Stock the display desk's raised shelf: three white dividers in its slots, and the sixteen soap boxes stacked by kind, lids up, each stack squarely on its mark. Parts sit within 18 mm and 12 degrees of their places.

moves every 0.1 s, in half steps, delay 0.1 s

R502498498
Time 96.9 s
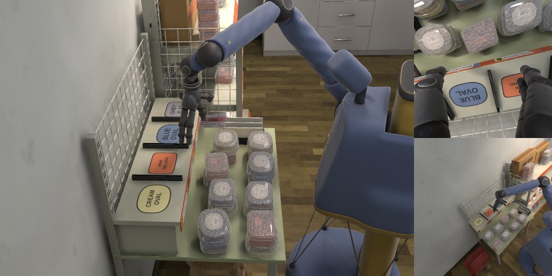C534 R476742626500600500464500407152t500408677i515590678m485590678e564650698

R502496498
R500490498e496494499
R500482498e496486499
R502474498e496478499
R502466498e496470499
R502456498e496462499
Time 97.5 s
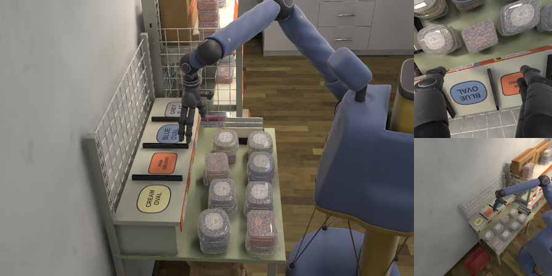C534 R476738626500600500464500407152t500408677i515590678m485590678e564644698

R502452498e496458497
R500446498e499456496
R500444498e499456494
R502450498e498458498
R502456498e496460499
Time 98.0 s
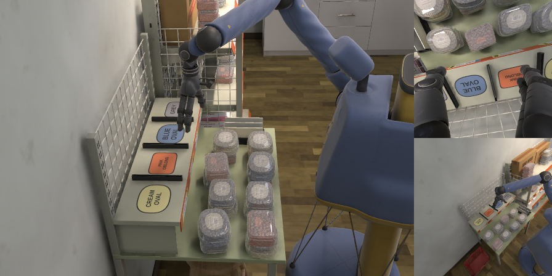C534 R476725626500600500464500407152t500408677i515590678m485590678e565632697

R502458498e496462499
R500458498e496462499
R503456496e496462497
R503456496e496462497
R502458498e496462499
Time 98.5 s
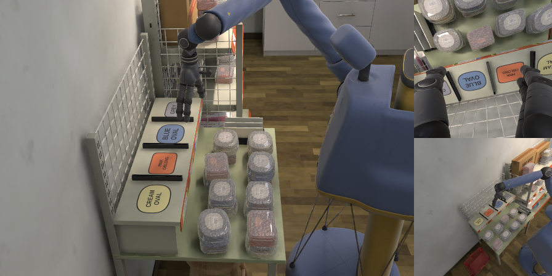C534 R476714626500600500464500407152t500408677i515590678m485590678e565622697

R500456498e496460499
R500456498e496460499
R502458498e496462499
R502458498e496464499
R502458498e496464499
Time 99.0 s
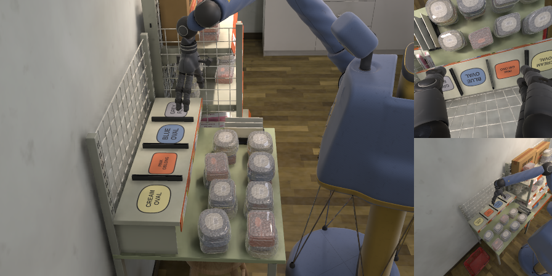C534 R476704627500600500464500407152t500408677i515590678m485590678e565611697

R502458498e496462499
R502456498e496462497
R500456498e496462497
R503458496e494462499
R503458496e494460499
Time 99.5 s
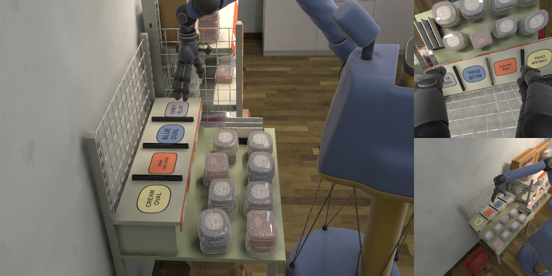C534 R476693627500600500464500407152t500408677i515590678m485590678e565600697

R502454498e496458499
R502454498e496460499
R502454498e496462497
R500456498e496462497
R500456498e496460499
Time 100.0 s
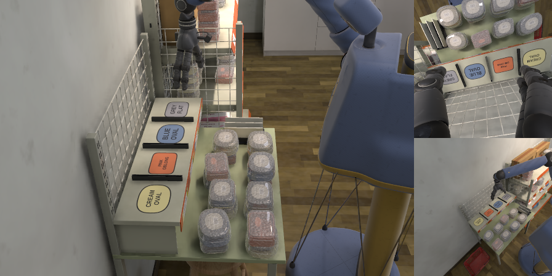C534 R476681627500600500464500407152t500408677i515590678m485590678e565588697

R503456496e494460499
R503454496e496460499
R502458498e496462499
R502460498e496462499
R502466498e491464502
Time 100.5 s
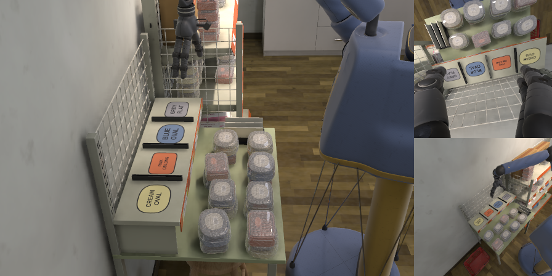C534 R476670626500600500464500407152t500408677i515590678m485590678e564577697

R502472498e491470504
R502482498e491482502
R502490498
hold
hold
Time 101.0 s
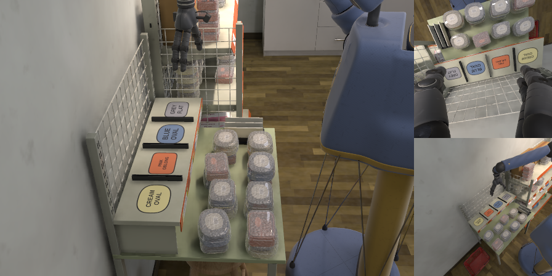C534 R476666627500600500464500407152t500408677i515590678m485590678e564573698

hold
hold
B499501500
B496507503
B491517506
B485528510
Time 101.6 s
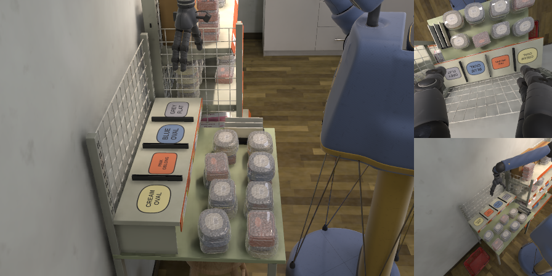C534 R476665625500600500464500407152t500408677i515590678m485590678e564572693

B480538513
B475547517
B472553519
B469556520
B468558521
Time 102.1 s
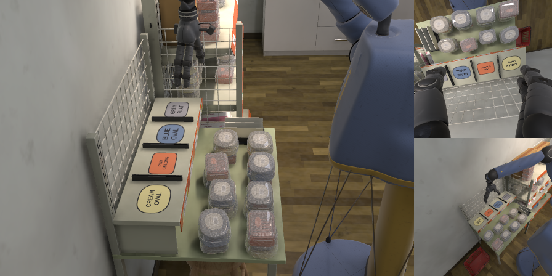C534 R480665587500600500470500405152t500408677i515590678m485590678e564572660

B468558521
B470556520
B473551518
R500498498 B477543515
B481535512
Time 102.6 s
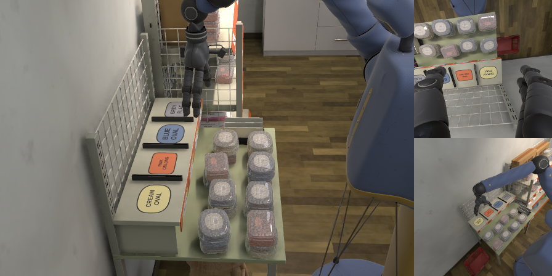C534 R488665543500600500476500403152t500408677i515590678m485590678e566573623

B487523509
B493512505
hold
hold
hold
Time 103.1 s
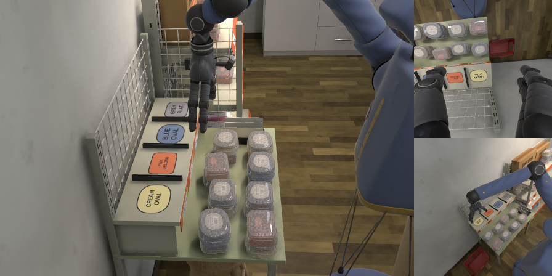C534 R490665531500600500478500402152t500408677i515590678m485590678e566573615

hold
hold
hold
hold
hold
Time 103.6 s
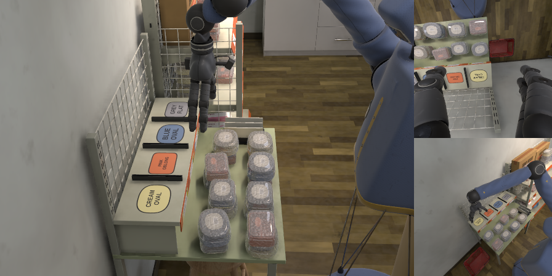C534 R491665531500600500478500402152t500408677i515590678m485590678e567572615

R507514526t500505500i500495500m500495500
R514532554t500512500i500488500m500488500
R519546579500498500500
R521552590t500510499i500490499m500490499e492514594
R523556592500498500500t500507499i500489499m500489499e496516597
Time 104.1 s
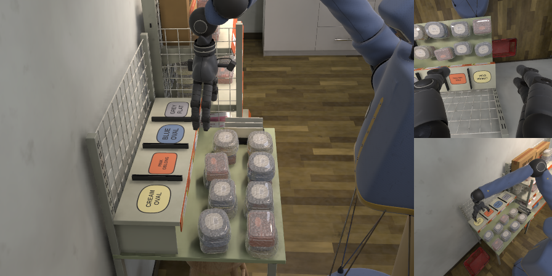C534 R493673543500600500479500402136t500420677i515579678m485579678e565575632

R521556592500498500500t500507500i500489500m500489500e498520595
R521556590t500506500i500488500m500488500e499524591
R521556590500498498500t500507500i500487500m500487500e500524586
R522556588t500507500i500488500m500488500e502524584
R520556589502498500500t500508500i500488500m500488500e505526580
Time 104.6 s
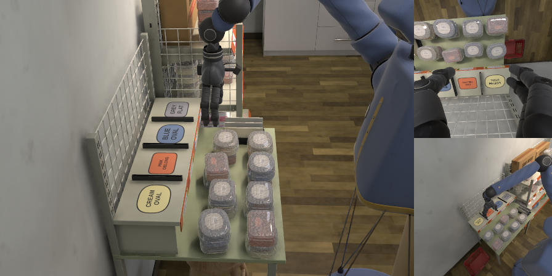C534 R498689568500600500481500402108t500430677i515561678m485561678e566580657

R521556590502498500500t500508500i500488500m500488500e507528579
R521556590t500509500i500488500m500488500e511530580
R522556588500498500500t500509500i500488500m500488500e514530578
R520556587t500510500i500488500m500488500e514532576
R521556590502498500500t500510500i500488500m500488500e516532574
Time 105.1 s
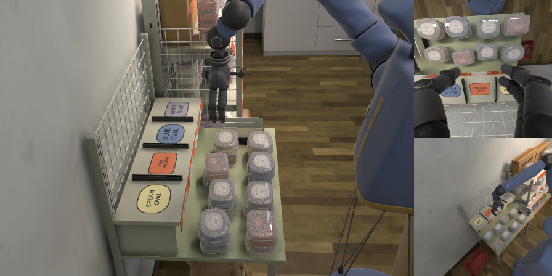C534 R503704592499600499483499402078t500443677i515543678m485543678e569587678

R521558590502498498500t500511500i500488500m500488500e519534573
R521558590t500512500i500488500m500488500e521534571
R520556589500498500500t500512500i500488500m500488500e523534570
R521556590t500512500i500489500m500489500
R523558592502498500500t500512500i500495500m500495500
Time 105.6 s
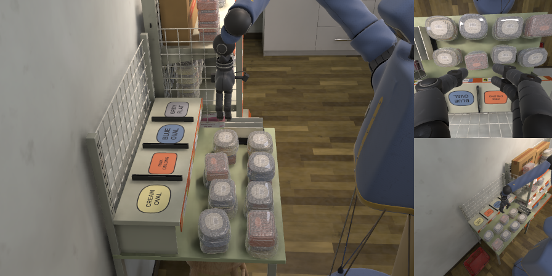C534 R508720617500600499485499401043t500460677i515526678m485526678e576596697

R521558592502498500500t500512500i500495500m500495500e526540564
R520556589t500512500e524558574
R521556590502498500500t500502499i500497499m500497499e525576584
R521558590t500507497i500493498m500493498e528570577
R521558590502498500500t500502500i500499500m500499500e534560566
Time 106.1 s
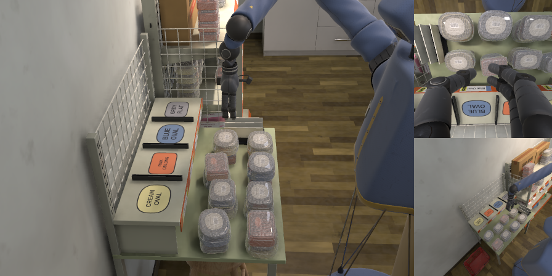C534 R513736641500600499486499401023t500474676i515519678m485519678e583611717

R522556588502498500500t500508499i500496499m500496499e537576572
R521556590t500512497i500493498m500493498e541580573
R521558590500498500500t500499501i500502501m500502501e543566561
R521558590t500497502i500505502m500505502e545550549
R522556588502498500500e546554548
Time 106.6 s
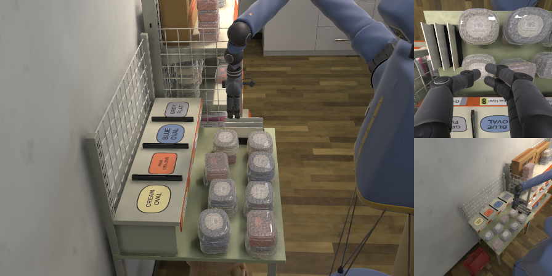C534 R518752666500600499488499401010t500482675i515515677m485515677e595628734

R520556587502498500500e547576554
R521558590502498500500i500501500m500501500e549578552
R521558590502498500500e549560542
R520554585502498500500
R519548573502498500500
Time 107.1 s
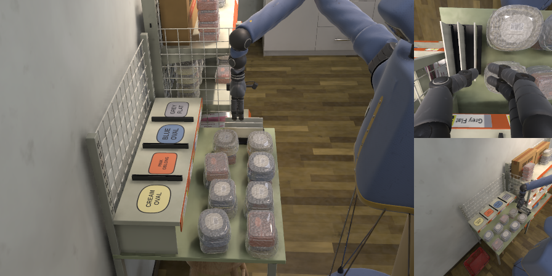C534 R523768690500600499490499401018t500479677i515519678m485519678e607643746

R517542562e539560530
R510532543e528554524
R507526526
R502512509
hold
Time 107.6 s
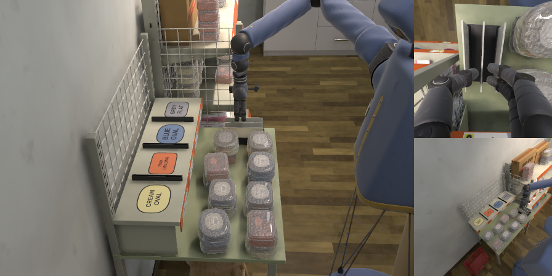C534 R525778703500600500490500400018t500479677i515519678m485519678e613653750

hold
hold
R502498498500498500500
hold
hold
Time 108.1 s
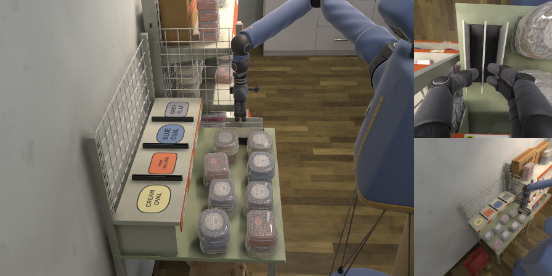C534 R525778703500600500491500400018t500479677i515519678m485519678e613653750

hold
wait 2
R501494494
R501492494
hold
hold
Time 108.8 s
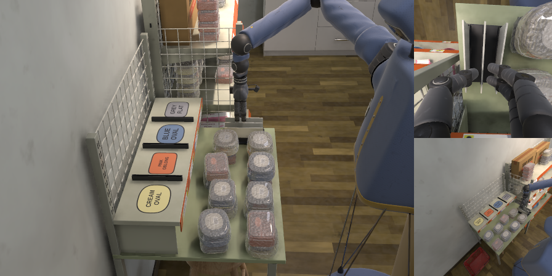C534 R525777702500600500491500400018t500479677i515519678m485519678e613652750

R498496498
R482484501
R465466503
R473444503
R496434499e513474498
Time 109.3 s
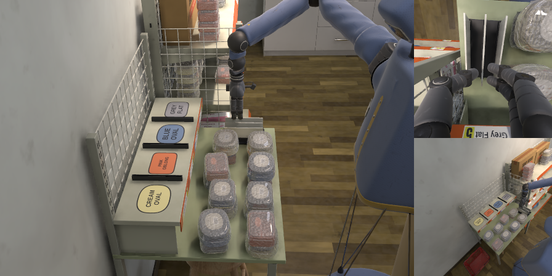C534 R520771703501600500491500400018t500479677i515519678m485519678e611650749

R530462493e531490508
R553502490e538512515
R546538493e526526515
R525548495e505526507
R509544496e493524503
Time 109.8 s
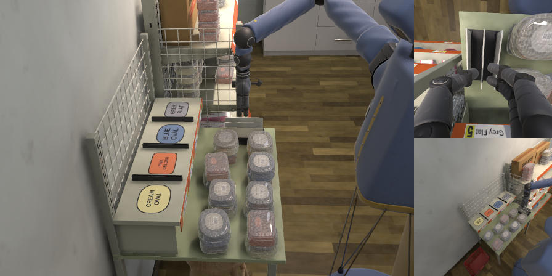C534 R529773702500600500491500400018t500479677i515519678m485519678e617651751

R503530496e497516504
R503514496
hold
hold
hold
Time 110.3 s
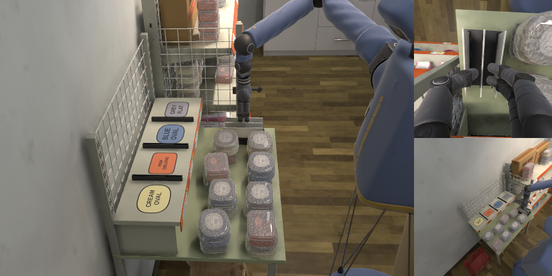C534 R529778702500600500491500400018t500479677i515519678m485519678e616653751

hold
R502510498t500505500i500495500m500495500
R502524500500498500500
R502532500t500505500i500495500m500495500
R502530498500498502500t500505500i500494500m500494500
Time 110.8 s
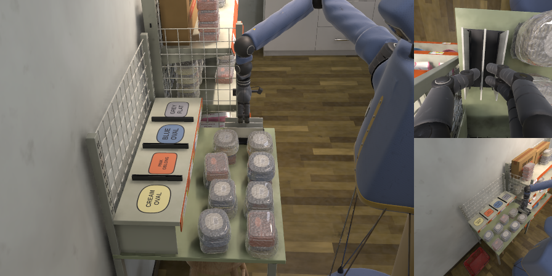C534 R529782702501600500492500400009t500483677i515515678m485515678e615655751

R503524496t500505500i500494500m500494500
R502516498t500505500i500494500m500494500e498520502
R500508498t500502500i500495500m500495500e500514502
Rt500508496i500494497m500494497e502514502
Rt500515492i500489494m500489494
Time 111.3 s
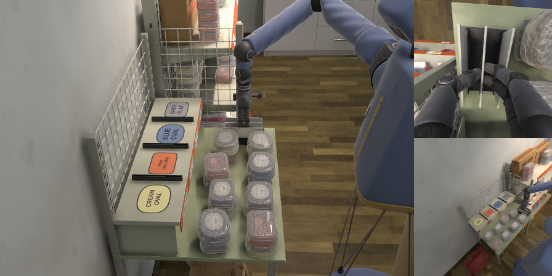C534 R529786702500600500493500400000t500487677i515510679m485510679e615658752

Rt500522489i500485492m500485492
Rt500520490
R502492498i500484493m500485493
R502472498
R501446496
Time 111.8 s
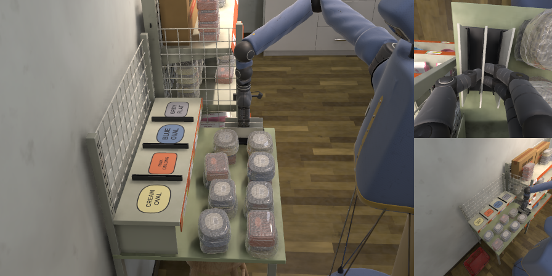C534 R529785702500600500493500400000t500489676i515509678m485509678e616658752

R494420489e505468495
R486404479500500498500e496458491
R471404462e473456483
R458414445e452456474
R450426429e435456465
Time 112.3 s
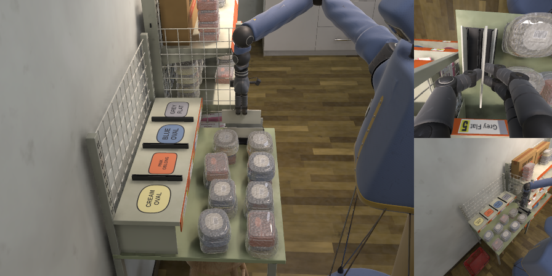C534 R524763695500600500493500400000t500489676i515509678m485509678e612648749

R448432421498500498500e428458460
R449442415e429462458
R450446413e427458453
R450450411498498498500e425452445
R450454409e427458443
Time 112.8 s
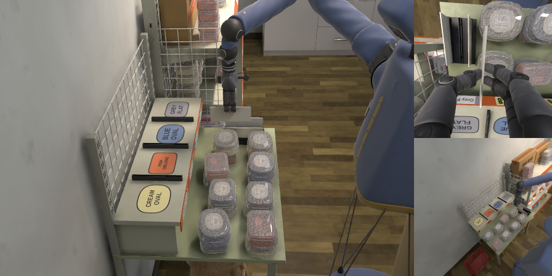C534 R510749674502600499493499400000t500489676i515509678m485509678e593635736

R449460405498500500500e427470443
R446464408e430472442
R444468408498500500500e430454428
R443472406e432456422
R443476406498500500500e433474426
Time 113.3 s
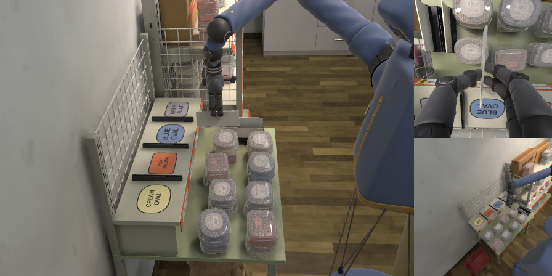C534 R496740650503600498493498400000t500489676i515509678m485509678e573623717

R442480407e434490432
R442482409498500500500e432498430
R440484407e433500426
R440488407e435504424
R438488409498498500500e436506420
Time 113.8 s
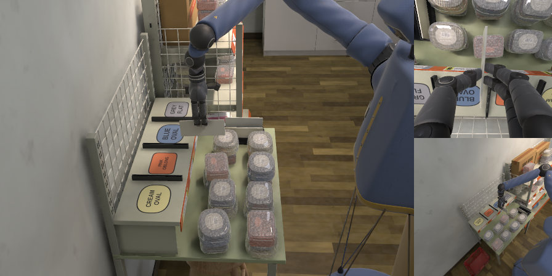C534 R480736626504600497493497400000t500489676i515509678m485509678e556620696

R438490409e438508419
R436492408e441508413
R436494408e444512412
R436496408498500502500e446514408
R436496408
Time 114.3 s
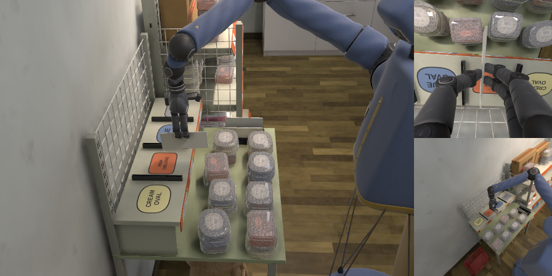C534 R462735602506600496494496400000t500489676i515509678m485509678e540622673

R436498408498500500500
R436498410
R437500415
R445502424
R454502434500500502500e472522411
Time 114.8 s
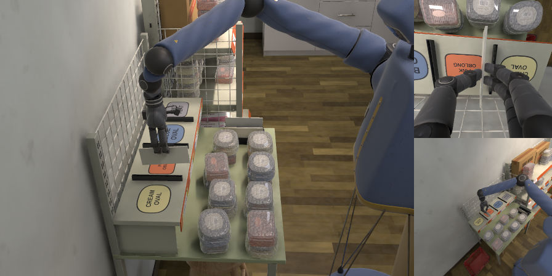C534 R446736580507600495494495400000t500489676i515509678m485509678e529627646

R468504455e482518435
R481506470e486518457
R491504484e490518478
Re496510491
R502498498
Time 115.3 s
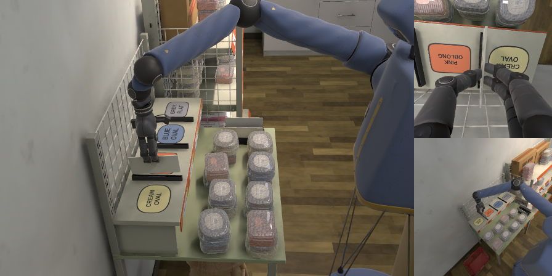C534 R440738573507600495494495400000t500489676i515509678m485509678e527630636

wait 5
R502498498
hold
hold
R502498498
hold
R504498499
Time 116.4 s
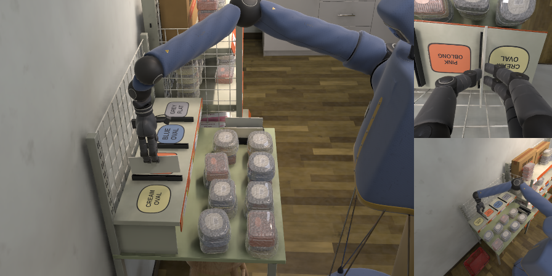C534 R440738573506600495494495400000t500489676i515509678m485509678e527630637

R508504500
R510510502
R508516502
R502516500
R498510500
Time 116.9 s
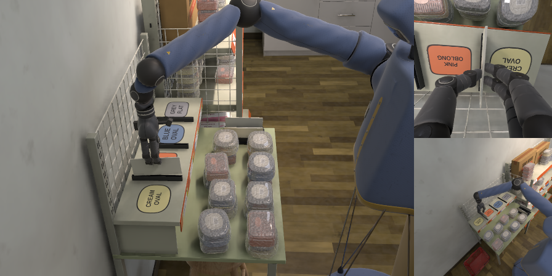C534 R442741574506600495494495400000t500489676i515509678m485509678e526631639

R496502499
R496498497
R496500497
R500502498501500504500
R504504499501500506500
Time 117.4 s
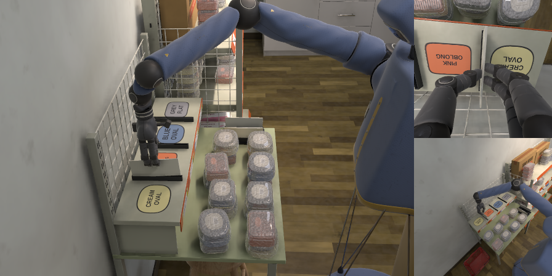C534 R440742574505600495494495400000t500489676i515509678m485509678e526632638

R508504500500500508500
R509506498501500506500
R507508495501500506500
R507512495501500506500
R507512497
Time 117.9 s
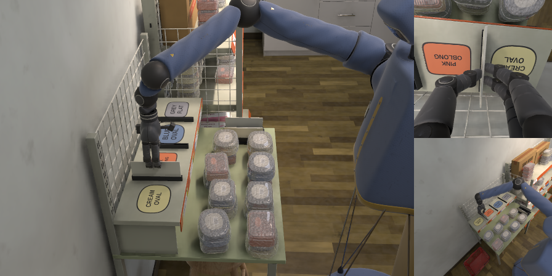C534 R442745574499600495494495400000t500489676i515509678m485509678e527632643

R504512499
R503506496
hold
hold
R502500498
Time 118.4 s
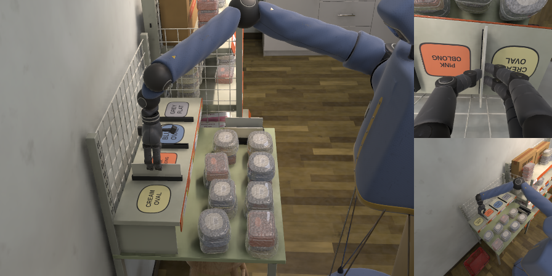C534 R442746574499600495494495400000t500489676i515509678m485509678e527633644

Rt500514494i500488495m500488495
Rt500505498i500496498m500496498
R503498496t500499500i500501500m500501500
Rt500498500i500502500m500502500
Rt500497500i500503500m500503500
Rt500496500i500504500m500504500
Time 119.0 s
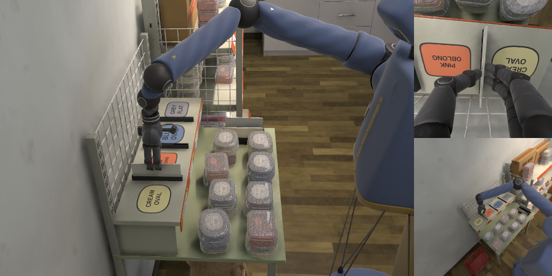C534 R442746574499600495494495400003t500486676i515512678m485512678e527633644

R502496498t500492500i500508500m500508500
R502492498t500494500
R502486498
R506464501i500502500e505480493
R512446512
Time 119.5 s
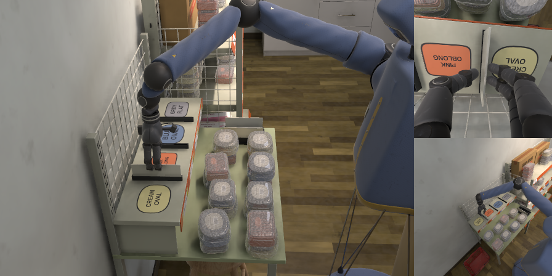C534 R442744574499600495494495400018t500479676i515519678m485519678e528631645

R535448541
R558468570
R569480589500502498500
R572486591e541480593
R571492589502502498500
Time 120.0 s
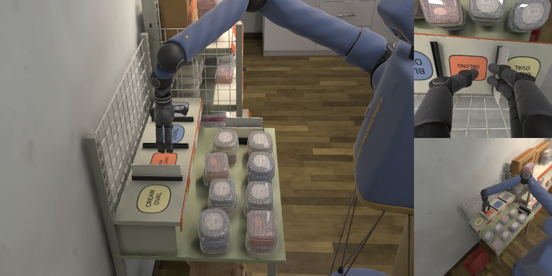C534 R456735592498600495494495400018t500479676i515520678m485520678e537623666

R571496587
R569502587
R569510587503500496500e545502584
R569522589e546506580
R563528583e546512576
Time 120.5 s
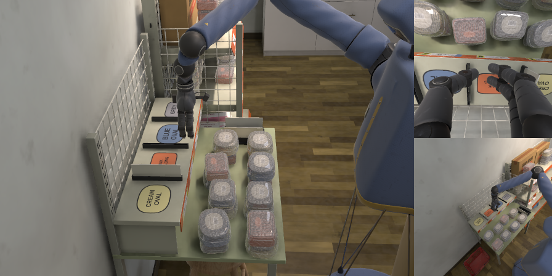C534 R474737616499600497493497400018t500479676i515520678m485520678e551621691

R561534583e546520576
R561536583e547522574
R563542583502502498500e549526575
R562542581e550528571
R559540583e554528569
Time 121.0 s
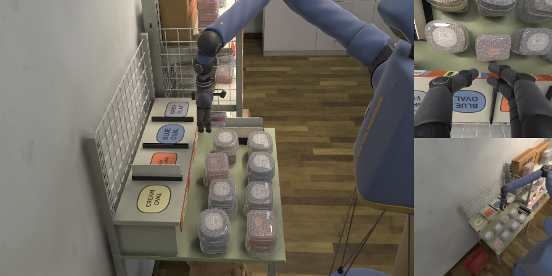C534 R490748638499600498492498400018t500479676i515520678m485520678e564627711

R561536585e558528568
R563534585e562530567
R565530586502500498500e567526564
R565528586e568526560
R565526586e574528561
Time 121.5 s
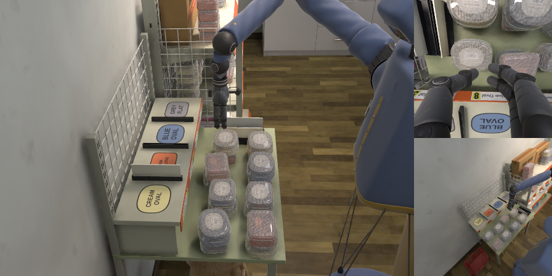C534 R506758662500600498492498400018t500479676i515520678m485520678e582633729

R563528583502502498500e574530559
R565532586e577532555
R562534581e576534551
R560538579502500500500e574538547
R549544562
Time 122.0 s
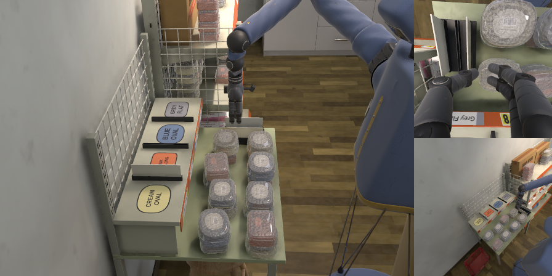C534 R522767684500600499491499400018t500479676i515520678m485520678e603641743

R538548546e541552530
R522546525e520558522
R509536508e506546513
R502520500
R502504498502500500500
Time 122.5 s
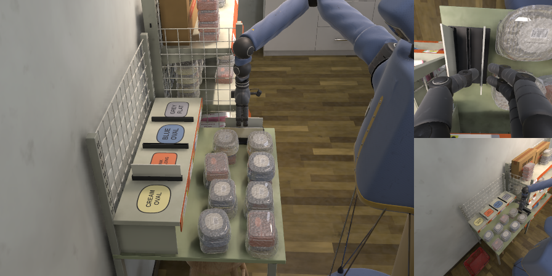C534 R526778691500600499491499400018t500479676i515520678m485520678e608651748

hold
hold
hold
hold
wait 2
R501496496
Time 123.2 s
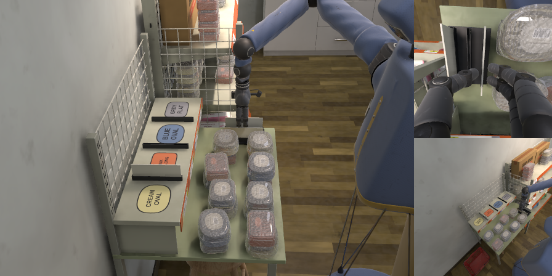C534 R527778691500600500491500400018t500479676i515520678m485520678e608651748

R499496496
hold
hold
hold
R500510498t500504500i500495500m500495500
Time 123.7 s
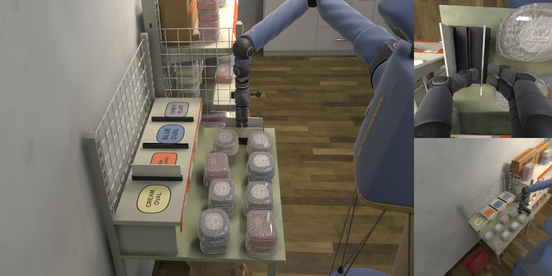C534 R526778691500600500491500400018t500479676i515520678m485520678e608651748

R500526498500498500500
R500532498t500504500i500495500m500495500
R500530498500498500500t500504500i500495500m500495500
R500524498t500504500i500495500m500495500
R500516498t500504500i500495500m500495500e499522504
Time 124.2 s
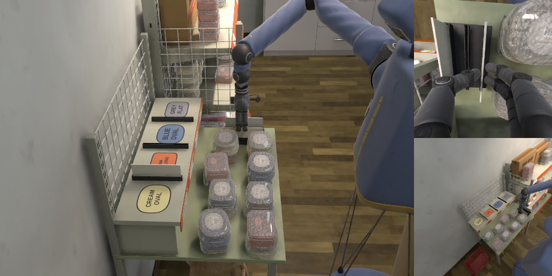C534 R526785691500600500493500400005t500485676i515513678m485513678e605655748

R502506498t500504500i500495500m500495500e503520505
Rt500499500i500499500m500499500
Rt500507497i500494497m500494497
Rt500515492i500489494m500489494
Rt500521490i500485493m500485493
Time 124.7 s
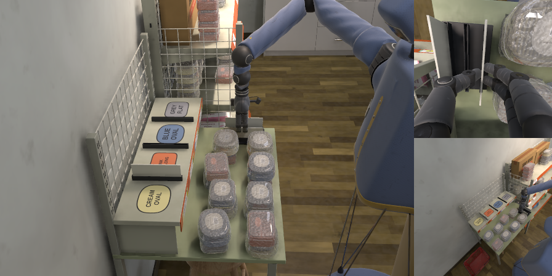C534 R526787691500600500493500400000t500487676i515509678m485509677e606657748

R500492498
R500472498t500519491
R500446498t500518491
R494416497
R484398497500500498500e505456493
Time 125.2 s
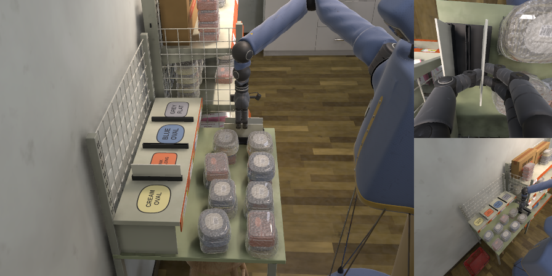C534 R526777691500600500493500400000t500488675i515509677m485509677e608654749

R466392496e489448484
R449398488499500496500e472448476
R440408472e455454469
R435414455e440454460
R434426440498498498500e434446451
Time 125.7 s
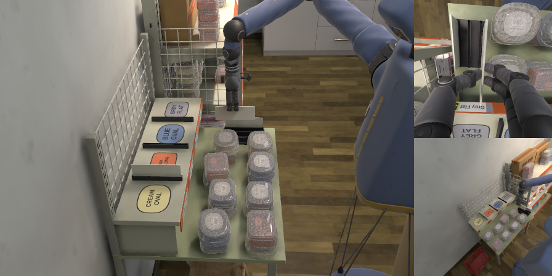C534 R513752686501600499493499400000t500488675i515509677m485509677e600640742

R432438430e427446443
R429448423e422458440
R428458421498500500500e421456432
R423466424498500500500e423450424
R423470426e423464424
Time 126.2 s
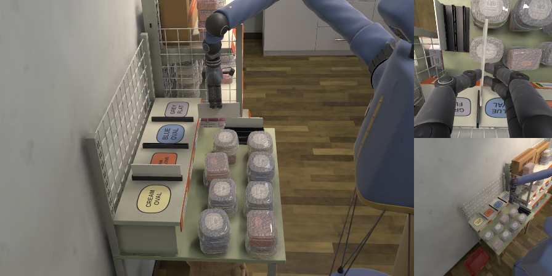C534 R494740667504600497494498400000t500488675i515509677m485509677e580625724

R419474423498500500500e421484426
R417480423e419496425
R417484425498500500500e421502424
R417488423e422506420
R417490425498500500500e424508416
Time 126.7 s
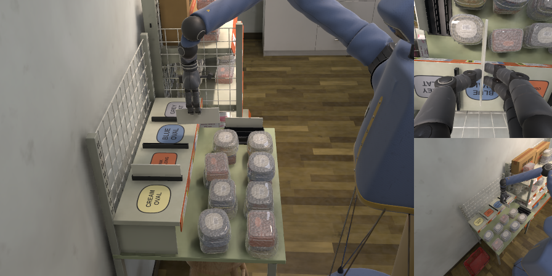C534 R472736648505600496493496400000t500488675i515509677m485509677e560622703

R415492425
R414496428
R417500431500498500500
R424502439
R436504449500500502500
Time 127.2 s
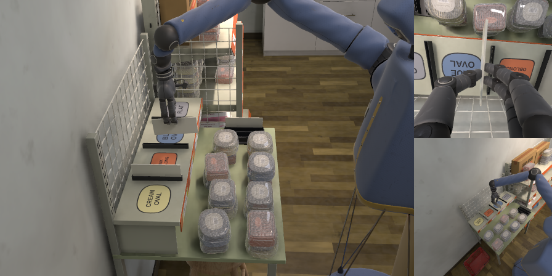C534 R449736630507600495494496400000t500488675i515509677m485509677e541626678

R454506463
R472508476500500502500
R488504490
hold
hold
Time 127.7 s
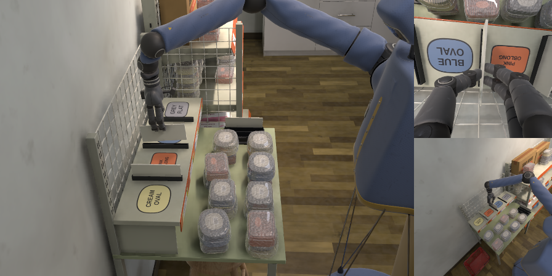C534 R442738625507600495494495400000t500488675i515509677m485509677e536629670

hold
hold
R506506499
R510514500498500500500e496510501
R508518502
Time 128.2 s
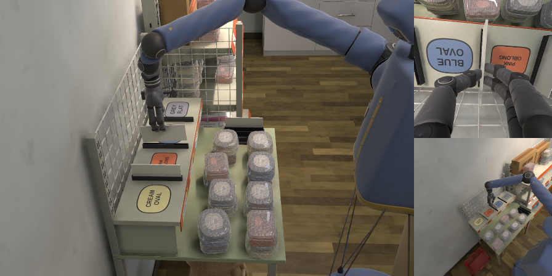C534 R443740625507600494494495400000t500488675i515509677m485509677e537629671

R504514501
R498510498
R494502497
R494498497
R496498499
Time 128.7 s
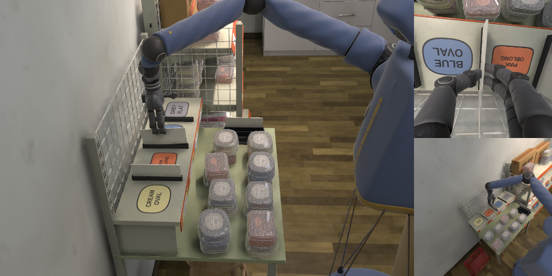C534 R442742625507600494494494400000t500488675i515509677m485509677e536631671

R500500498502500502500
R505502497501500506500
R507504497500500508500
R508504500500500508500
R507506497501500506500
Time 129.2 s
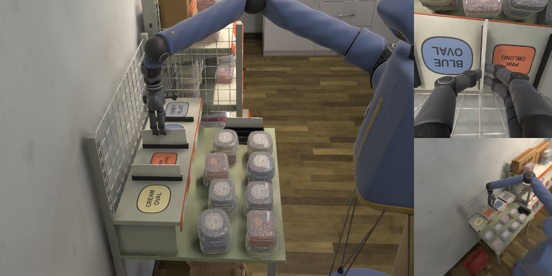C534 R442744625502600494494494400000t500488675i515509677m485509678e538631675

R507510495501500504500
R507514497
R504512499500500502500
R502506498
hold
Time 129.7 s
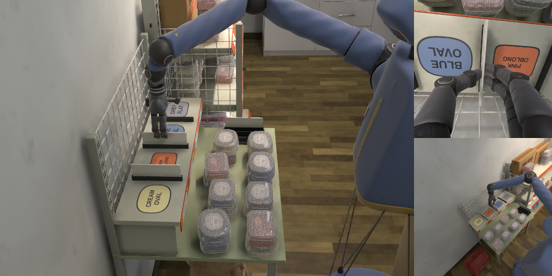C534 R443747625500600494494494400000t500489675i515509677m485509677e538633678

R503500496
hold
Rt500513494i500489495m500489495
R502498498t500505498i500496498m500496498
Rt500499500i500501500m500501500
Rt500498500i500502500m500502500
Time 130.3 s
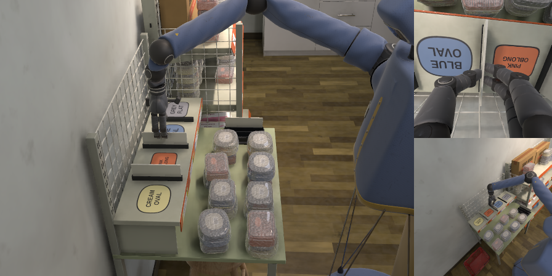C534 R443747625500600494494494400000t500488676i515510678m485510678e538633678

R503498496t500497500i500503500m500503500
Rt500496500i500504500m500504500
R503496496t500492500i500508500m500508500
R501492496t500495500
R502486498t500497500
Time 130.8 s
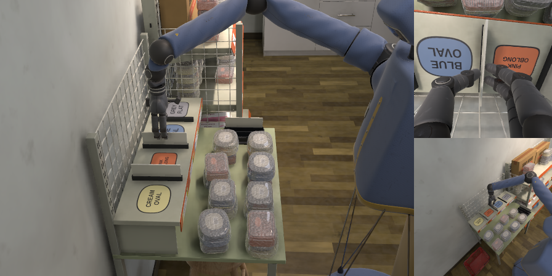C534 R443747625500600494494494400013t500481676i515516678m485516678e538632678

R507464503t500499501
R516444511
R542444537502502500500e530466532
R568464562504502499500e548470560
R581478577504500499500e557480576
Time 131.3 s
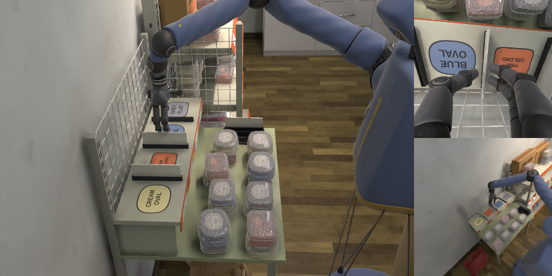C534 R447738629500600495494495400018t500479677i515520678m485519678e543627682

R583486577504500499500e559486576
R583496577e559492574
R583506575505502497500
R582524573
R578536570504500499500
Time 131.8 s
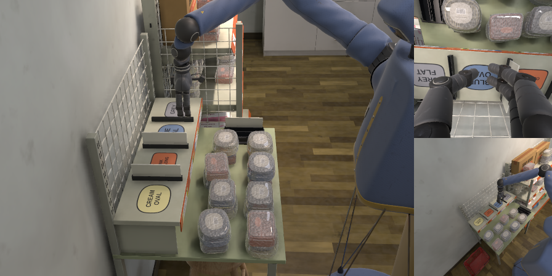C534 R470736651500600499493499400018t500479677i515520678m485519678e563623708

R574546569504500499500e549522560
R574552569504500499500e548524556
R573552567504502499500e548528556
R573552567504502499500
R574552569504500499500
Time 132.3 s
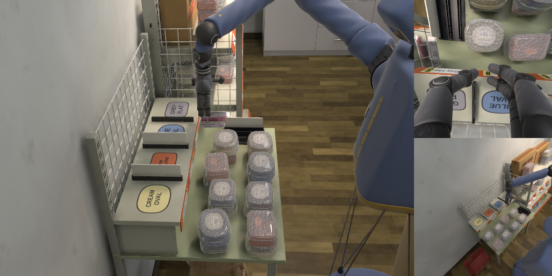C534 R490750670500600502492502400018t500479677i515520678m485519678e578629724

R574550569506500499500
R572546569e556528547
R574544569504502499500
R574542571504502499500
R577544574506500499500
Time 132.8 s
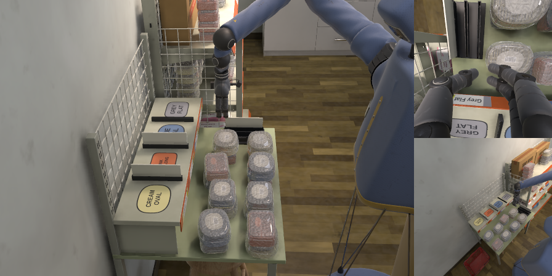C534 R509763690500600506491506401018t500479677i515520678m485519678e595637738

R574540573e569532542
R574538571504500499500e572530540
R566530561504502499500e570540540
R557528552504502499500e564556539
R540524536e544548527
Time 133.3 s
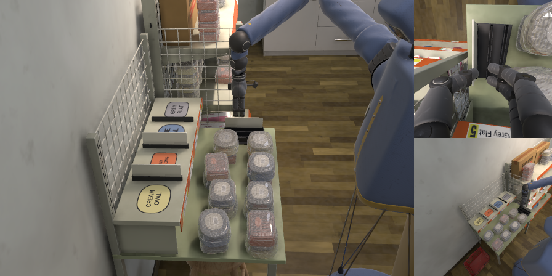C534 R527774708500600509491509401018t500479677i515520678m485519678e614647749

R524520523
R511510508
hold
hold
R502496498502500500500
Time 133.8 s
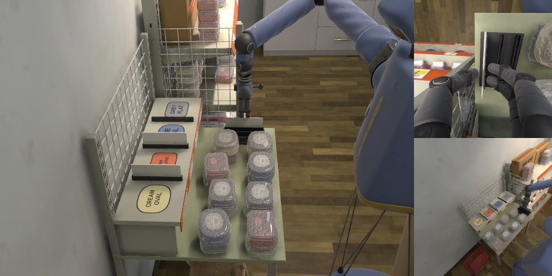C534 R531778713501600510491510401018t500479677i515520678m485519678e617651751

R502496498
hold
hold
R500510498500498500500t500505500i500496500m500496500
R500524500500496500500
R502532502t500505500i500496500m500496500
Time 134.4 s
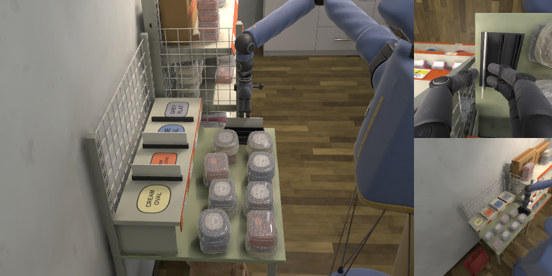C534 R531780713501599510492510401014t500481677i515518678m485518678e616652751

R502530500t500505500i500496500m500496500e499530506
R503524496t500505500i500496500m500496500e499534506
R501516496t500505500i500496500m500496500e501532506
R501506496t500505500i500496500m500496500
Rt500500499i500499500m500501500
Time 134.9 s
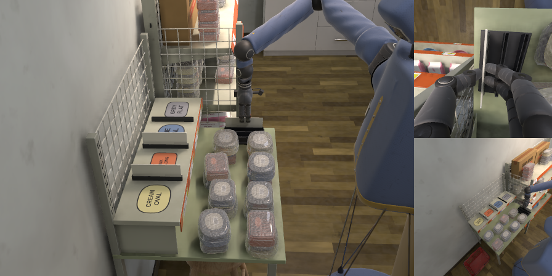C534 R531786713501599510492510401002t500488677i515513678m485513678e616658752

R502498498t500507496i500495498m500495498
Rt500515492i500489495m500489495
Rt500521489i500485493m500484493
R500492498t500520490
R500472498t500519491
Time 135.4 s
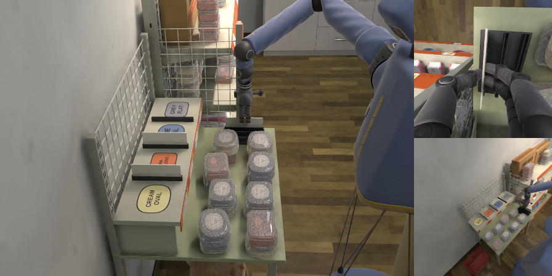C534 R531787713501599510492510401000t500490675i515511677m485511677e616658752

R499446496t500518491
R483424482498500500500
R463412470e473456483
R448408464496498497500e453438471
R440410460496498497500e449440468
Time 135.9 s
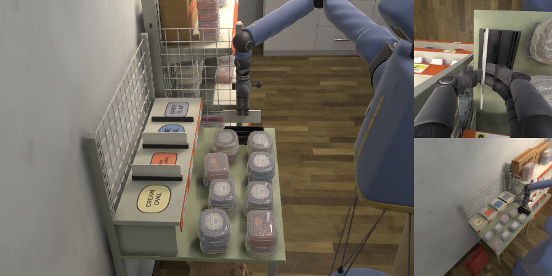C534 R526771710501600509493509401000t500491675i515511677m485511677e613648749

R438410460496500497500e449450468
R438412462496500497500e449460468
R434414463494500499500e446454461
R430416464494500499500e444444455
R423418465496500499500e439442448
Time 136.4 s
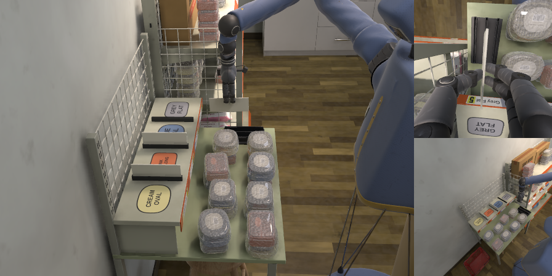C534 R509749700503600504493505400000t500491675i515511677m485511677e599634739

R419424464496500499500e437434437
R415434465496500499500e431444434
R409440464496500499500e427462435
R405454463496500499500e419484436
R399464462496500499500e415494433
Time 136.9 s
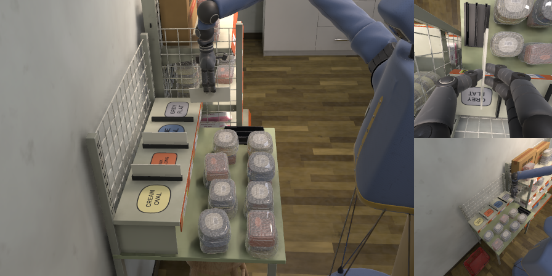C534 R486731691505600500494501400000t500491675i515511677m485511677e581621722

R400478460496498499500e412504430
R400490458e410510426
R400502456498500502500e411520424
R404512457496500501500e413530424
R418524462e421538432
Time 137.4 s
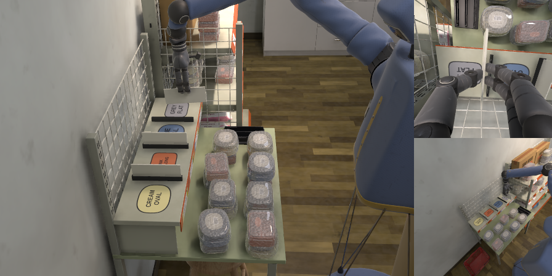C534 R459729681507600497494497400000t500491675i515511677m485511677e558623701

R437530470498500502500e437540447
R465534481e459536470
R485532491
R499518496500500502500
hold
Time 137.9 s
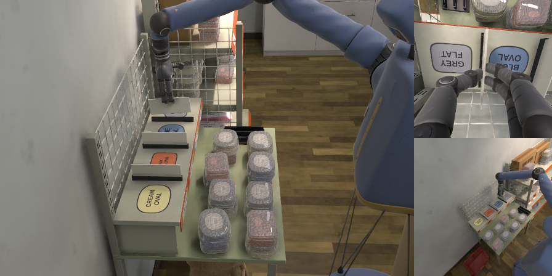C534 R447737676507600495494495400000t500491675i515511677m485511677e549629694

hold
hold
hold
hold
hold
hold
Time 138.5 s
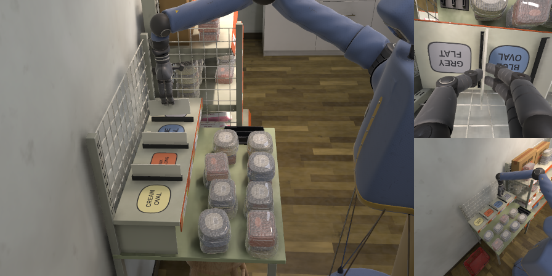C534 R447738675507600494494495400000t500491675i515511677m485511677e549629695

R502496498
R504496499
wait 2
Rt500517492i500485493
hold
R506500499
R516508501504500501500
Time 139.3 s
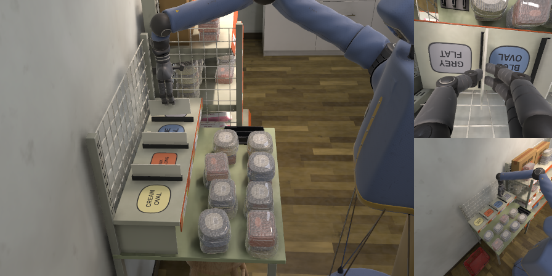C534 R448738676507600494494495400000t500491675i515511677m485511677e550629695

R520514504
R514516503502502500500
R504512499
R495506495
R493498497
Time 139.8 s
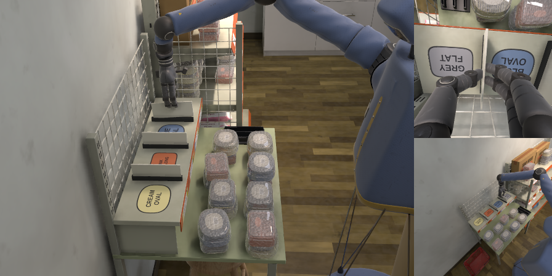C534 R450742676506600496493496400000t500491675i515511677m485511677e551631697

R494496497
R498498498
R504502499501500504500
R506504499501500506500
R509504498500500508500
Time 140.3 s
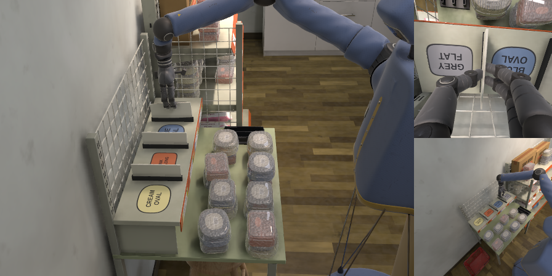C534 R449743677504600496493497400000t500491675i515511677m485511677e552631699

R509504496500500508500
R509508498501500506500
R507510497
R505514497500500502500
R505510497
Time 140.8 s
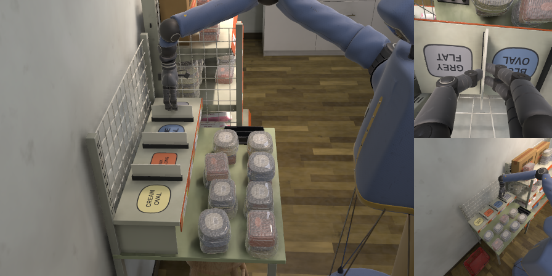C534 R450746676500600496494496400000t500491675i515511677m485511677e555633704

Rt500516492i500484493m500484493
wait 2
Rt500508497i500492497m500492497
R503496496t500501500i500499500m500500501
Rt500499500i500501500m500502500
Rt500497500i500503500m500503500
Rt500496499i500504499m500503499
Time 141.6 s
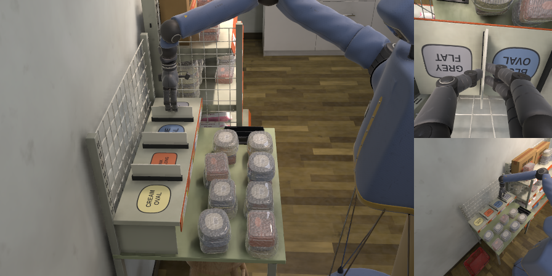C534 R450746676499600496494496400002t500489676i515513678m485513678e555633704

R502496498t500490500i500508500m500508500
R502494498t500482500i500516500m500516500
R502486498t500476501i500522501m500522501
R503462496500498500500t500473501i500524501m500524501
R509442496500494500500t500473500i500528500m500527500e504470489
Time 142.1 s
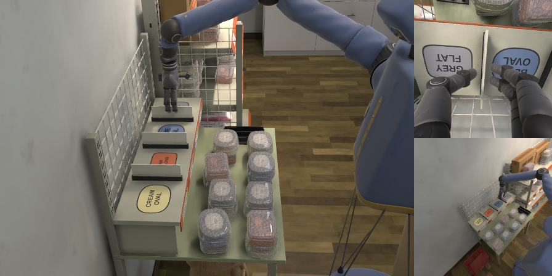C534 R451745676500600496494496400042t500467676i515532678m485531678e556632704

R532442492502482500500t500472500i500529500m500529500
R555460488502470500500t500475499i500530499m500530499
R569472489500464498500t500474500i500529500m500524500
R572478487500462498500t500483500i500518499m500519499
R572484485500462498500t500489500i500509499
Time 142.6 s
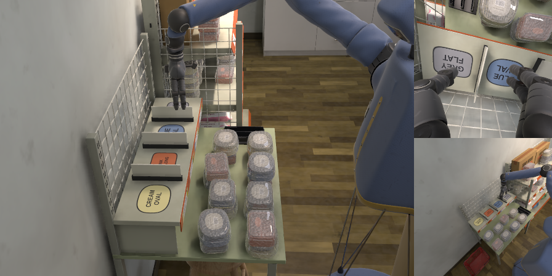C534 R462734675500600497516497401125t500427677i515575679m485572679e566622709

R572486485500462498500t500493500e542478526
R574490486500460498500i500501500e542478524
R574492484500460500500t500498500e542484526
R574500486500462500500t500501500e539492528
R574506486500462498500
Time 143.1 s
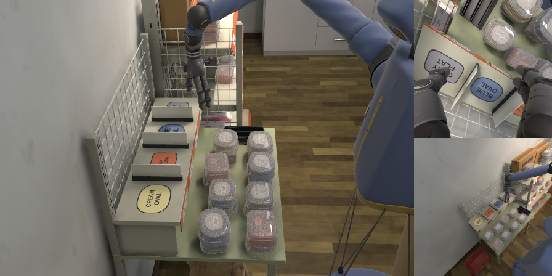C534 R481732671500600498550499413140t500417677i515580678m485580678e578616717

R572514485500462498500
R568520485500462498500
R566530486500462498500
R561538487500462500500e522512523
R551550489500462500500e514528525
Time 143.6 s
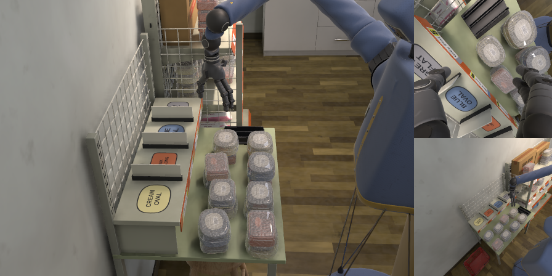C534 R499738669501600500577499436139t500418677i515580678m485580678e586617724

R539558489500462500500e502554531
R528568493500462500500e493562527
R517570495500462500500e486552518
R513570494500462500500e484562519
R511568494500462500500e484566519
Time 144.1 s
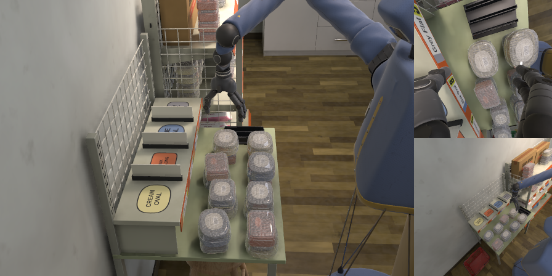C534 R507755667501600500594499467139t500418677i515580678m485580678e585630729

R509566498500464500500
R505558497500468502500
R503546496500474502500
R503536496500480502500e494536509
R500518498e498530510
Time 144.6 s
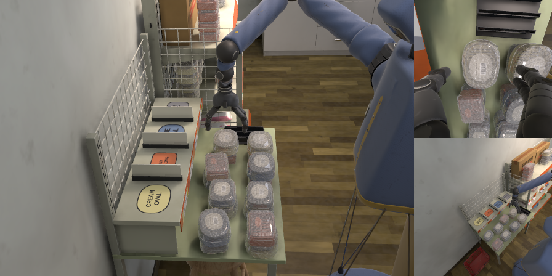C534 R508771667500600500600500495139t500418677i515580678m485580678e581640731

R502504498500498500500
R500496498500500500500
hold
hold
R502496498
R500500498t500504500i500496500m500496500
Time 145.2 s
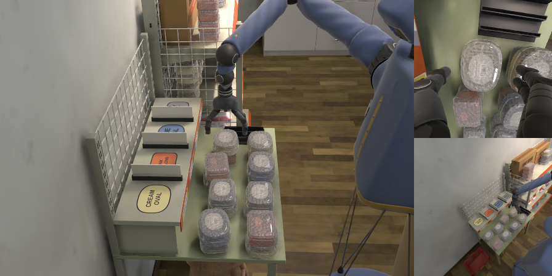C534 R508773667500600500600500498139t500418677i515580678m485580678e581642731

R497518493500502500500t500512500i500488500m500488500
R492536488500506500500i500488500m500488500
R494546489t500508500i500488500m500488500
R497544493t500505500i500488500m500488500
R503534496t500504500i500488500m500488500
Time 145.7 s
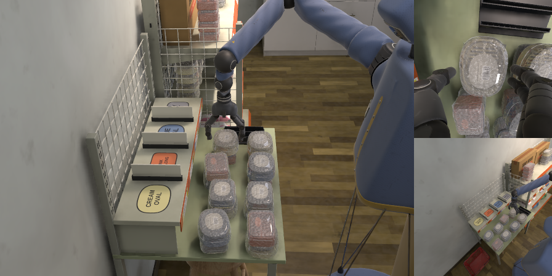C534 R506782665501600500600499495111t500431677i515564678m485564678e577647730

R502520498t500506499i500489500m500489500e497532506
R502510498t500505500i500499500m500499500
Rt500500501i500498500m500498500
Rt500505501i500495500m500495500
Rt500508501i500492500m500492500
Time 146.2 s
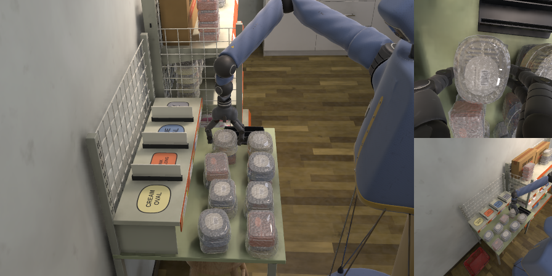C534 R506785665500600500600500495105t500431677i515559678m485559678e577651731

Rt500509501
R503496496t500513500i500488500m500488500
R501486496e508512510
R500472498e509508508
R502454498
R501442496
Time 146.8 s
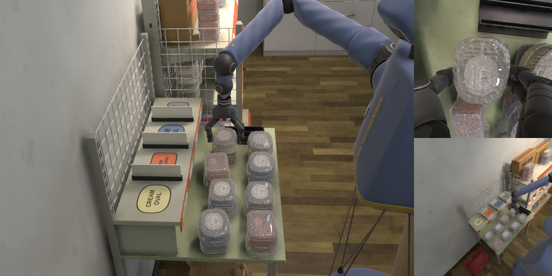C534 R506780666500600500600500495103t500432676i515558678m485558678e578650732

R501440496
R500444498
R500466498
R500486498
hold
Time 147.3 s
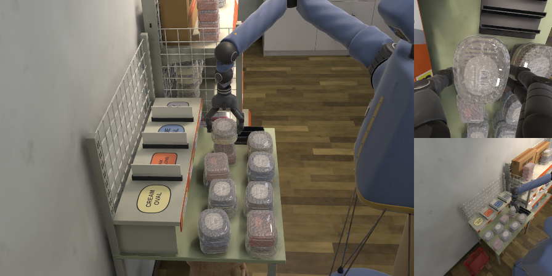C534 R506770665500600500600500495103t500432676i515558678m485558678e581646733

hold
hold
hold
R496476469e485486485
R487454439e469472470
R480438415e457464457
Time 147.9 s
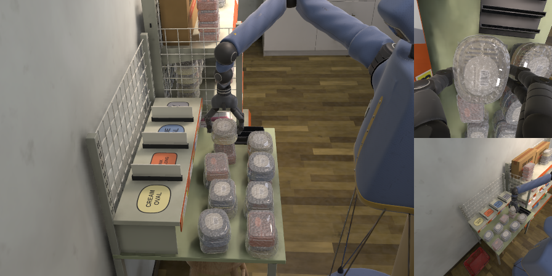C534 R505768662500600500600500495103t500432676i515558678m485558678e577642729

R479436406e453464450
R478436402500502500500e449466445
R476438402e448468441
R473440397e448462433
R471444397e450442419
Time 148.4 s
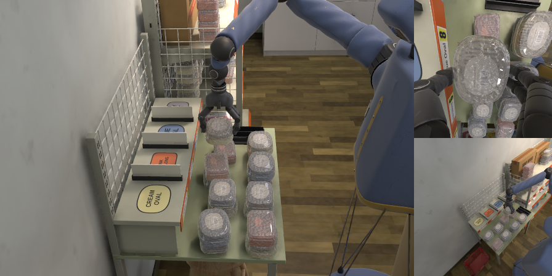C534 R499752638500600500600500494103t500432676i515558678m485558678e564632713

R469448396e451440413
R467448396e453456418
R465456396e452478422
R461458397e452482420
R459460396
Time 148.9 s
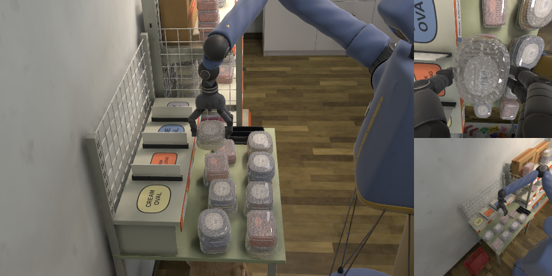C534 R491740611500600500600500494103t500432676i515558678m485558678e551620690

R457462394500502500500
R455468396
R451470395e460486403
R446472398500500502500e472464389
R444474402e475470387
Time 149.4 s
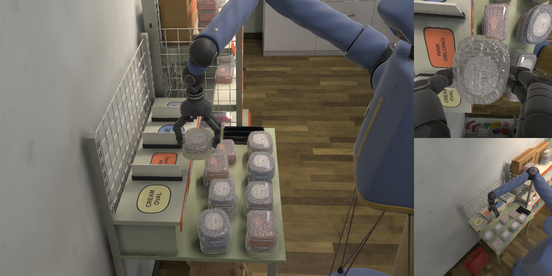C534 R478731584501600500600499493103t500432676i515558678m485558678e541614663

R437480402e470494392
R432488408e465512394
R427498413e465522394
R422506416e464532389
R419526425499502504500e463546393
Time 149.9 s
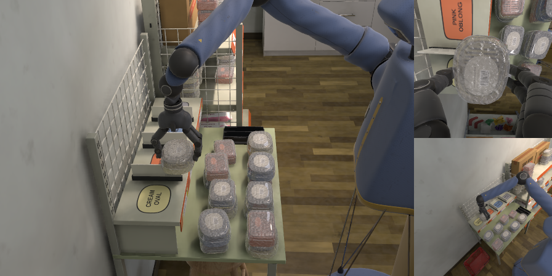C534 R460729560501600500600499493103t500432676i515558678m485558678e532616633

R420546440
R433570459
R449586478e466582453
R471586492e469580480
R488576500
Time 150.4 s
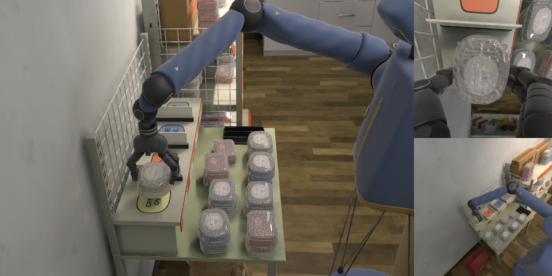C534 R443743548501600500600499492103t500432676i515558678m485558678e526629617

R498554502
R502536502
R504516501
hold
hold
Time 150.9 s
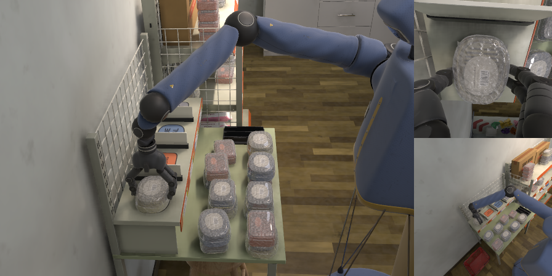C534 R442756548500600500600500492103t500432676i515558678m485557678e522639617

hold
Rt500507501i500495500m500495500
R502498500t500499500i500500501m500500501
Rt500498500i500502500m500502500
Rt500498500i500503500m500503500
R502492498t500497500i500504500m500504500
R502484498t500494500i500509500m500510500
R502462498t500497500i500509500m500510500
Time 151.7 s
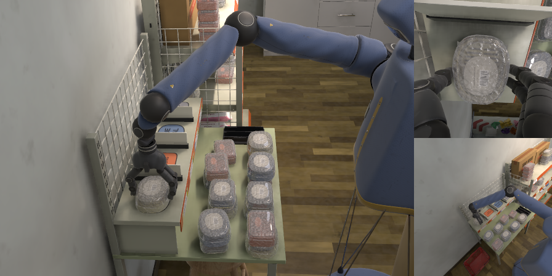C534 R441755548500600500600500492111t500428676i515562678m485561678e523638617

R506444499t500501500
R532438494500498500500m500503500
R563448488500496500500t500503500
R589466484500494500500
R599480482500494498500e513472539
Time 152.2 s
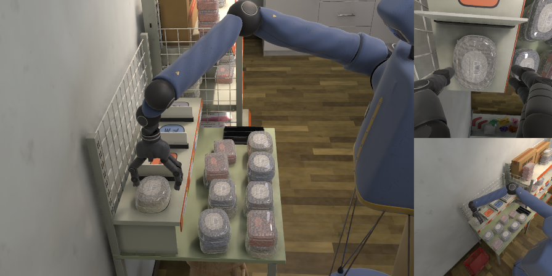C534 R450743546499600500600501494119t500428676i515569678m485570678e526628624

R606492480500494498500e512478535
R606498478500494498500e508486530
R606508478500494498500e505494527
R604520477501494496500
R598536476501494496500
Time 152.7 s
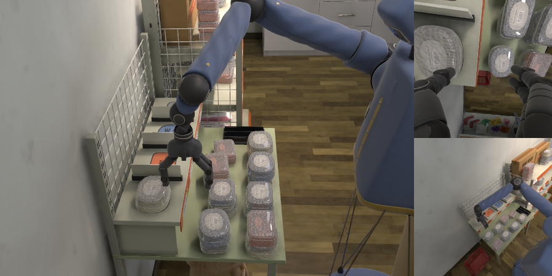C534 R477742542499600500600501499118t500429676i515569678m485570678e529623632

R588550478500494498500
R569570479498492498500
R547584480498492498500
R519588487500494498500e477556481
R498580491500496500500e481548480
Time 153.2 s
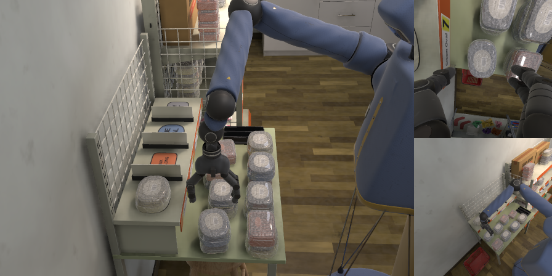C534 R494760537500600500600500506118t500429676i515569678m485570678e525634632

R489564494500496500500
R491548496
R494524499
hold
hold
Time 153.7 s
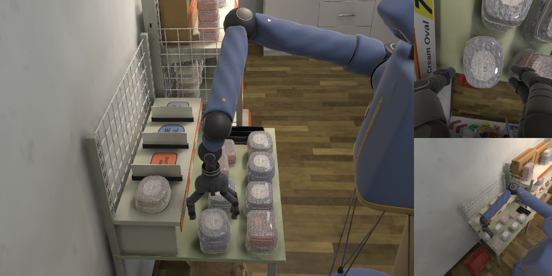C534 R492773536500600500600500508118t500429676i515569678m485570678e522641629

hold
hold
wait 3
R500500498
hold
hold
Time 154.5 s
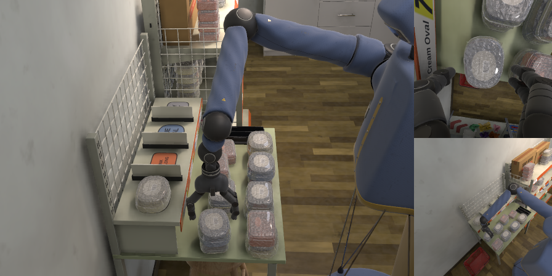C534 R492773536500600500600500508118t500429676i515569678m485570678e522641629

hold
R502518502500496500500
R503538505
R504552503500496500500
R502550498
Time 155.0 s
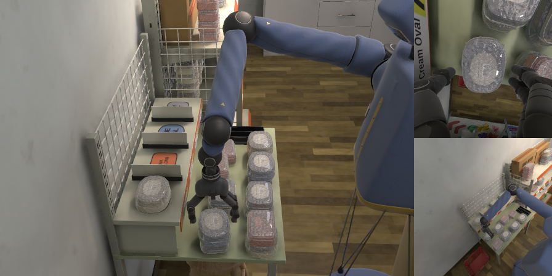C534 R492780537500600500599500510118t500429676i515569678m485570678e521645629

R503542496
R502528498
R502514498
hold
hold
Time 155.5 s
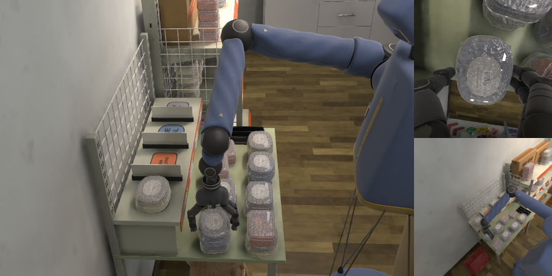C534 R492787537500600500599500511118t500429676i515569678m485570678e520650628

hold
Rt500508500i500491500m500492500
Rt500512500i500487500m500488500
Ri500487500m500488500
Rt500499500i500499500m500501500
Rt500500501i500497501m500499501
Rt500505502i500494501m500496501
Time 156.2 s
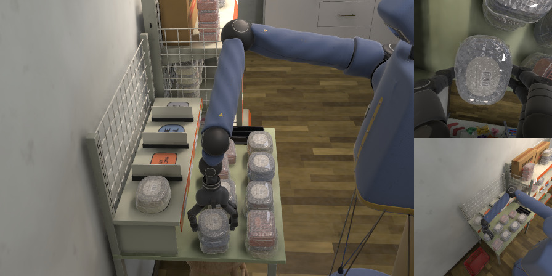C534 R492787537500600500599500511107t500433676i515563678m485563678e520650628

Rt500509501i500492500m500492500
Ri500493500m500494500
R502492500t500511500i500490500m500492500
R502480500t500512500m500491500
R500464498
R500448498e508466502
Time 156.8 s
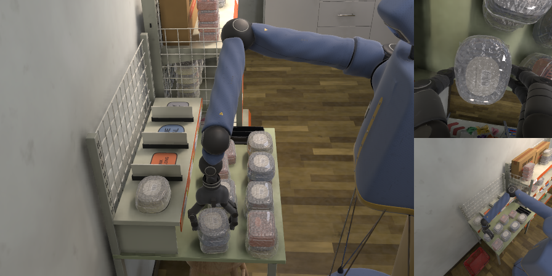C534 R492784537500600500599500511104t500435677i515561678m485561678e520648629

R500440498e510460502
R500442498e509466504
R502456498e507478503
R502478498
hold
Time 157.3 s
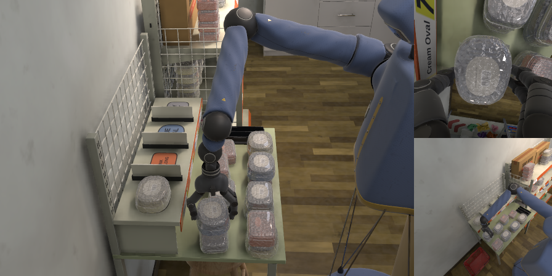C534 R492772537500600500599500511104t500435677i515561678m485561678e523640630

hold
hold
R508472520500502500500
R514446543
R512432567500504500500
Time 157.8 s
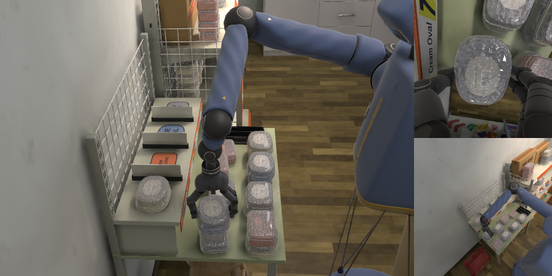C534 R493769540500600500600500510104t500435677i515561678m485561678e524636635

R508432583
R501436592500504498500e535452584
R496438593500504500500e537456582
R492442592502504500500e538464579
R490444596502504498500e538470579
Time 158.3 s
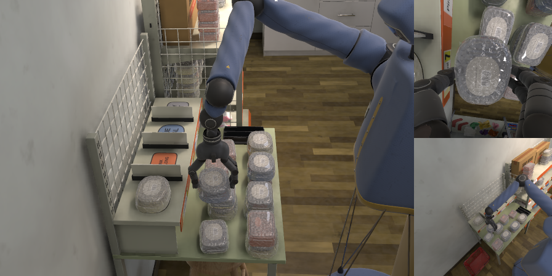C534 R494752562499600499600501507104t500435677i515561678m485561678e534624657

R485446597502504498500e541470575
R484448595500504498500e541474571
R482450596500504500500e544476568
R480452596502504500500
R477454597502504500500
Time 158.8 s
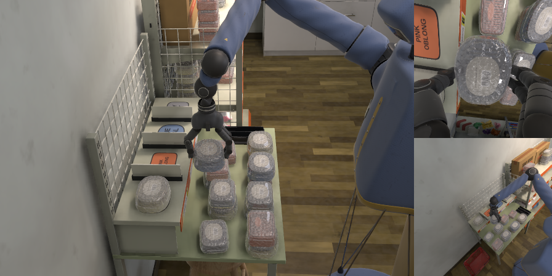C534 R489739588500600499600500503104t500435677i515561678m485561678e545617677

R475458599
R471464598502504498500e537488550
R467466599502504500500e534488543
R465472599502504500500e529492538
R461476598502504500500e526496534
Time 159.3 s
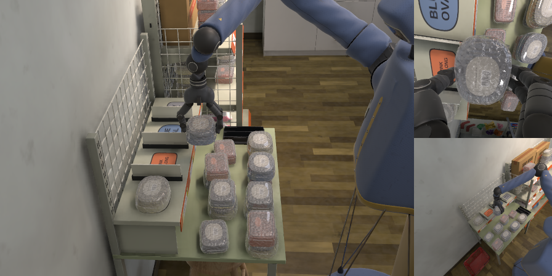C534 R481730615500600499600500500104t500435677i515561678m485561678e556613690

R456486600502504500500
R453496595502504500500
R446510589502504500500
R441524582502504500500
R435542571502504502500
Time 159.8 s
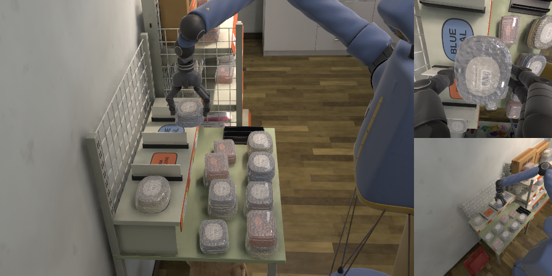C534 R468729640501600499600499497104t500435677i515561678m485561678e557617696

R435558555502504502500e464544487
R439572533e454550477
R444578516502504502500e452556474
R457574500
R469562492502502502500
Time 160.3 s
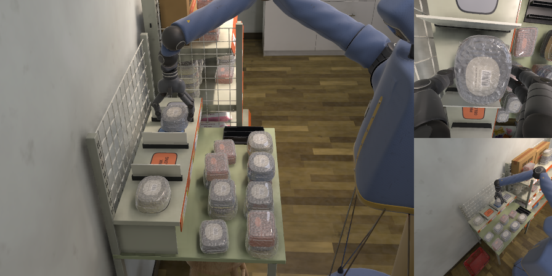C534 R452747652501600499600499493104t500435677i515561678m485561678e547629691

R483544491
R495530493
R503514494
hold
R503500496
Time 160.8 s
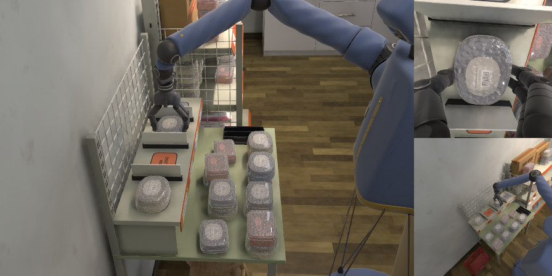C534 R448756651500600500600500493104t500435677i515561678m485561678e545633690

hold
Rt500508500i500493500m500493500
Rt500503500i500497500m500498500
R501498496t500499500i500501500m500501500
Rt500498500i500502500m500502500
R503496496t500497500i500503500m500503500
R503492496t500496500i500504500m500504500
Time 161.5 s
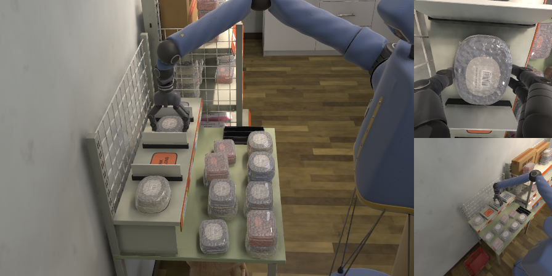C534 R448756650500600500600500493109t500432676i515564678m485563678e545634690

R502482498t500495500i500506500m500506500
R502458498t500497500
R507434495t500499500
R529420487t500501500
R557422478500498500500
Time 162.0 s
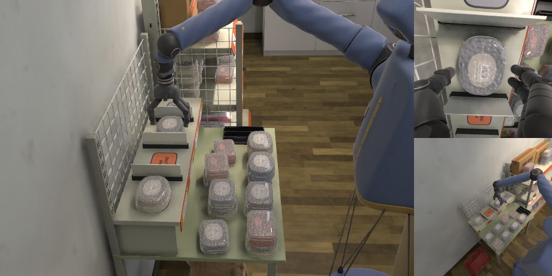C534 R451745650500600500600500493118t500429677i515569678m485569678e548627691

R583440471500496500500e545456531
R600464466500494498500e548466538
R609486462500494498500e543482541
R610504460500494498500e537496542
R606520457e527508538
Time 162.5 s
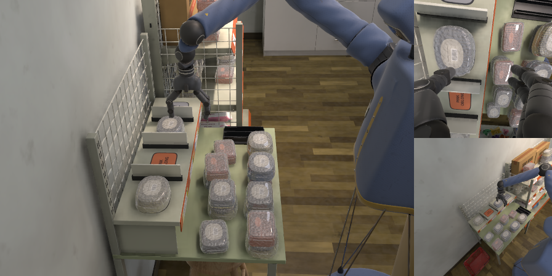C534 R476737642499600501600501498117t500429676i515569678m485569678e561618702

R600534456498496498500e518516532
R592550455498494498500e508524524
R582564455498494498500e497532518
R566580454498494498500
R547588456
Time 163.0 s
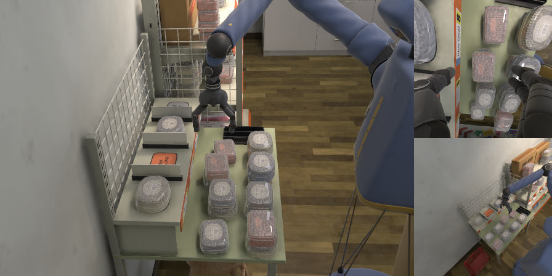C534 R498751631499600500600501502117t500429676i515569678m485569678e562624707

R524590462500496498500
R502586468500496498500e455552479
R486568475500496500500
R483550484
R489524492
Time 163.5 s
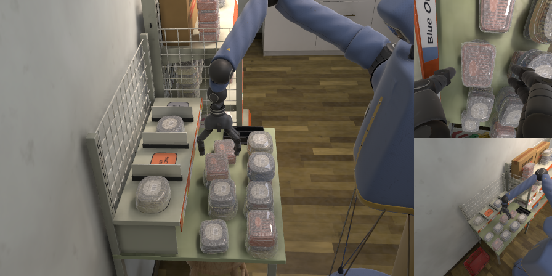C534 R498772624500600501600500505117t500429676i515569678m485569678e552636702

R498506498
hold
R502498498500498500500
hold
R501498496500500500500
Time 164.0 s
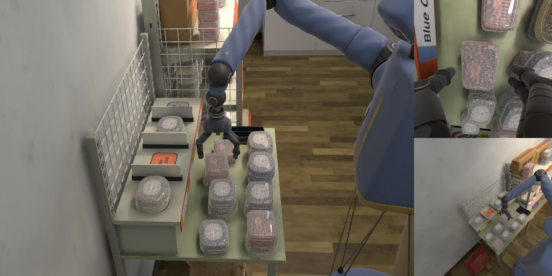C534 R498773623500600500600500506117t500429676i515569678m485569678e552637702

hold
hold
R495516495500502500500t500505500i500495500m500496500
R490534490500504500500m500495500
R491546492t500505500i500495500
R499546496i500496500m500496500e485530495
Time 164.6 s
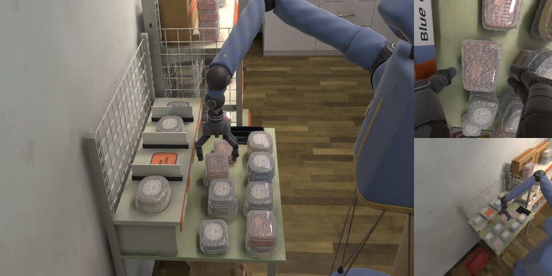C534 R496778622500600500600500504110t500433676i515565678m485565678e549641700

R502538498t500502500
R502524498t500502500
R502512498t500501500i500497500m500498500
Rt500501500i500499500m500499500
Rt500502500i500498500m500497500
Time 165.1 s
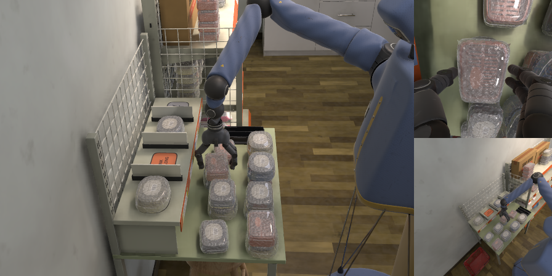C534 R496786622500600500600500504104t500436676i515562678m485562678e547645700

Rt500501500i500501500m500501500
Rt500504500i500495500m500496500
Rt500511500i500487500m500488500
Rt500511500
Rt500504500i500495500m500488500
Rt500501500i500498500m500499500
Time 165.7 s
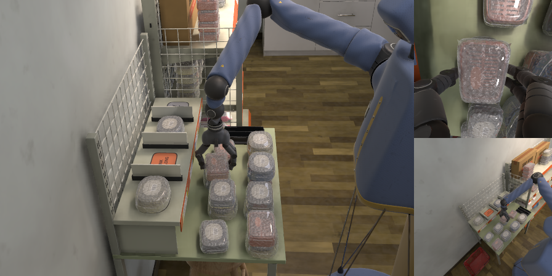C534 R496786622500600500600500504092t500440676i515555678m485554678e547645700

Rt500505500i500496500m500498500
R500496498t500510500i500493500m500496500
R500484498m500495500
R500470498t500512500i500490500m500492500
R503454496m500491500
R503444496
R501440496
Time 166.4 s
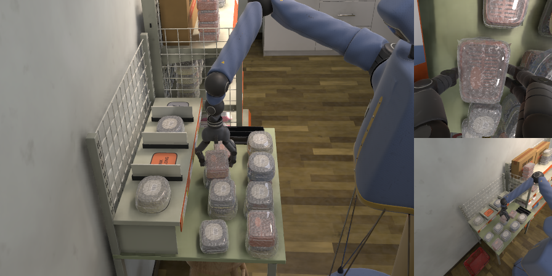C534 R496779622500600500600500504090t500441677i515554678m485554678e550640701

R500446498e514468501
R500466498
hold
hold
hold
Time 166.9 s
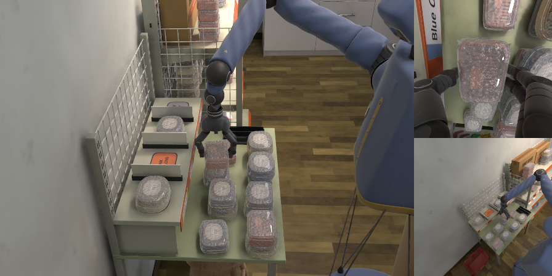C534 R496770622500600500600500504090t500441677i515554678m485554678e552635701

R507474475500502500500
R509450451500504500500
R503432433
R489430429500504500500e483462452
R465428428500504500500
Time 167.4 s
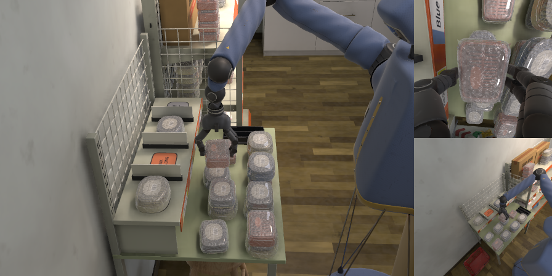C534 R497761612500600500600500502090t500441677i515554678m485554678e549628694

R447434439500504500500
R428446452500504500500
R415454463500504500500
R404466471500504500500e467496437
R400478481500504502500e467502437
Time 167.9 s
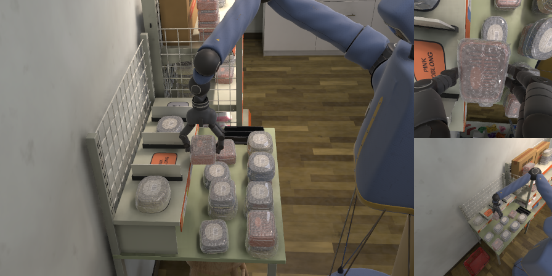C534 R479746599501600500600499498090t500441677i515554678m485554678e542623677

R398490491502504502500
R401500497502504502500
R404512502500504502500
R411524505500504502500
R435536508502504502500
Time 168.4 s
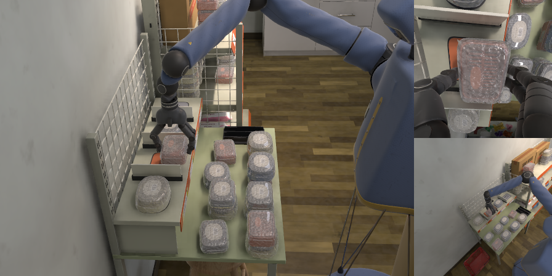C534 R453747598502600499600498494090t500441677i515554678m485554678e533628662

R458542506
R481538502501502504500
R496528499
R502514498
hold
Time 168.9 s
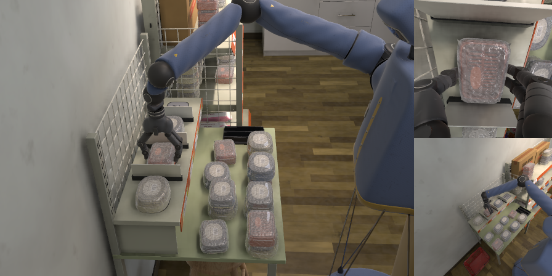C534 R444756599500600500600500492090t500441677i515554678m485554678e530635659

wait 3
R502498498t500505500i500495500m500496500
R502496498t500499500i500499500m500499500
Rt500498500i500502500m500502500e497500493
Rt500498500i500503500m500503500
R503492496t500497500i500504500m500504500
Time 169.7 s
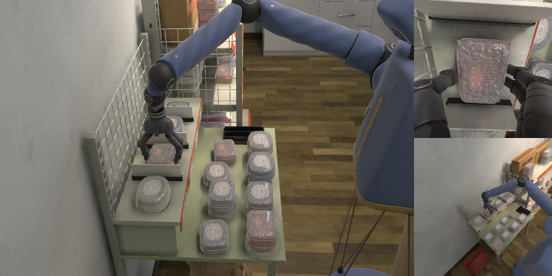C534 R444756599500600500600500492094t500439677i515556678m485556678e530634659

R503484496t500493500i500509500m500509500
R500458498t500484500i500516500m500516500
R507438495t500483500i500518500m500521500
R533430486i500516500
R566438476500498500500t500493500
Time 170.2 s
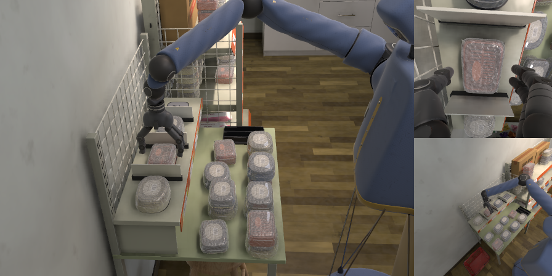C534 R447745598500600500600500492133t500421677i515576678m485577679e533627660

R588452468t500496500e527462528
R599466462500498498500t500497500
R606484459t500500499
R605498461500498498500t500501500
R605514463e509502526
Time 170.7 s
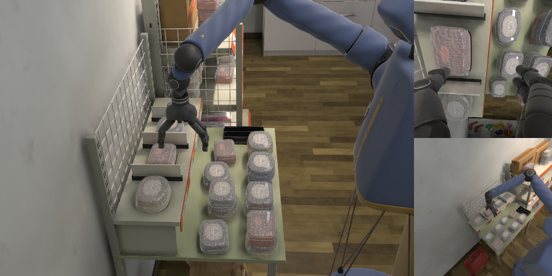C534 R472738590499600500600501494139t500418676i515580678m485580679e540620669

R603528463498498498500e504508519
R599546464499498496500
R590562468
R574576474500498498500
R561586477
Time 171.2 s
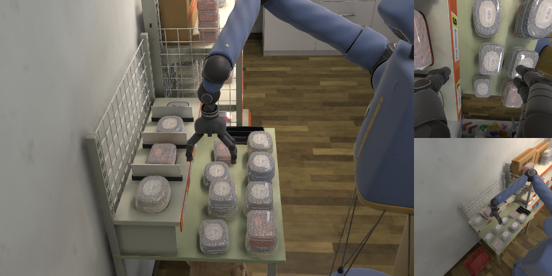C534 R496751582499600500600501496139t500418677i515580678m485580679e539625673

R540590481500496498500e473556495
R517586487e473554491
R505572493e478550496
R503552494e484540497
R500528498
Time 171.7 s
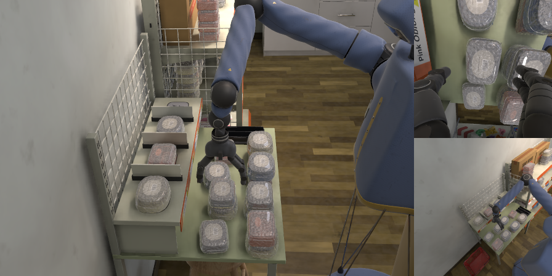C534 R501772579500600500600500497139t500418677i515580678m485580679e533638670

hold
hold
hold
hold
R502520500500502500500t500504500i500497500m500497500
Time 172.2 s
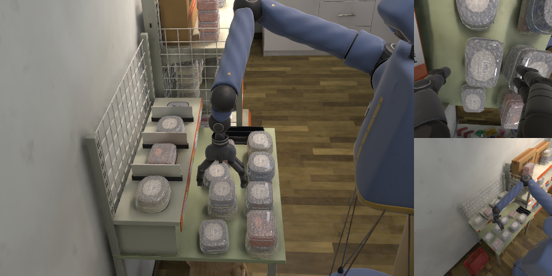C534 R501773579500600500600500497139t500418677i515580678m485580679e532639670

R501542504500504502500t500512500i500489500m500489500
R502552502500504502500i500489500
R500548500t500509500i500489500m500490500
R500538498t500505500i500489500m500489500
R503526496500500500500t500504500i500489500m500489500
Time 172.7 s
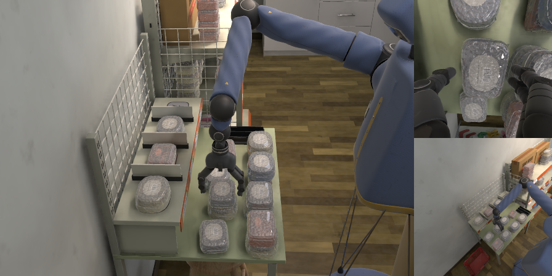C534 R500785580500600500600500495112t500431677i515566678m485566679e530647670

R503510496t500505500i500489500m500489500
R502502498t500507500i500489500m500489500
Rt500508500i500489500m500489500
Rt500505500i500500499m500496500
Rt500501501i500499500m500499500
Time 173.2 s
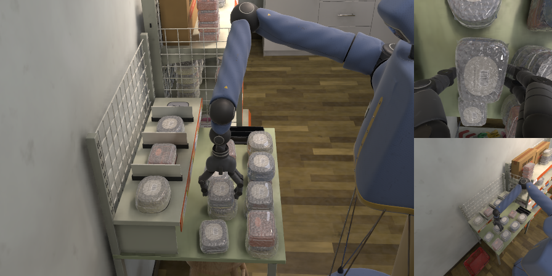C534 R500787580500600500600500495096t500436677i515555678m485554679e529649670

Rt500505501i500496500m500497500
Rt500509501i500492500m500493500
R502496498t500509500
R502486498t500512499i500489499m500490499e502490498
R500472498e506480501
R501454496m500490499e509470504
R501442496t500512500
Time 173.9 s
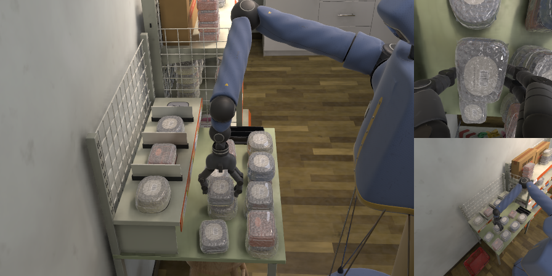C534 R500783580500600500600500495094t500437676i515553678m485553678e530646670

R502440498
R500448498
R501468496
R500486498
hold
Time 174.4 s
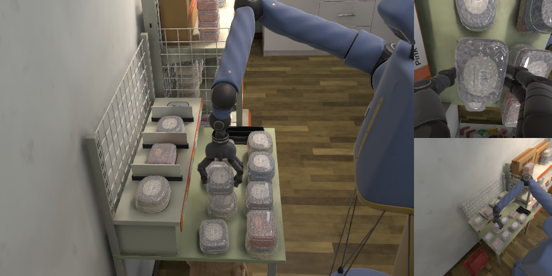C534 R501771580500600500600500495094t500437676i515553678m485553678e533638671

hold
R499480526
R495462558
R492448584e546466568
R491446592e552464571
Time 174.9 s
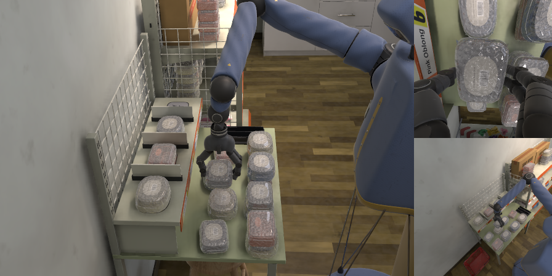C534 R499766591500600500600500495094t500437676i515553678m485553678e539634680

R486442595500502500500e555466572
R486444593e555472565
R484444595e555474562
R482446594e554476557
R481446598e555478555
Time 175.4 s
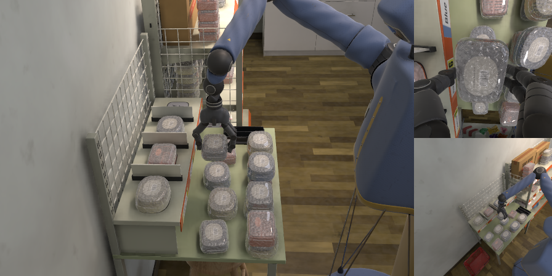C534 R495751616500600499600500494094t500437676i515553678m485553678e554625698

R482448596e552482549
R480450596e549484544
R478452595502502498500e544486537
R475452597e542486535
R473456599e539488530
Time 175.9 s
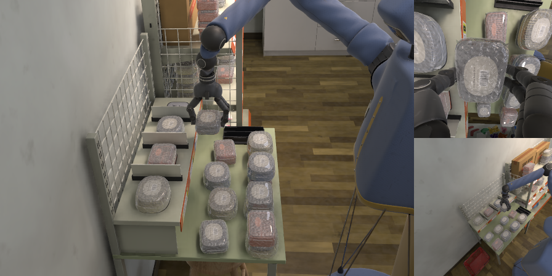C534 R489739643500600499600500494094t500437676i515553678m485553678e568620710

R471460600e534490527
R469462600e528494522
R467468599502502500500e521496516
R462472601e514500511
R458478600e505504507
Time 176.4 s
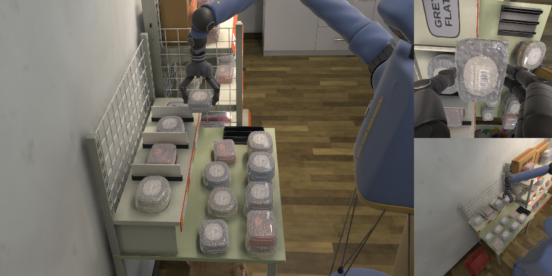C534 R480731670501600499600499493094t500437676i515553678m485553678e575618715

R454488599e496508501
R449502596e483516495
R444516589e471524490
R441534576e460536486
R439552564504502503500e450546482
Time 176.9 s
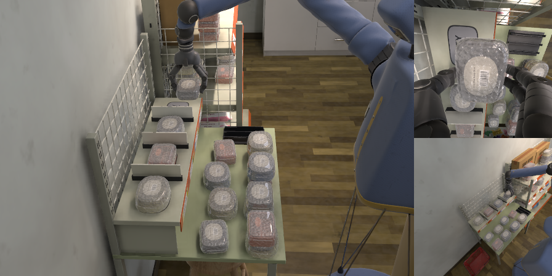C534 R465733694501600499600499493094t500437676i515553678m485553678e570622714

R443570544e445556479
R448578525e443558477
R462578509
R476568497e466562496
R491550494e484562511
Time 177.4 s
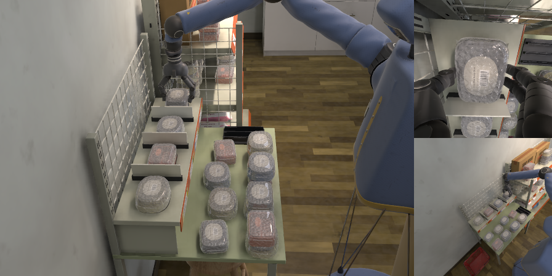C534 R453753702501600500600499492094t500437676i515553678m485553678e559635710

R499534494
R503516496
hold
hold
R501500496
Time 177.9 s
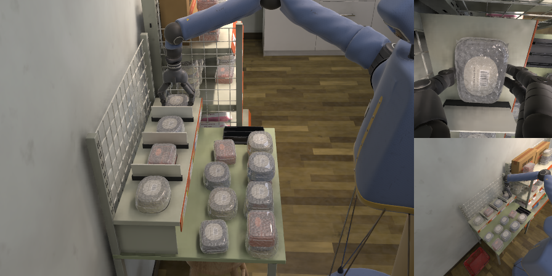C534 R453757702500600500600500492094t500437676i515553678m485553678e559640712

Rt500509501i500493500m500493500
Rt500503500i500498500m500498500
R501498496t500499500i500501500m500501500
Rt500498500i500502500m500502500
R503496496t500497500i500503500m500503500
R503492496t500496500i500504500m500504500
R503482496t500489500i500514500m500514500
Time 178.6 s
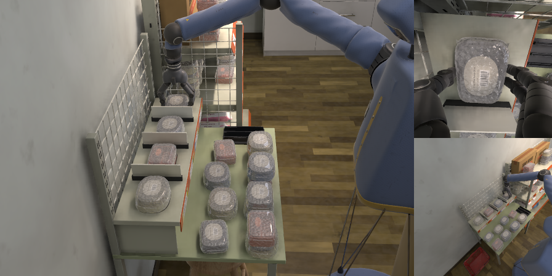C534 R453757702500600500600500492101t500433676i515557678m485557678e559640711

R503458496t500486500i500519500m500520500
R507434495t500487500i500518500m500518500
R534430482i500513500m500513500
R569446468t500496500
R595470459
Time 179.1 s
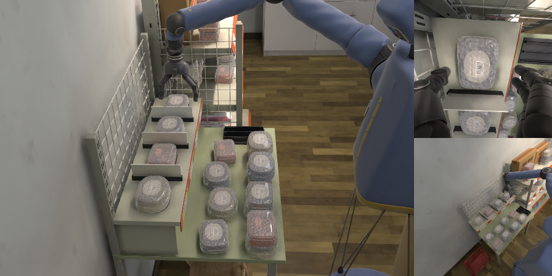C534 R460744698499600501600501492140t500417676i515580678m485580678e566632715

R606488455t500500501e564486549
R607500453498500498500t500501500e562494547
R607502451e558502546
R607506451t500501500e557508543
R609508452e557508542
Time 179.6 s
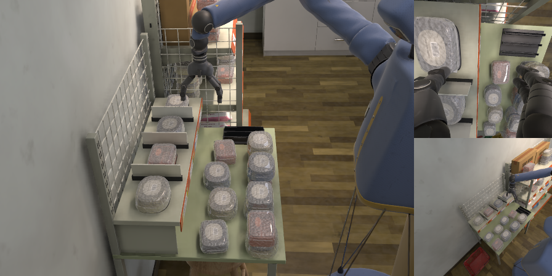C534 R487744687499600501600501492140t500418677i515580678m485581678e584629729

R609512452e554512539
R609514452e552514536
R607520451e547520533
R606528449e539520528
R601534450e532522524
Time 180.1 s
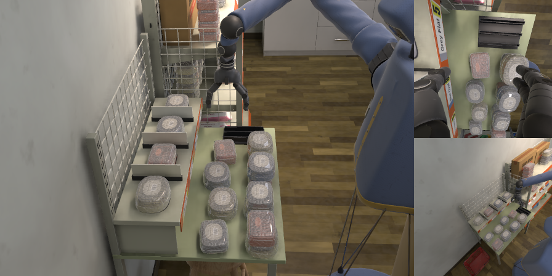C534 R515748675498600501600502492140t500418677i515580678m485580678e598632737

R601540450e530526524
R598548454e524532523
R591556459e515536519
R578562464e505538515
R563566469e498540512
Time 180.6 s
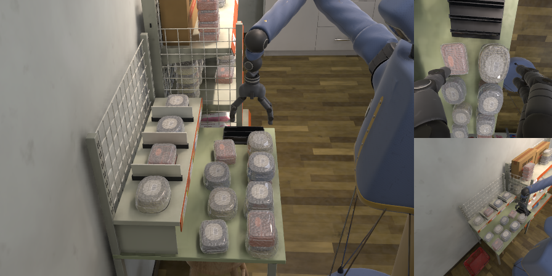C534 R539762664499600501600501492140t500418677i515580678m485580678e602639742

R541562479
R521550488
R509528496
hold
hold
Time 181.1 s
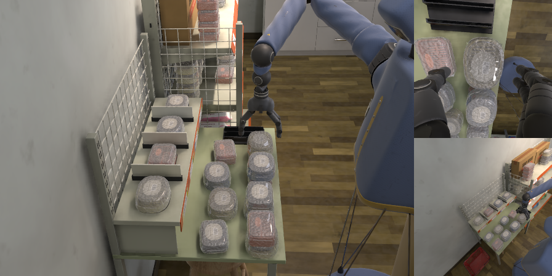C534 R544773662500600500600500492140t500418677i515580678m485580678e600645743

R503496496
hold
hold
hold
R500520498500498498500t500508500i500492500m500493500
R502542498500496498500t500512500i500488500m500489500
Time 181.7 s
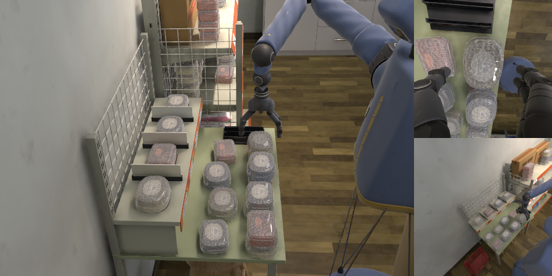C534 R544773662499600500600501492140t500418677i515580678m485580678e600645743

R502552498i500488500m500489500
R500546498t500507500i500488500m500490500
R503538496t500504500i500488500m500489500e498548510
R503526496t500504500i500488500m500489500e506546513
R502512498t500506500i500490500m500489500
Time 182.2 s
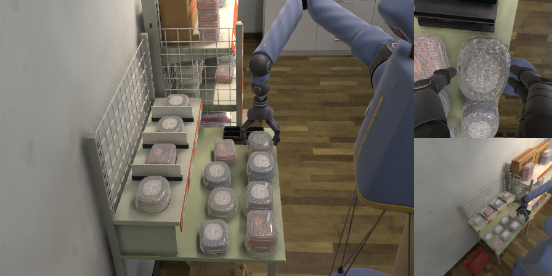C534 R544786662501600500600499494108t500432677i515561678m485563678e596656744

Rt500497500i500499500m500501500
Rt500502501i500497501m500499500
Rt500507501i500494500m500497500
Rt500510501i500493500m500494500
R500496498t500510501i500489500m500490500
R500486498t500512500i500488500
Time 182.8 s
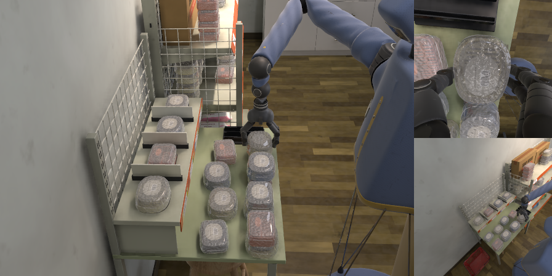C534 R544787662500600500600500494105t500432677i515559678m485559678e596657744

R501470496
R503454496t500513500
R502442498
R502440498
R499446496e518474503
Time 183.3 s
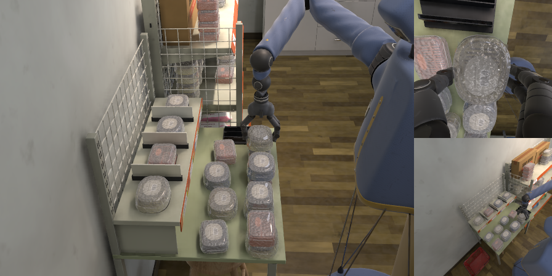C534 R545775662500600500600500494104t500432677i515559678m485559678e600651745

R501468496e512480502
Re504498501
hold
hold
R482482476
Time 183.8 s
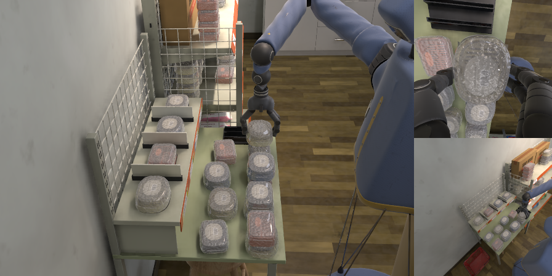C534 R544772662500600500600500494104t500432677i515559678m485559678e600649744

R460466452e451474470
R442454430e429462454
R435454422e425462447
R434452420e425464443
R434454420e428468441
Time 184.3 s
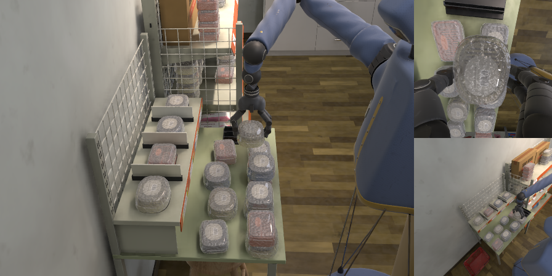C534 R530762646501600500600499494104t500432677i515559678m485559678e582639731

R436456420e430474440
R434456420e434472439
R434458420500502502500e439474435
R434456418e441474434
R435456416e442478430
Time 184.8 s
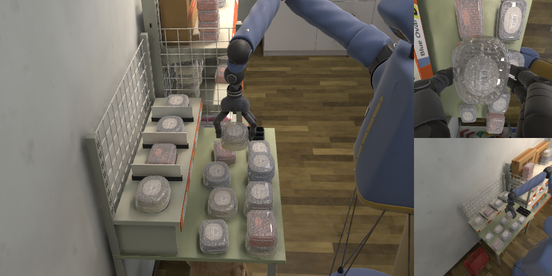C534 R513751625501600500600499493104t500432677i515559678m485559678e564631712

R436456419e447472427
R438458419e457448416
R436456419e462444413
R438454419e461464419
R436454419e460480423
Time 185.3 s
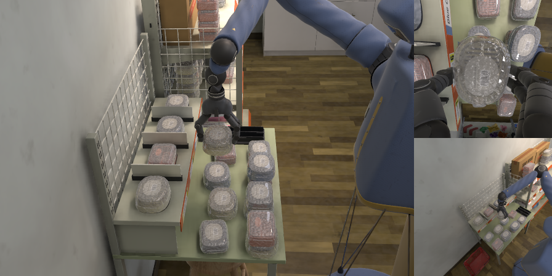C534 R496740604501600500600499493104t500432677i515559678m485559678e551619689

R434458420e460486421
R432462420e461490417
R430466421e461494415
R428472419e460500411
R428480421e460504409
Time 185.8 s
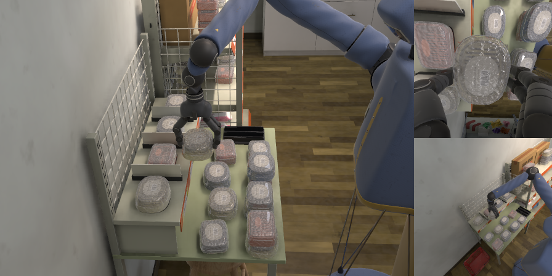C534 R477731583501600500600499493104t500432677i515559678m485559678e541616666

R424484420e461510405
R423490422e464514401
R424496420e465522398
R423500422e467526394
R423508422e470532390
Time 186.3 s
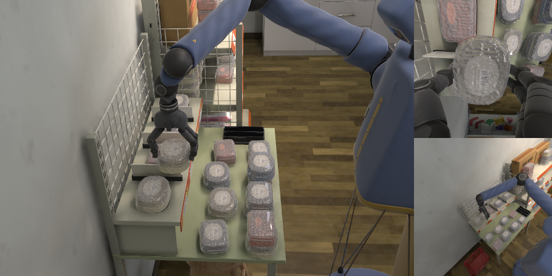C534 R457730563502600500600498493104t500432677i515559678m485559678e532619638

R426522427499500504500e470540390
R436532433
R452542452
R471550470
R488546490
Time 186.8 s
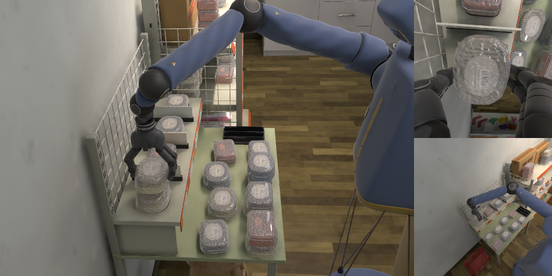C534 R441739548501600500600499493104t500432677i515559678m485559678e526630616

R498532500
R504514503
hold
hold
hold
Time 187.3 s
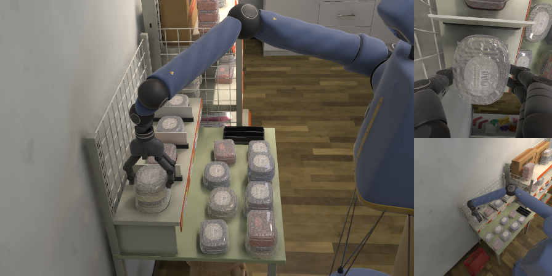C534 R441744548500600500600500493104t500432677i515559678m485558678e525633616

R500498498t500509501i500492500m500494500
Rt500503500i500497500m500498500
Rt500499500i500501500m500501500
R502496498t500498500i500502500m500502500
R502492498t500497500i500503500m500503500
R502484498t500496500i500504500m500504500
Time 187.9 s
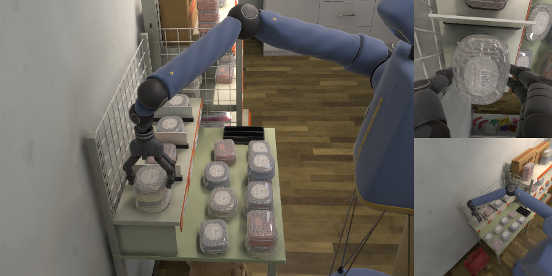C534 R441743548500600500600500493108t500430677i515560678m485560678e525632616

R502460500t500492500i500512500m500512500
R508438500t500496500
R542436494t500499500
R578452488e519454536
R600468487e527442540
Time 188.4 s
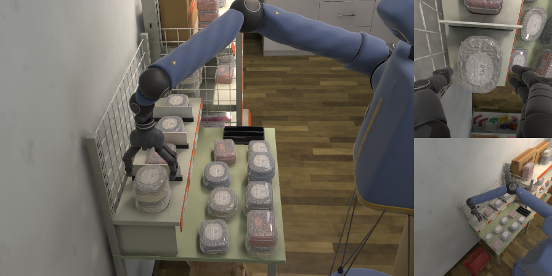C534 R446732547500600500600500493125t500425677i515572678m485572678e529623621

R610480489e525450541
R615490485500500498500e518468544
R613502485e510486543
R611520483
R607538482
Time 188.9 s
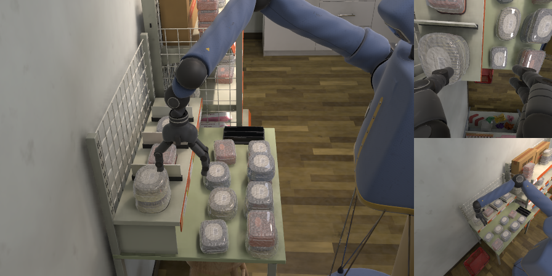C534 R475729544499600500600501493124t500425677i515572678m485572678e534614633

R599558482
R589572482
R583578483e479544504
R581576481e480542498
R583576479500500498500e479546494
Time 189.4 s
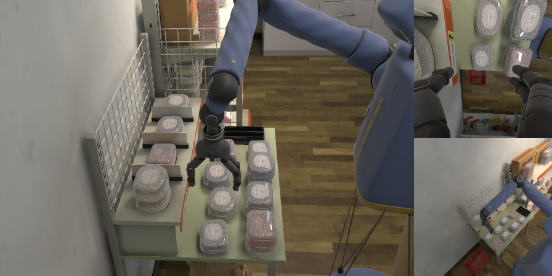C534 R498746540499600500600501493124t500425677i515572678m485572678e530622636

R585572480e478550490
R587568480e480546486
R590564479e481544482
R587558480e482542476
R581548481e484538479
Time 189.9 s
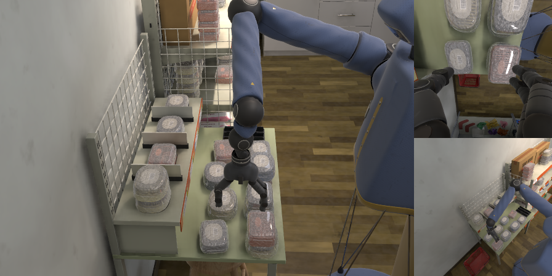C534 R521765535499600500600501493124t500425677i515572678m485572678e525633632

R564538486e487532481
R549528489e490526486
R528514493e495514493
hold
hold
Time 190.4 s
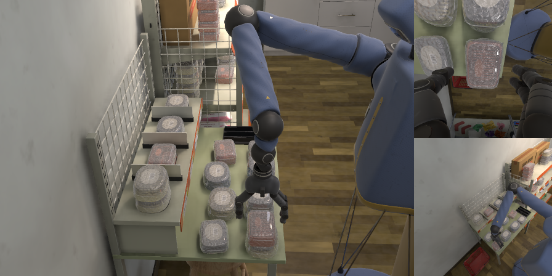C534 R534773533500600500600500493124t500425677i515572678m485572678e523638628

R500498498
hold
hold
R500520498500496500500t500510500i500491500m500492500
R500540498t500513500i500488500m500489500
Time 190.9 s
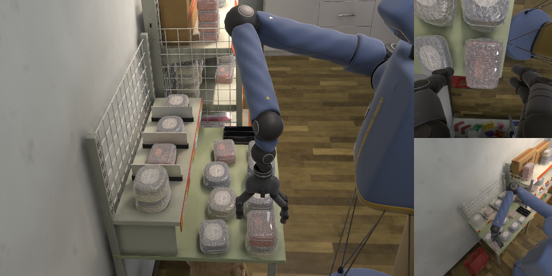C534 R533774533500600500600500494121t500427677i515571678m485571678e523639628

R500550498500496500500t500512500i500488500m500489500
R500546498t500507500i500488500m500489500
R500534498i500488500m500489500
R502524498t500504500i500488500m500488500
R502512500t500506500i500502500m500489500
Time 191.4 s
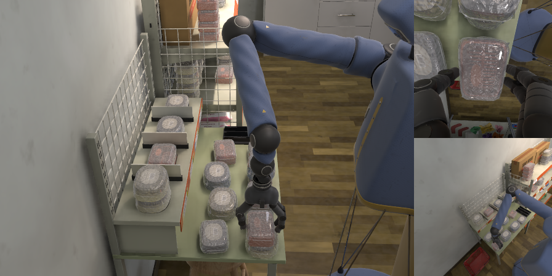C534 R533785533500600500600500495093t500439677i515554678m485554678e520647626

Rt500499500i500499500m500501500
Rt500503500i500496500m500499500
Rt500507501i500491500m500495500
Ri500492500
R502496498t500511500i500489500m500490500
R502486498m500491499
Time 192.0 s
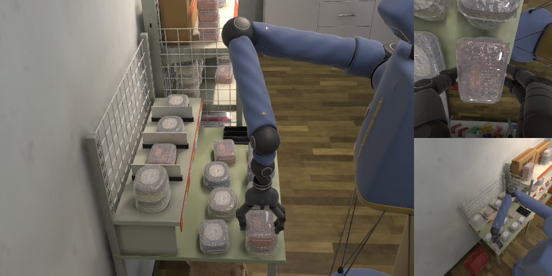C534 R533785533500600500600500495091t500439677i515553678m485553678e520647626

R500472498
R500454498e509468506
R502444498e513458509
R503442496
R500448498
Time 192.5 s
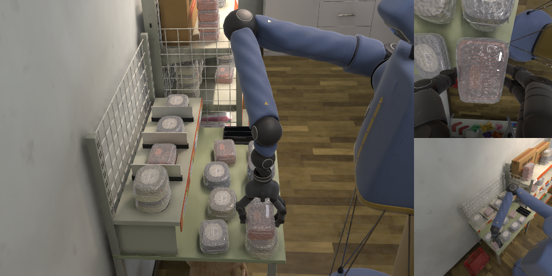C534 R533774533500600500600500495090t500439677i515552678m485552678e523639628

R500466498
hold
R502498498
hold
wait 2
R478482518
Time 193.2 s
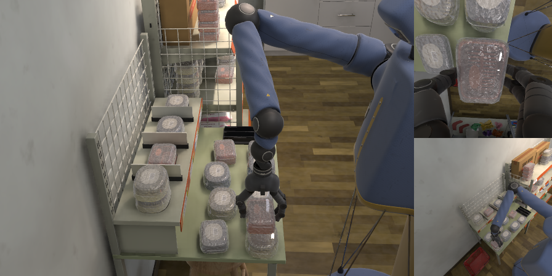C534 R533770533500600500600500495090t500439677i515552678m485552678e524636628

R454466538
R434456557500502500500e518470565
R426454567e523464570
R425452571
R432450570
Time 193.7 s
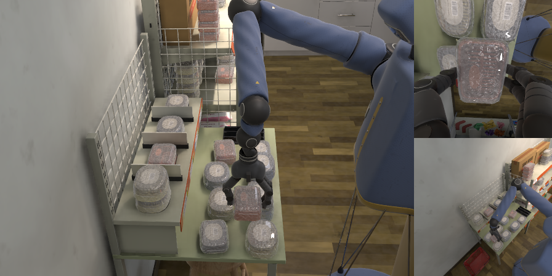C534 R519762546500600500600500495090t500439677i515552678m485552678e528629645

R433444573
R437440571502502500500
R440436570
R440434570e534462547
R438436568e532464543
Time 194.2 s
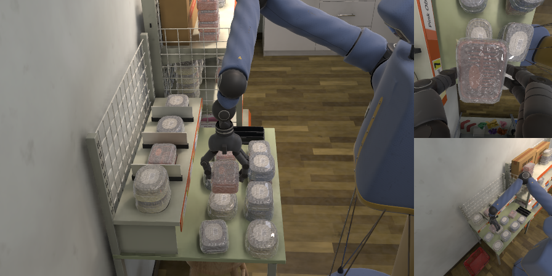C534 R501747565501600500600499494090t500439677i515552678m485552678e537620661

R435440565500502502500e528470534
R427448563
R419454564502502500500
R411468558
R406478555
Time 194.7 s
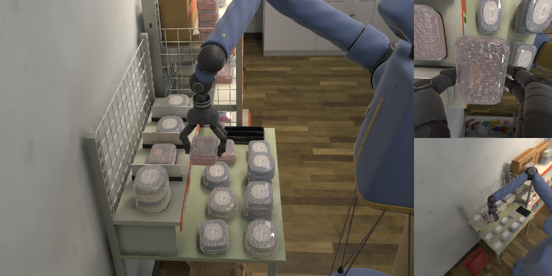C534 R482733583501600500600499493090t500439677i515552678m485552678e542614667

R403494551e489510484
R402504546502502502500e483516474
R403518540e474526466
R408526533
R422532524
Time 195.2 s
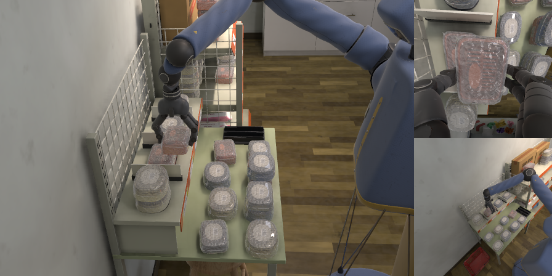C534 R456735595502600500600498492090t500439677i515552678m485552678e537619660

R440532517
R466532508
R490526500
R503516496
hold
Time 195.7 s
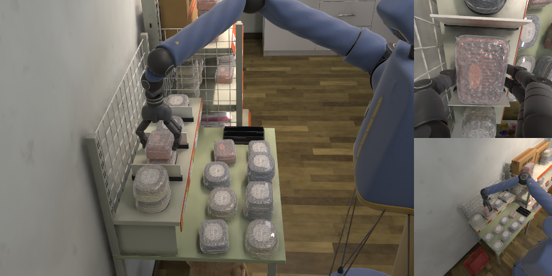C534 R445742599501600500600499492090t500439677i515552678m485552678e533625657

hold
R503498496500500502500
hold
hold
hold
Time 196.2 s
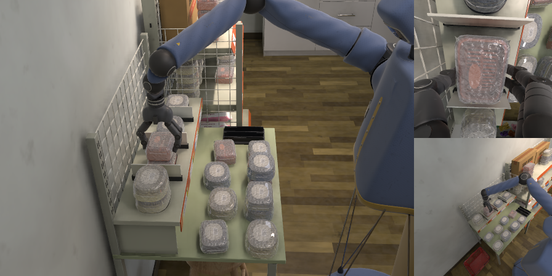C534 R445743599500600500600500492090t500439677i515552678m485552678e533625658

hold
R501496496
hold
hold
R503498496
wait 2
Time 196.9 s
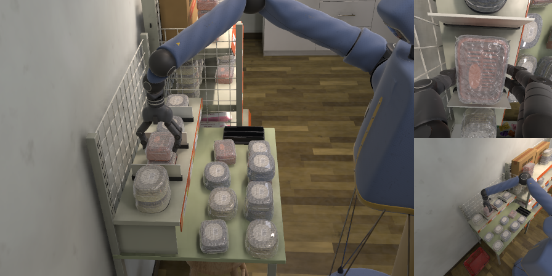C534 R445743599500600500600500492090t500439677i515552678m485552678e533625657

R503500496
R503502496
R502502498
hold
hold
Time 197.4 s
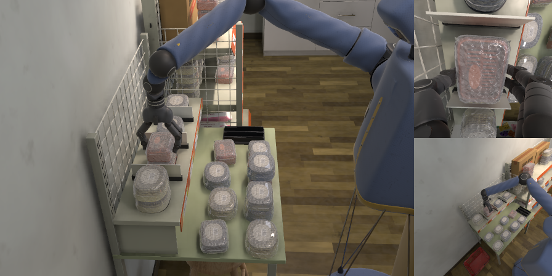C534 R445744599500600500600500492090t500439677i515552678m485552678e533625657

hold
R501502496
R501504496
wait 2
R502500498t500505500i500495499m500496500
R502498498t500500501i500499500m500500501
Rt500499500i500502500m500502500
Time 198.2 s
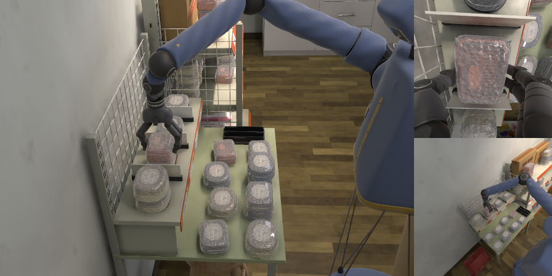C534 R445744599500600500600500492091t500438677i515552678m485552678e533626657

Rt500498500i500503500m500503500
R502494498t500497499i500504500m500504499
R503484496t500492500i500511500m500511500
R503456496t500486500i500518500m500518500
R507432495i500517500m500517500
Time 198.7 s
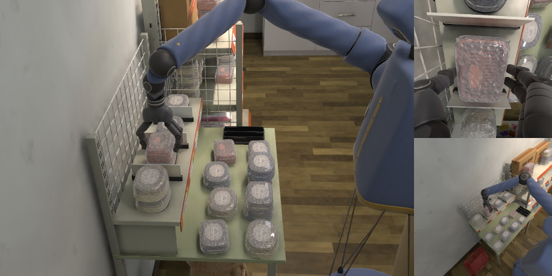C534 R445741599500600500600500492111t500430677i515563678m485563678e534624658

R532418490m500511500e523452498
R563422481t500498500
R588438474
R603466471t500501500
R608496468501498496500
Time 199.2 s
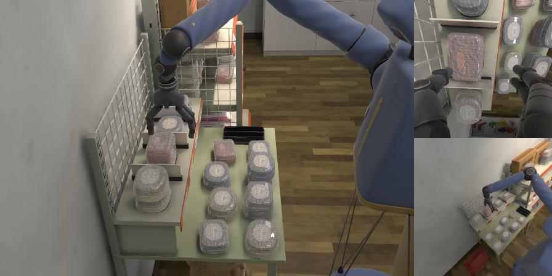C534 R462724594499600500600501492128t500423677i515574678m485574678e543611665

R610518466e516498536
R604538467e508508532
R604550469e502520531
R599560470498498498500e495532527
R595564471e490534520
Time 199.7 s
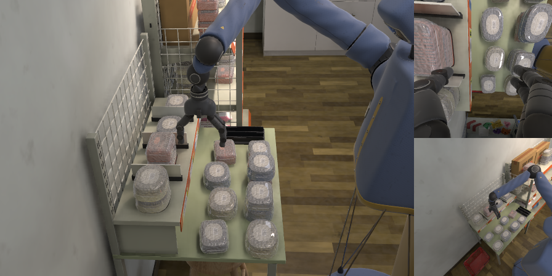C534 R489734587499600500600501493127t500424677i515574678m485574678e546613673

R593568471
R593572471500498498500
R591572473
R589572472e476544497
R589572472e475544493
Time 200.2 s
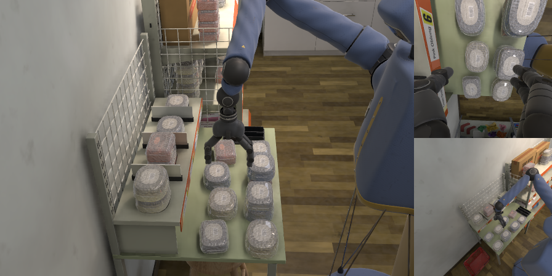C534 R513753580500600501600500494127t500424677i515574678m485574678e541623674

R587572472e472548486
R582566475500498500500e472546485
R574560477e474542485
R561550481e478538486
R546536484
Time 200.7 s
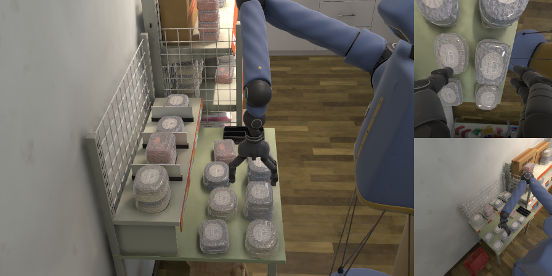C534 R532771575499600500600501495127t500424677i515574678m485574678e534633668

R526518491
hold
hold
hold
R500498498
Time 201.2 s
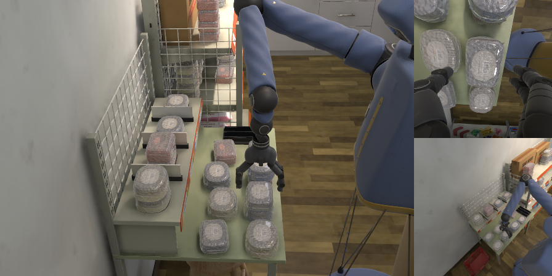C534 R536773574500600500600500495127t500424677i515574678m485574678e532635667

hold
hold
R502520500500502500500t500509500i500492500m500492500
R504542503500504500500t500512500i500489500m500488500
R504554503t500511500i500489500m500488500
R502550500t500507500i500489500m500488500
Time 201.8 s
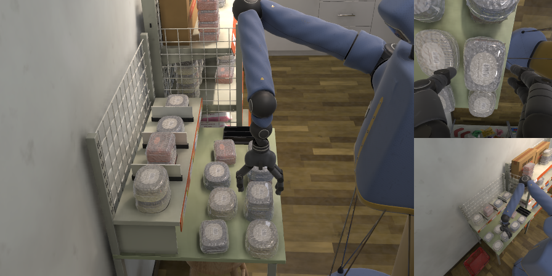C534 R536780574500600500600500493107t500434677i515564678m485564678e530641667

R502538498t500504500i500488500m500488500e490528498
R500524498500500500500t500504500i500488500m500488500
R502512498t500506500i500489500m500490500
R502504498t500498500i500499500m500499500
Rt500503500i500498500m500498500
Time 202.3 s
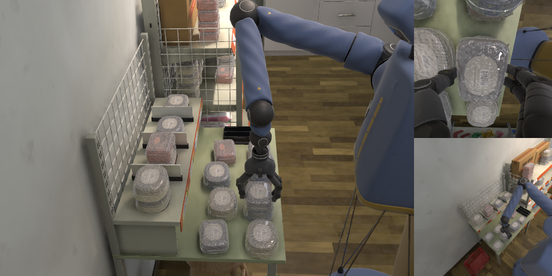C534 R536786575500600500600500493096t500436677i515554678m485554678e529646666

Rt500508501i500495500m500495500
Rt500510501i500494500m500494500
R500498498t500513500i500490500m500490500
R502488498i500489500m500489500
R502474498
R501454496t500511500
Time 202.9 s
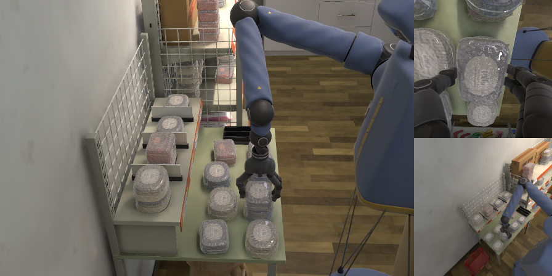C534 R536784575500600500600500493094t500437677i515554678m485553678e529644667

R501442496
R501440496
R502448498e517460509
R500466498
hold
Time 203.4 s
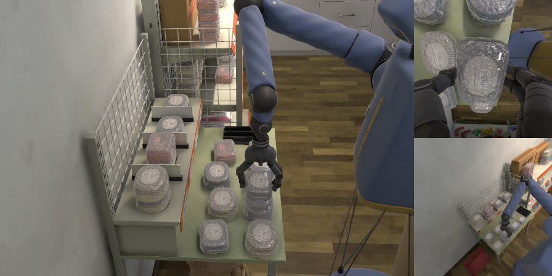C534 R536772574500600500600500493094t500437677i515554678m485553678e533634668

hold
hold
hold
R487484524
R470470551
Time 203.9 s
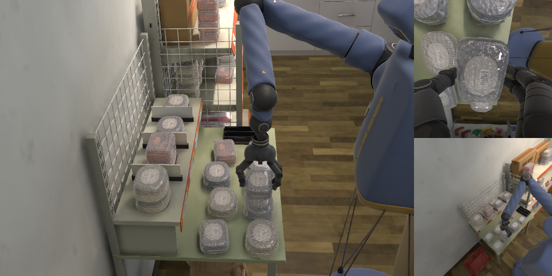C534 R535771576500600500600500493094t500437677i515554678m485553678e534634670

R457462575
R453464585
R452464589e556478580
R450462590e557478574
R453462587e554482567
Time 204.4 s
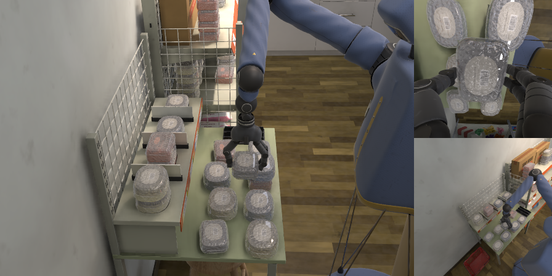C534 R522762599500600500600500493094t500437677i515554678m485553678e548628691

R453462587e553484563
R454462589e554486559
R454458589e553486553
R454456589e550486548
R452456589e547486542
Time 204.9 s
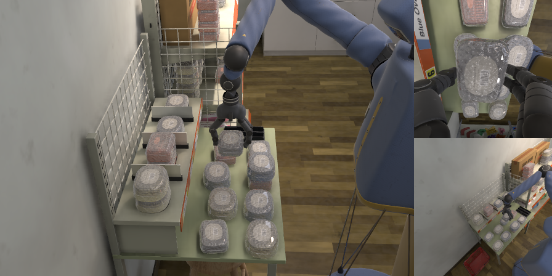C534 R510752622500600500600499493094t500437677i515554678m485553678e562623706

R455456587e544488537
R455454587e541488532
R455454587e536488527
R452456589e532490523
R451456586e526490515
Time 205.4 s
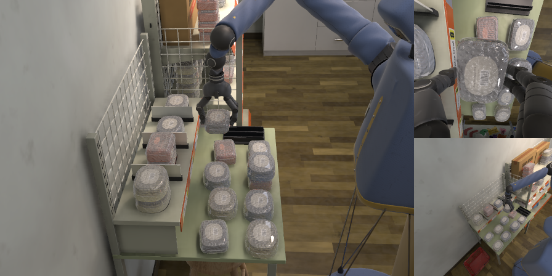C534 R497741646501600500600499493094t500437677i515554678m485553678e573620715

R451460584e520492512
R449460584e513492507
R447464586e507494503
R445468587e500496498
R445472585
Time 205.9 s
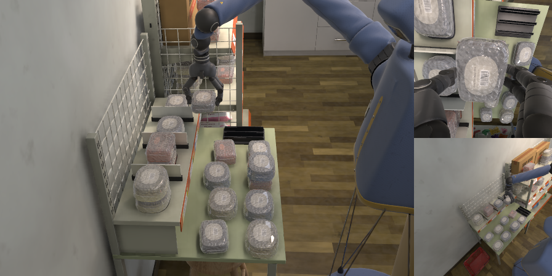C534 R483732669501600499600499493094t500437677i515554678m485553678e577617716

R439480586
R435488585502498502500
R434502581
R432514577e456524475
R432532566e447532469
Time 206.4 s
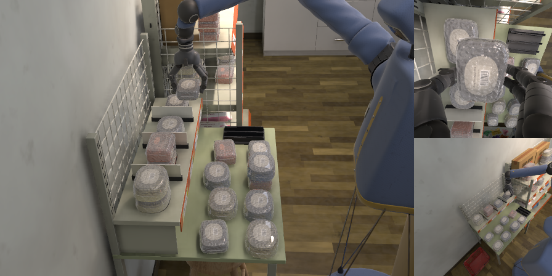C534 R465731692501600499600499494094t500437677i515554678m485553678e570620712

R435544553
R448550535
R463548521
R482540507
R496530499
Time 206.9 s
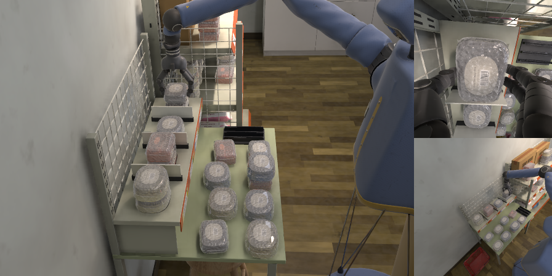C534 R453744702501600499600499494094t500437677i515554678m485553678e560629707

R503514496
hold
hold
hold
Rt500506500i500495500m500495500
Rt500499500i500499500m500499500
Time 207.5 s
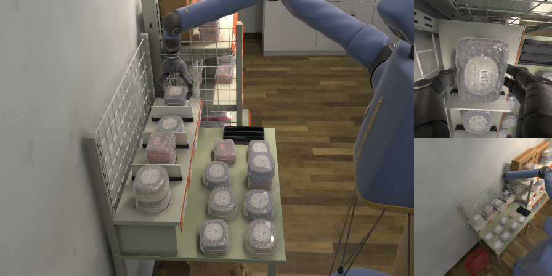C534 R453745701501600500600499494097t500435677i515554678m485554678e559630707

R503498496t500498500i500502500m500502500
R501496496t500498500i500503500m500503500
R501492496t500497500i500504500m500504500
R503484496t500494500i500510500m500511500
R503460496t500489500i500516500m500517500
R507436495t500493500
R527420489
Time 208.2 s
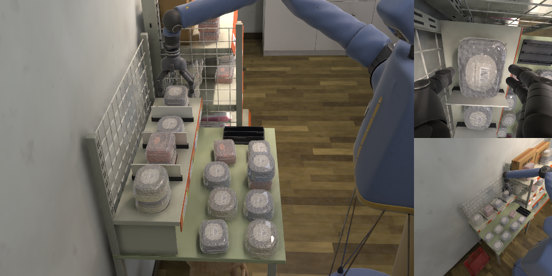C534 R453739701500600500600500494122t500425677i515569679m485570679e561626707

R550420481500498500500e540452512
R577440472
R594464467500498498500
R602492465500496498500
R601512462
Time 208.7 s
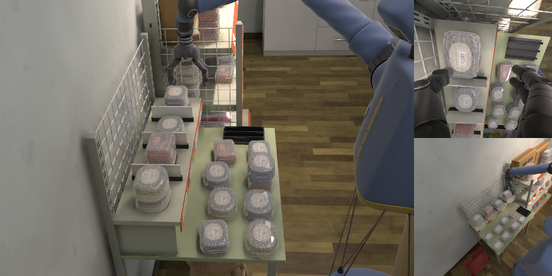C534 R473726695499600501600501496124t500425677i515572678m485572678e578616717

R597530460498498498500e554512547
R593544459498498498500e545518541
R586558455498496498500e533528539
R576570455e522536535
R565580458498498498500
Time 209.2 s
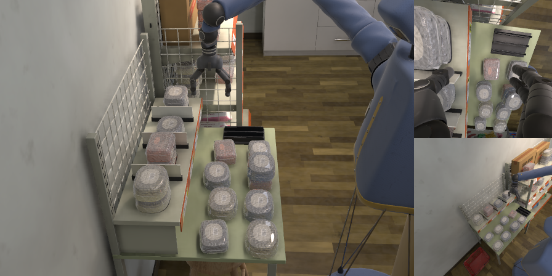C534 R496739685499600501600501499124t500425677i515572678m485572678e590621728

R555586458498498498500
R545592458498496498500
R535596458500496500500e476548508
R520598459e465546499
R511598461500498500500e460556498
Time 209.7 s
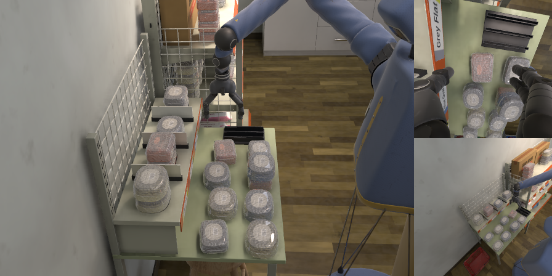C534 R506764674500600501600500501124t500425677i515572678m485572678e585632730

R502592466498496500500e464578507
R495584471e467598512
R492564478e479588514
R493548482e481564504
R496524489
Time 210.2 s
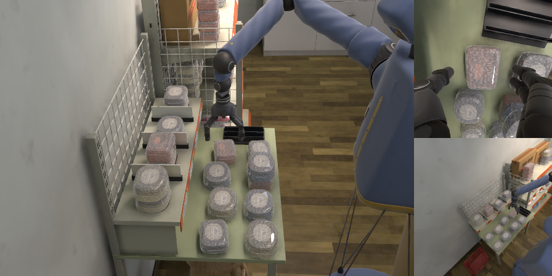C534 R505784668501600500600499503124t500425677i515572678m485572678e577651731

hold
R503496496
hold
hold
hold
hold
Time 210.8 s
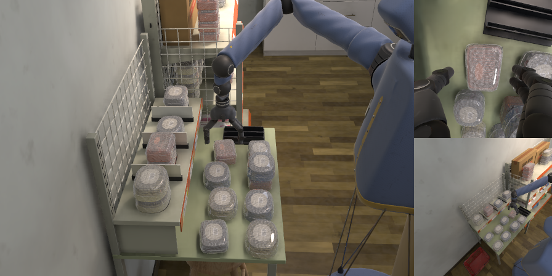C534 R504785667500600500600500503124t500425677i515572678m485572678e577652731

hold
hold
R500496498
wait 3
R504518489502496500500t500510500i500493500m500492500
R506538481502494500500t500514500i500489500m500489500
R503548484i500489500m500489500
R499544494500498500500i500489500m500489500
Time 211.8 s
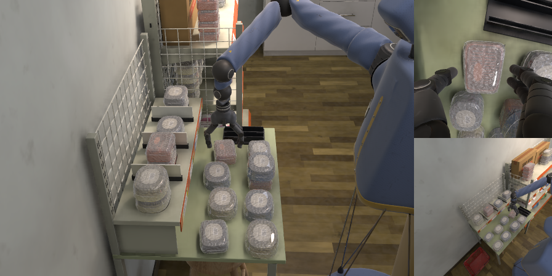C534 R505792665500600501600500505103t500437677i515563678m485563678e573656730

R502536498t500503500i500489500m500489500
R502522498t500503500i500489500m500488500
R502510498500500502500t500506500i500489500m500489500
Rt500498500i500500499m500500499
Rt500503501i500498500m500499500
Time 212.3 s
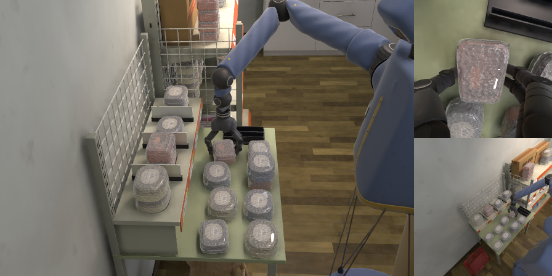C534 R505798665500600500600500506092t500438677i515553678m485553678e572660730

Rt500508501i500496500m500496500
Rt500509500i500495500
R500494498t500511500i500490500m500490500
R500484498
R501470496e506482501
R503454496
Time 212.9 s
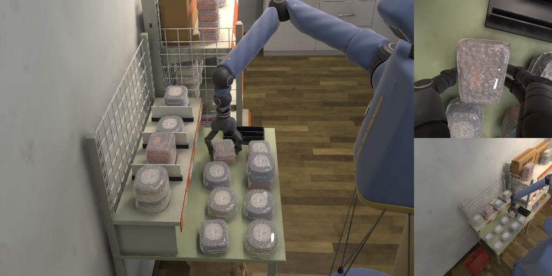C534 R505796665500600500600500506090t500440677i515553678m485553678e573658730

R503442496
R500438498
R500446498
R500466498
hold
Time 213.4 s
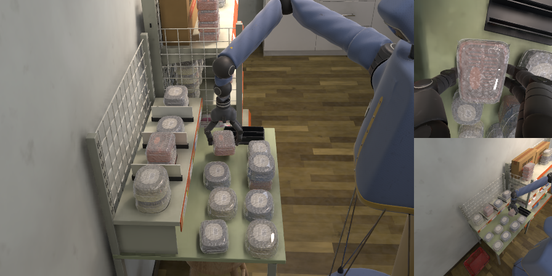C534 R505783665500600500600500506090t500440677i515553678m485553678e576651731

hold
hold
R497466485
R493434472500502500500e496462487
R486410457500504500500
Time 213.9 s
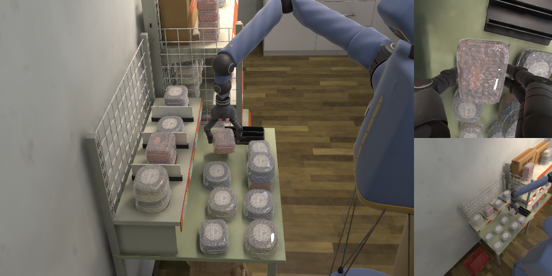C534 R504779663500600500600500506090t500440677i515553678m485553678e576647730

R484406446
R480410437500504498500
R476412432e469454457
R473414430500504500500e470452456
R471414429e469454451
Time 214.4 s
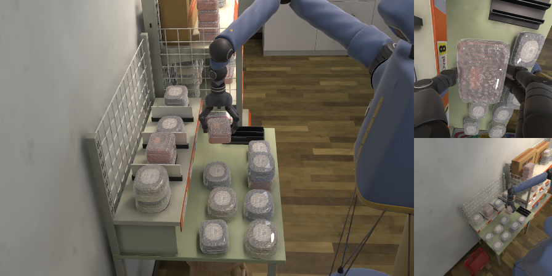C534 R499756649500600500600500503090t500440677i515553678m485553678e570634720

R466414434500502500500e471438441
R456414441500504500500e474424432
R448416443e472436432
R440424442500504500500e466458432
R432434440e458472431
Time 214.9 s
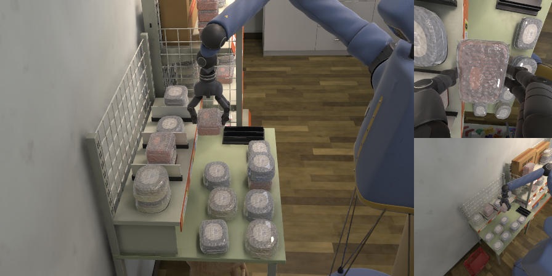C534 R488735633500600500600500500090t500440677i515553678m485553678e562618702

R426444439500502500500e457462416
R421456436500504502500e457458404
R419468434e451476403
R417482433500502502500e444502410
R415494433500502502500e440516409
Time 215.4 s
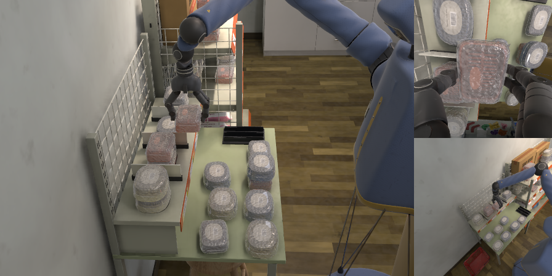C534 R467723617501600500600499497090t500440677i515553678m485553678e550610678

R419506434502504502500
R423514434502504502500
R435518445
R451524458500502502500
R476526477
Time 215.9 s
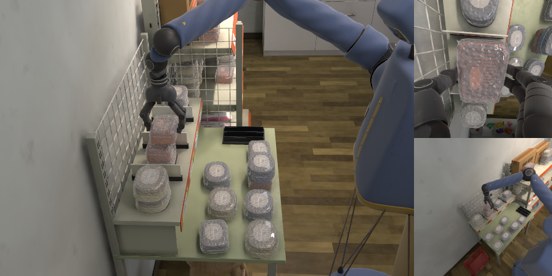C534 R447727601501600500600499494090t500440677i515553678m485553678e537617656

R493524493
R502514498
hold
hold
hold
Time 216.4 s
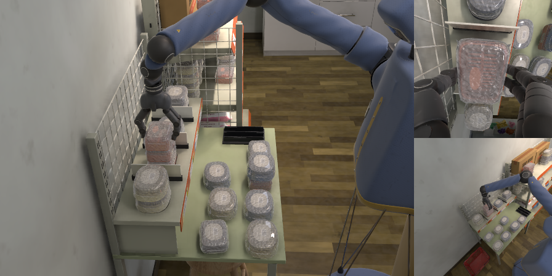C534 R445730599500600500600500494090t500440677i515553678m485553678e536619656

R502504498t500505500i500495500m500495500
Rt500499500i500499500m500499500
R502502498t500498500i500502500m500502500
Rt500497500i500503500m500503500
R502494498t500497500i500504500m500504500
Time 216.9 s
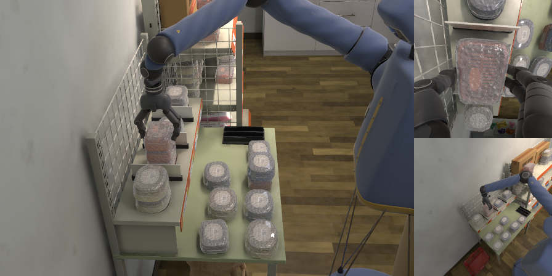C534 R445731599501600500600499494094t500438677i515555678m485555678e536619656

R505484497t500493500i500510500m500510500
R505460497t500490500i500514500m500514500
R507440495t500494500
R531430486
R559438477e528458514
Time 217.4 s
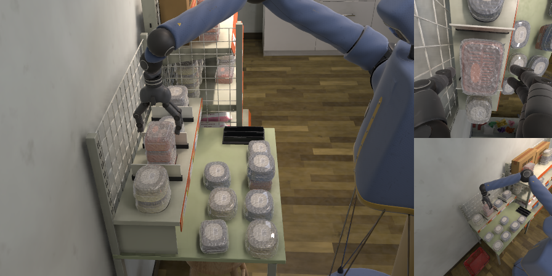C534 R447720598500600500600500494117t500429677i515569678m485569678e539613656

R581450469e534456523
R594466467e541448520
R602486465e538458524
R604500465e529478530
R600522468e515502538
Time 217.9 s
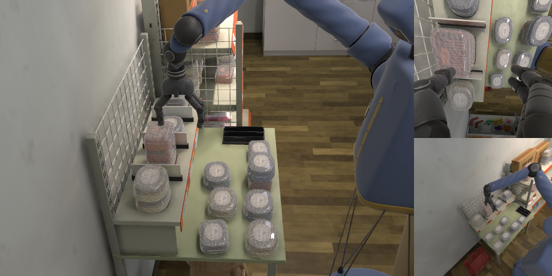C534 R471713591499600501600501494117t500429677i515569678m485569678e550601664

R595542473e503516537
R584564477e492530533
R571580481e477556534
R556592484e468570528
R543596488e466568518
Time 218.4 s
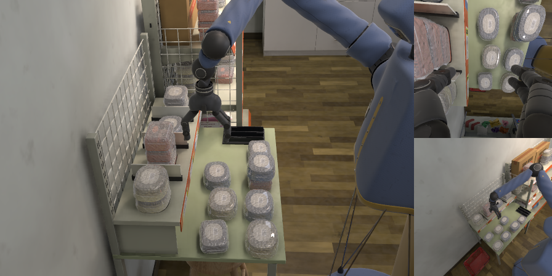C534 R491731586499600500600501494117t500429677i515569678m485569678e547610672

R535602488e466564508
R529602487e465564501
R523604486500502500500e464568499
R517602485e463570493
R515604485e463570489
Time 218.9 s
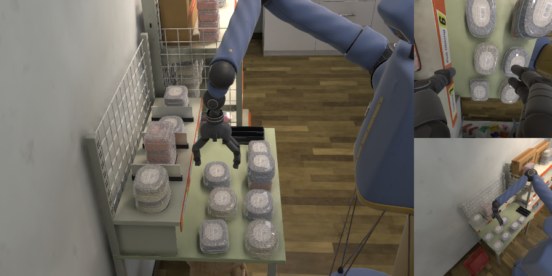C534 R498758583500600500600500493117t500429677i515569678m485569678e538626672

R513604484e464572487
R511594486e468570486
R508584489e474562489
R507568493
R505548497
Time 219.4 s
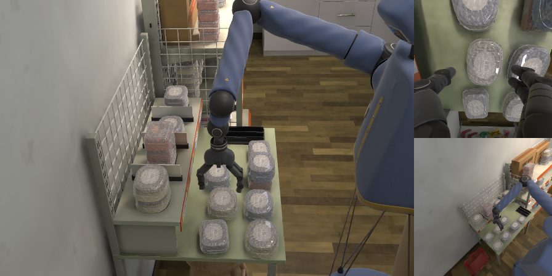C534 R500782580500600500600500493117t500429677i515569678m485569678e530642668

R503526496
hold
hold
R502496498
hold
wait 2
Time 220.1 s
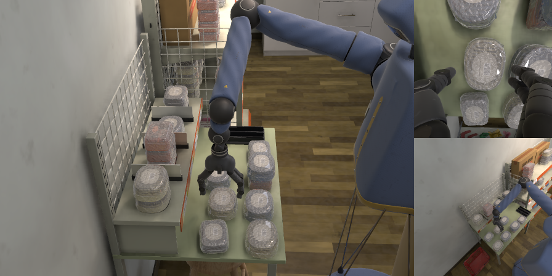C534 R500786580500600500600500493117t500429677i515569678m485569678e530644668

R503516496
R505536497
R505548497
R502546498
R502536498
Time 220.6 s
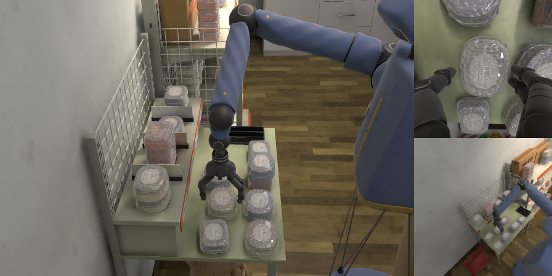C534 R500795580500600500600500493117t500429677i515569678m485569678e528651667

R502524498e495518495
R502510498
hold
hold
hold
Rt500509500i500492500m500492500
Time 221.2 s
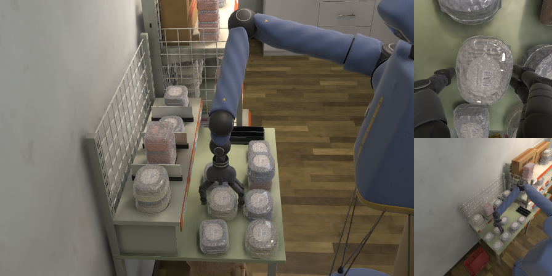C534 R500798580500600500600500493117t500429677i515569678m485569678e527653666

Rt500513500i500488500m500488500
Ri500488500m500488500
Rt500496500i500501500m500501500
Rt500500501i500498500m500498500
Rt500505501i500495501m500495501
Rt500510500i500492500m500492500
hold
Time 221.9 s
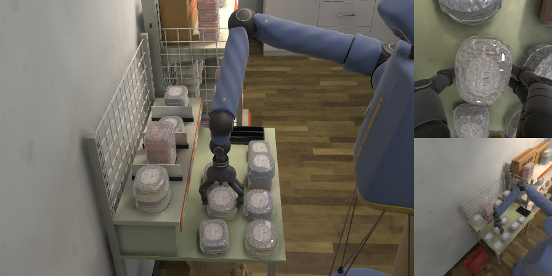C534 R500798580500600500600500493105t500435677i515562678m485562678e527653666

R500492498t500511500i500491500m500491500
R501480496i500491500m500491500
R501462496
R502448498m500491500
R502440498
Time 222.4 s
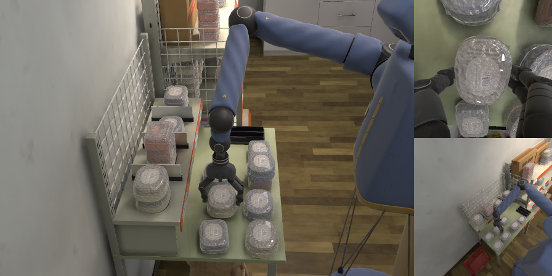C534 R500792580500600500600500493104t500435677i515561678m485561678e528649667

R500442498e512462502
R498454498
R503478496
hold
hold
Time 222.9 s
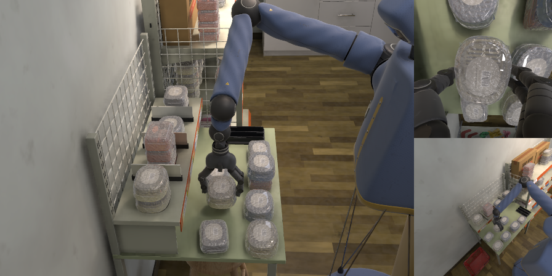C534 R501783580500600500600500493104t500434677i515561678m485561678e530643668

hold
hold
R496466489
R490434480
R484410468
R481404462e510444471
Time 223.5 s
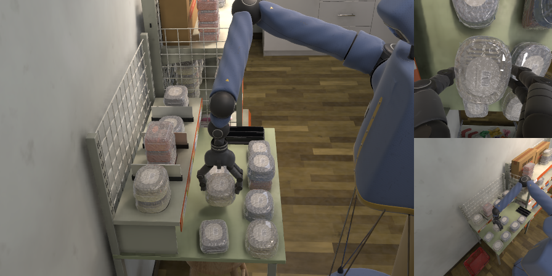C534 R499775578500600500600500493104t500435677i515561678m485561678e532636666

R478400457e511440465
R476400453e509444463
R476404455e509450463
R474402456e511450461
R467402461500498500500e513452462
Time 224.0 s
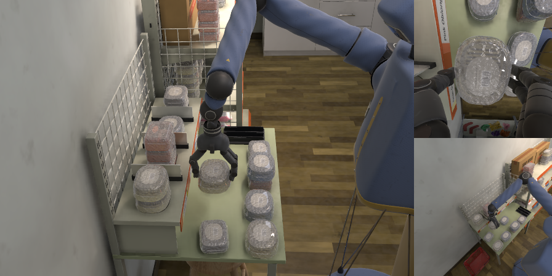C534 R493750567500600500600500493104t500434677i515561678m485561678e535621657

R455406467e511456461
R440418472
R424430471
R412448471
R404464471
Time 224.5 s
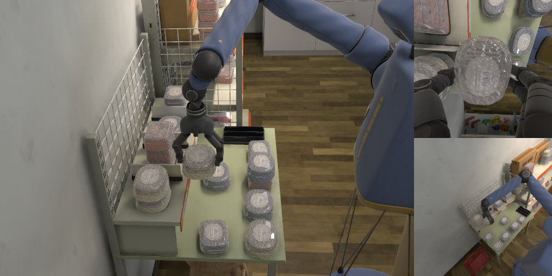C534 R480730560501600500600499494104t500435677i515561678m485561678e537613647

R402480471
R400490471e479518410
R402500469e477526406
R408506470e477536408
R423514475e481540421
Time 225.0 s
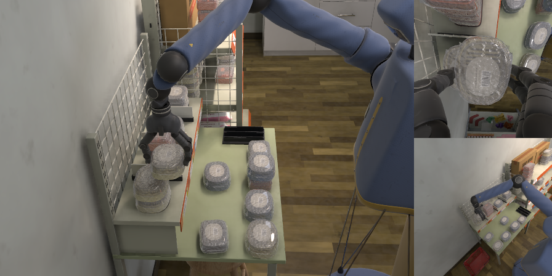C534 R451725551502600500600498494104t500434677i515561678m485561678e531617621

R441518480
R468522488
R491522496
R504516501
hold
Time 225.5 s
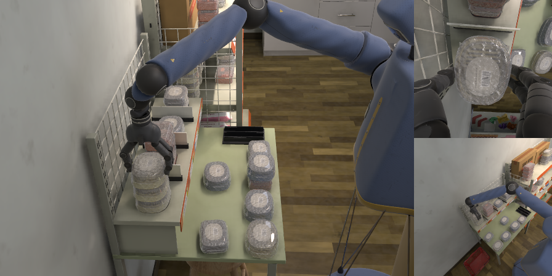C534 R440731548501600500600499494104t500434677i515561678m485561678e529623612

R504500501500500502500
hold
hold
R500498498t500509500i500494500m500494500
R502496498t500503500i500498500m500498500
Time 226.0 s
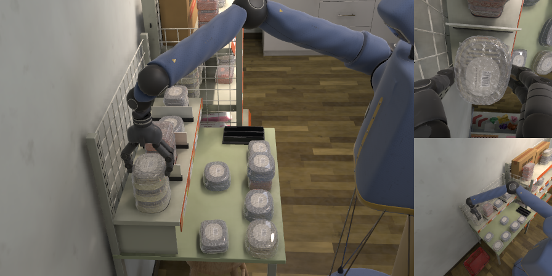C534 R441731548500600500600500494104t500435677i515561678m485561678e529623613

R502496498t500499500i500501500m500501500
Rt500498500i500502500m500502500
R502492498t500497500i500503500m500503500
R502484498t500496500i500504500m500504500
R502460498t500490500i500511500m500511500
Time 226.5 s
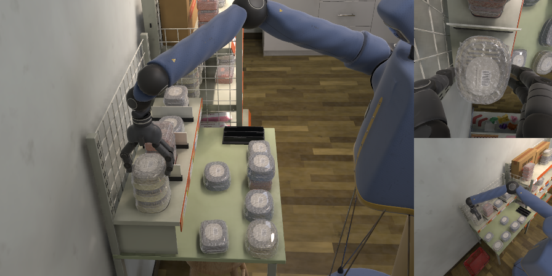C534 R440730548500600500600500494111t500431677i515565678m485564678e529622613

R509440498t500493500m500510500
R538432495500498500500
R571442489
R594460488500496500500
R607474486
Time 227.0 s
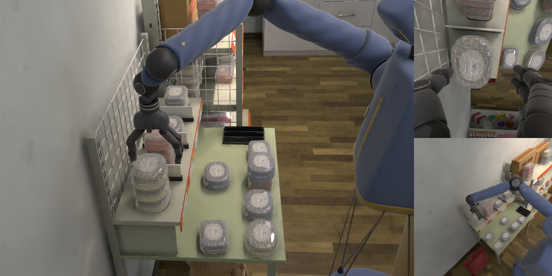C534 R453716546499600500600501495127t500424677i515574678m485574678e534611620

R611490485500496498500e517474550
R611504483e512484545
R609520482501498496500e504498542
R603534481500496498500e497512536
R593554483e488524528
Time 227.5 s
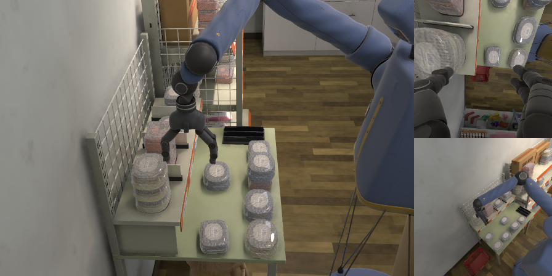C534 R481718543499600501600501498127t500424677i515574678m485574678e538607633

R583570483499496496500e482536519
R568586485
R554596486500496498500
R537602487
R525606488500496500500
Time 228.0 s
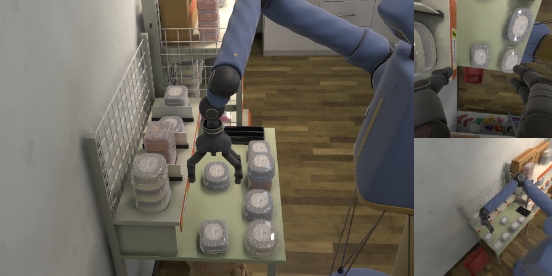C534 R497741540500600501600500501127t500424677i515574678m485574678e532618635

R512606490e468566488
R502610492500496500500e468568484
R491608492e469574482
R487604491500498500500e473572483
R483596493500498502500
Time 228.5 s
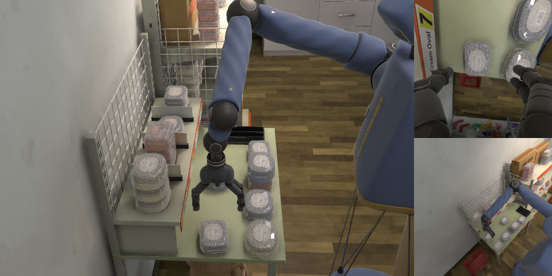C534 R496770538501600501600499504127t500424677i515574678m485574678e524636630

R481584494500496502500
R482568497
R487550495
R493526495
hold
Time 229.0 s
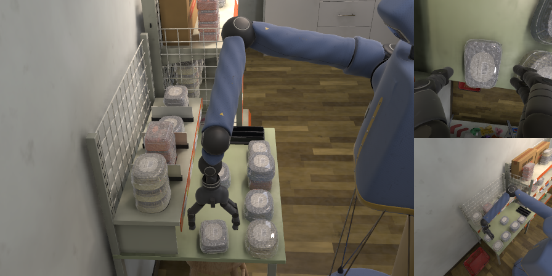C534 R492787536501600501600499506127t500424677i515574678m485574678e520648626

R502496500
hold
hold
hold
R500518498t500510500i500491500m500491500
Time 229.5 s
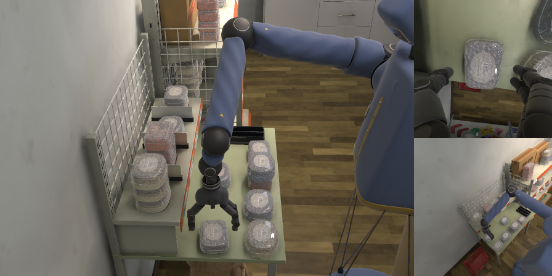C534 R492787537500600500600500506127t500424677i515574678m485574678e520648627

R500538498500502500500t500513500i500488500m500488500
R502550498i500488500m500488500e492536490
R500546498t500506499i500488500m500488500
R500534498t500503500i500487500m500488500
R502524498t500504500i500488500m500488500
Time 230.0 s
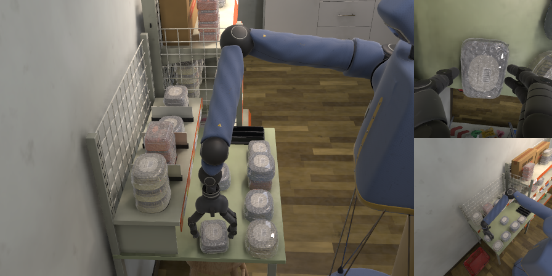C534 R492798537500600500600500505097t500437677i515557678m485557678e518655625

R502510498t500506500i500495500m500495500
Rt500499500i500499500m500499500
Rt500504500i500496500m500497500
Rt500508501i500493500m500493500
Rt500509501
R502498498t500512500i500489500m500489500
R502488498
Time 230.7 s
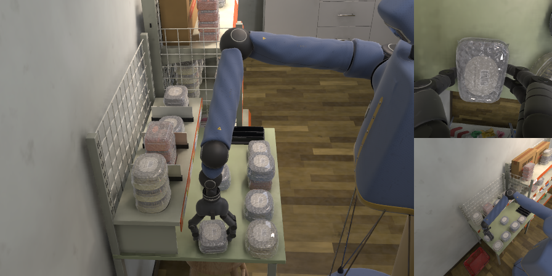C534 R492799537500600500600500505094t500437677i515554678m485554678e518656625

R502474498
R500454498
R502442498
R502440498
R500446500e509464508
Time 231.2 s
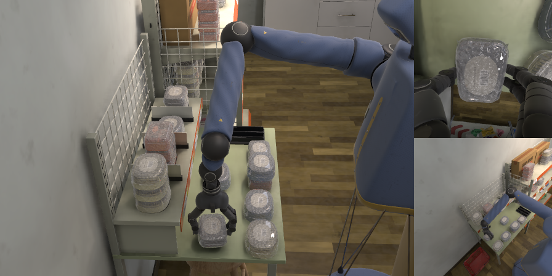C534 R492788536500600500600500505093t500437677i515553678m485553678e520649627

R500468500
hold
hold
hold
hold
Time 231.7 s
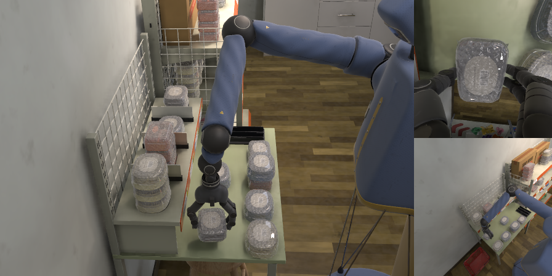C534 R492784537500600500600500505093t500437677i515553678m485553678e521646627

hold
hold
R502498498
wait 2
R512478525
R523458551
R528442575500502500500
R531440583e526454586
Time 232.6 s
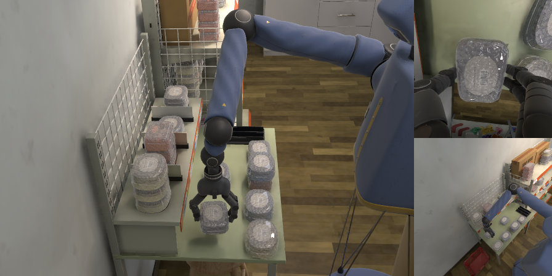C534 R495778546500600500600500504093t500437677i515553678m485553678e523641637

R527438591500502500500e533450592
R521438592500502498500e537452593
R511438590500504498500e540458589
R503436588e543458586
R497436589e544460580
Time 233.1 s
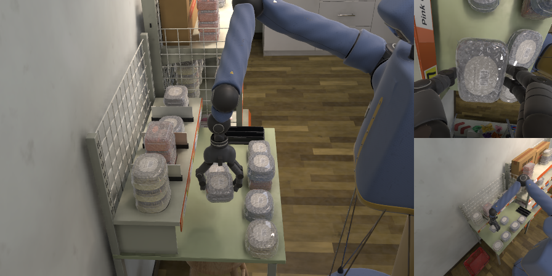C534 R500762570499600499600501502093t500437677i515553678m485553678e533628661

R491436592502502498500e545464574
R482438592e548464570
R479440590500502498500e549468564
R475440589e548470560
R470444590502502500500e546474556
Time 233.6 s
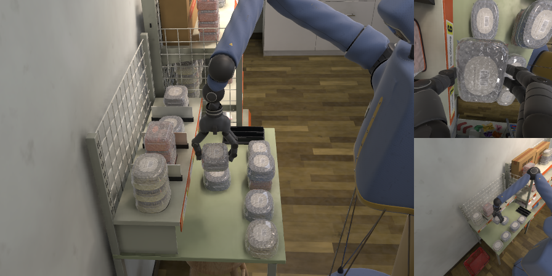C534 R495746594500600499600500501093t500437677i515553678m485553678e546618680

R468446592502504500500e543478551
R466450591e542482549
R466452593e539484542
R466458593502502500500e534486535
R462460594e532488533
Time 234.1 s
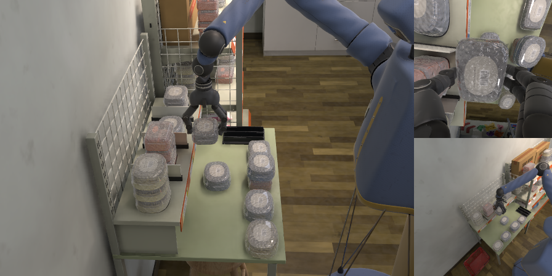C534 R485734619500600500600500499093t500437677i515553678m485553678e558612693

R462464592502502500500e527494530
R461468596502502500500e523498527
R461472598e520498522
R461478598502502500500e517502519
R461480598e511504516
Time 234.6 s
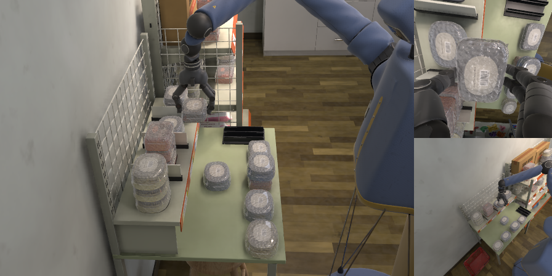C534 R475727645500600500600499497093t500437677i515553678m485553678e565611700

R461484598502504500500e508506514
R460488600e504508511
R461494598502502502500e498514510
R463498599502502502500e495516507
R462502601
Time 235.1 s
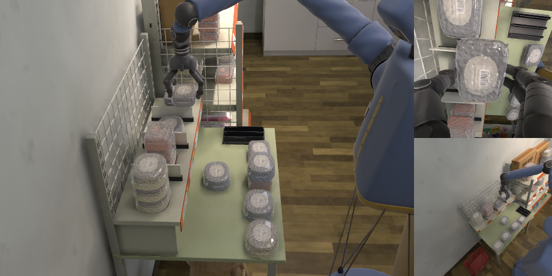C534 R464726672500600499600499495093t500437677i515553678m485553678e566612703

R463504599502502500500
R465510595
R469516590502502502500
R473518576
R480518561
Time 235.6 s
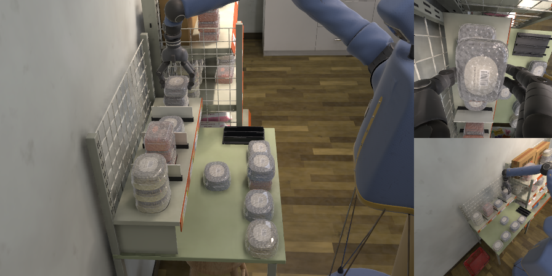C534 R454729697500600499600499493093t500437677i515553678m485553678e563619704

R490522531
R499522506
R503514496502502500500
hold
R503502496502500500500
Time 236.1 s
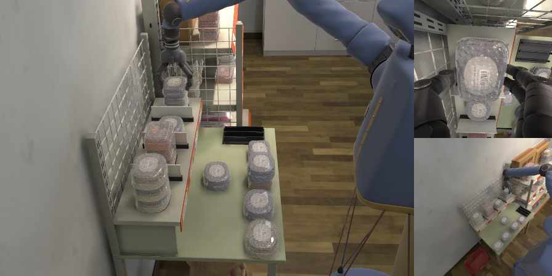C534 R453734702500600500600500493094t500437676i515553678m485553678e561622704

hold
Rt500509501i500493500m500493500
R502500498t500503500i500498500m500498500
R502498498t500499500i500501500m500501500
Rt500498500i500502500m500502500
Rt500497500i500503500m500503500
R503492496t500496500i500504500m500504500
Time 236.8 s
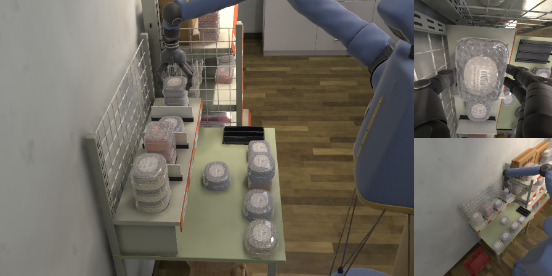C534 R453734702500600500600500493098t500434676i515555678m485555678e561622704

R503482496t500489500i500515500m500515500
R503458496t500484500i500520500m500520500
R507436493t500488500i500518500m500518500
R532428482i500513500m500513500
R563434467t500497500
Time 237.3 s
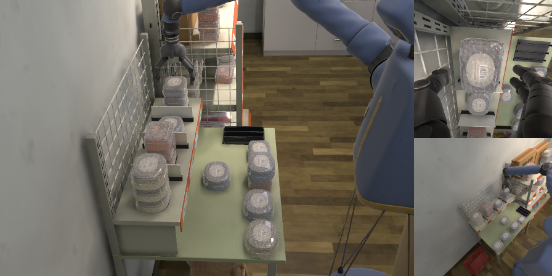C534 R455723701500600500600500493136t500419677i515577678m485577678e565616704

R587450460
R598466458t500499500
R602486456t500501500
R604504457
R599524460e556510547
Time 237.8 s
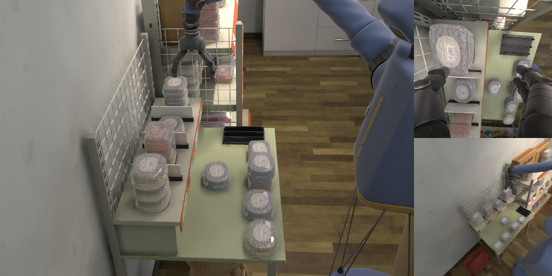C534 R480716690499600501600501493140t500418677i515581678m485580678e585610718

R597542464e548518546
R590558464498498498500e540530546
R584570467e532540545
R577580472e523544539
R570584473498500498500e518546536
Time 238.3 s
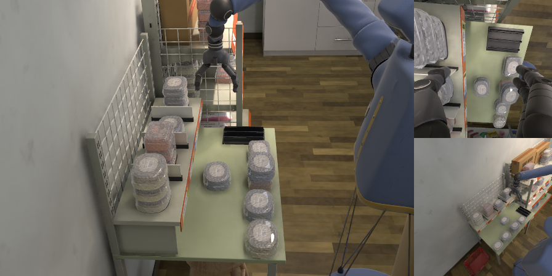C534 R502732682499600501600501494140t500418676i515581678m485580678e596616729

R568586472e514546533
R567584470e510552532
R567586470e509578540
R565586470e505580538
R565586470498498500500
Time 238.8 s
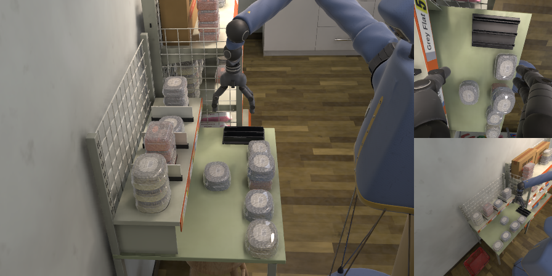C534 R519756676500600501600500494140t500418676i515581678m485580678e598631738

R565584468
R568582464
R568578464e494540509
R566572466e493538507
R557562468500498500500e492542509
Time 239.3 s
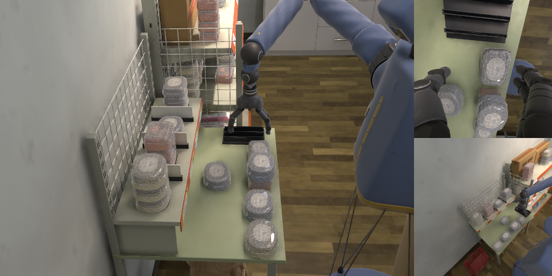C534 R536777667500600500600500495140t500418676i515581678m485580678e597642741

R548550473e496554511
R537536479e505560517
R523518488e510544514
R509504496
R501498496
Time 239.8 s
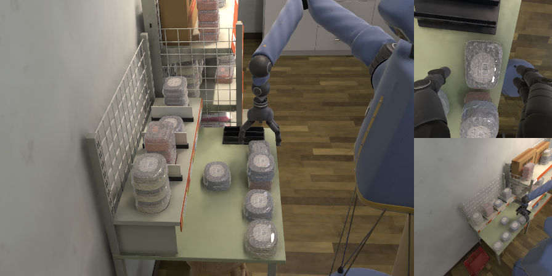C534 R544786663500600500600500496140t500418676i515581678m485580678e596652743

hold
hold
hold
R501518496t500504500i500496500m500497500e497532504
R501540494500498500500t500512500i500489500m500489500e495558507
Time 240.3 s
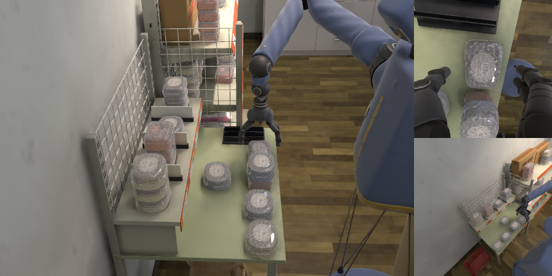C534 R544787663500600500600500496139t500419677i515580678m485580678e596654743

R501552496i500489500e495560507
R500548498t500509500i500489500m500489500
R503538496t500505500i500489500m500489500
R503524496t500504500i500489500m500489500
R502510498t500505500i500489500m500489500
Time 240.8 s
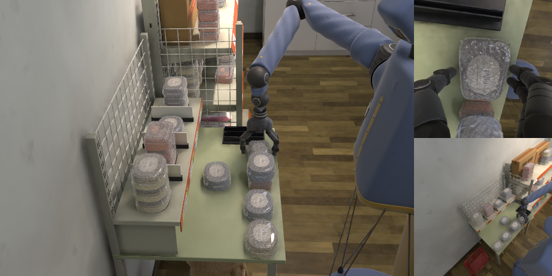C534 R544799662500600500600500497108t500432677i515562678m485562678e593664744

R500502498t500507500i500489500m500489500
R500498498t500508500i500488500m500489500
Rt500505500i500495500m500496500
Rt500501501i500499500m500499500
Rt500505501i500497500m500497500
Rt500509501i500494500m500494500
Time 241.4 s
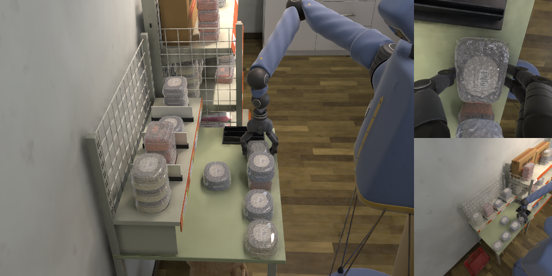C534 R544799663500600500600500496096t500436677i515554678m485554678e593664744

R500496498
R500486498t500513499i500490499m500490499
R500470498
R500454498i500489499
R503442496t500512500e514470501
R503440496
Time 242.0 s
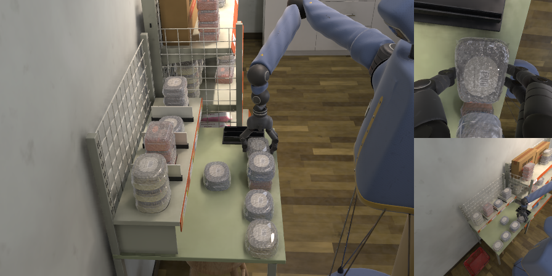C534 R544793663500600500600500496094t500437676i515553678m485553678e596660744

R501446496
R500468498
hold
hold
hold
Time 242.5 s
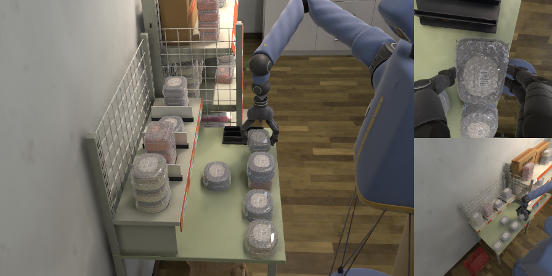C534 R544784663500600500600500496094t500437676i515553678m485553678e598656745

R480470510
R457444522
R437426533e511462496
R430422535e504458491
R425416539500502500500e504460491
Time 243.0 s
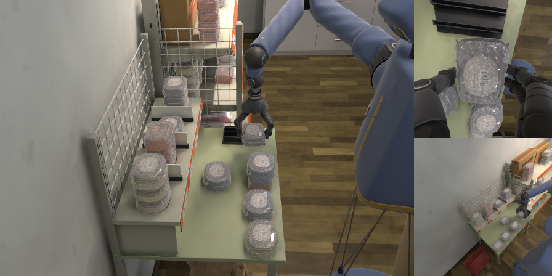C534 R534774668500600500600500497094t500437676i515553678m485553678e599649744

R427416539e498464487
R429416539502502500500
R430414537502502500500
R432412534
R433410532e487442473
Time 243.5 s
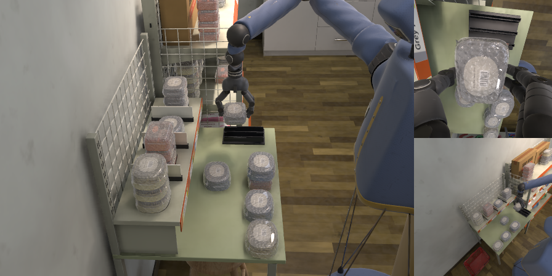C534 R515752679501600500600499495094t500437676i515553678m485553678e598639740

R433408532502502500500e483424462
R432408528e480418455
R430410527502502502500e477424451
R425414528e471440452
R417424531e456462453
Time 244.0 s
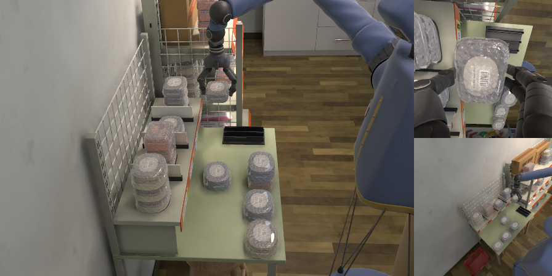C534 R496729687500600500600500494094t500437676i515553678m485553678e592619728

R408436531e442476450
R403454530502502500500e431490446
R399468529e424498441
R397486529e416508437
R401498530502502502500e416518439
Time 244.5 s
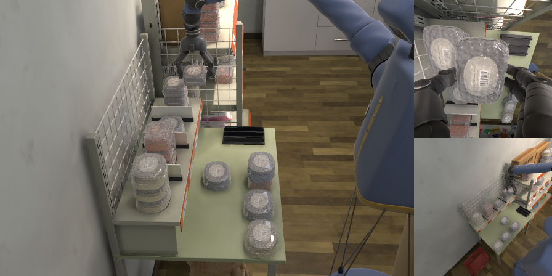C534 R471717696501600499600499493094t500437676i515553678m485553678e575615713

R415512527
R433520522
R461526511
R489526504
R502514498
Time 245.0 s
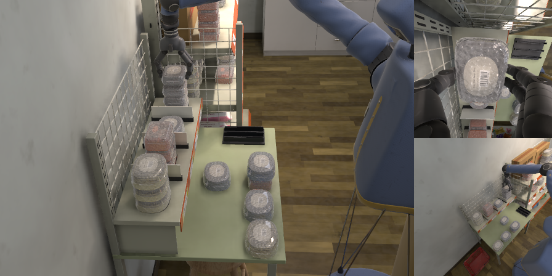C534 R453721701501600499600499492094t500437676i515553678m485553678e562620704

R505504497
hold
R501498496502500500500
hold
R503500496
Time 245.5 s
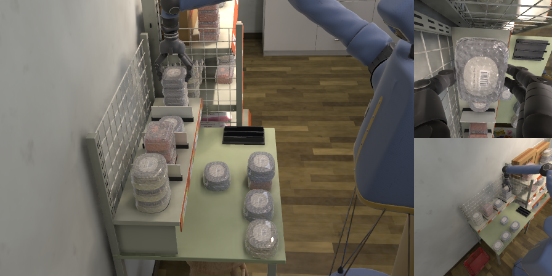C534 R453723701500600500600500492094t500437676i515553678m485553678e562621705

R504502499
R504502499
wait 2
Rt500506501i500496500m500496500
R502500498t500501500i500500501m500500501
Rt500499500i500502500m500502500
R502498498t500497500i500503500m500503500
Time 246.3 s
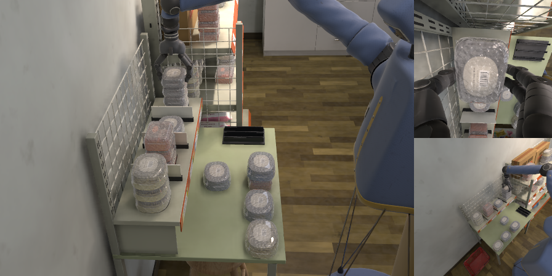C534 R453723701500600500600500492096t500435676i515554678m485554678e562621705

R503494496t500496500i500503500m500504500
R503482496t500493500i500510500m500510500
R503458496t500488500i500517500m500517500
R505434493t500484500i500519500m500519500
R520422469t500494501i500516500m500516500e513462484
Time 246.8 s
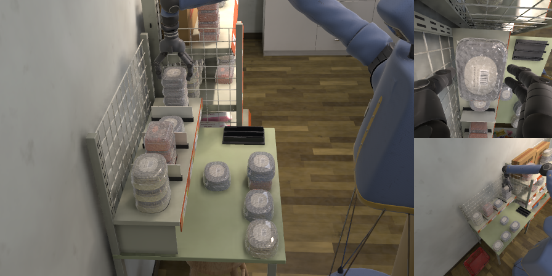C534 R453718702500600500600500492120t500425676i515568679m485568679e563618704

R541426445t500496500e530440483
R559448426e541444498
R569472417e542468516
R573502418e537492530
R574524421e532506535
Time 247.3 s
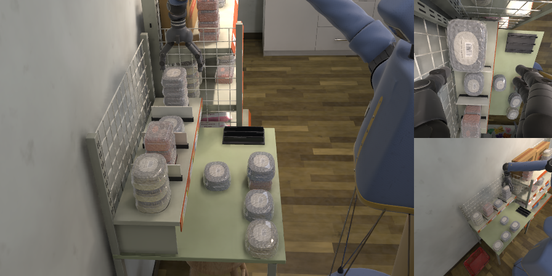C534 R466705686499600501600501492139t500418677i515580678m485580679e575605706

R572542422496502497500e524518535
R571552428e518524534
R570562430
R572566434
R569568438
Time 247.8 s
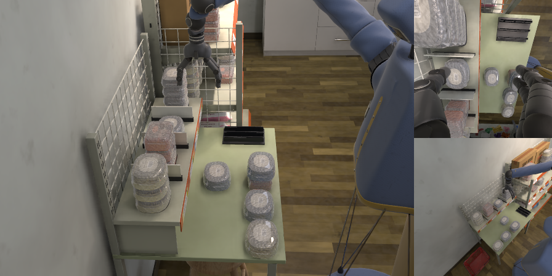C534 R485718667500600501600500491139t500418676i515580679m485580679e581610715

R569570440
R569572440e496534520
R568572442e493532515
R568570442e488546520
R568570442e486554522
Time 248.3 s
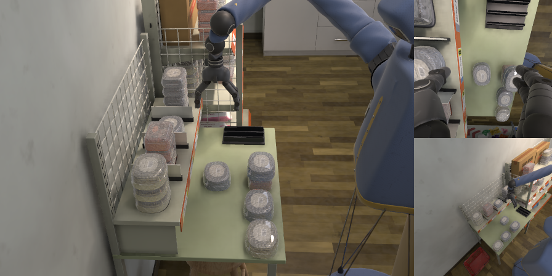C534 R502737652500600500600500491139t500418676i515580678m485580679e580619720

R570570442
R572568443
R572564441500502500500
R573564439e471534494
R573560439e467532490
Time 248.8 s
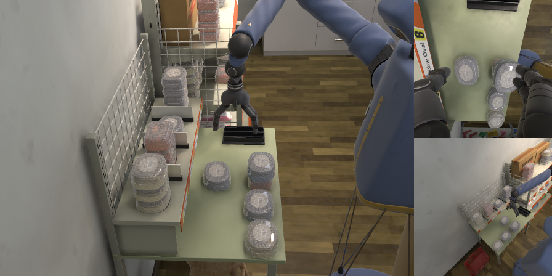C534 R521756638499600500600501490139t500418676i515580679m485580679e573628720

R572558441e466534487
R570554442e463534483
R563544447
R553534455
R541526467
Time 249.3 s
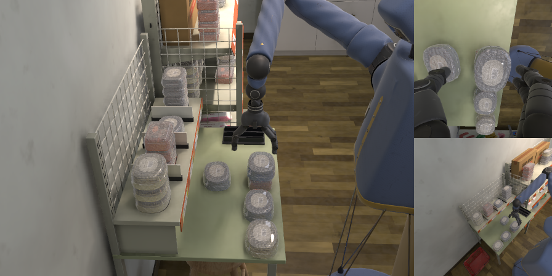C534 R538770623499600500599501490139t500418676i515580678m485580679e563635714

R522514482
hold
hold
R500496498
hold
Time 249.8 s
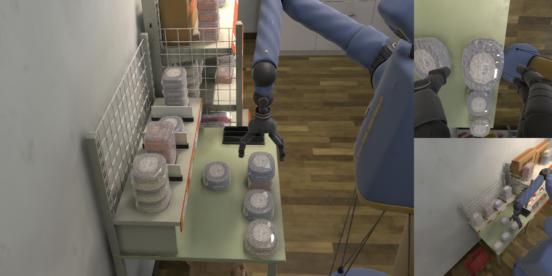C534 R542773620500600500600500490139t500418676i515580678m485580679e561637713

hold
hold
R501518496t500511500i500493499m500493499
R499538496500502498500t500514500i500489499m500489499
R499548496i500489500m500489500e481536494
R501544496t500506500i500488500m500488500
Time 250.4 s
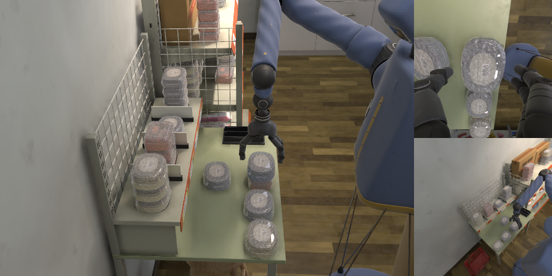C534 R542778620501600500599499489120t500429677i515571678m485572678e558642712

R503534496t500503500i500487500m500487500
R504524499t500504500i500488500m500488500
R502510498t500506500i500495500m500495500
Rt500498500i500499500m500499500
Rt500502501i500496500m500496500
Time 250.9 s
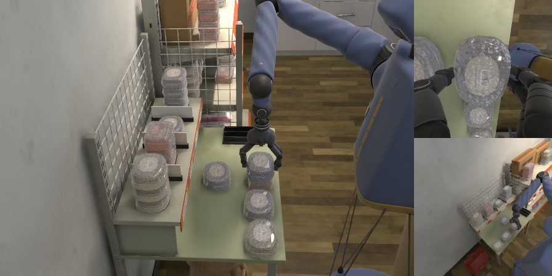C534 R542785620501600500599499489105t500433676i515560678m485560678e556646711

Rt500506501i500493500m500493500
Rt500509501
R500496498t500513500i500488500m500489500
R500486498
R501472496
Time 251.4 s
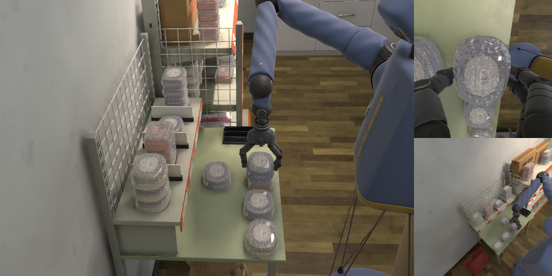C534 R542785620501600500599499489104t500433676i515559678m485559678e556646712

R501454496
R501442496t500512501e522458504
R502440498e526456505
R502446498e523464506
R500466498
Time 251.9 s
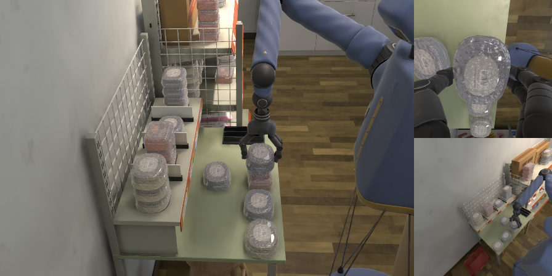C534 R542772620500600500599500489104t500432676i515559678m485558678e561636712

hold
hold
hold
R476480510
R449462523
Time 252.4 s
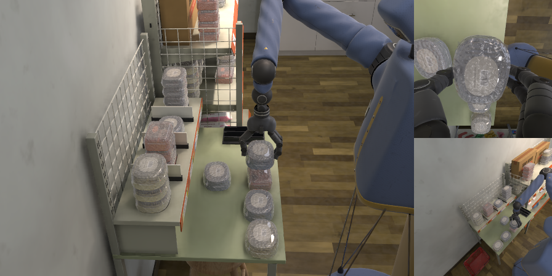C534 R540769621501600500599499489104t500432676i515559678m485558678e562634713

R428452535
R421452542e530478516
R419448550500498502500e533476517
R422442554502498502500e533474517
R426438555e530474514
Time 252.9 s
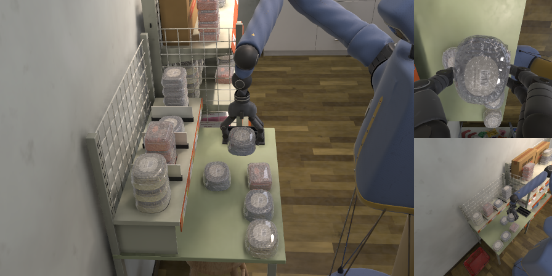C534 R519757633501600500600499490104t500432676i515559678m485558678e571628717

R427436551e522474504
R422438544e509478496
R413444538502498500500e496482487
R405454531e481486474
R399462525e470490466
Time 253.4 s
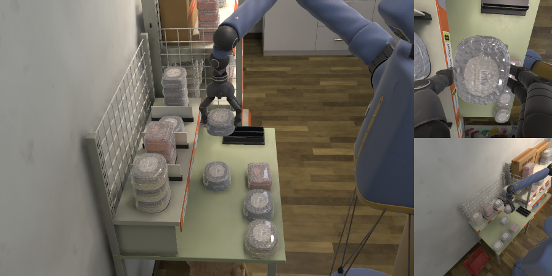C534 R497742645501600500600499491104t500432676i515558678m485558678e571622714

R397470519502500502500e461494460
R393480514502498502500e454498454
R394490512e447506449
R394496510e443514446
R397500507e442520444
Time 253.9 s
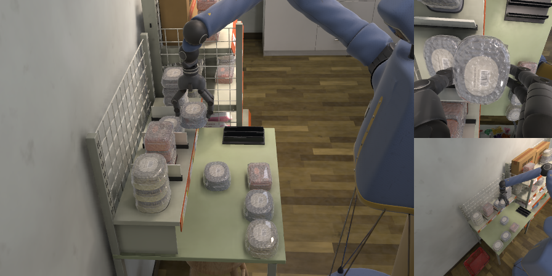C534 R469738649502600500600498492104t500432676i515558678m485558678e559621701

R400504503501498504500e442522442
R416510502e449524447
R435514502
R464518499
R488522498
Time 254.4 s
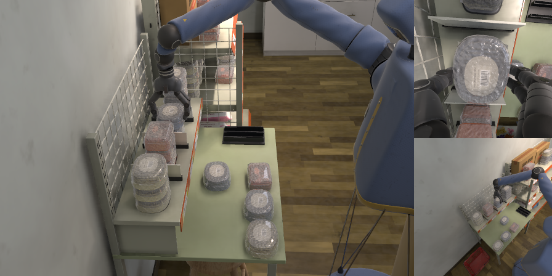C534 R449742651501600500600499493104t500432676i515558678m485558678e548626689

R503516496
hold
hold
hold
Rt500510500i500493500m500493500
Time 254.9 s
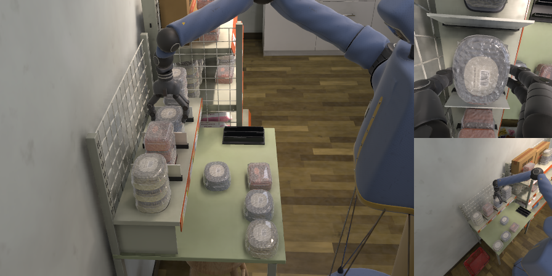C534 R449744650500600500600500493104t500432676i515558678m485558678e547627689

R502498498t500503500i500497500m500498500
Rt500499500i500501500m500501500
R502496498t500498500i500502500m500502500
R503492496t500497500i500503500m500503500
R501484496t500496500i500504500m500504500
R501460496t500491500i500513500m500513500
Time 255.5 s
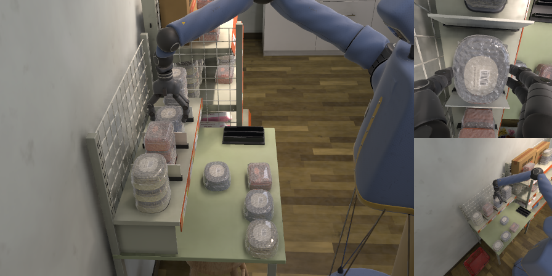C534 R449743650500600500600500493111t500428676i515561678m485561678e548626689

R507438495t500492500i500514500m500515500
R534432484t500496500i500511500
R565442472500498500500e535462521
R586458464t500501500e543466533
R599472460500498498500t500501500
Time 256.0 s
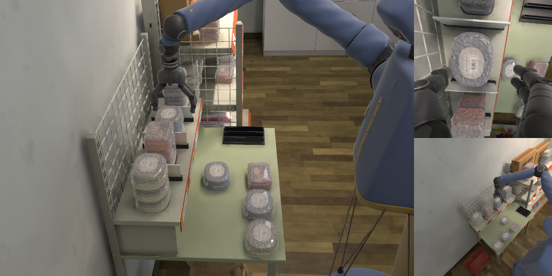C534 R460728646499600500600501494131t500422676i515575678m485575678e556616694

R604490457
R604500459498498498500
R602518458498498498500e531504539
R599532460498496498500e522512533
R593548459e511522529
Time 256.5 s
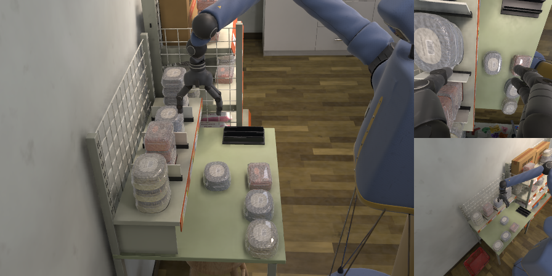C534 R487731636499600501600501496130t500422676i515575678m485576678e566615704

R580562464e501534525
R567580468500498498500t500501500e488544518
R554594474e477554512
R535598476498498498500e470558507
R523602478498498498500e465564501
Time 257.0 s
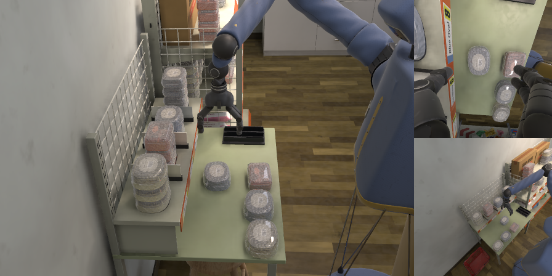C534 R502752629500600501600500498130t500423676i515575678m485576678e562625708

R508604479e460568496
R498604481500498500500e457568490
R487596483500496502500e460564486
R483586484e464560485
R482566488
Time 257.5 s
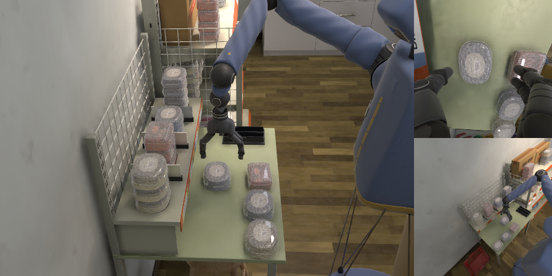C534 R501779624500600500600500500130t500423676i515575678m485576678e551641704

R485548491
R491524492
hold
hold
hold
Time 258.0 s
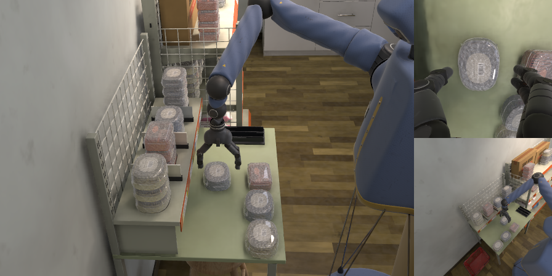C534 R499786623500600500600500500130t500423676i515575678m485576678e548646702

hold
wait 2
R499516496500496500500
R495534495500492500500
R497546495
R500546498
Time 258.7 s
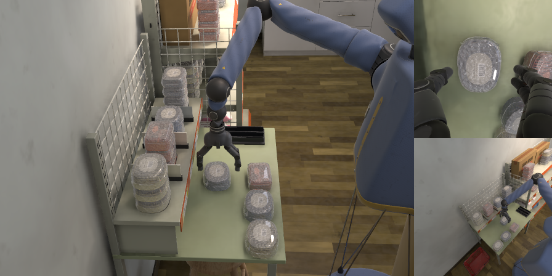C534 R497791623500600500600500504130t500423676i515575678m485576678e546650701

R504538499e489526494
R502524498
R501510496
hold
hold
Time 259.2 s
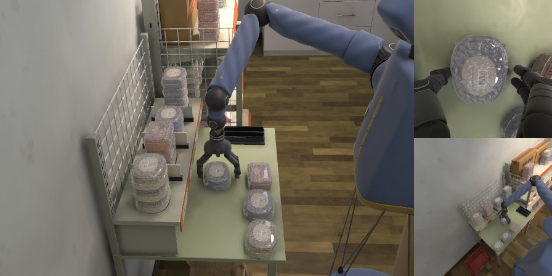C534 R498798622500600500600500503130t500423676i515575678m485576678e545654700

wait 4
R500496498
hold
hold
hold
Rt500508500i500491500m500491500
Rt500512500i500487500m500487500
Ri500487500m500487500
Rt500507500i500487500m500487500
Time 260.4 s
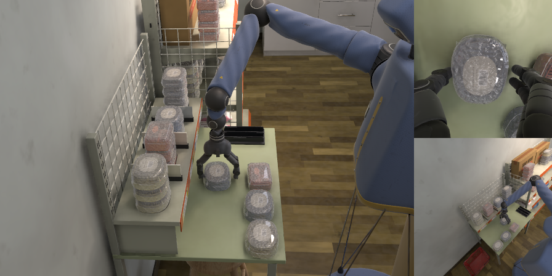C534 R497798622500600500600500503112t500432676i515566678m485566678e545654700

Rt500505500i500494500m500489500
Rt500494501i500499501m500499501
Rt500499502i500498501m500499501
Rt500505502i500495501m500496501
Rt500512501i500488500m500489500
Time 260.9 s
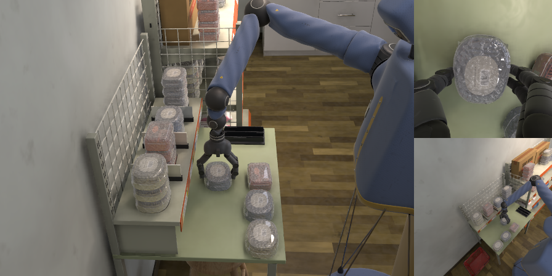C534 R497798622500600500600500503107t500430677i515560678m485560678e545654700

Rt500511500
R502492498t500511500i500489500m500489500
R500478498
R500462498
R503448496
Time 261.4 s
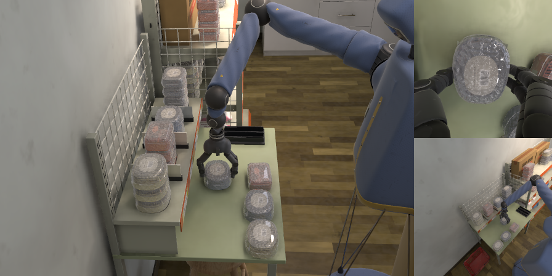C534 R497794623500600500600500503104t500432677i515558678m485558678e546651701

R502442498
R500440498
R500456498
R501476496
hold
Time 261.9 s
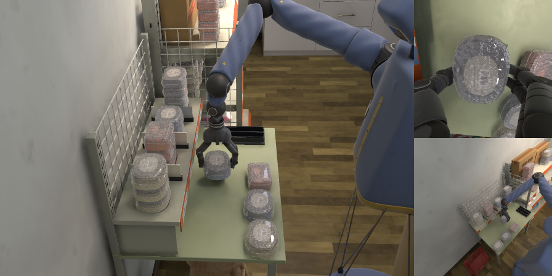C534 R497783623500600500600500503104t500431677i515558678m485558678e549645702

hold
hold
hold
R511462498500502500500e510478502
R520426500e525452509
R520398504500504500500e536436513
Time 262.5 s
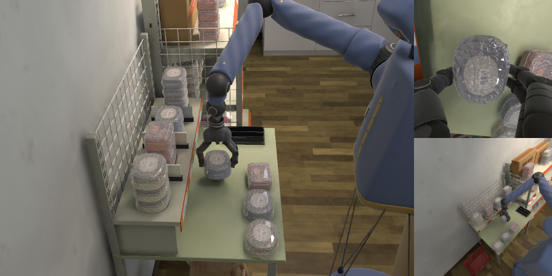C534 R499779623500600500600500503104t500431677i515558678m485558678e551639703

R514390511
R501382516500504498500
R490386522500504498500
R474390528500504498500e536446505
R461394531500504500500e531448500
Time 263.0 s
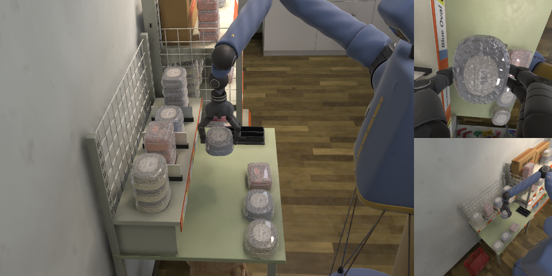C534 R499750627500600500600500500104t500431677i515558678m485558678e562623707

R448402535502504500500e522454492
R436412537502504500500e509466485
R423428540502504500500e496476477
R412444542500504500500e483484470
R402460542500504500500e471494462
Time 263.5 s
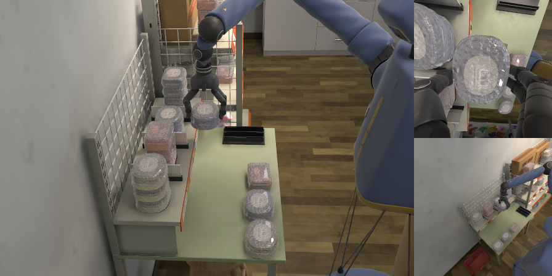C534 R483728638500600500600500496104t500431677i515558678m485558678e564614702

R397474539502504500500e460504456
R397492537502504502500e450514452
R402504532502504502500
R415514527
R433520520504502503500
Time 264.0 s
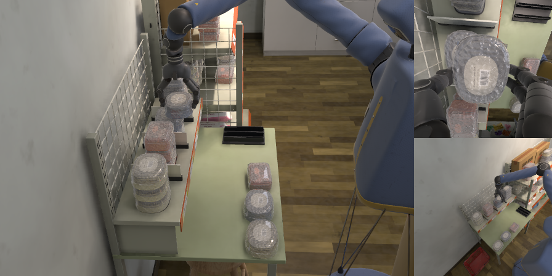C534 R456725648502600499600498492104t500431677i515558678m485558678e553617690

R461526511
R487526502
R502516498
hold
hold
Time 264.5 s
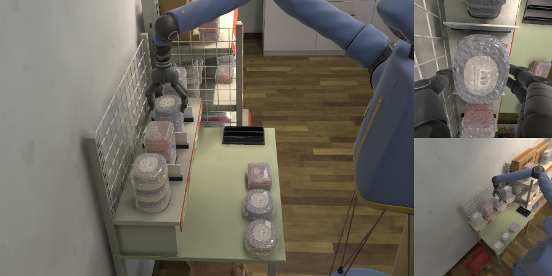C534 R449731650501600500600499492104t500431677i515558678m485558678e549620688

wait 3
Rt500506501i500495500m500496500
R503496496t500499500i500499500m500499500
Rt500498500i500502500m500502500
Rt500498500i500503500m500503500
R500492498t500497500i500504500m500504500
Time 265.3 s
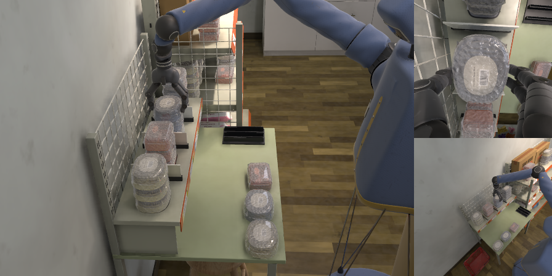C534 R449731650500600500600500492107t500429677i515559678m485559678e549620688

R502484498t500494500i500510500m500510500
R502460498t500494500i500512500m500512500
R507438495t500498500
R535430486t500501500e526464505
R567440478e542462524
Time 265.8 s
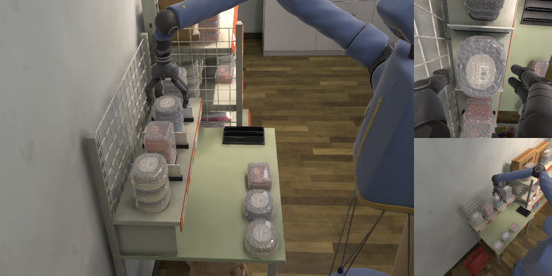C534 R450722650500600500600500492125t500424677i515572679m485571679e553614688

R591456473t500501500e552464536
R602472469e559454532
R606488467498498498500e557462533
R606502465e549482540
R602522467498498498500
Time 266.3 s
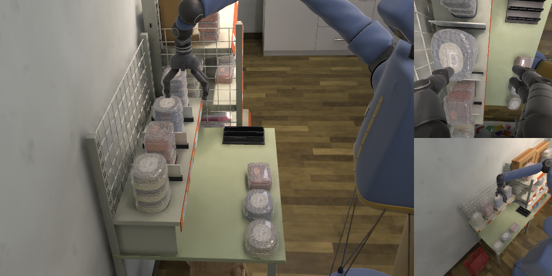C534 R475714643499600500600501493124t500425677i515572679m485572679e569604698

R598538468
R593554471500498498500
R587566472e510530534
R577576470498498498500e498540532
R571582471498498498500e489558535
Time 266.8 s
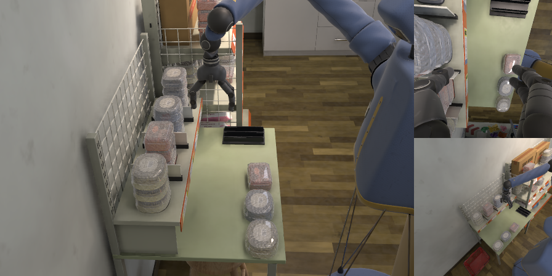C534 R498727636499600501600501494124t500425677i515572679m485572679e573610708

R568586474
R566588476500498498500
R564586476
R562586475498498500500e481552515
R562586475498498500500e480550510
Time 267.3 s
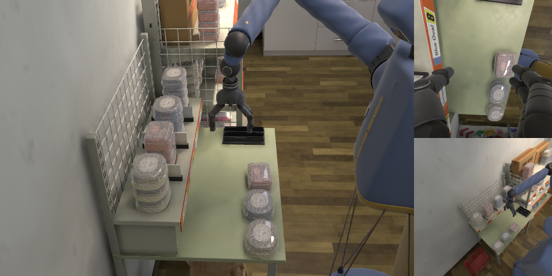C534 R515750630500600501600500495124t500425677i515572679m485572679e569623713

R564590476e475554505
R562586473500498500500e471556503
R562582473e471558503
R562576475500498500500e472556499
R557568478e474552497
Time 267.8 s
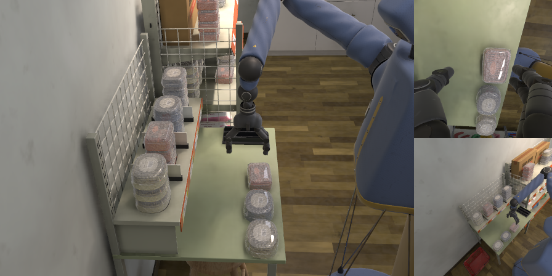C534 R531774624500600500600500497124t500425677i515572679m485572679e560637712

R544554482e480544498
R533540486500498500500
R518520491
hold
hold
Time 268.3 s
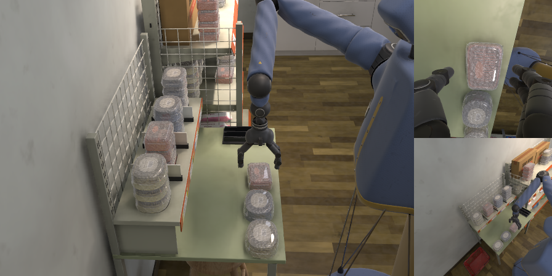C534 R540785621500600500600500498124t500425677i515572679m485572679e556643710

hold
R502498498
hold
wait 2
R502518492500498500500t500509500i500493500m500493500
R503540486500496500500t500512500i500489500m500489500
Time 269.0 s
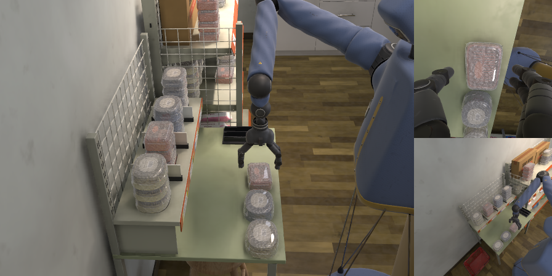C534 R540786620500600500600500499122t500427677i515571679m485571678e555645710

R502550490t500511500i500489500m500489500
R501548494t500507500i500489500m500489500e485538495
R502536498t500504500i500489500m500489500
R504524499t500504500i500489500m500489500
R502510498t500506500i500489500m500489500
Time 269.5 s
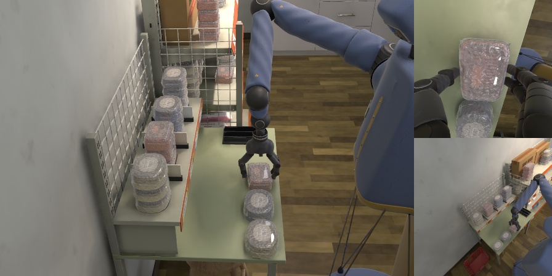C534 R540797619500600500600500500093t500439677i515554678m485554678e551653708

Rt500498500i500501500m500501500
Rt500503500i500499500m500499500
Rt500507500i500496499m500496499
Rt500509500m500494499
R500496498t500511499i500490499m500490499
R500484498t500511500
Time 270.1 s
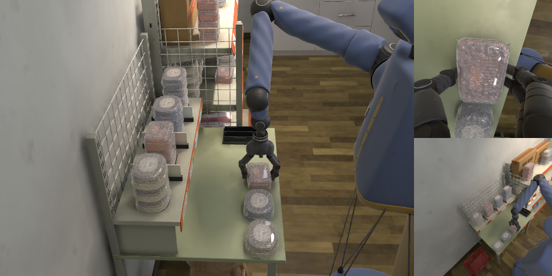C534 R540798619500600500600500500091t500439677i515553678m485553678e551654708

R500470498t500511500i500490500m500490500
R500454498
R503444496
R503440496e521456508
R501446496e519460506
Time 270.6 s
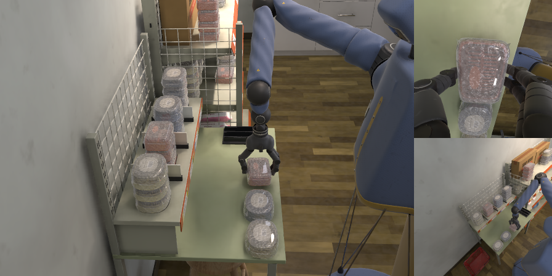C534 R540788619500600500600500500090t500440677i515553678m485552678e555645709

R500466498e513478507
Re506494503
hold
hold
R485468493
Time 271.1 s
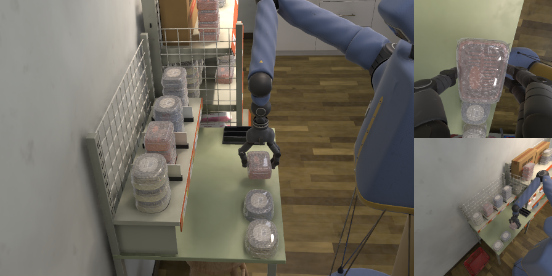C534 R540783619500600500600500500090t500440677i515553678m485552678e556642709

R466440487
R448418482500502500500
R441414480e511444484
R435412479500502500500e510444480
R431414479e506450477
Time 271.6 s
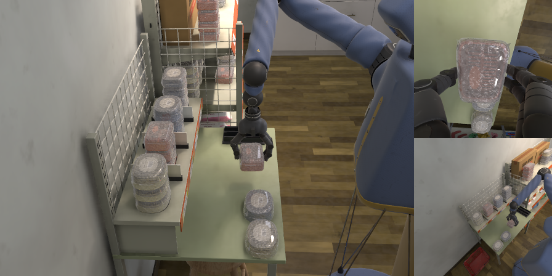C534 R529766616500600500600500499090t500440677i515553678m485552678e558629705

R431418477500502500500e503456474
R427418476e500456469
R429420476e498460469
R430418474e496462467
R432416475500502502500e497462465
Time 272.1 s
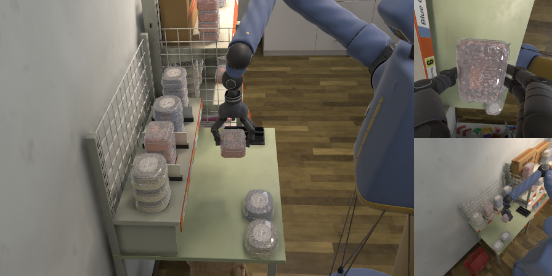C534 R510745611501600500600499498090t500440677i515553678m485552678e558617697

R434416475e497464463
R435412477e497462461
R437412480502502500500e494462456
R430418481e491466453
R422428481e485474448
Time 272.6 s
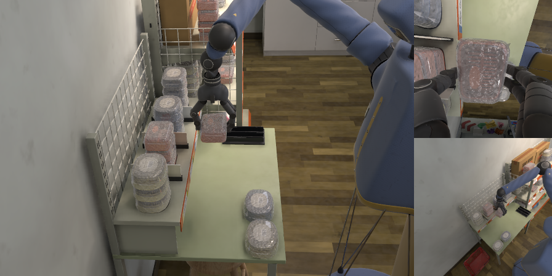C534 R492723605501600500600499496090t500440677i515553678m485552678e557606685

R412442483500502502500e478482443
R403454483
R399472487
R397484486502502502500
R399496487
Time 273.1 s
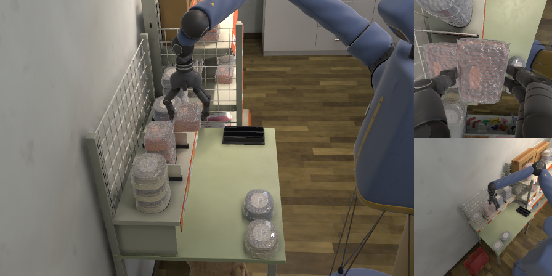C534 R467712602501600499600499495090t500440677i515553678m485552678e549604668

R403502487
R419510488e458526431
R436516492e466526445
R465520493e477524471
R491522496
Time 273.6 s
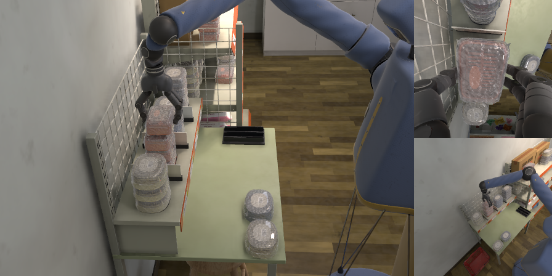C534 R445714599501600500600499494090t500440677i515553678m485552678e540609653

R502514498
hold
hold
R503498496
hold
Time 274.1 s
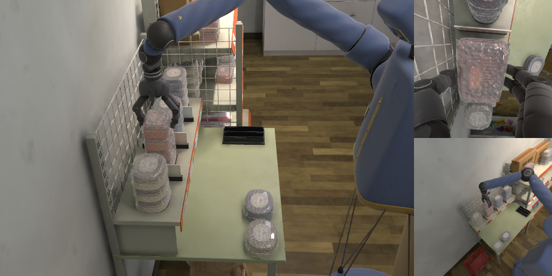C534 R445717599500600500600500495090t500440677i515553678m485552678e540610653

R502498498500502500500
Rt500506500i500495500m500495500
R502496498t500501500i500499500m500499500
Rt500498500i500502500m500502500
R501496496t500497500i500503500m500503500
R501494496t500496500i500504500m500504500
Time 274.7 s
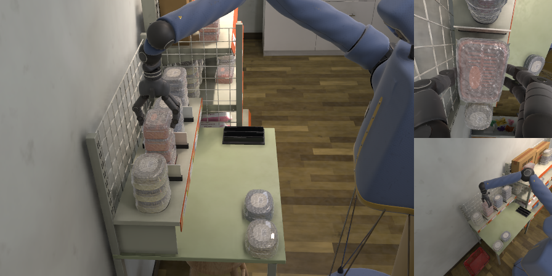C534 R445717599500600500600500494095t500437676i515554678m485554678e540610653

R503488496t500493500i500510500m500510500
R502472498t500485500i500517500m500518500
R502448498t500484501i500519500m500523500
R518430493t500489500i500517499e519464487
R547424489t500493500e540438493
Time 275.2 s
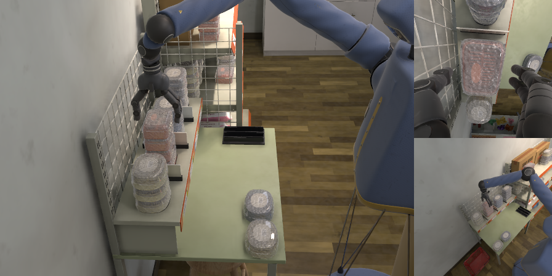C534 R446708599500600500600500494134t500420677i515575678m485577679e543605652

R578432486i500505500e552434514
R597448484500502500500i500502500e550452538
R603474483t500501500e539474550
R605498482e532488555
R602524479e520502553
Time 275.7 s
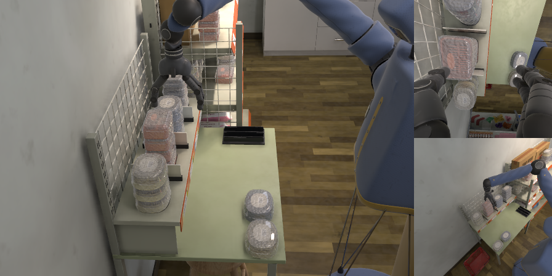C534 R470697595499600500600501493140t500418677i515580678m485580678e556592663

R598544476501502496500e509516549
R590560475e498528542
R580572477498502498500e490536539
R576582478e483540533
R569586479e477544526
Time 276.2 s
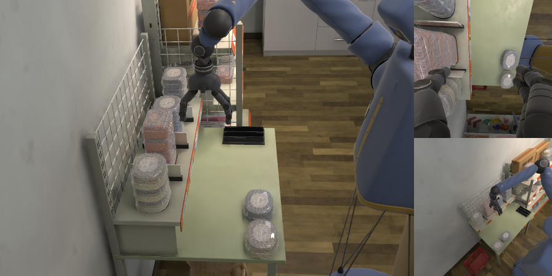C534 R492714590499600500600501491140t500418677i515580678m485580678e557598674

R563588478e467562524
R561592477500502498500e461570523
R559594479e462566515
R557592478e466556506
R555592478e467556502
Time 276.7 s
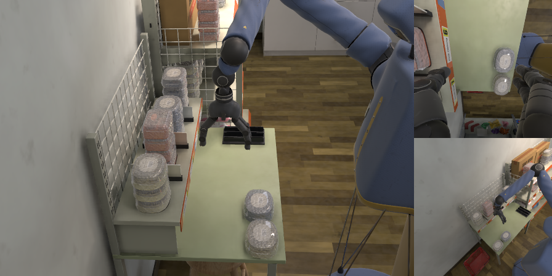C534 R508738585500600500600500490140t500418677i515580678m485580678e548612677

R555594478500502500500e464558497
R555594478e463562493
R556594476e461564489
R555594478500502500500e462566487
R555594478e461568480
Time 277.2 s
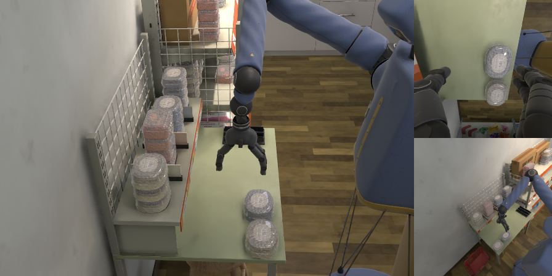C534 R522763580500600501599500489140t500418677i515580678m485580678e538628673

R551586477e465566481
R549582477e467562481
R542568482e473556483
R533552486500502500500e480544488
R522534490
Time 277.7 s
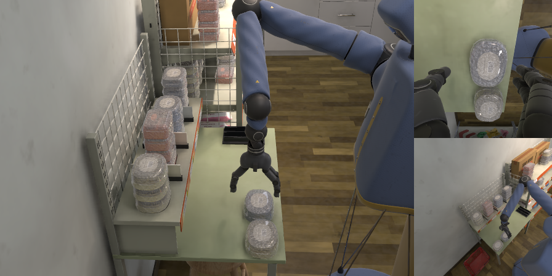C534 R533783576500600500599500488140t500418677i515580678m485580678e530642667

R511516494
R503500496
hold
hold
hold
R504518499500496500500t500508500i500491500m500493500
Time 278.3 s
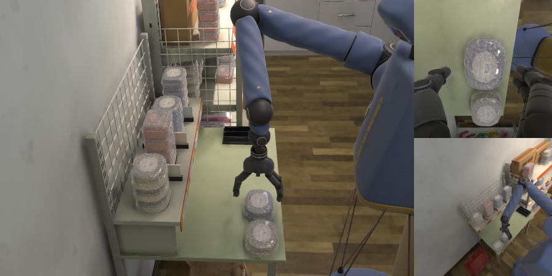C534 R534785575500600500599500488140t500418677i515580678m485580678e529644666

R509540498500494500500t500512500i500488500m500489500
R509550498i500488500m500489500
R502546498t500507500i500488500m500489500
R500534500t500504500i500488500m500489500
R502524498t500504500i500488500m500489500
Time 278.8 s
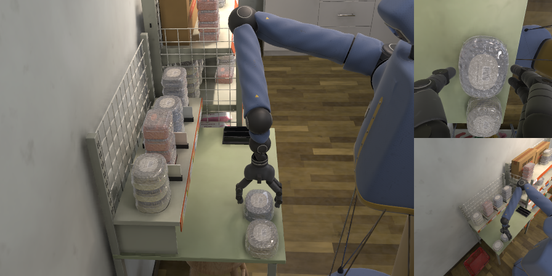C534 R535796575500600500600500490112t500431677i515565678m485566678e527653665

R502510498t500506499i500500501m500489499e498508500
Rt500497500m500496500
R500500498t500500501i500497500m500501500
Rt500505501i500492499m500497500
Rt500510501i500489500m500493501
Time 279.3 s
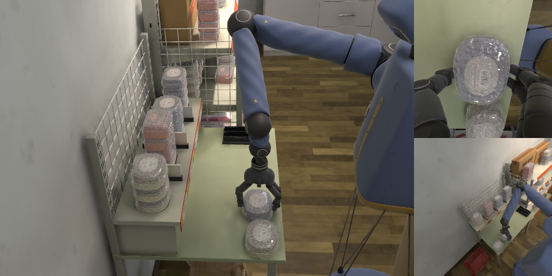C534 R535798575500600500600500490107t500430677i515560678m485560678e526654664

R502496498t500510500i500491500m500492500
R502486498t500513500i500488500m500490500
R501472496
R501454496
R500442498
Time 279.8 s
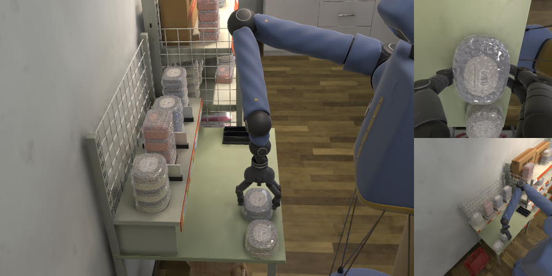C534 R535795575500600500600500490104t500432677i515558678m485558678e527650665

R500440498e516454513
R502448498e514460511
R501468496e509478508
R500488498e504494503
R500498498
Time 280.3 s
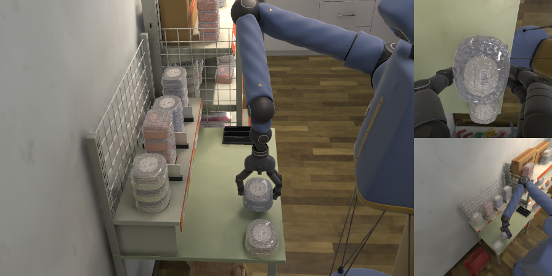C534 R536783575500600500600500490104t500432677i515558678m485558678e530642666

hold
hold
hold
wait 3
R486474511
R468448528
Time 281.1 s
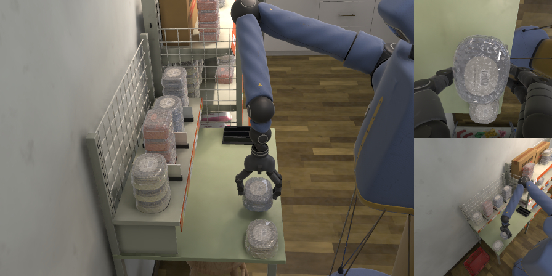C534 R535783575500600500600500490104t500432677i515558678m485558678e530642666

R455428544
R447426553500498500500e548448560
R442424560e551448563
R439428562e550456558
R441432562500500500500e549462554
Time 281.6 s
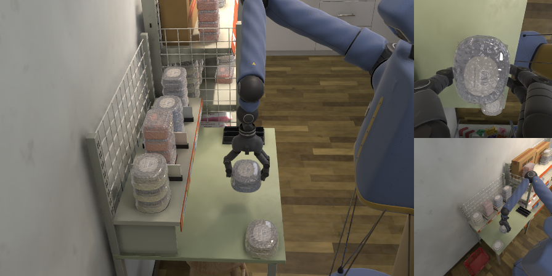C534 R522765589500600500600500491104t500432677i515558678m485558678e543627683

R445432565e549464550
R448428567e550464548
R452428568e549466542
R454424569e550464538
R459424565502498500500e547466533
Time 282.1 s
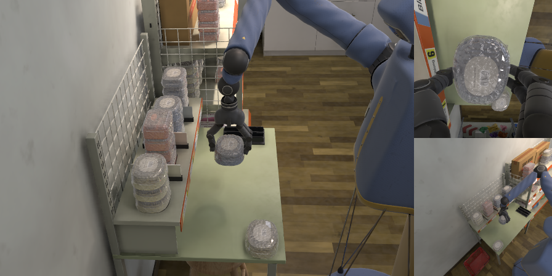C534 R508747607500600499600500491104t500432677i515558678m485558678e556617695

R459418563e545466529
R459418563e543466522
R454420560e536468513
R448424559e527470505
R440430558e517476497
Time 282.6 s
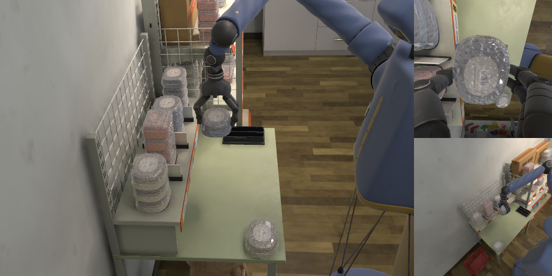C534 R496727624500600499600500492104t500432677i515558678m485558678e567608700

R432436556502498500500e506480489
R422448554e494486480
R415458553e483492472
R409474550e470502466
R404484545502500502500e461508460
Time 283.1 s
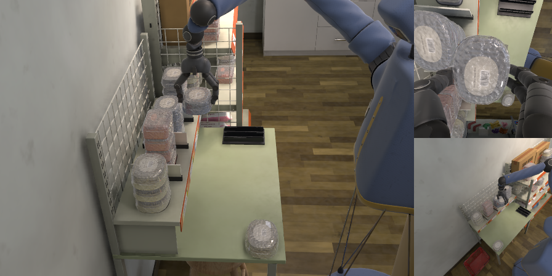C534 R475713639501600499600499493104t500432677i515558678m485558678e565605695

R405496541e453516456
R407506537e448524453
R421514528
R441520521502498502500
R468522510
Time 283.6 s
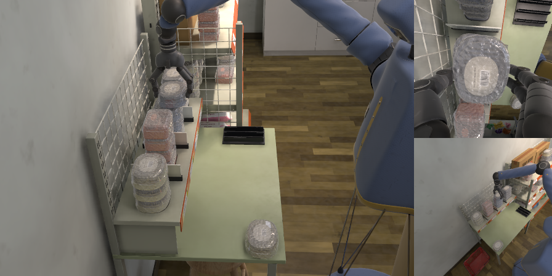C534 R452715649501600499600499493104t500432677i515558678m485558678e554609684

R489524502
R501514496
R503504496
hold
hold
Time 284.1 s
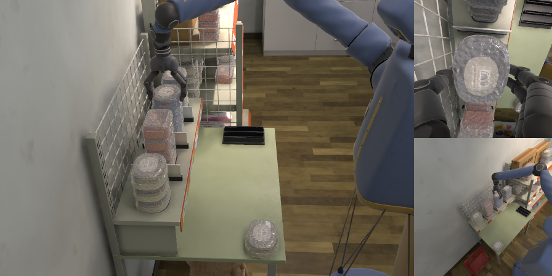C534 R449718651500600500600500494104t500432676i515558678m485558678e553611684

Rt500510501i500492500m500493500
R503498496t500503500i500497500m500498500
Rt500499500i500501500m500501500
R501496496t500498500i500502500m500502500
R501492496t500497500i500503500m500503500
R503484496t500496500i500504500m500504500
R503460496t500491500i500513500m500514500
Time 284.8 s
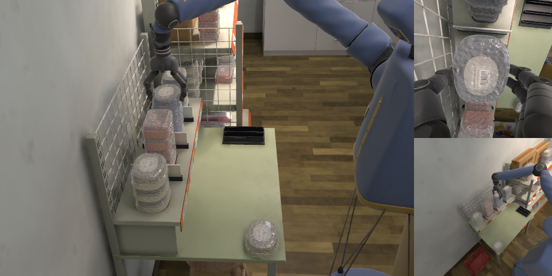C534 R449718650500600500600500494109t500429676i515561678m485560678e553611684

R507438493i500519500m500519500
R528432471t500493500
R551446445500502500500t500496500e523466496
R567460427
R574470421
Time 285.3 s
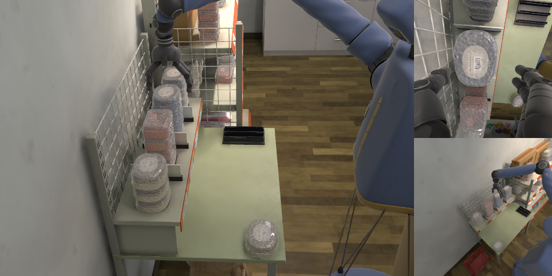C534 R456705643500600500600500493139t500418676i515580678m485579678e560602683

R575478419500502498500e526462493
R575484417e525458486
R578492411e518474493
R578504411e507496503
R573516414e497506504
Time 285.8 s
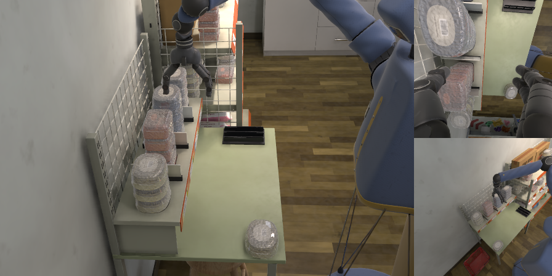C534 R476701622499600501600501493140t500418676i515580678m485580678e566593683

R569528417498502498500e490512500
R565542417e480520496
R559554418e471528494
R554564421e463532491
R549572426e458536486
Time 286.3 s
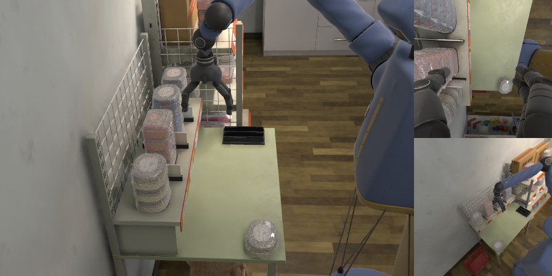C534 R493711601500600501600500492140t500418676i515580678m485580678e561597680

R547578427498502500500e449554488
R542576431e445564487
R542578431e447558478
R542580431e448552465
R540578430500502500500e449548460
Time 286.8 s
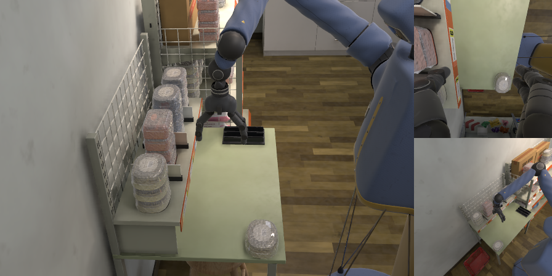C534 R504732583500600500600500491140t500418676i515580678m485580678e548610673

R540578430e449550456
R542580429e450552452
R542578429e451554448
R540576430e454554444
R542574429e454556440
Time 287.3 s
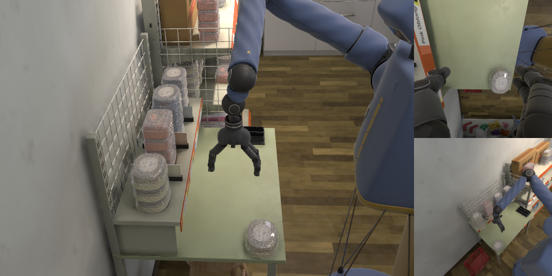C534 R514753565500600500599500490140t500418676i515580678m485580678e535622658

R545574425500502500500e456558434
R543572425e458556431
R545572425e463556430
R545570425e465560426
R544564429e471558429
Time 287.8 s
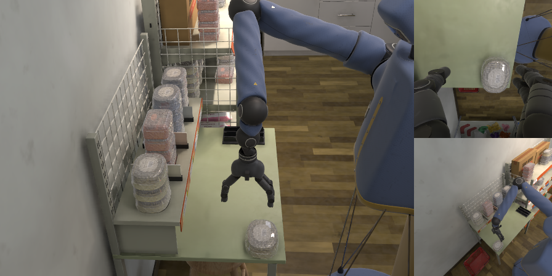C534 R525773546500600501599500488140t500418676i515580678m485580678e524637638

R539554436498502500500e478550435
R533542447
R524532460
R514518478
hold
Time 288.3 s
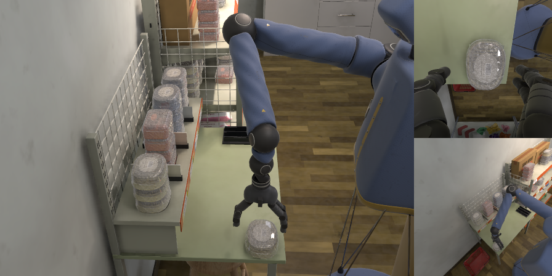C534 R533785533501600500599499488140t500418676i515580678m485580678e521646625

hold
hold
R502498498
hold
hold
hold
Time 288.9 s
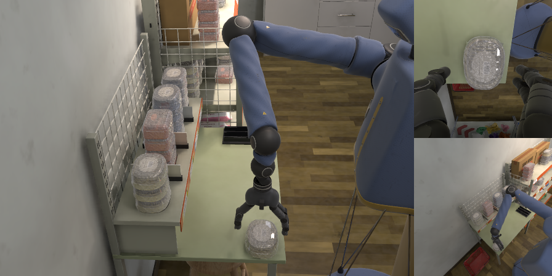C534 R534786533501600500599499488140t500418676i515580678m485580678e520646625

R504518499502496500500t500511500i500492500m500492500
R506540499502494502500t500514500i500488500m500488500
R506550499i500488500m500489500
R504546499t500507500i500488500m500489500
R502534500t500504500i500488500m500488500
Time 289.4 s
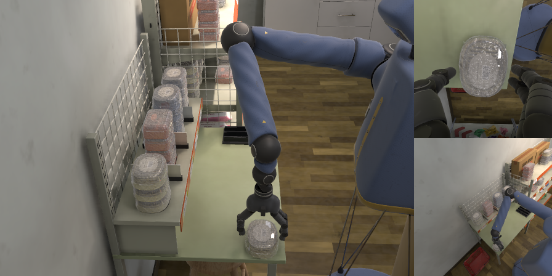C534 R535795533500600500600500490113t500431676i515567678m485567678e519653622

R500524500500500500500t500504500i500488500m500488500
Rt500506500i500499500m500490500
R502502498t500498500i500499500m500499500
Rt500502501i500496500m500498500
Rt500507501i500492500m500494500
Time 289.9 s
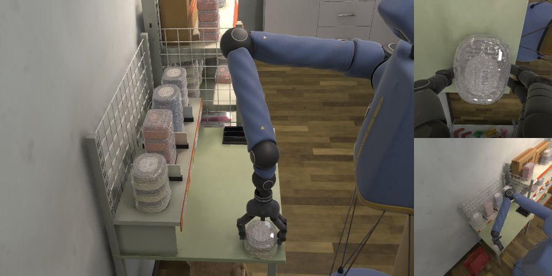C534 R535798533500600500600500490106t500432677i515560678m485560678e518655622

Rt500509501
R500498498t500513500i500489500m500489500
R500486498
R500472498i500489500e505476507
R502456498t500512501i500489500
R502444498
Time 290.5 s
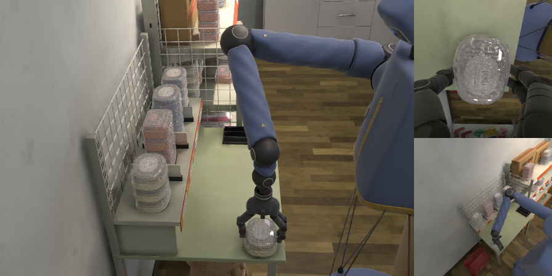C534 R535793533500600500600500490104t500433676i515559678m485559678e519651622

R500440500
R500448498
R502468498
hold
hold
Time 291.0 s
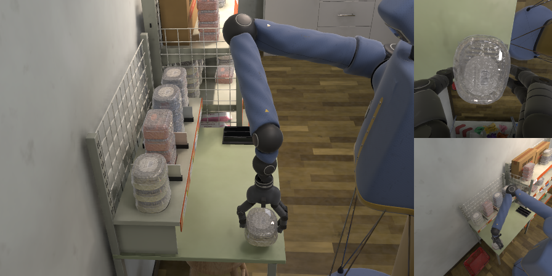C534 R535783533500600500600500490104t500433676i515559678m485558678e521644625

hold
hold
R484466501
R462434505e514454525
R443414509e520438532
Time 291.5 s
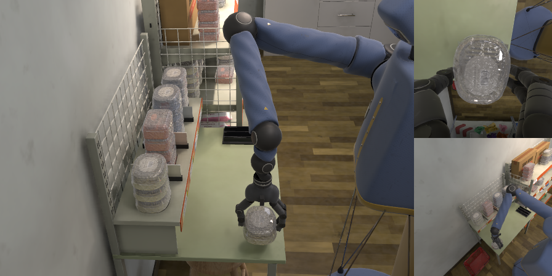C534 R530777533500600500600500490104t500433676i515559678m485558678e522639627

R435412510e522440535
R427412510e523446531
R422412512500498500500e522450525
R429410511e523450519
R433404512e525446517
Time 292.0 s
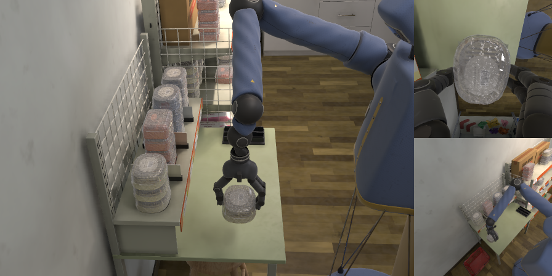C534 R512754537500600500600500491104t500433676i515559678m485558678e529624634

R439402511e528444514
R441400509e527446505
R437400510e526450501
R431404511e523456494
R422414512e521462486
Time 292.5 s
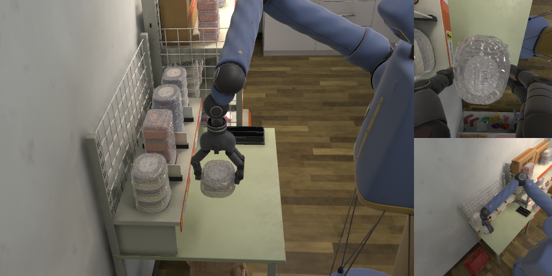C534 R495729540500600500600500491104t500433676i515559678m485558678e536610636

R414424512500498500500e515470476
R406436512e508480467
R400450513e502490458
R393464514502500502500
R389474515
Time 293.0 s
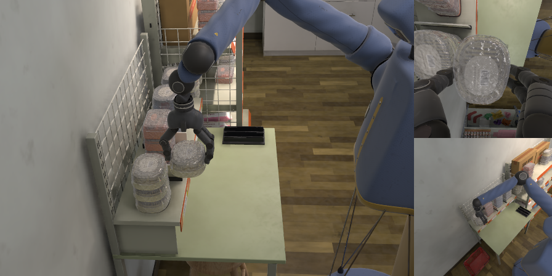C534 R469714544501600500600499492104t500433676i515559678m485558678e538605627

R389490513
R396504513
R408512511
R429518509501498504500
R460524505
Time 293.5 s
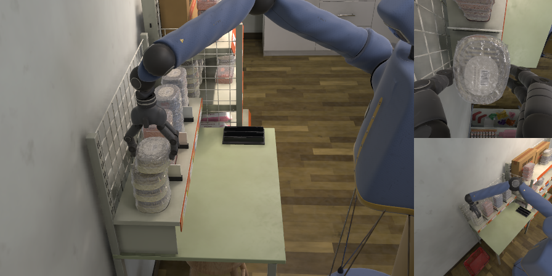C534 R443715547501600500600499493104t500433676i515559678m485558678e534613611

R488526500
R502516500
R504506501
hold
hold
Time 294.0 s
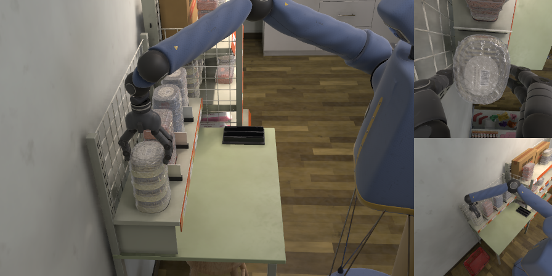C534 R441718548500600500600500493104t500432676i515559678m485558678e532615611

Rt500509501i500492500m500493500
R502498498t500503500i500497500m500498500
Rt500499500i500501500m500501500
R502496498t500498500i500502500m500502500
R502492498t500497500i500504500m500503500
R502484498t500496500i500504500m500504500
R504460499t500491500i500513500m500513500
R506436499t500493500i500513500m500514500
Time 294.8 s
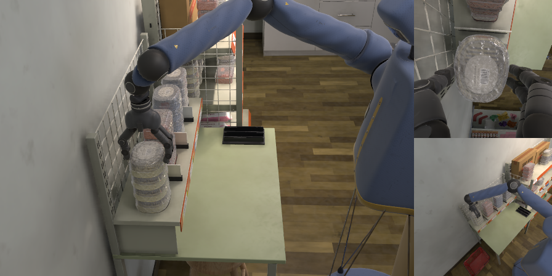C534 R441715548500600500600500493116t500426676i515565678m485565678e533613610

R522418502t500496500i500510500
R546418507i500504500e532446514
R577446515t500501500m500501500e533444553
R600478519t500501500e537442574
R610496523e535452584
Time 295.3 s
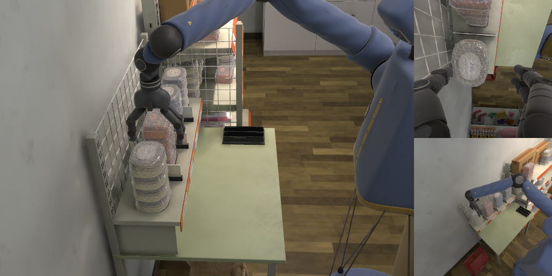C534 R455700550499600500600501493129t500423676i515575678m485575678e542598620

R612498521e531466583
R604500518e524480576
R593500514
R575500510
R558500507
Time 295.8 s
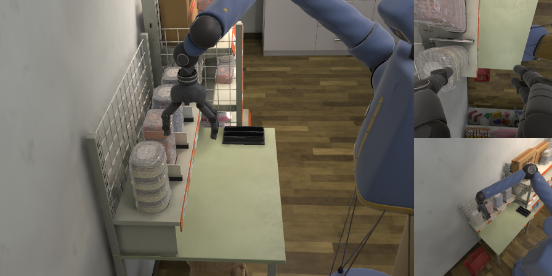C534 R480700556498600500600502493129t500423676i515575678m485575678e550591640

R532500502501502496500
hold
hold
R503498496
hold
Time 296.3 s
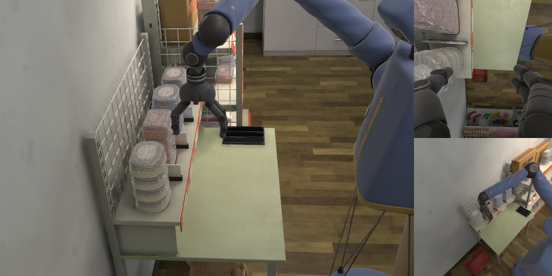C534 R484700556500600500600500492129t500423676i515575678m485575678e551591642

hold
hold
hold
R501500496
hold
hold
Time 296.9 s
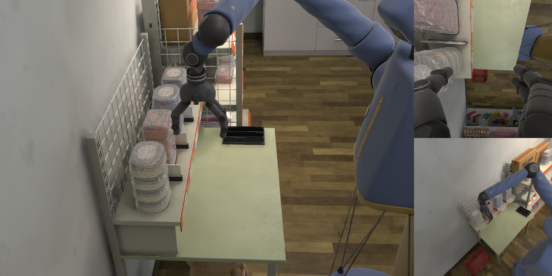C534 R484700556500600500600500492129t500423676i515575678m485575678e551591642

hold
hold
hold
hold
hold
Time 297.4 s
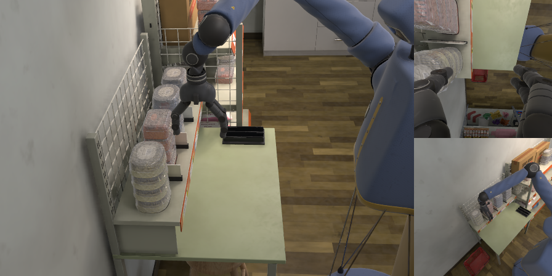C534 R484700556500600500600500492129t500423676i515575678m485575678e551591642

hold
hold
hold
hold
hold
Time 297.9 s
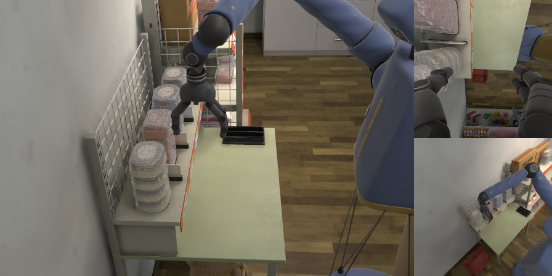C534 R484700556500600500600500492129t500423676i515575678m485575678e551591642

done
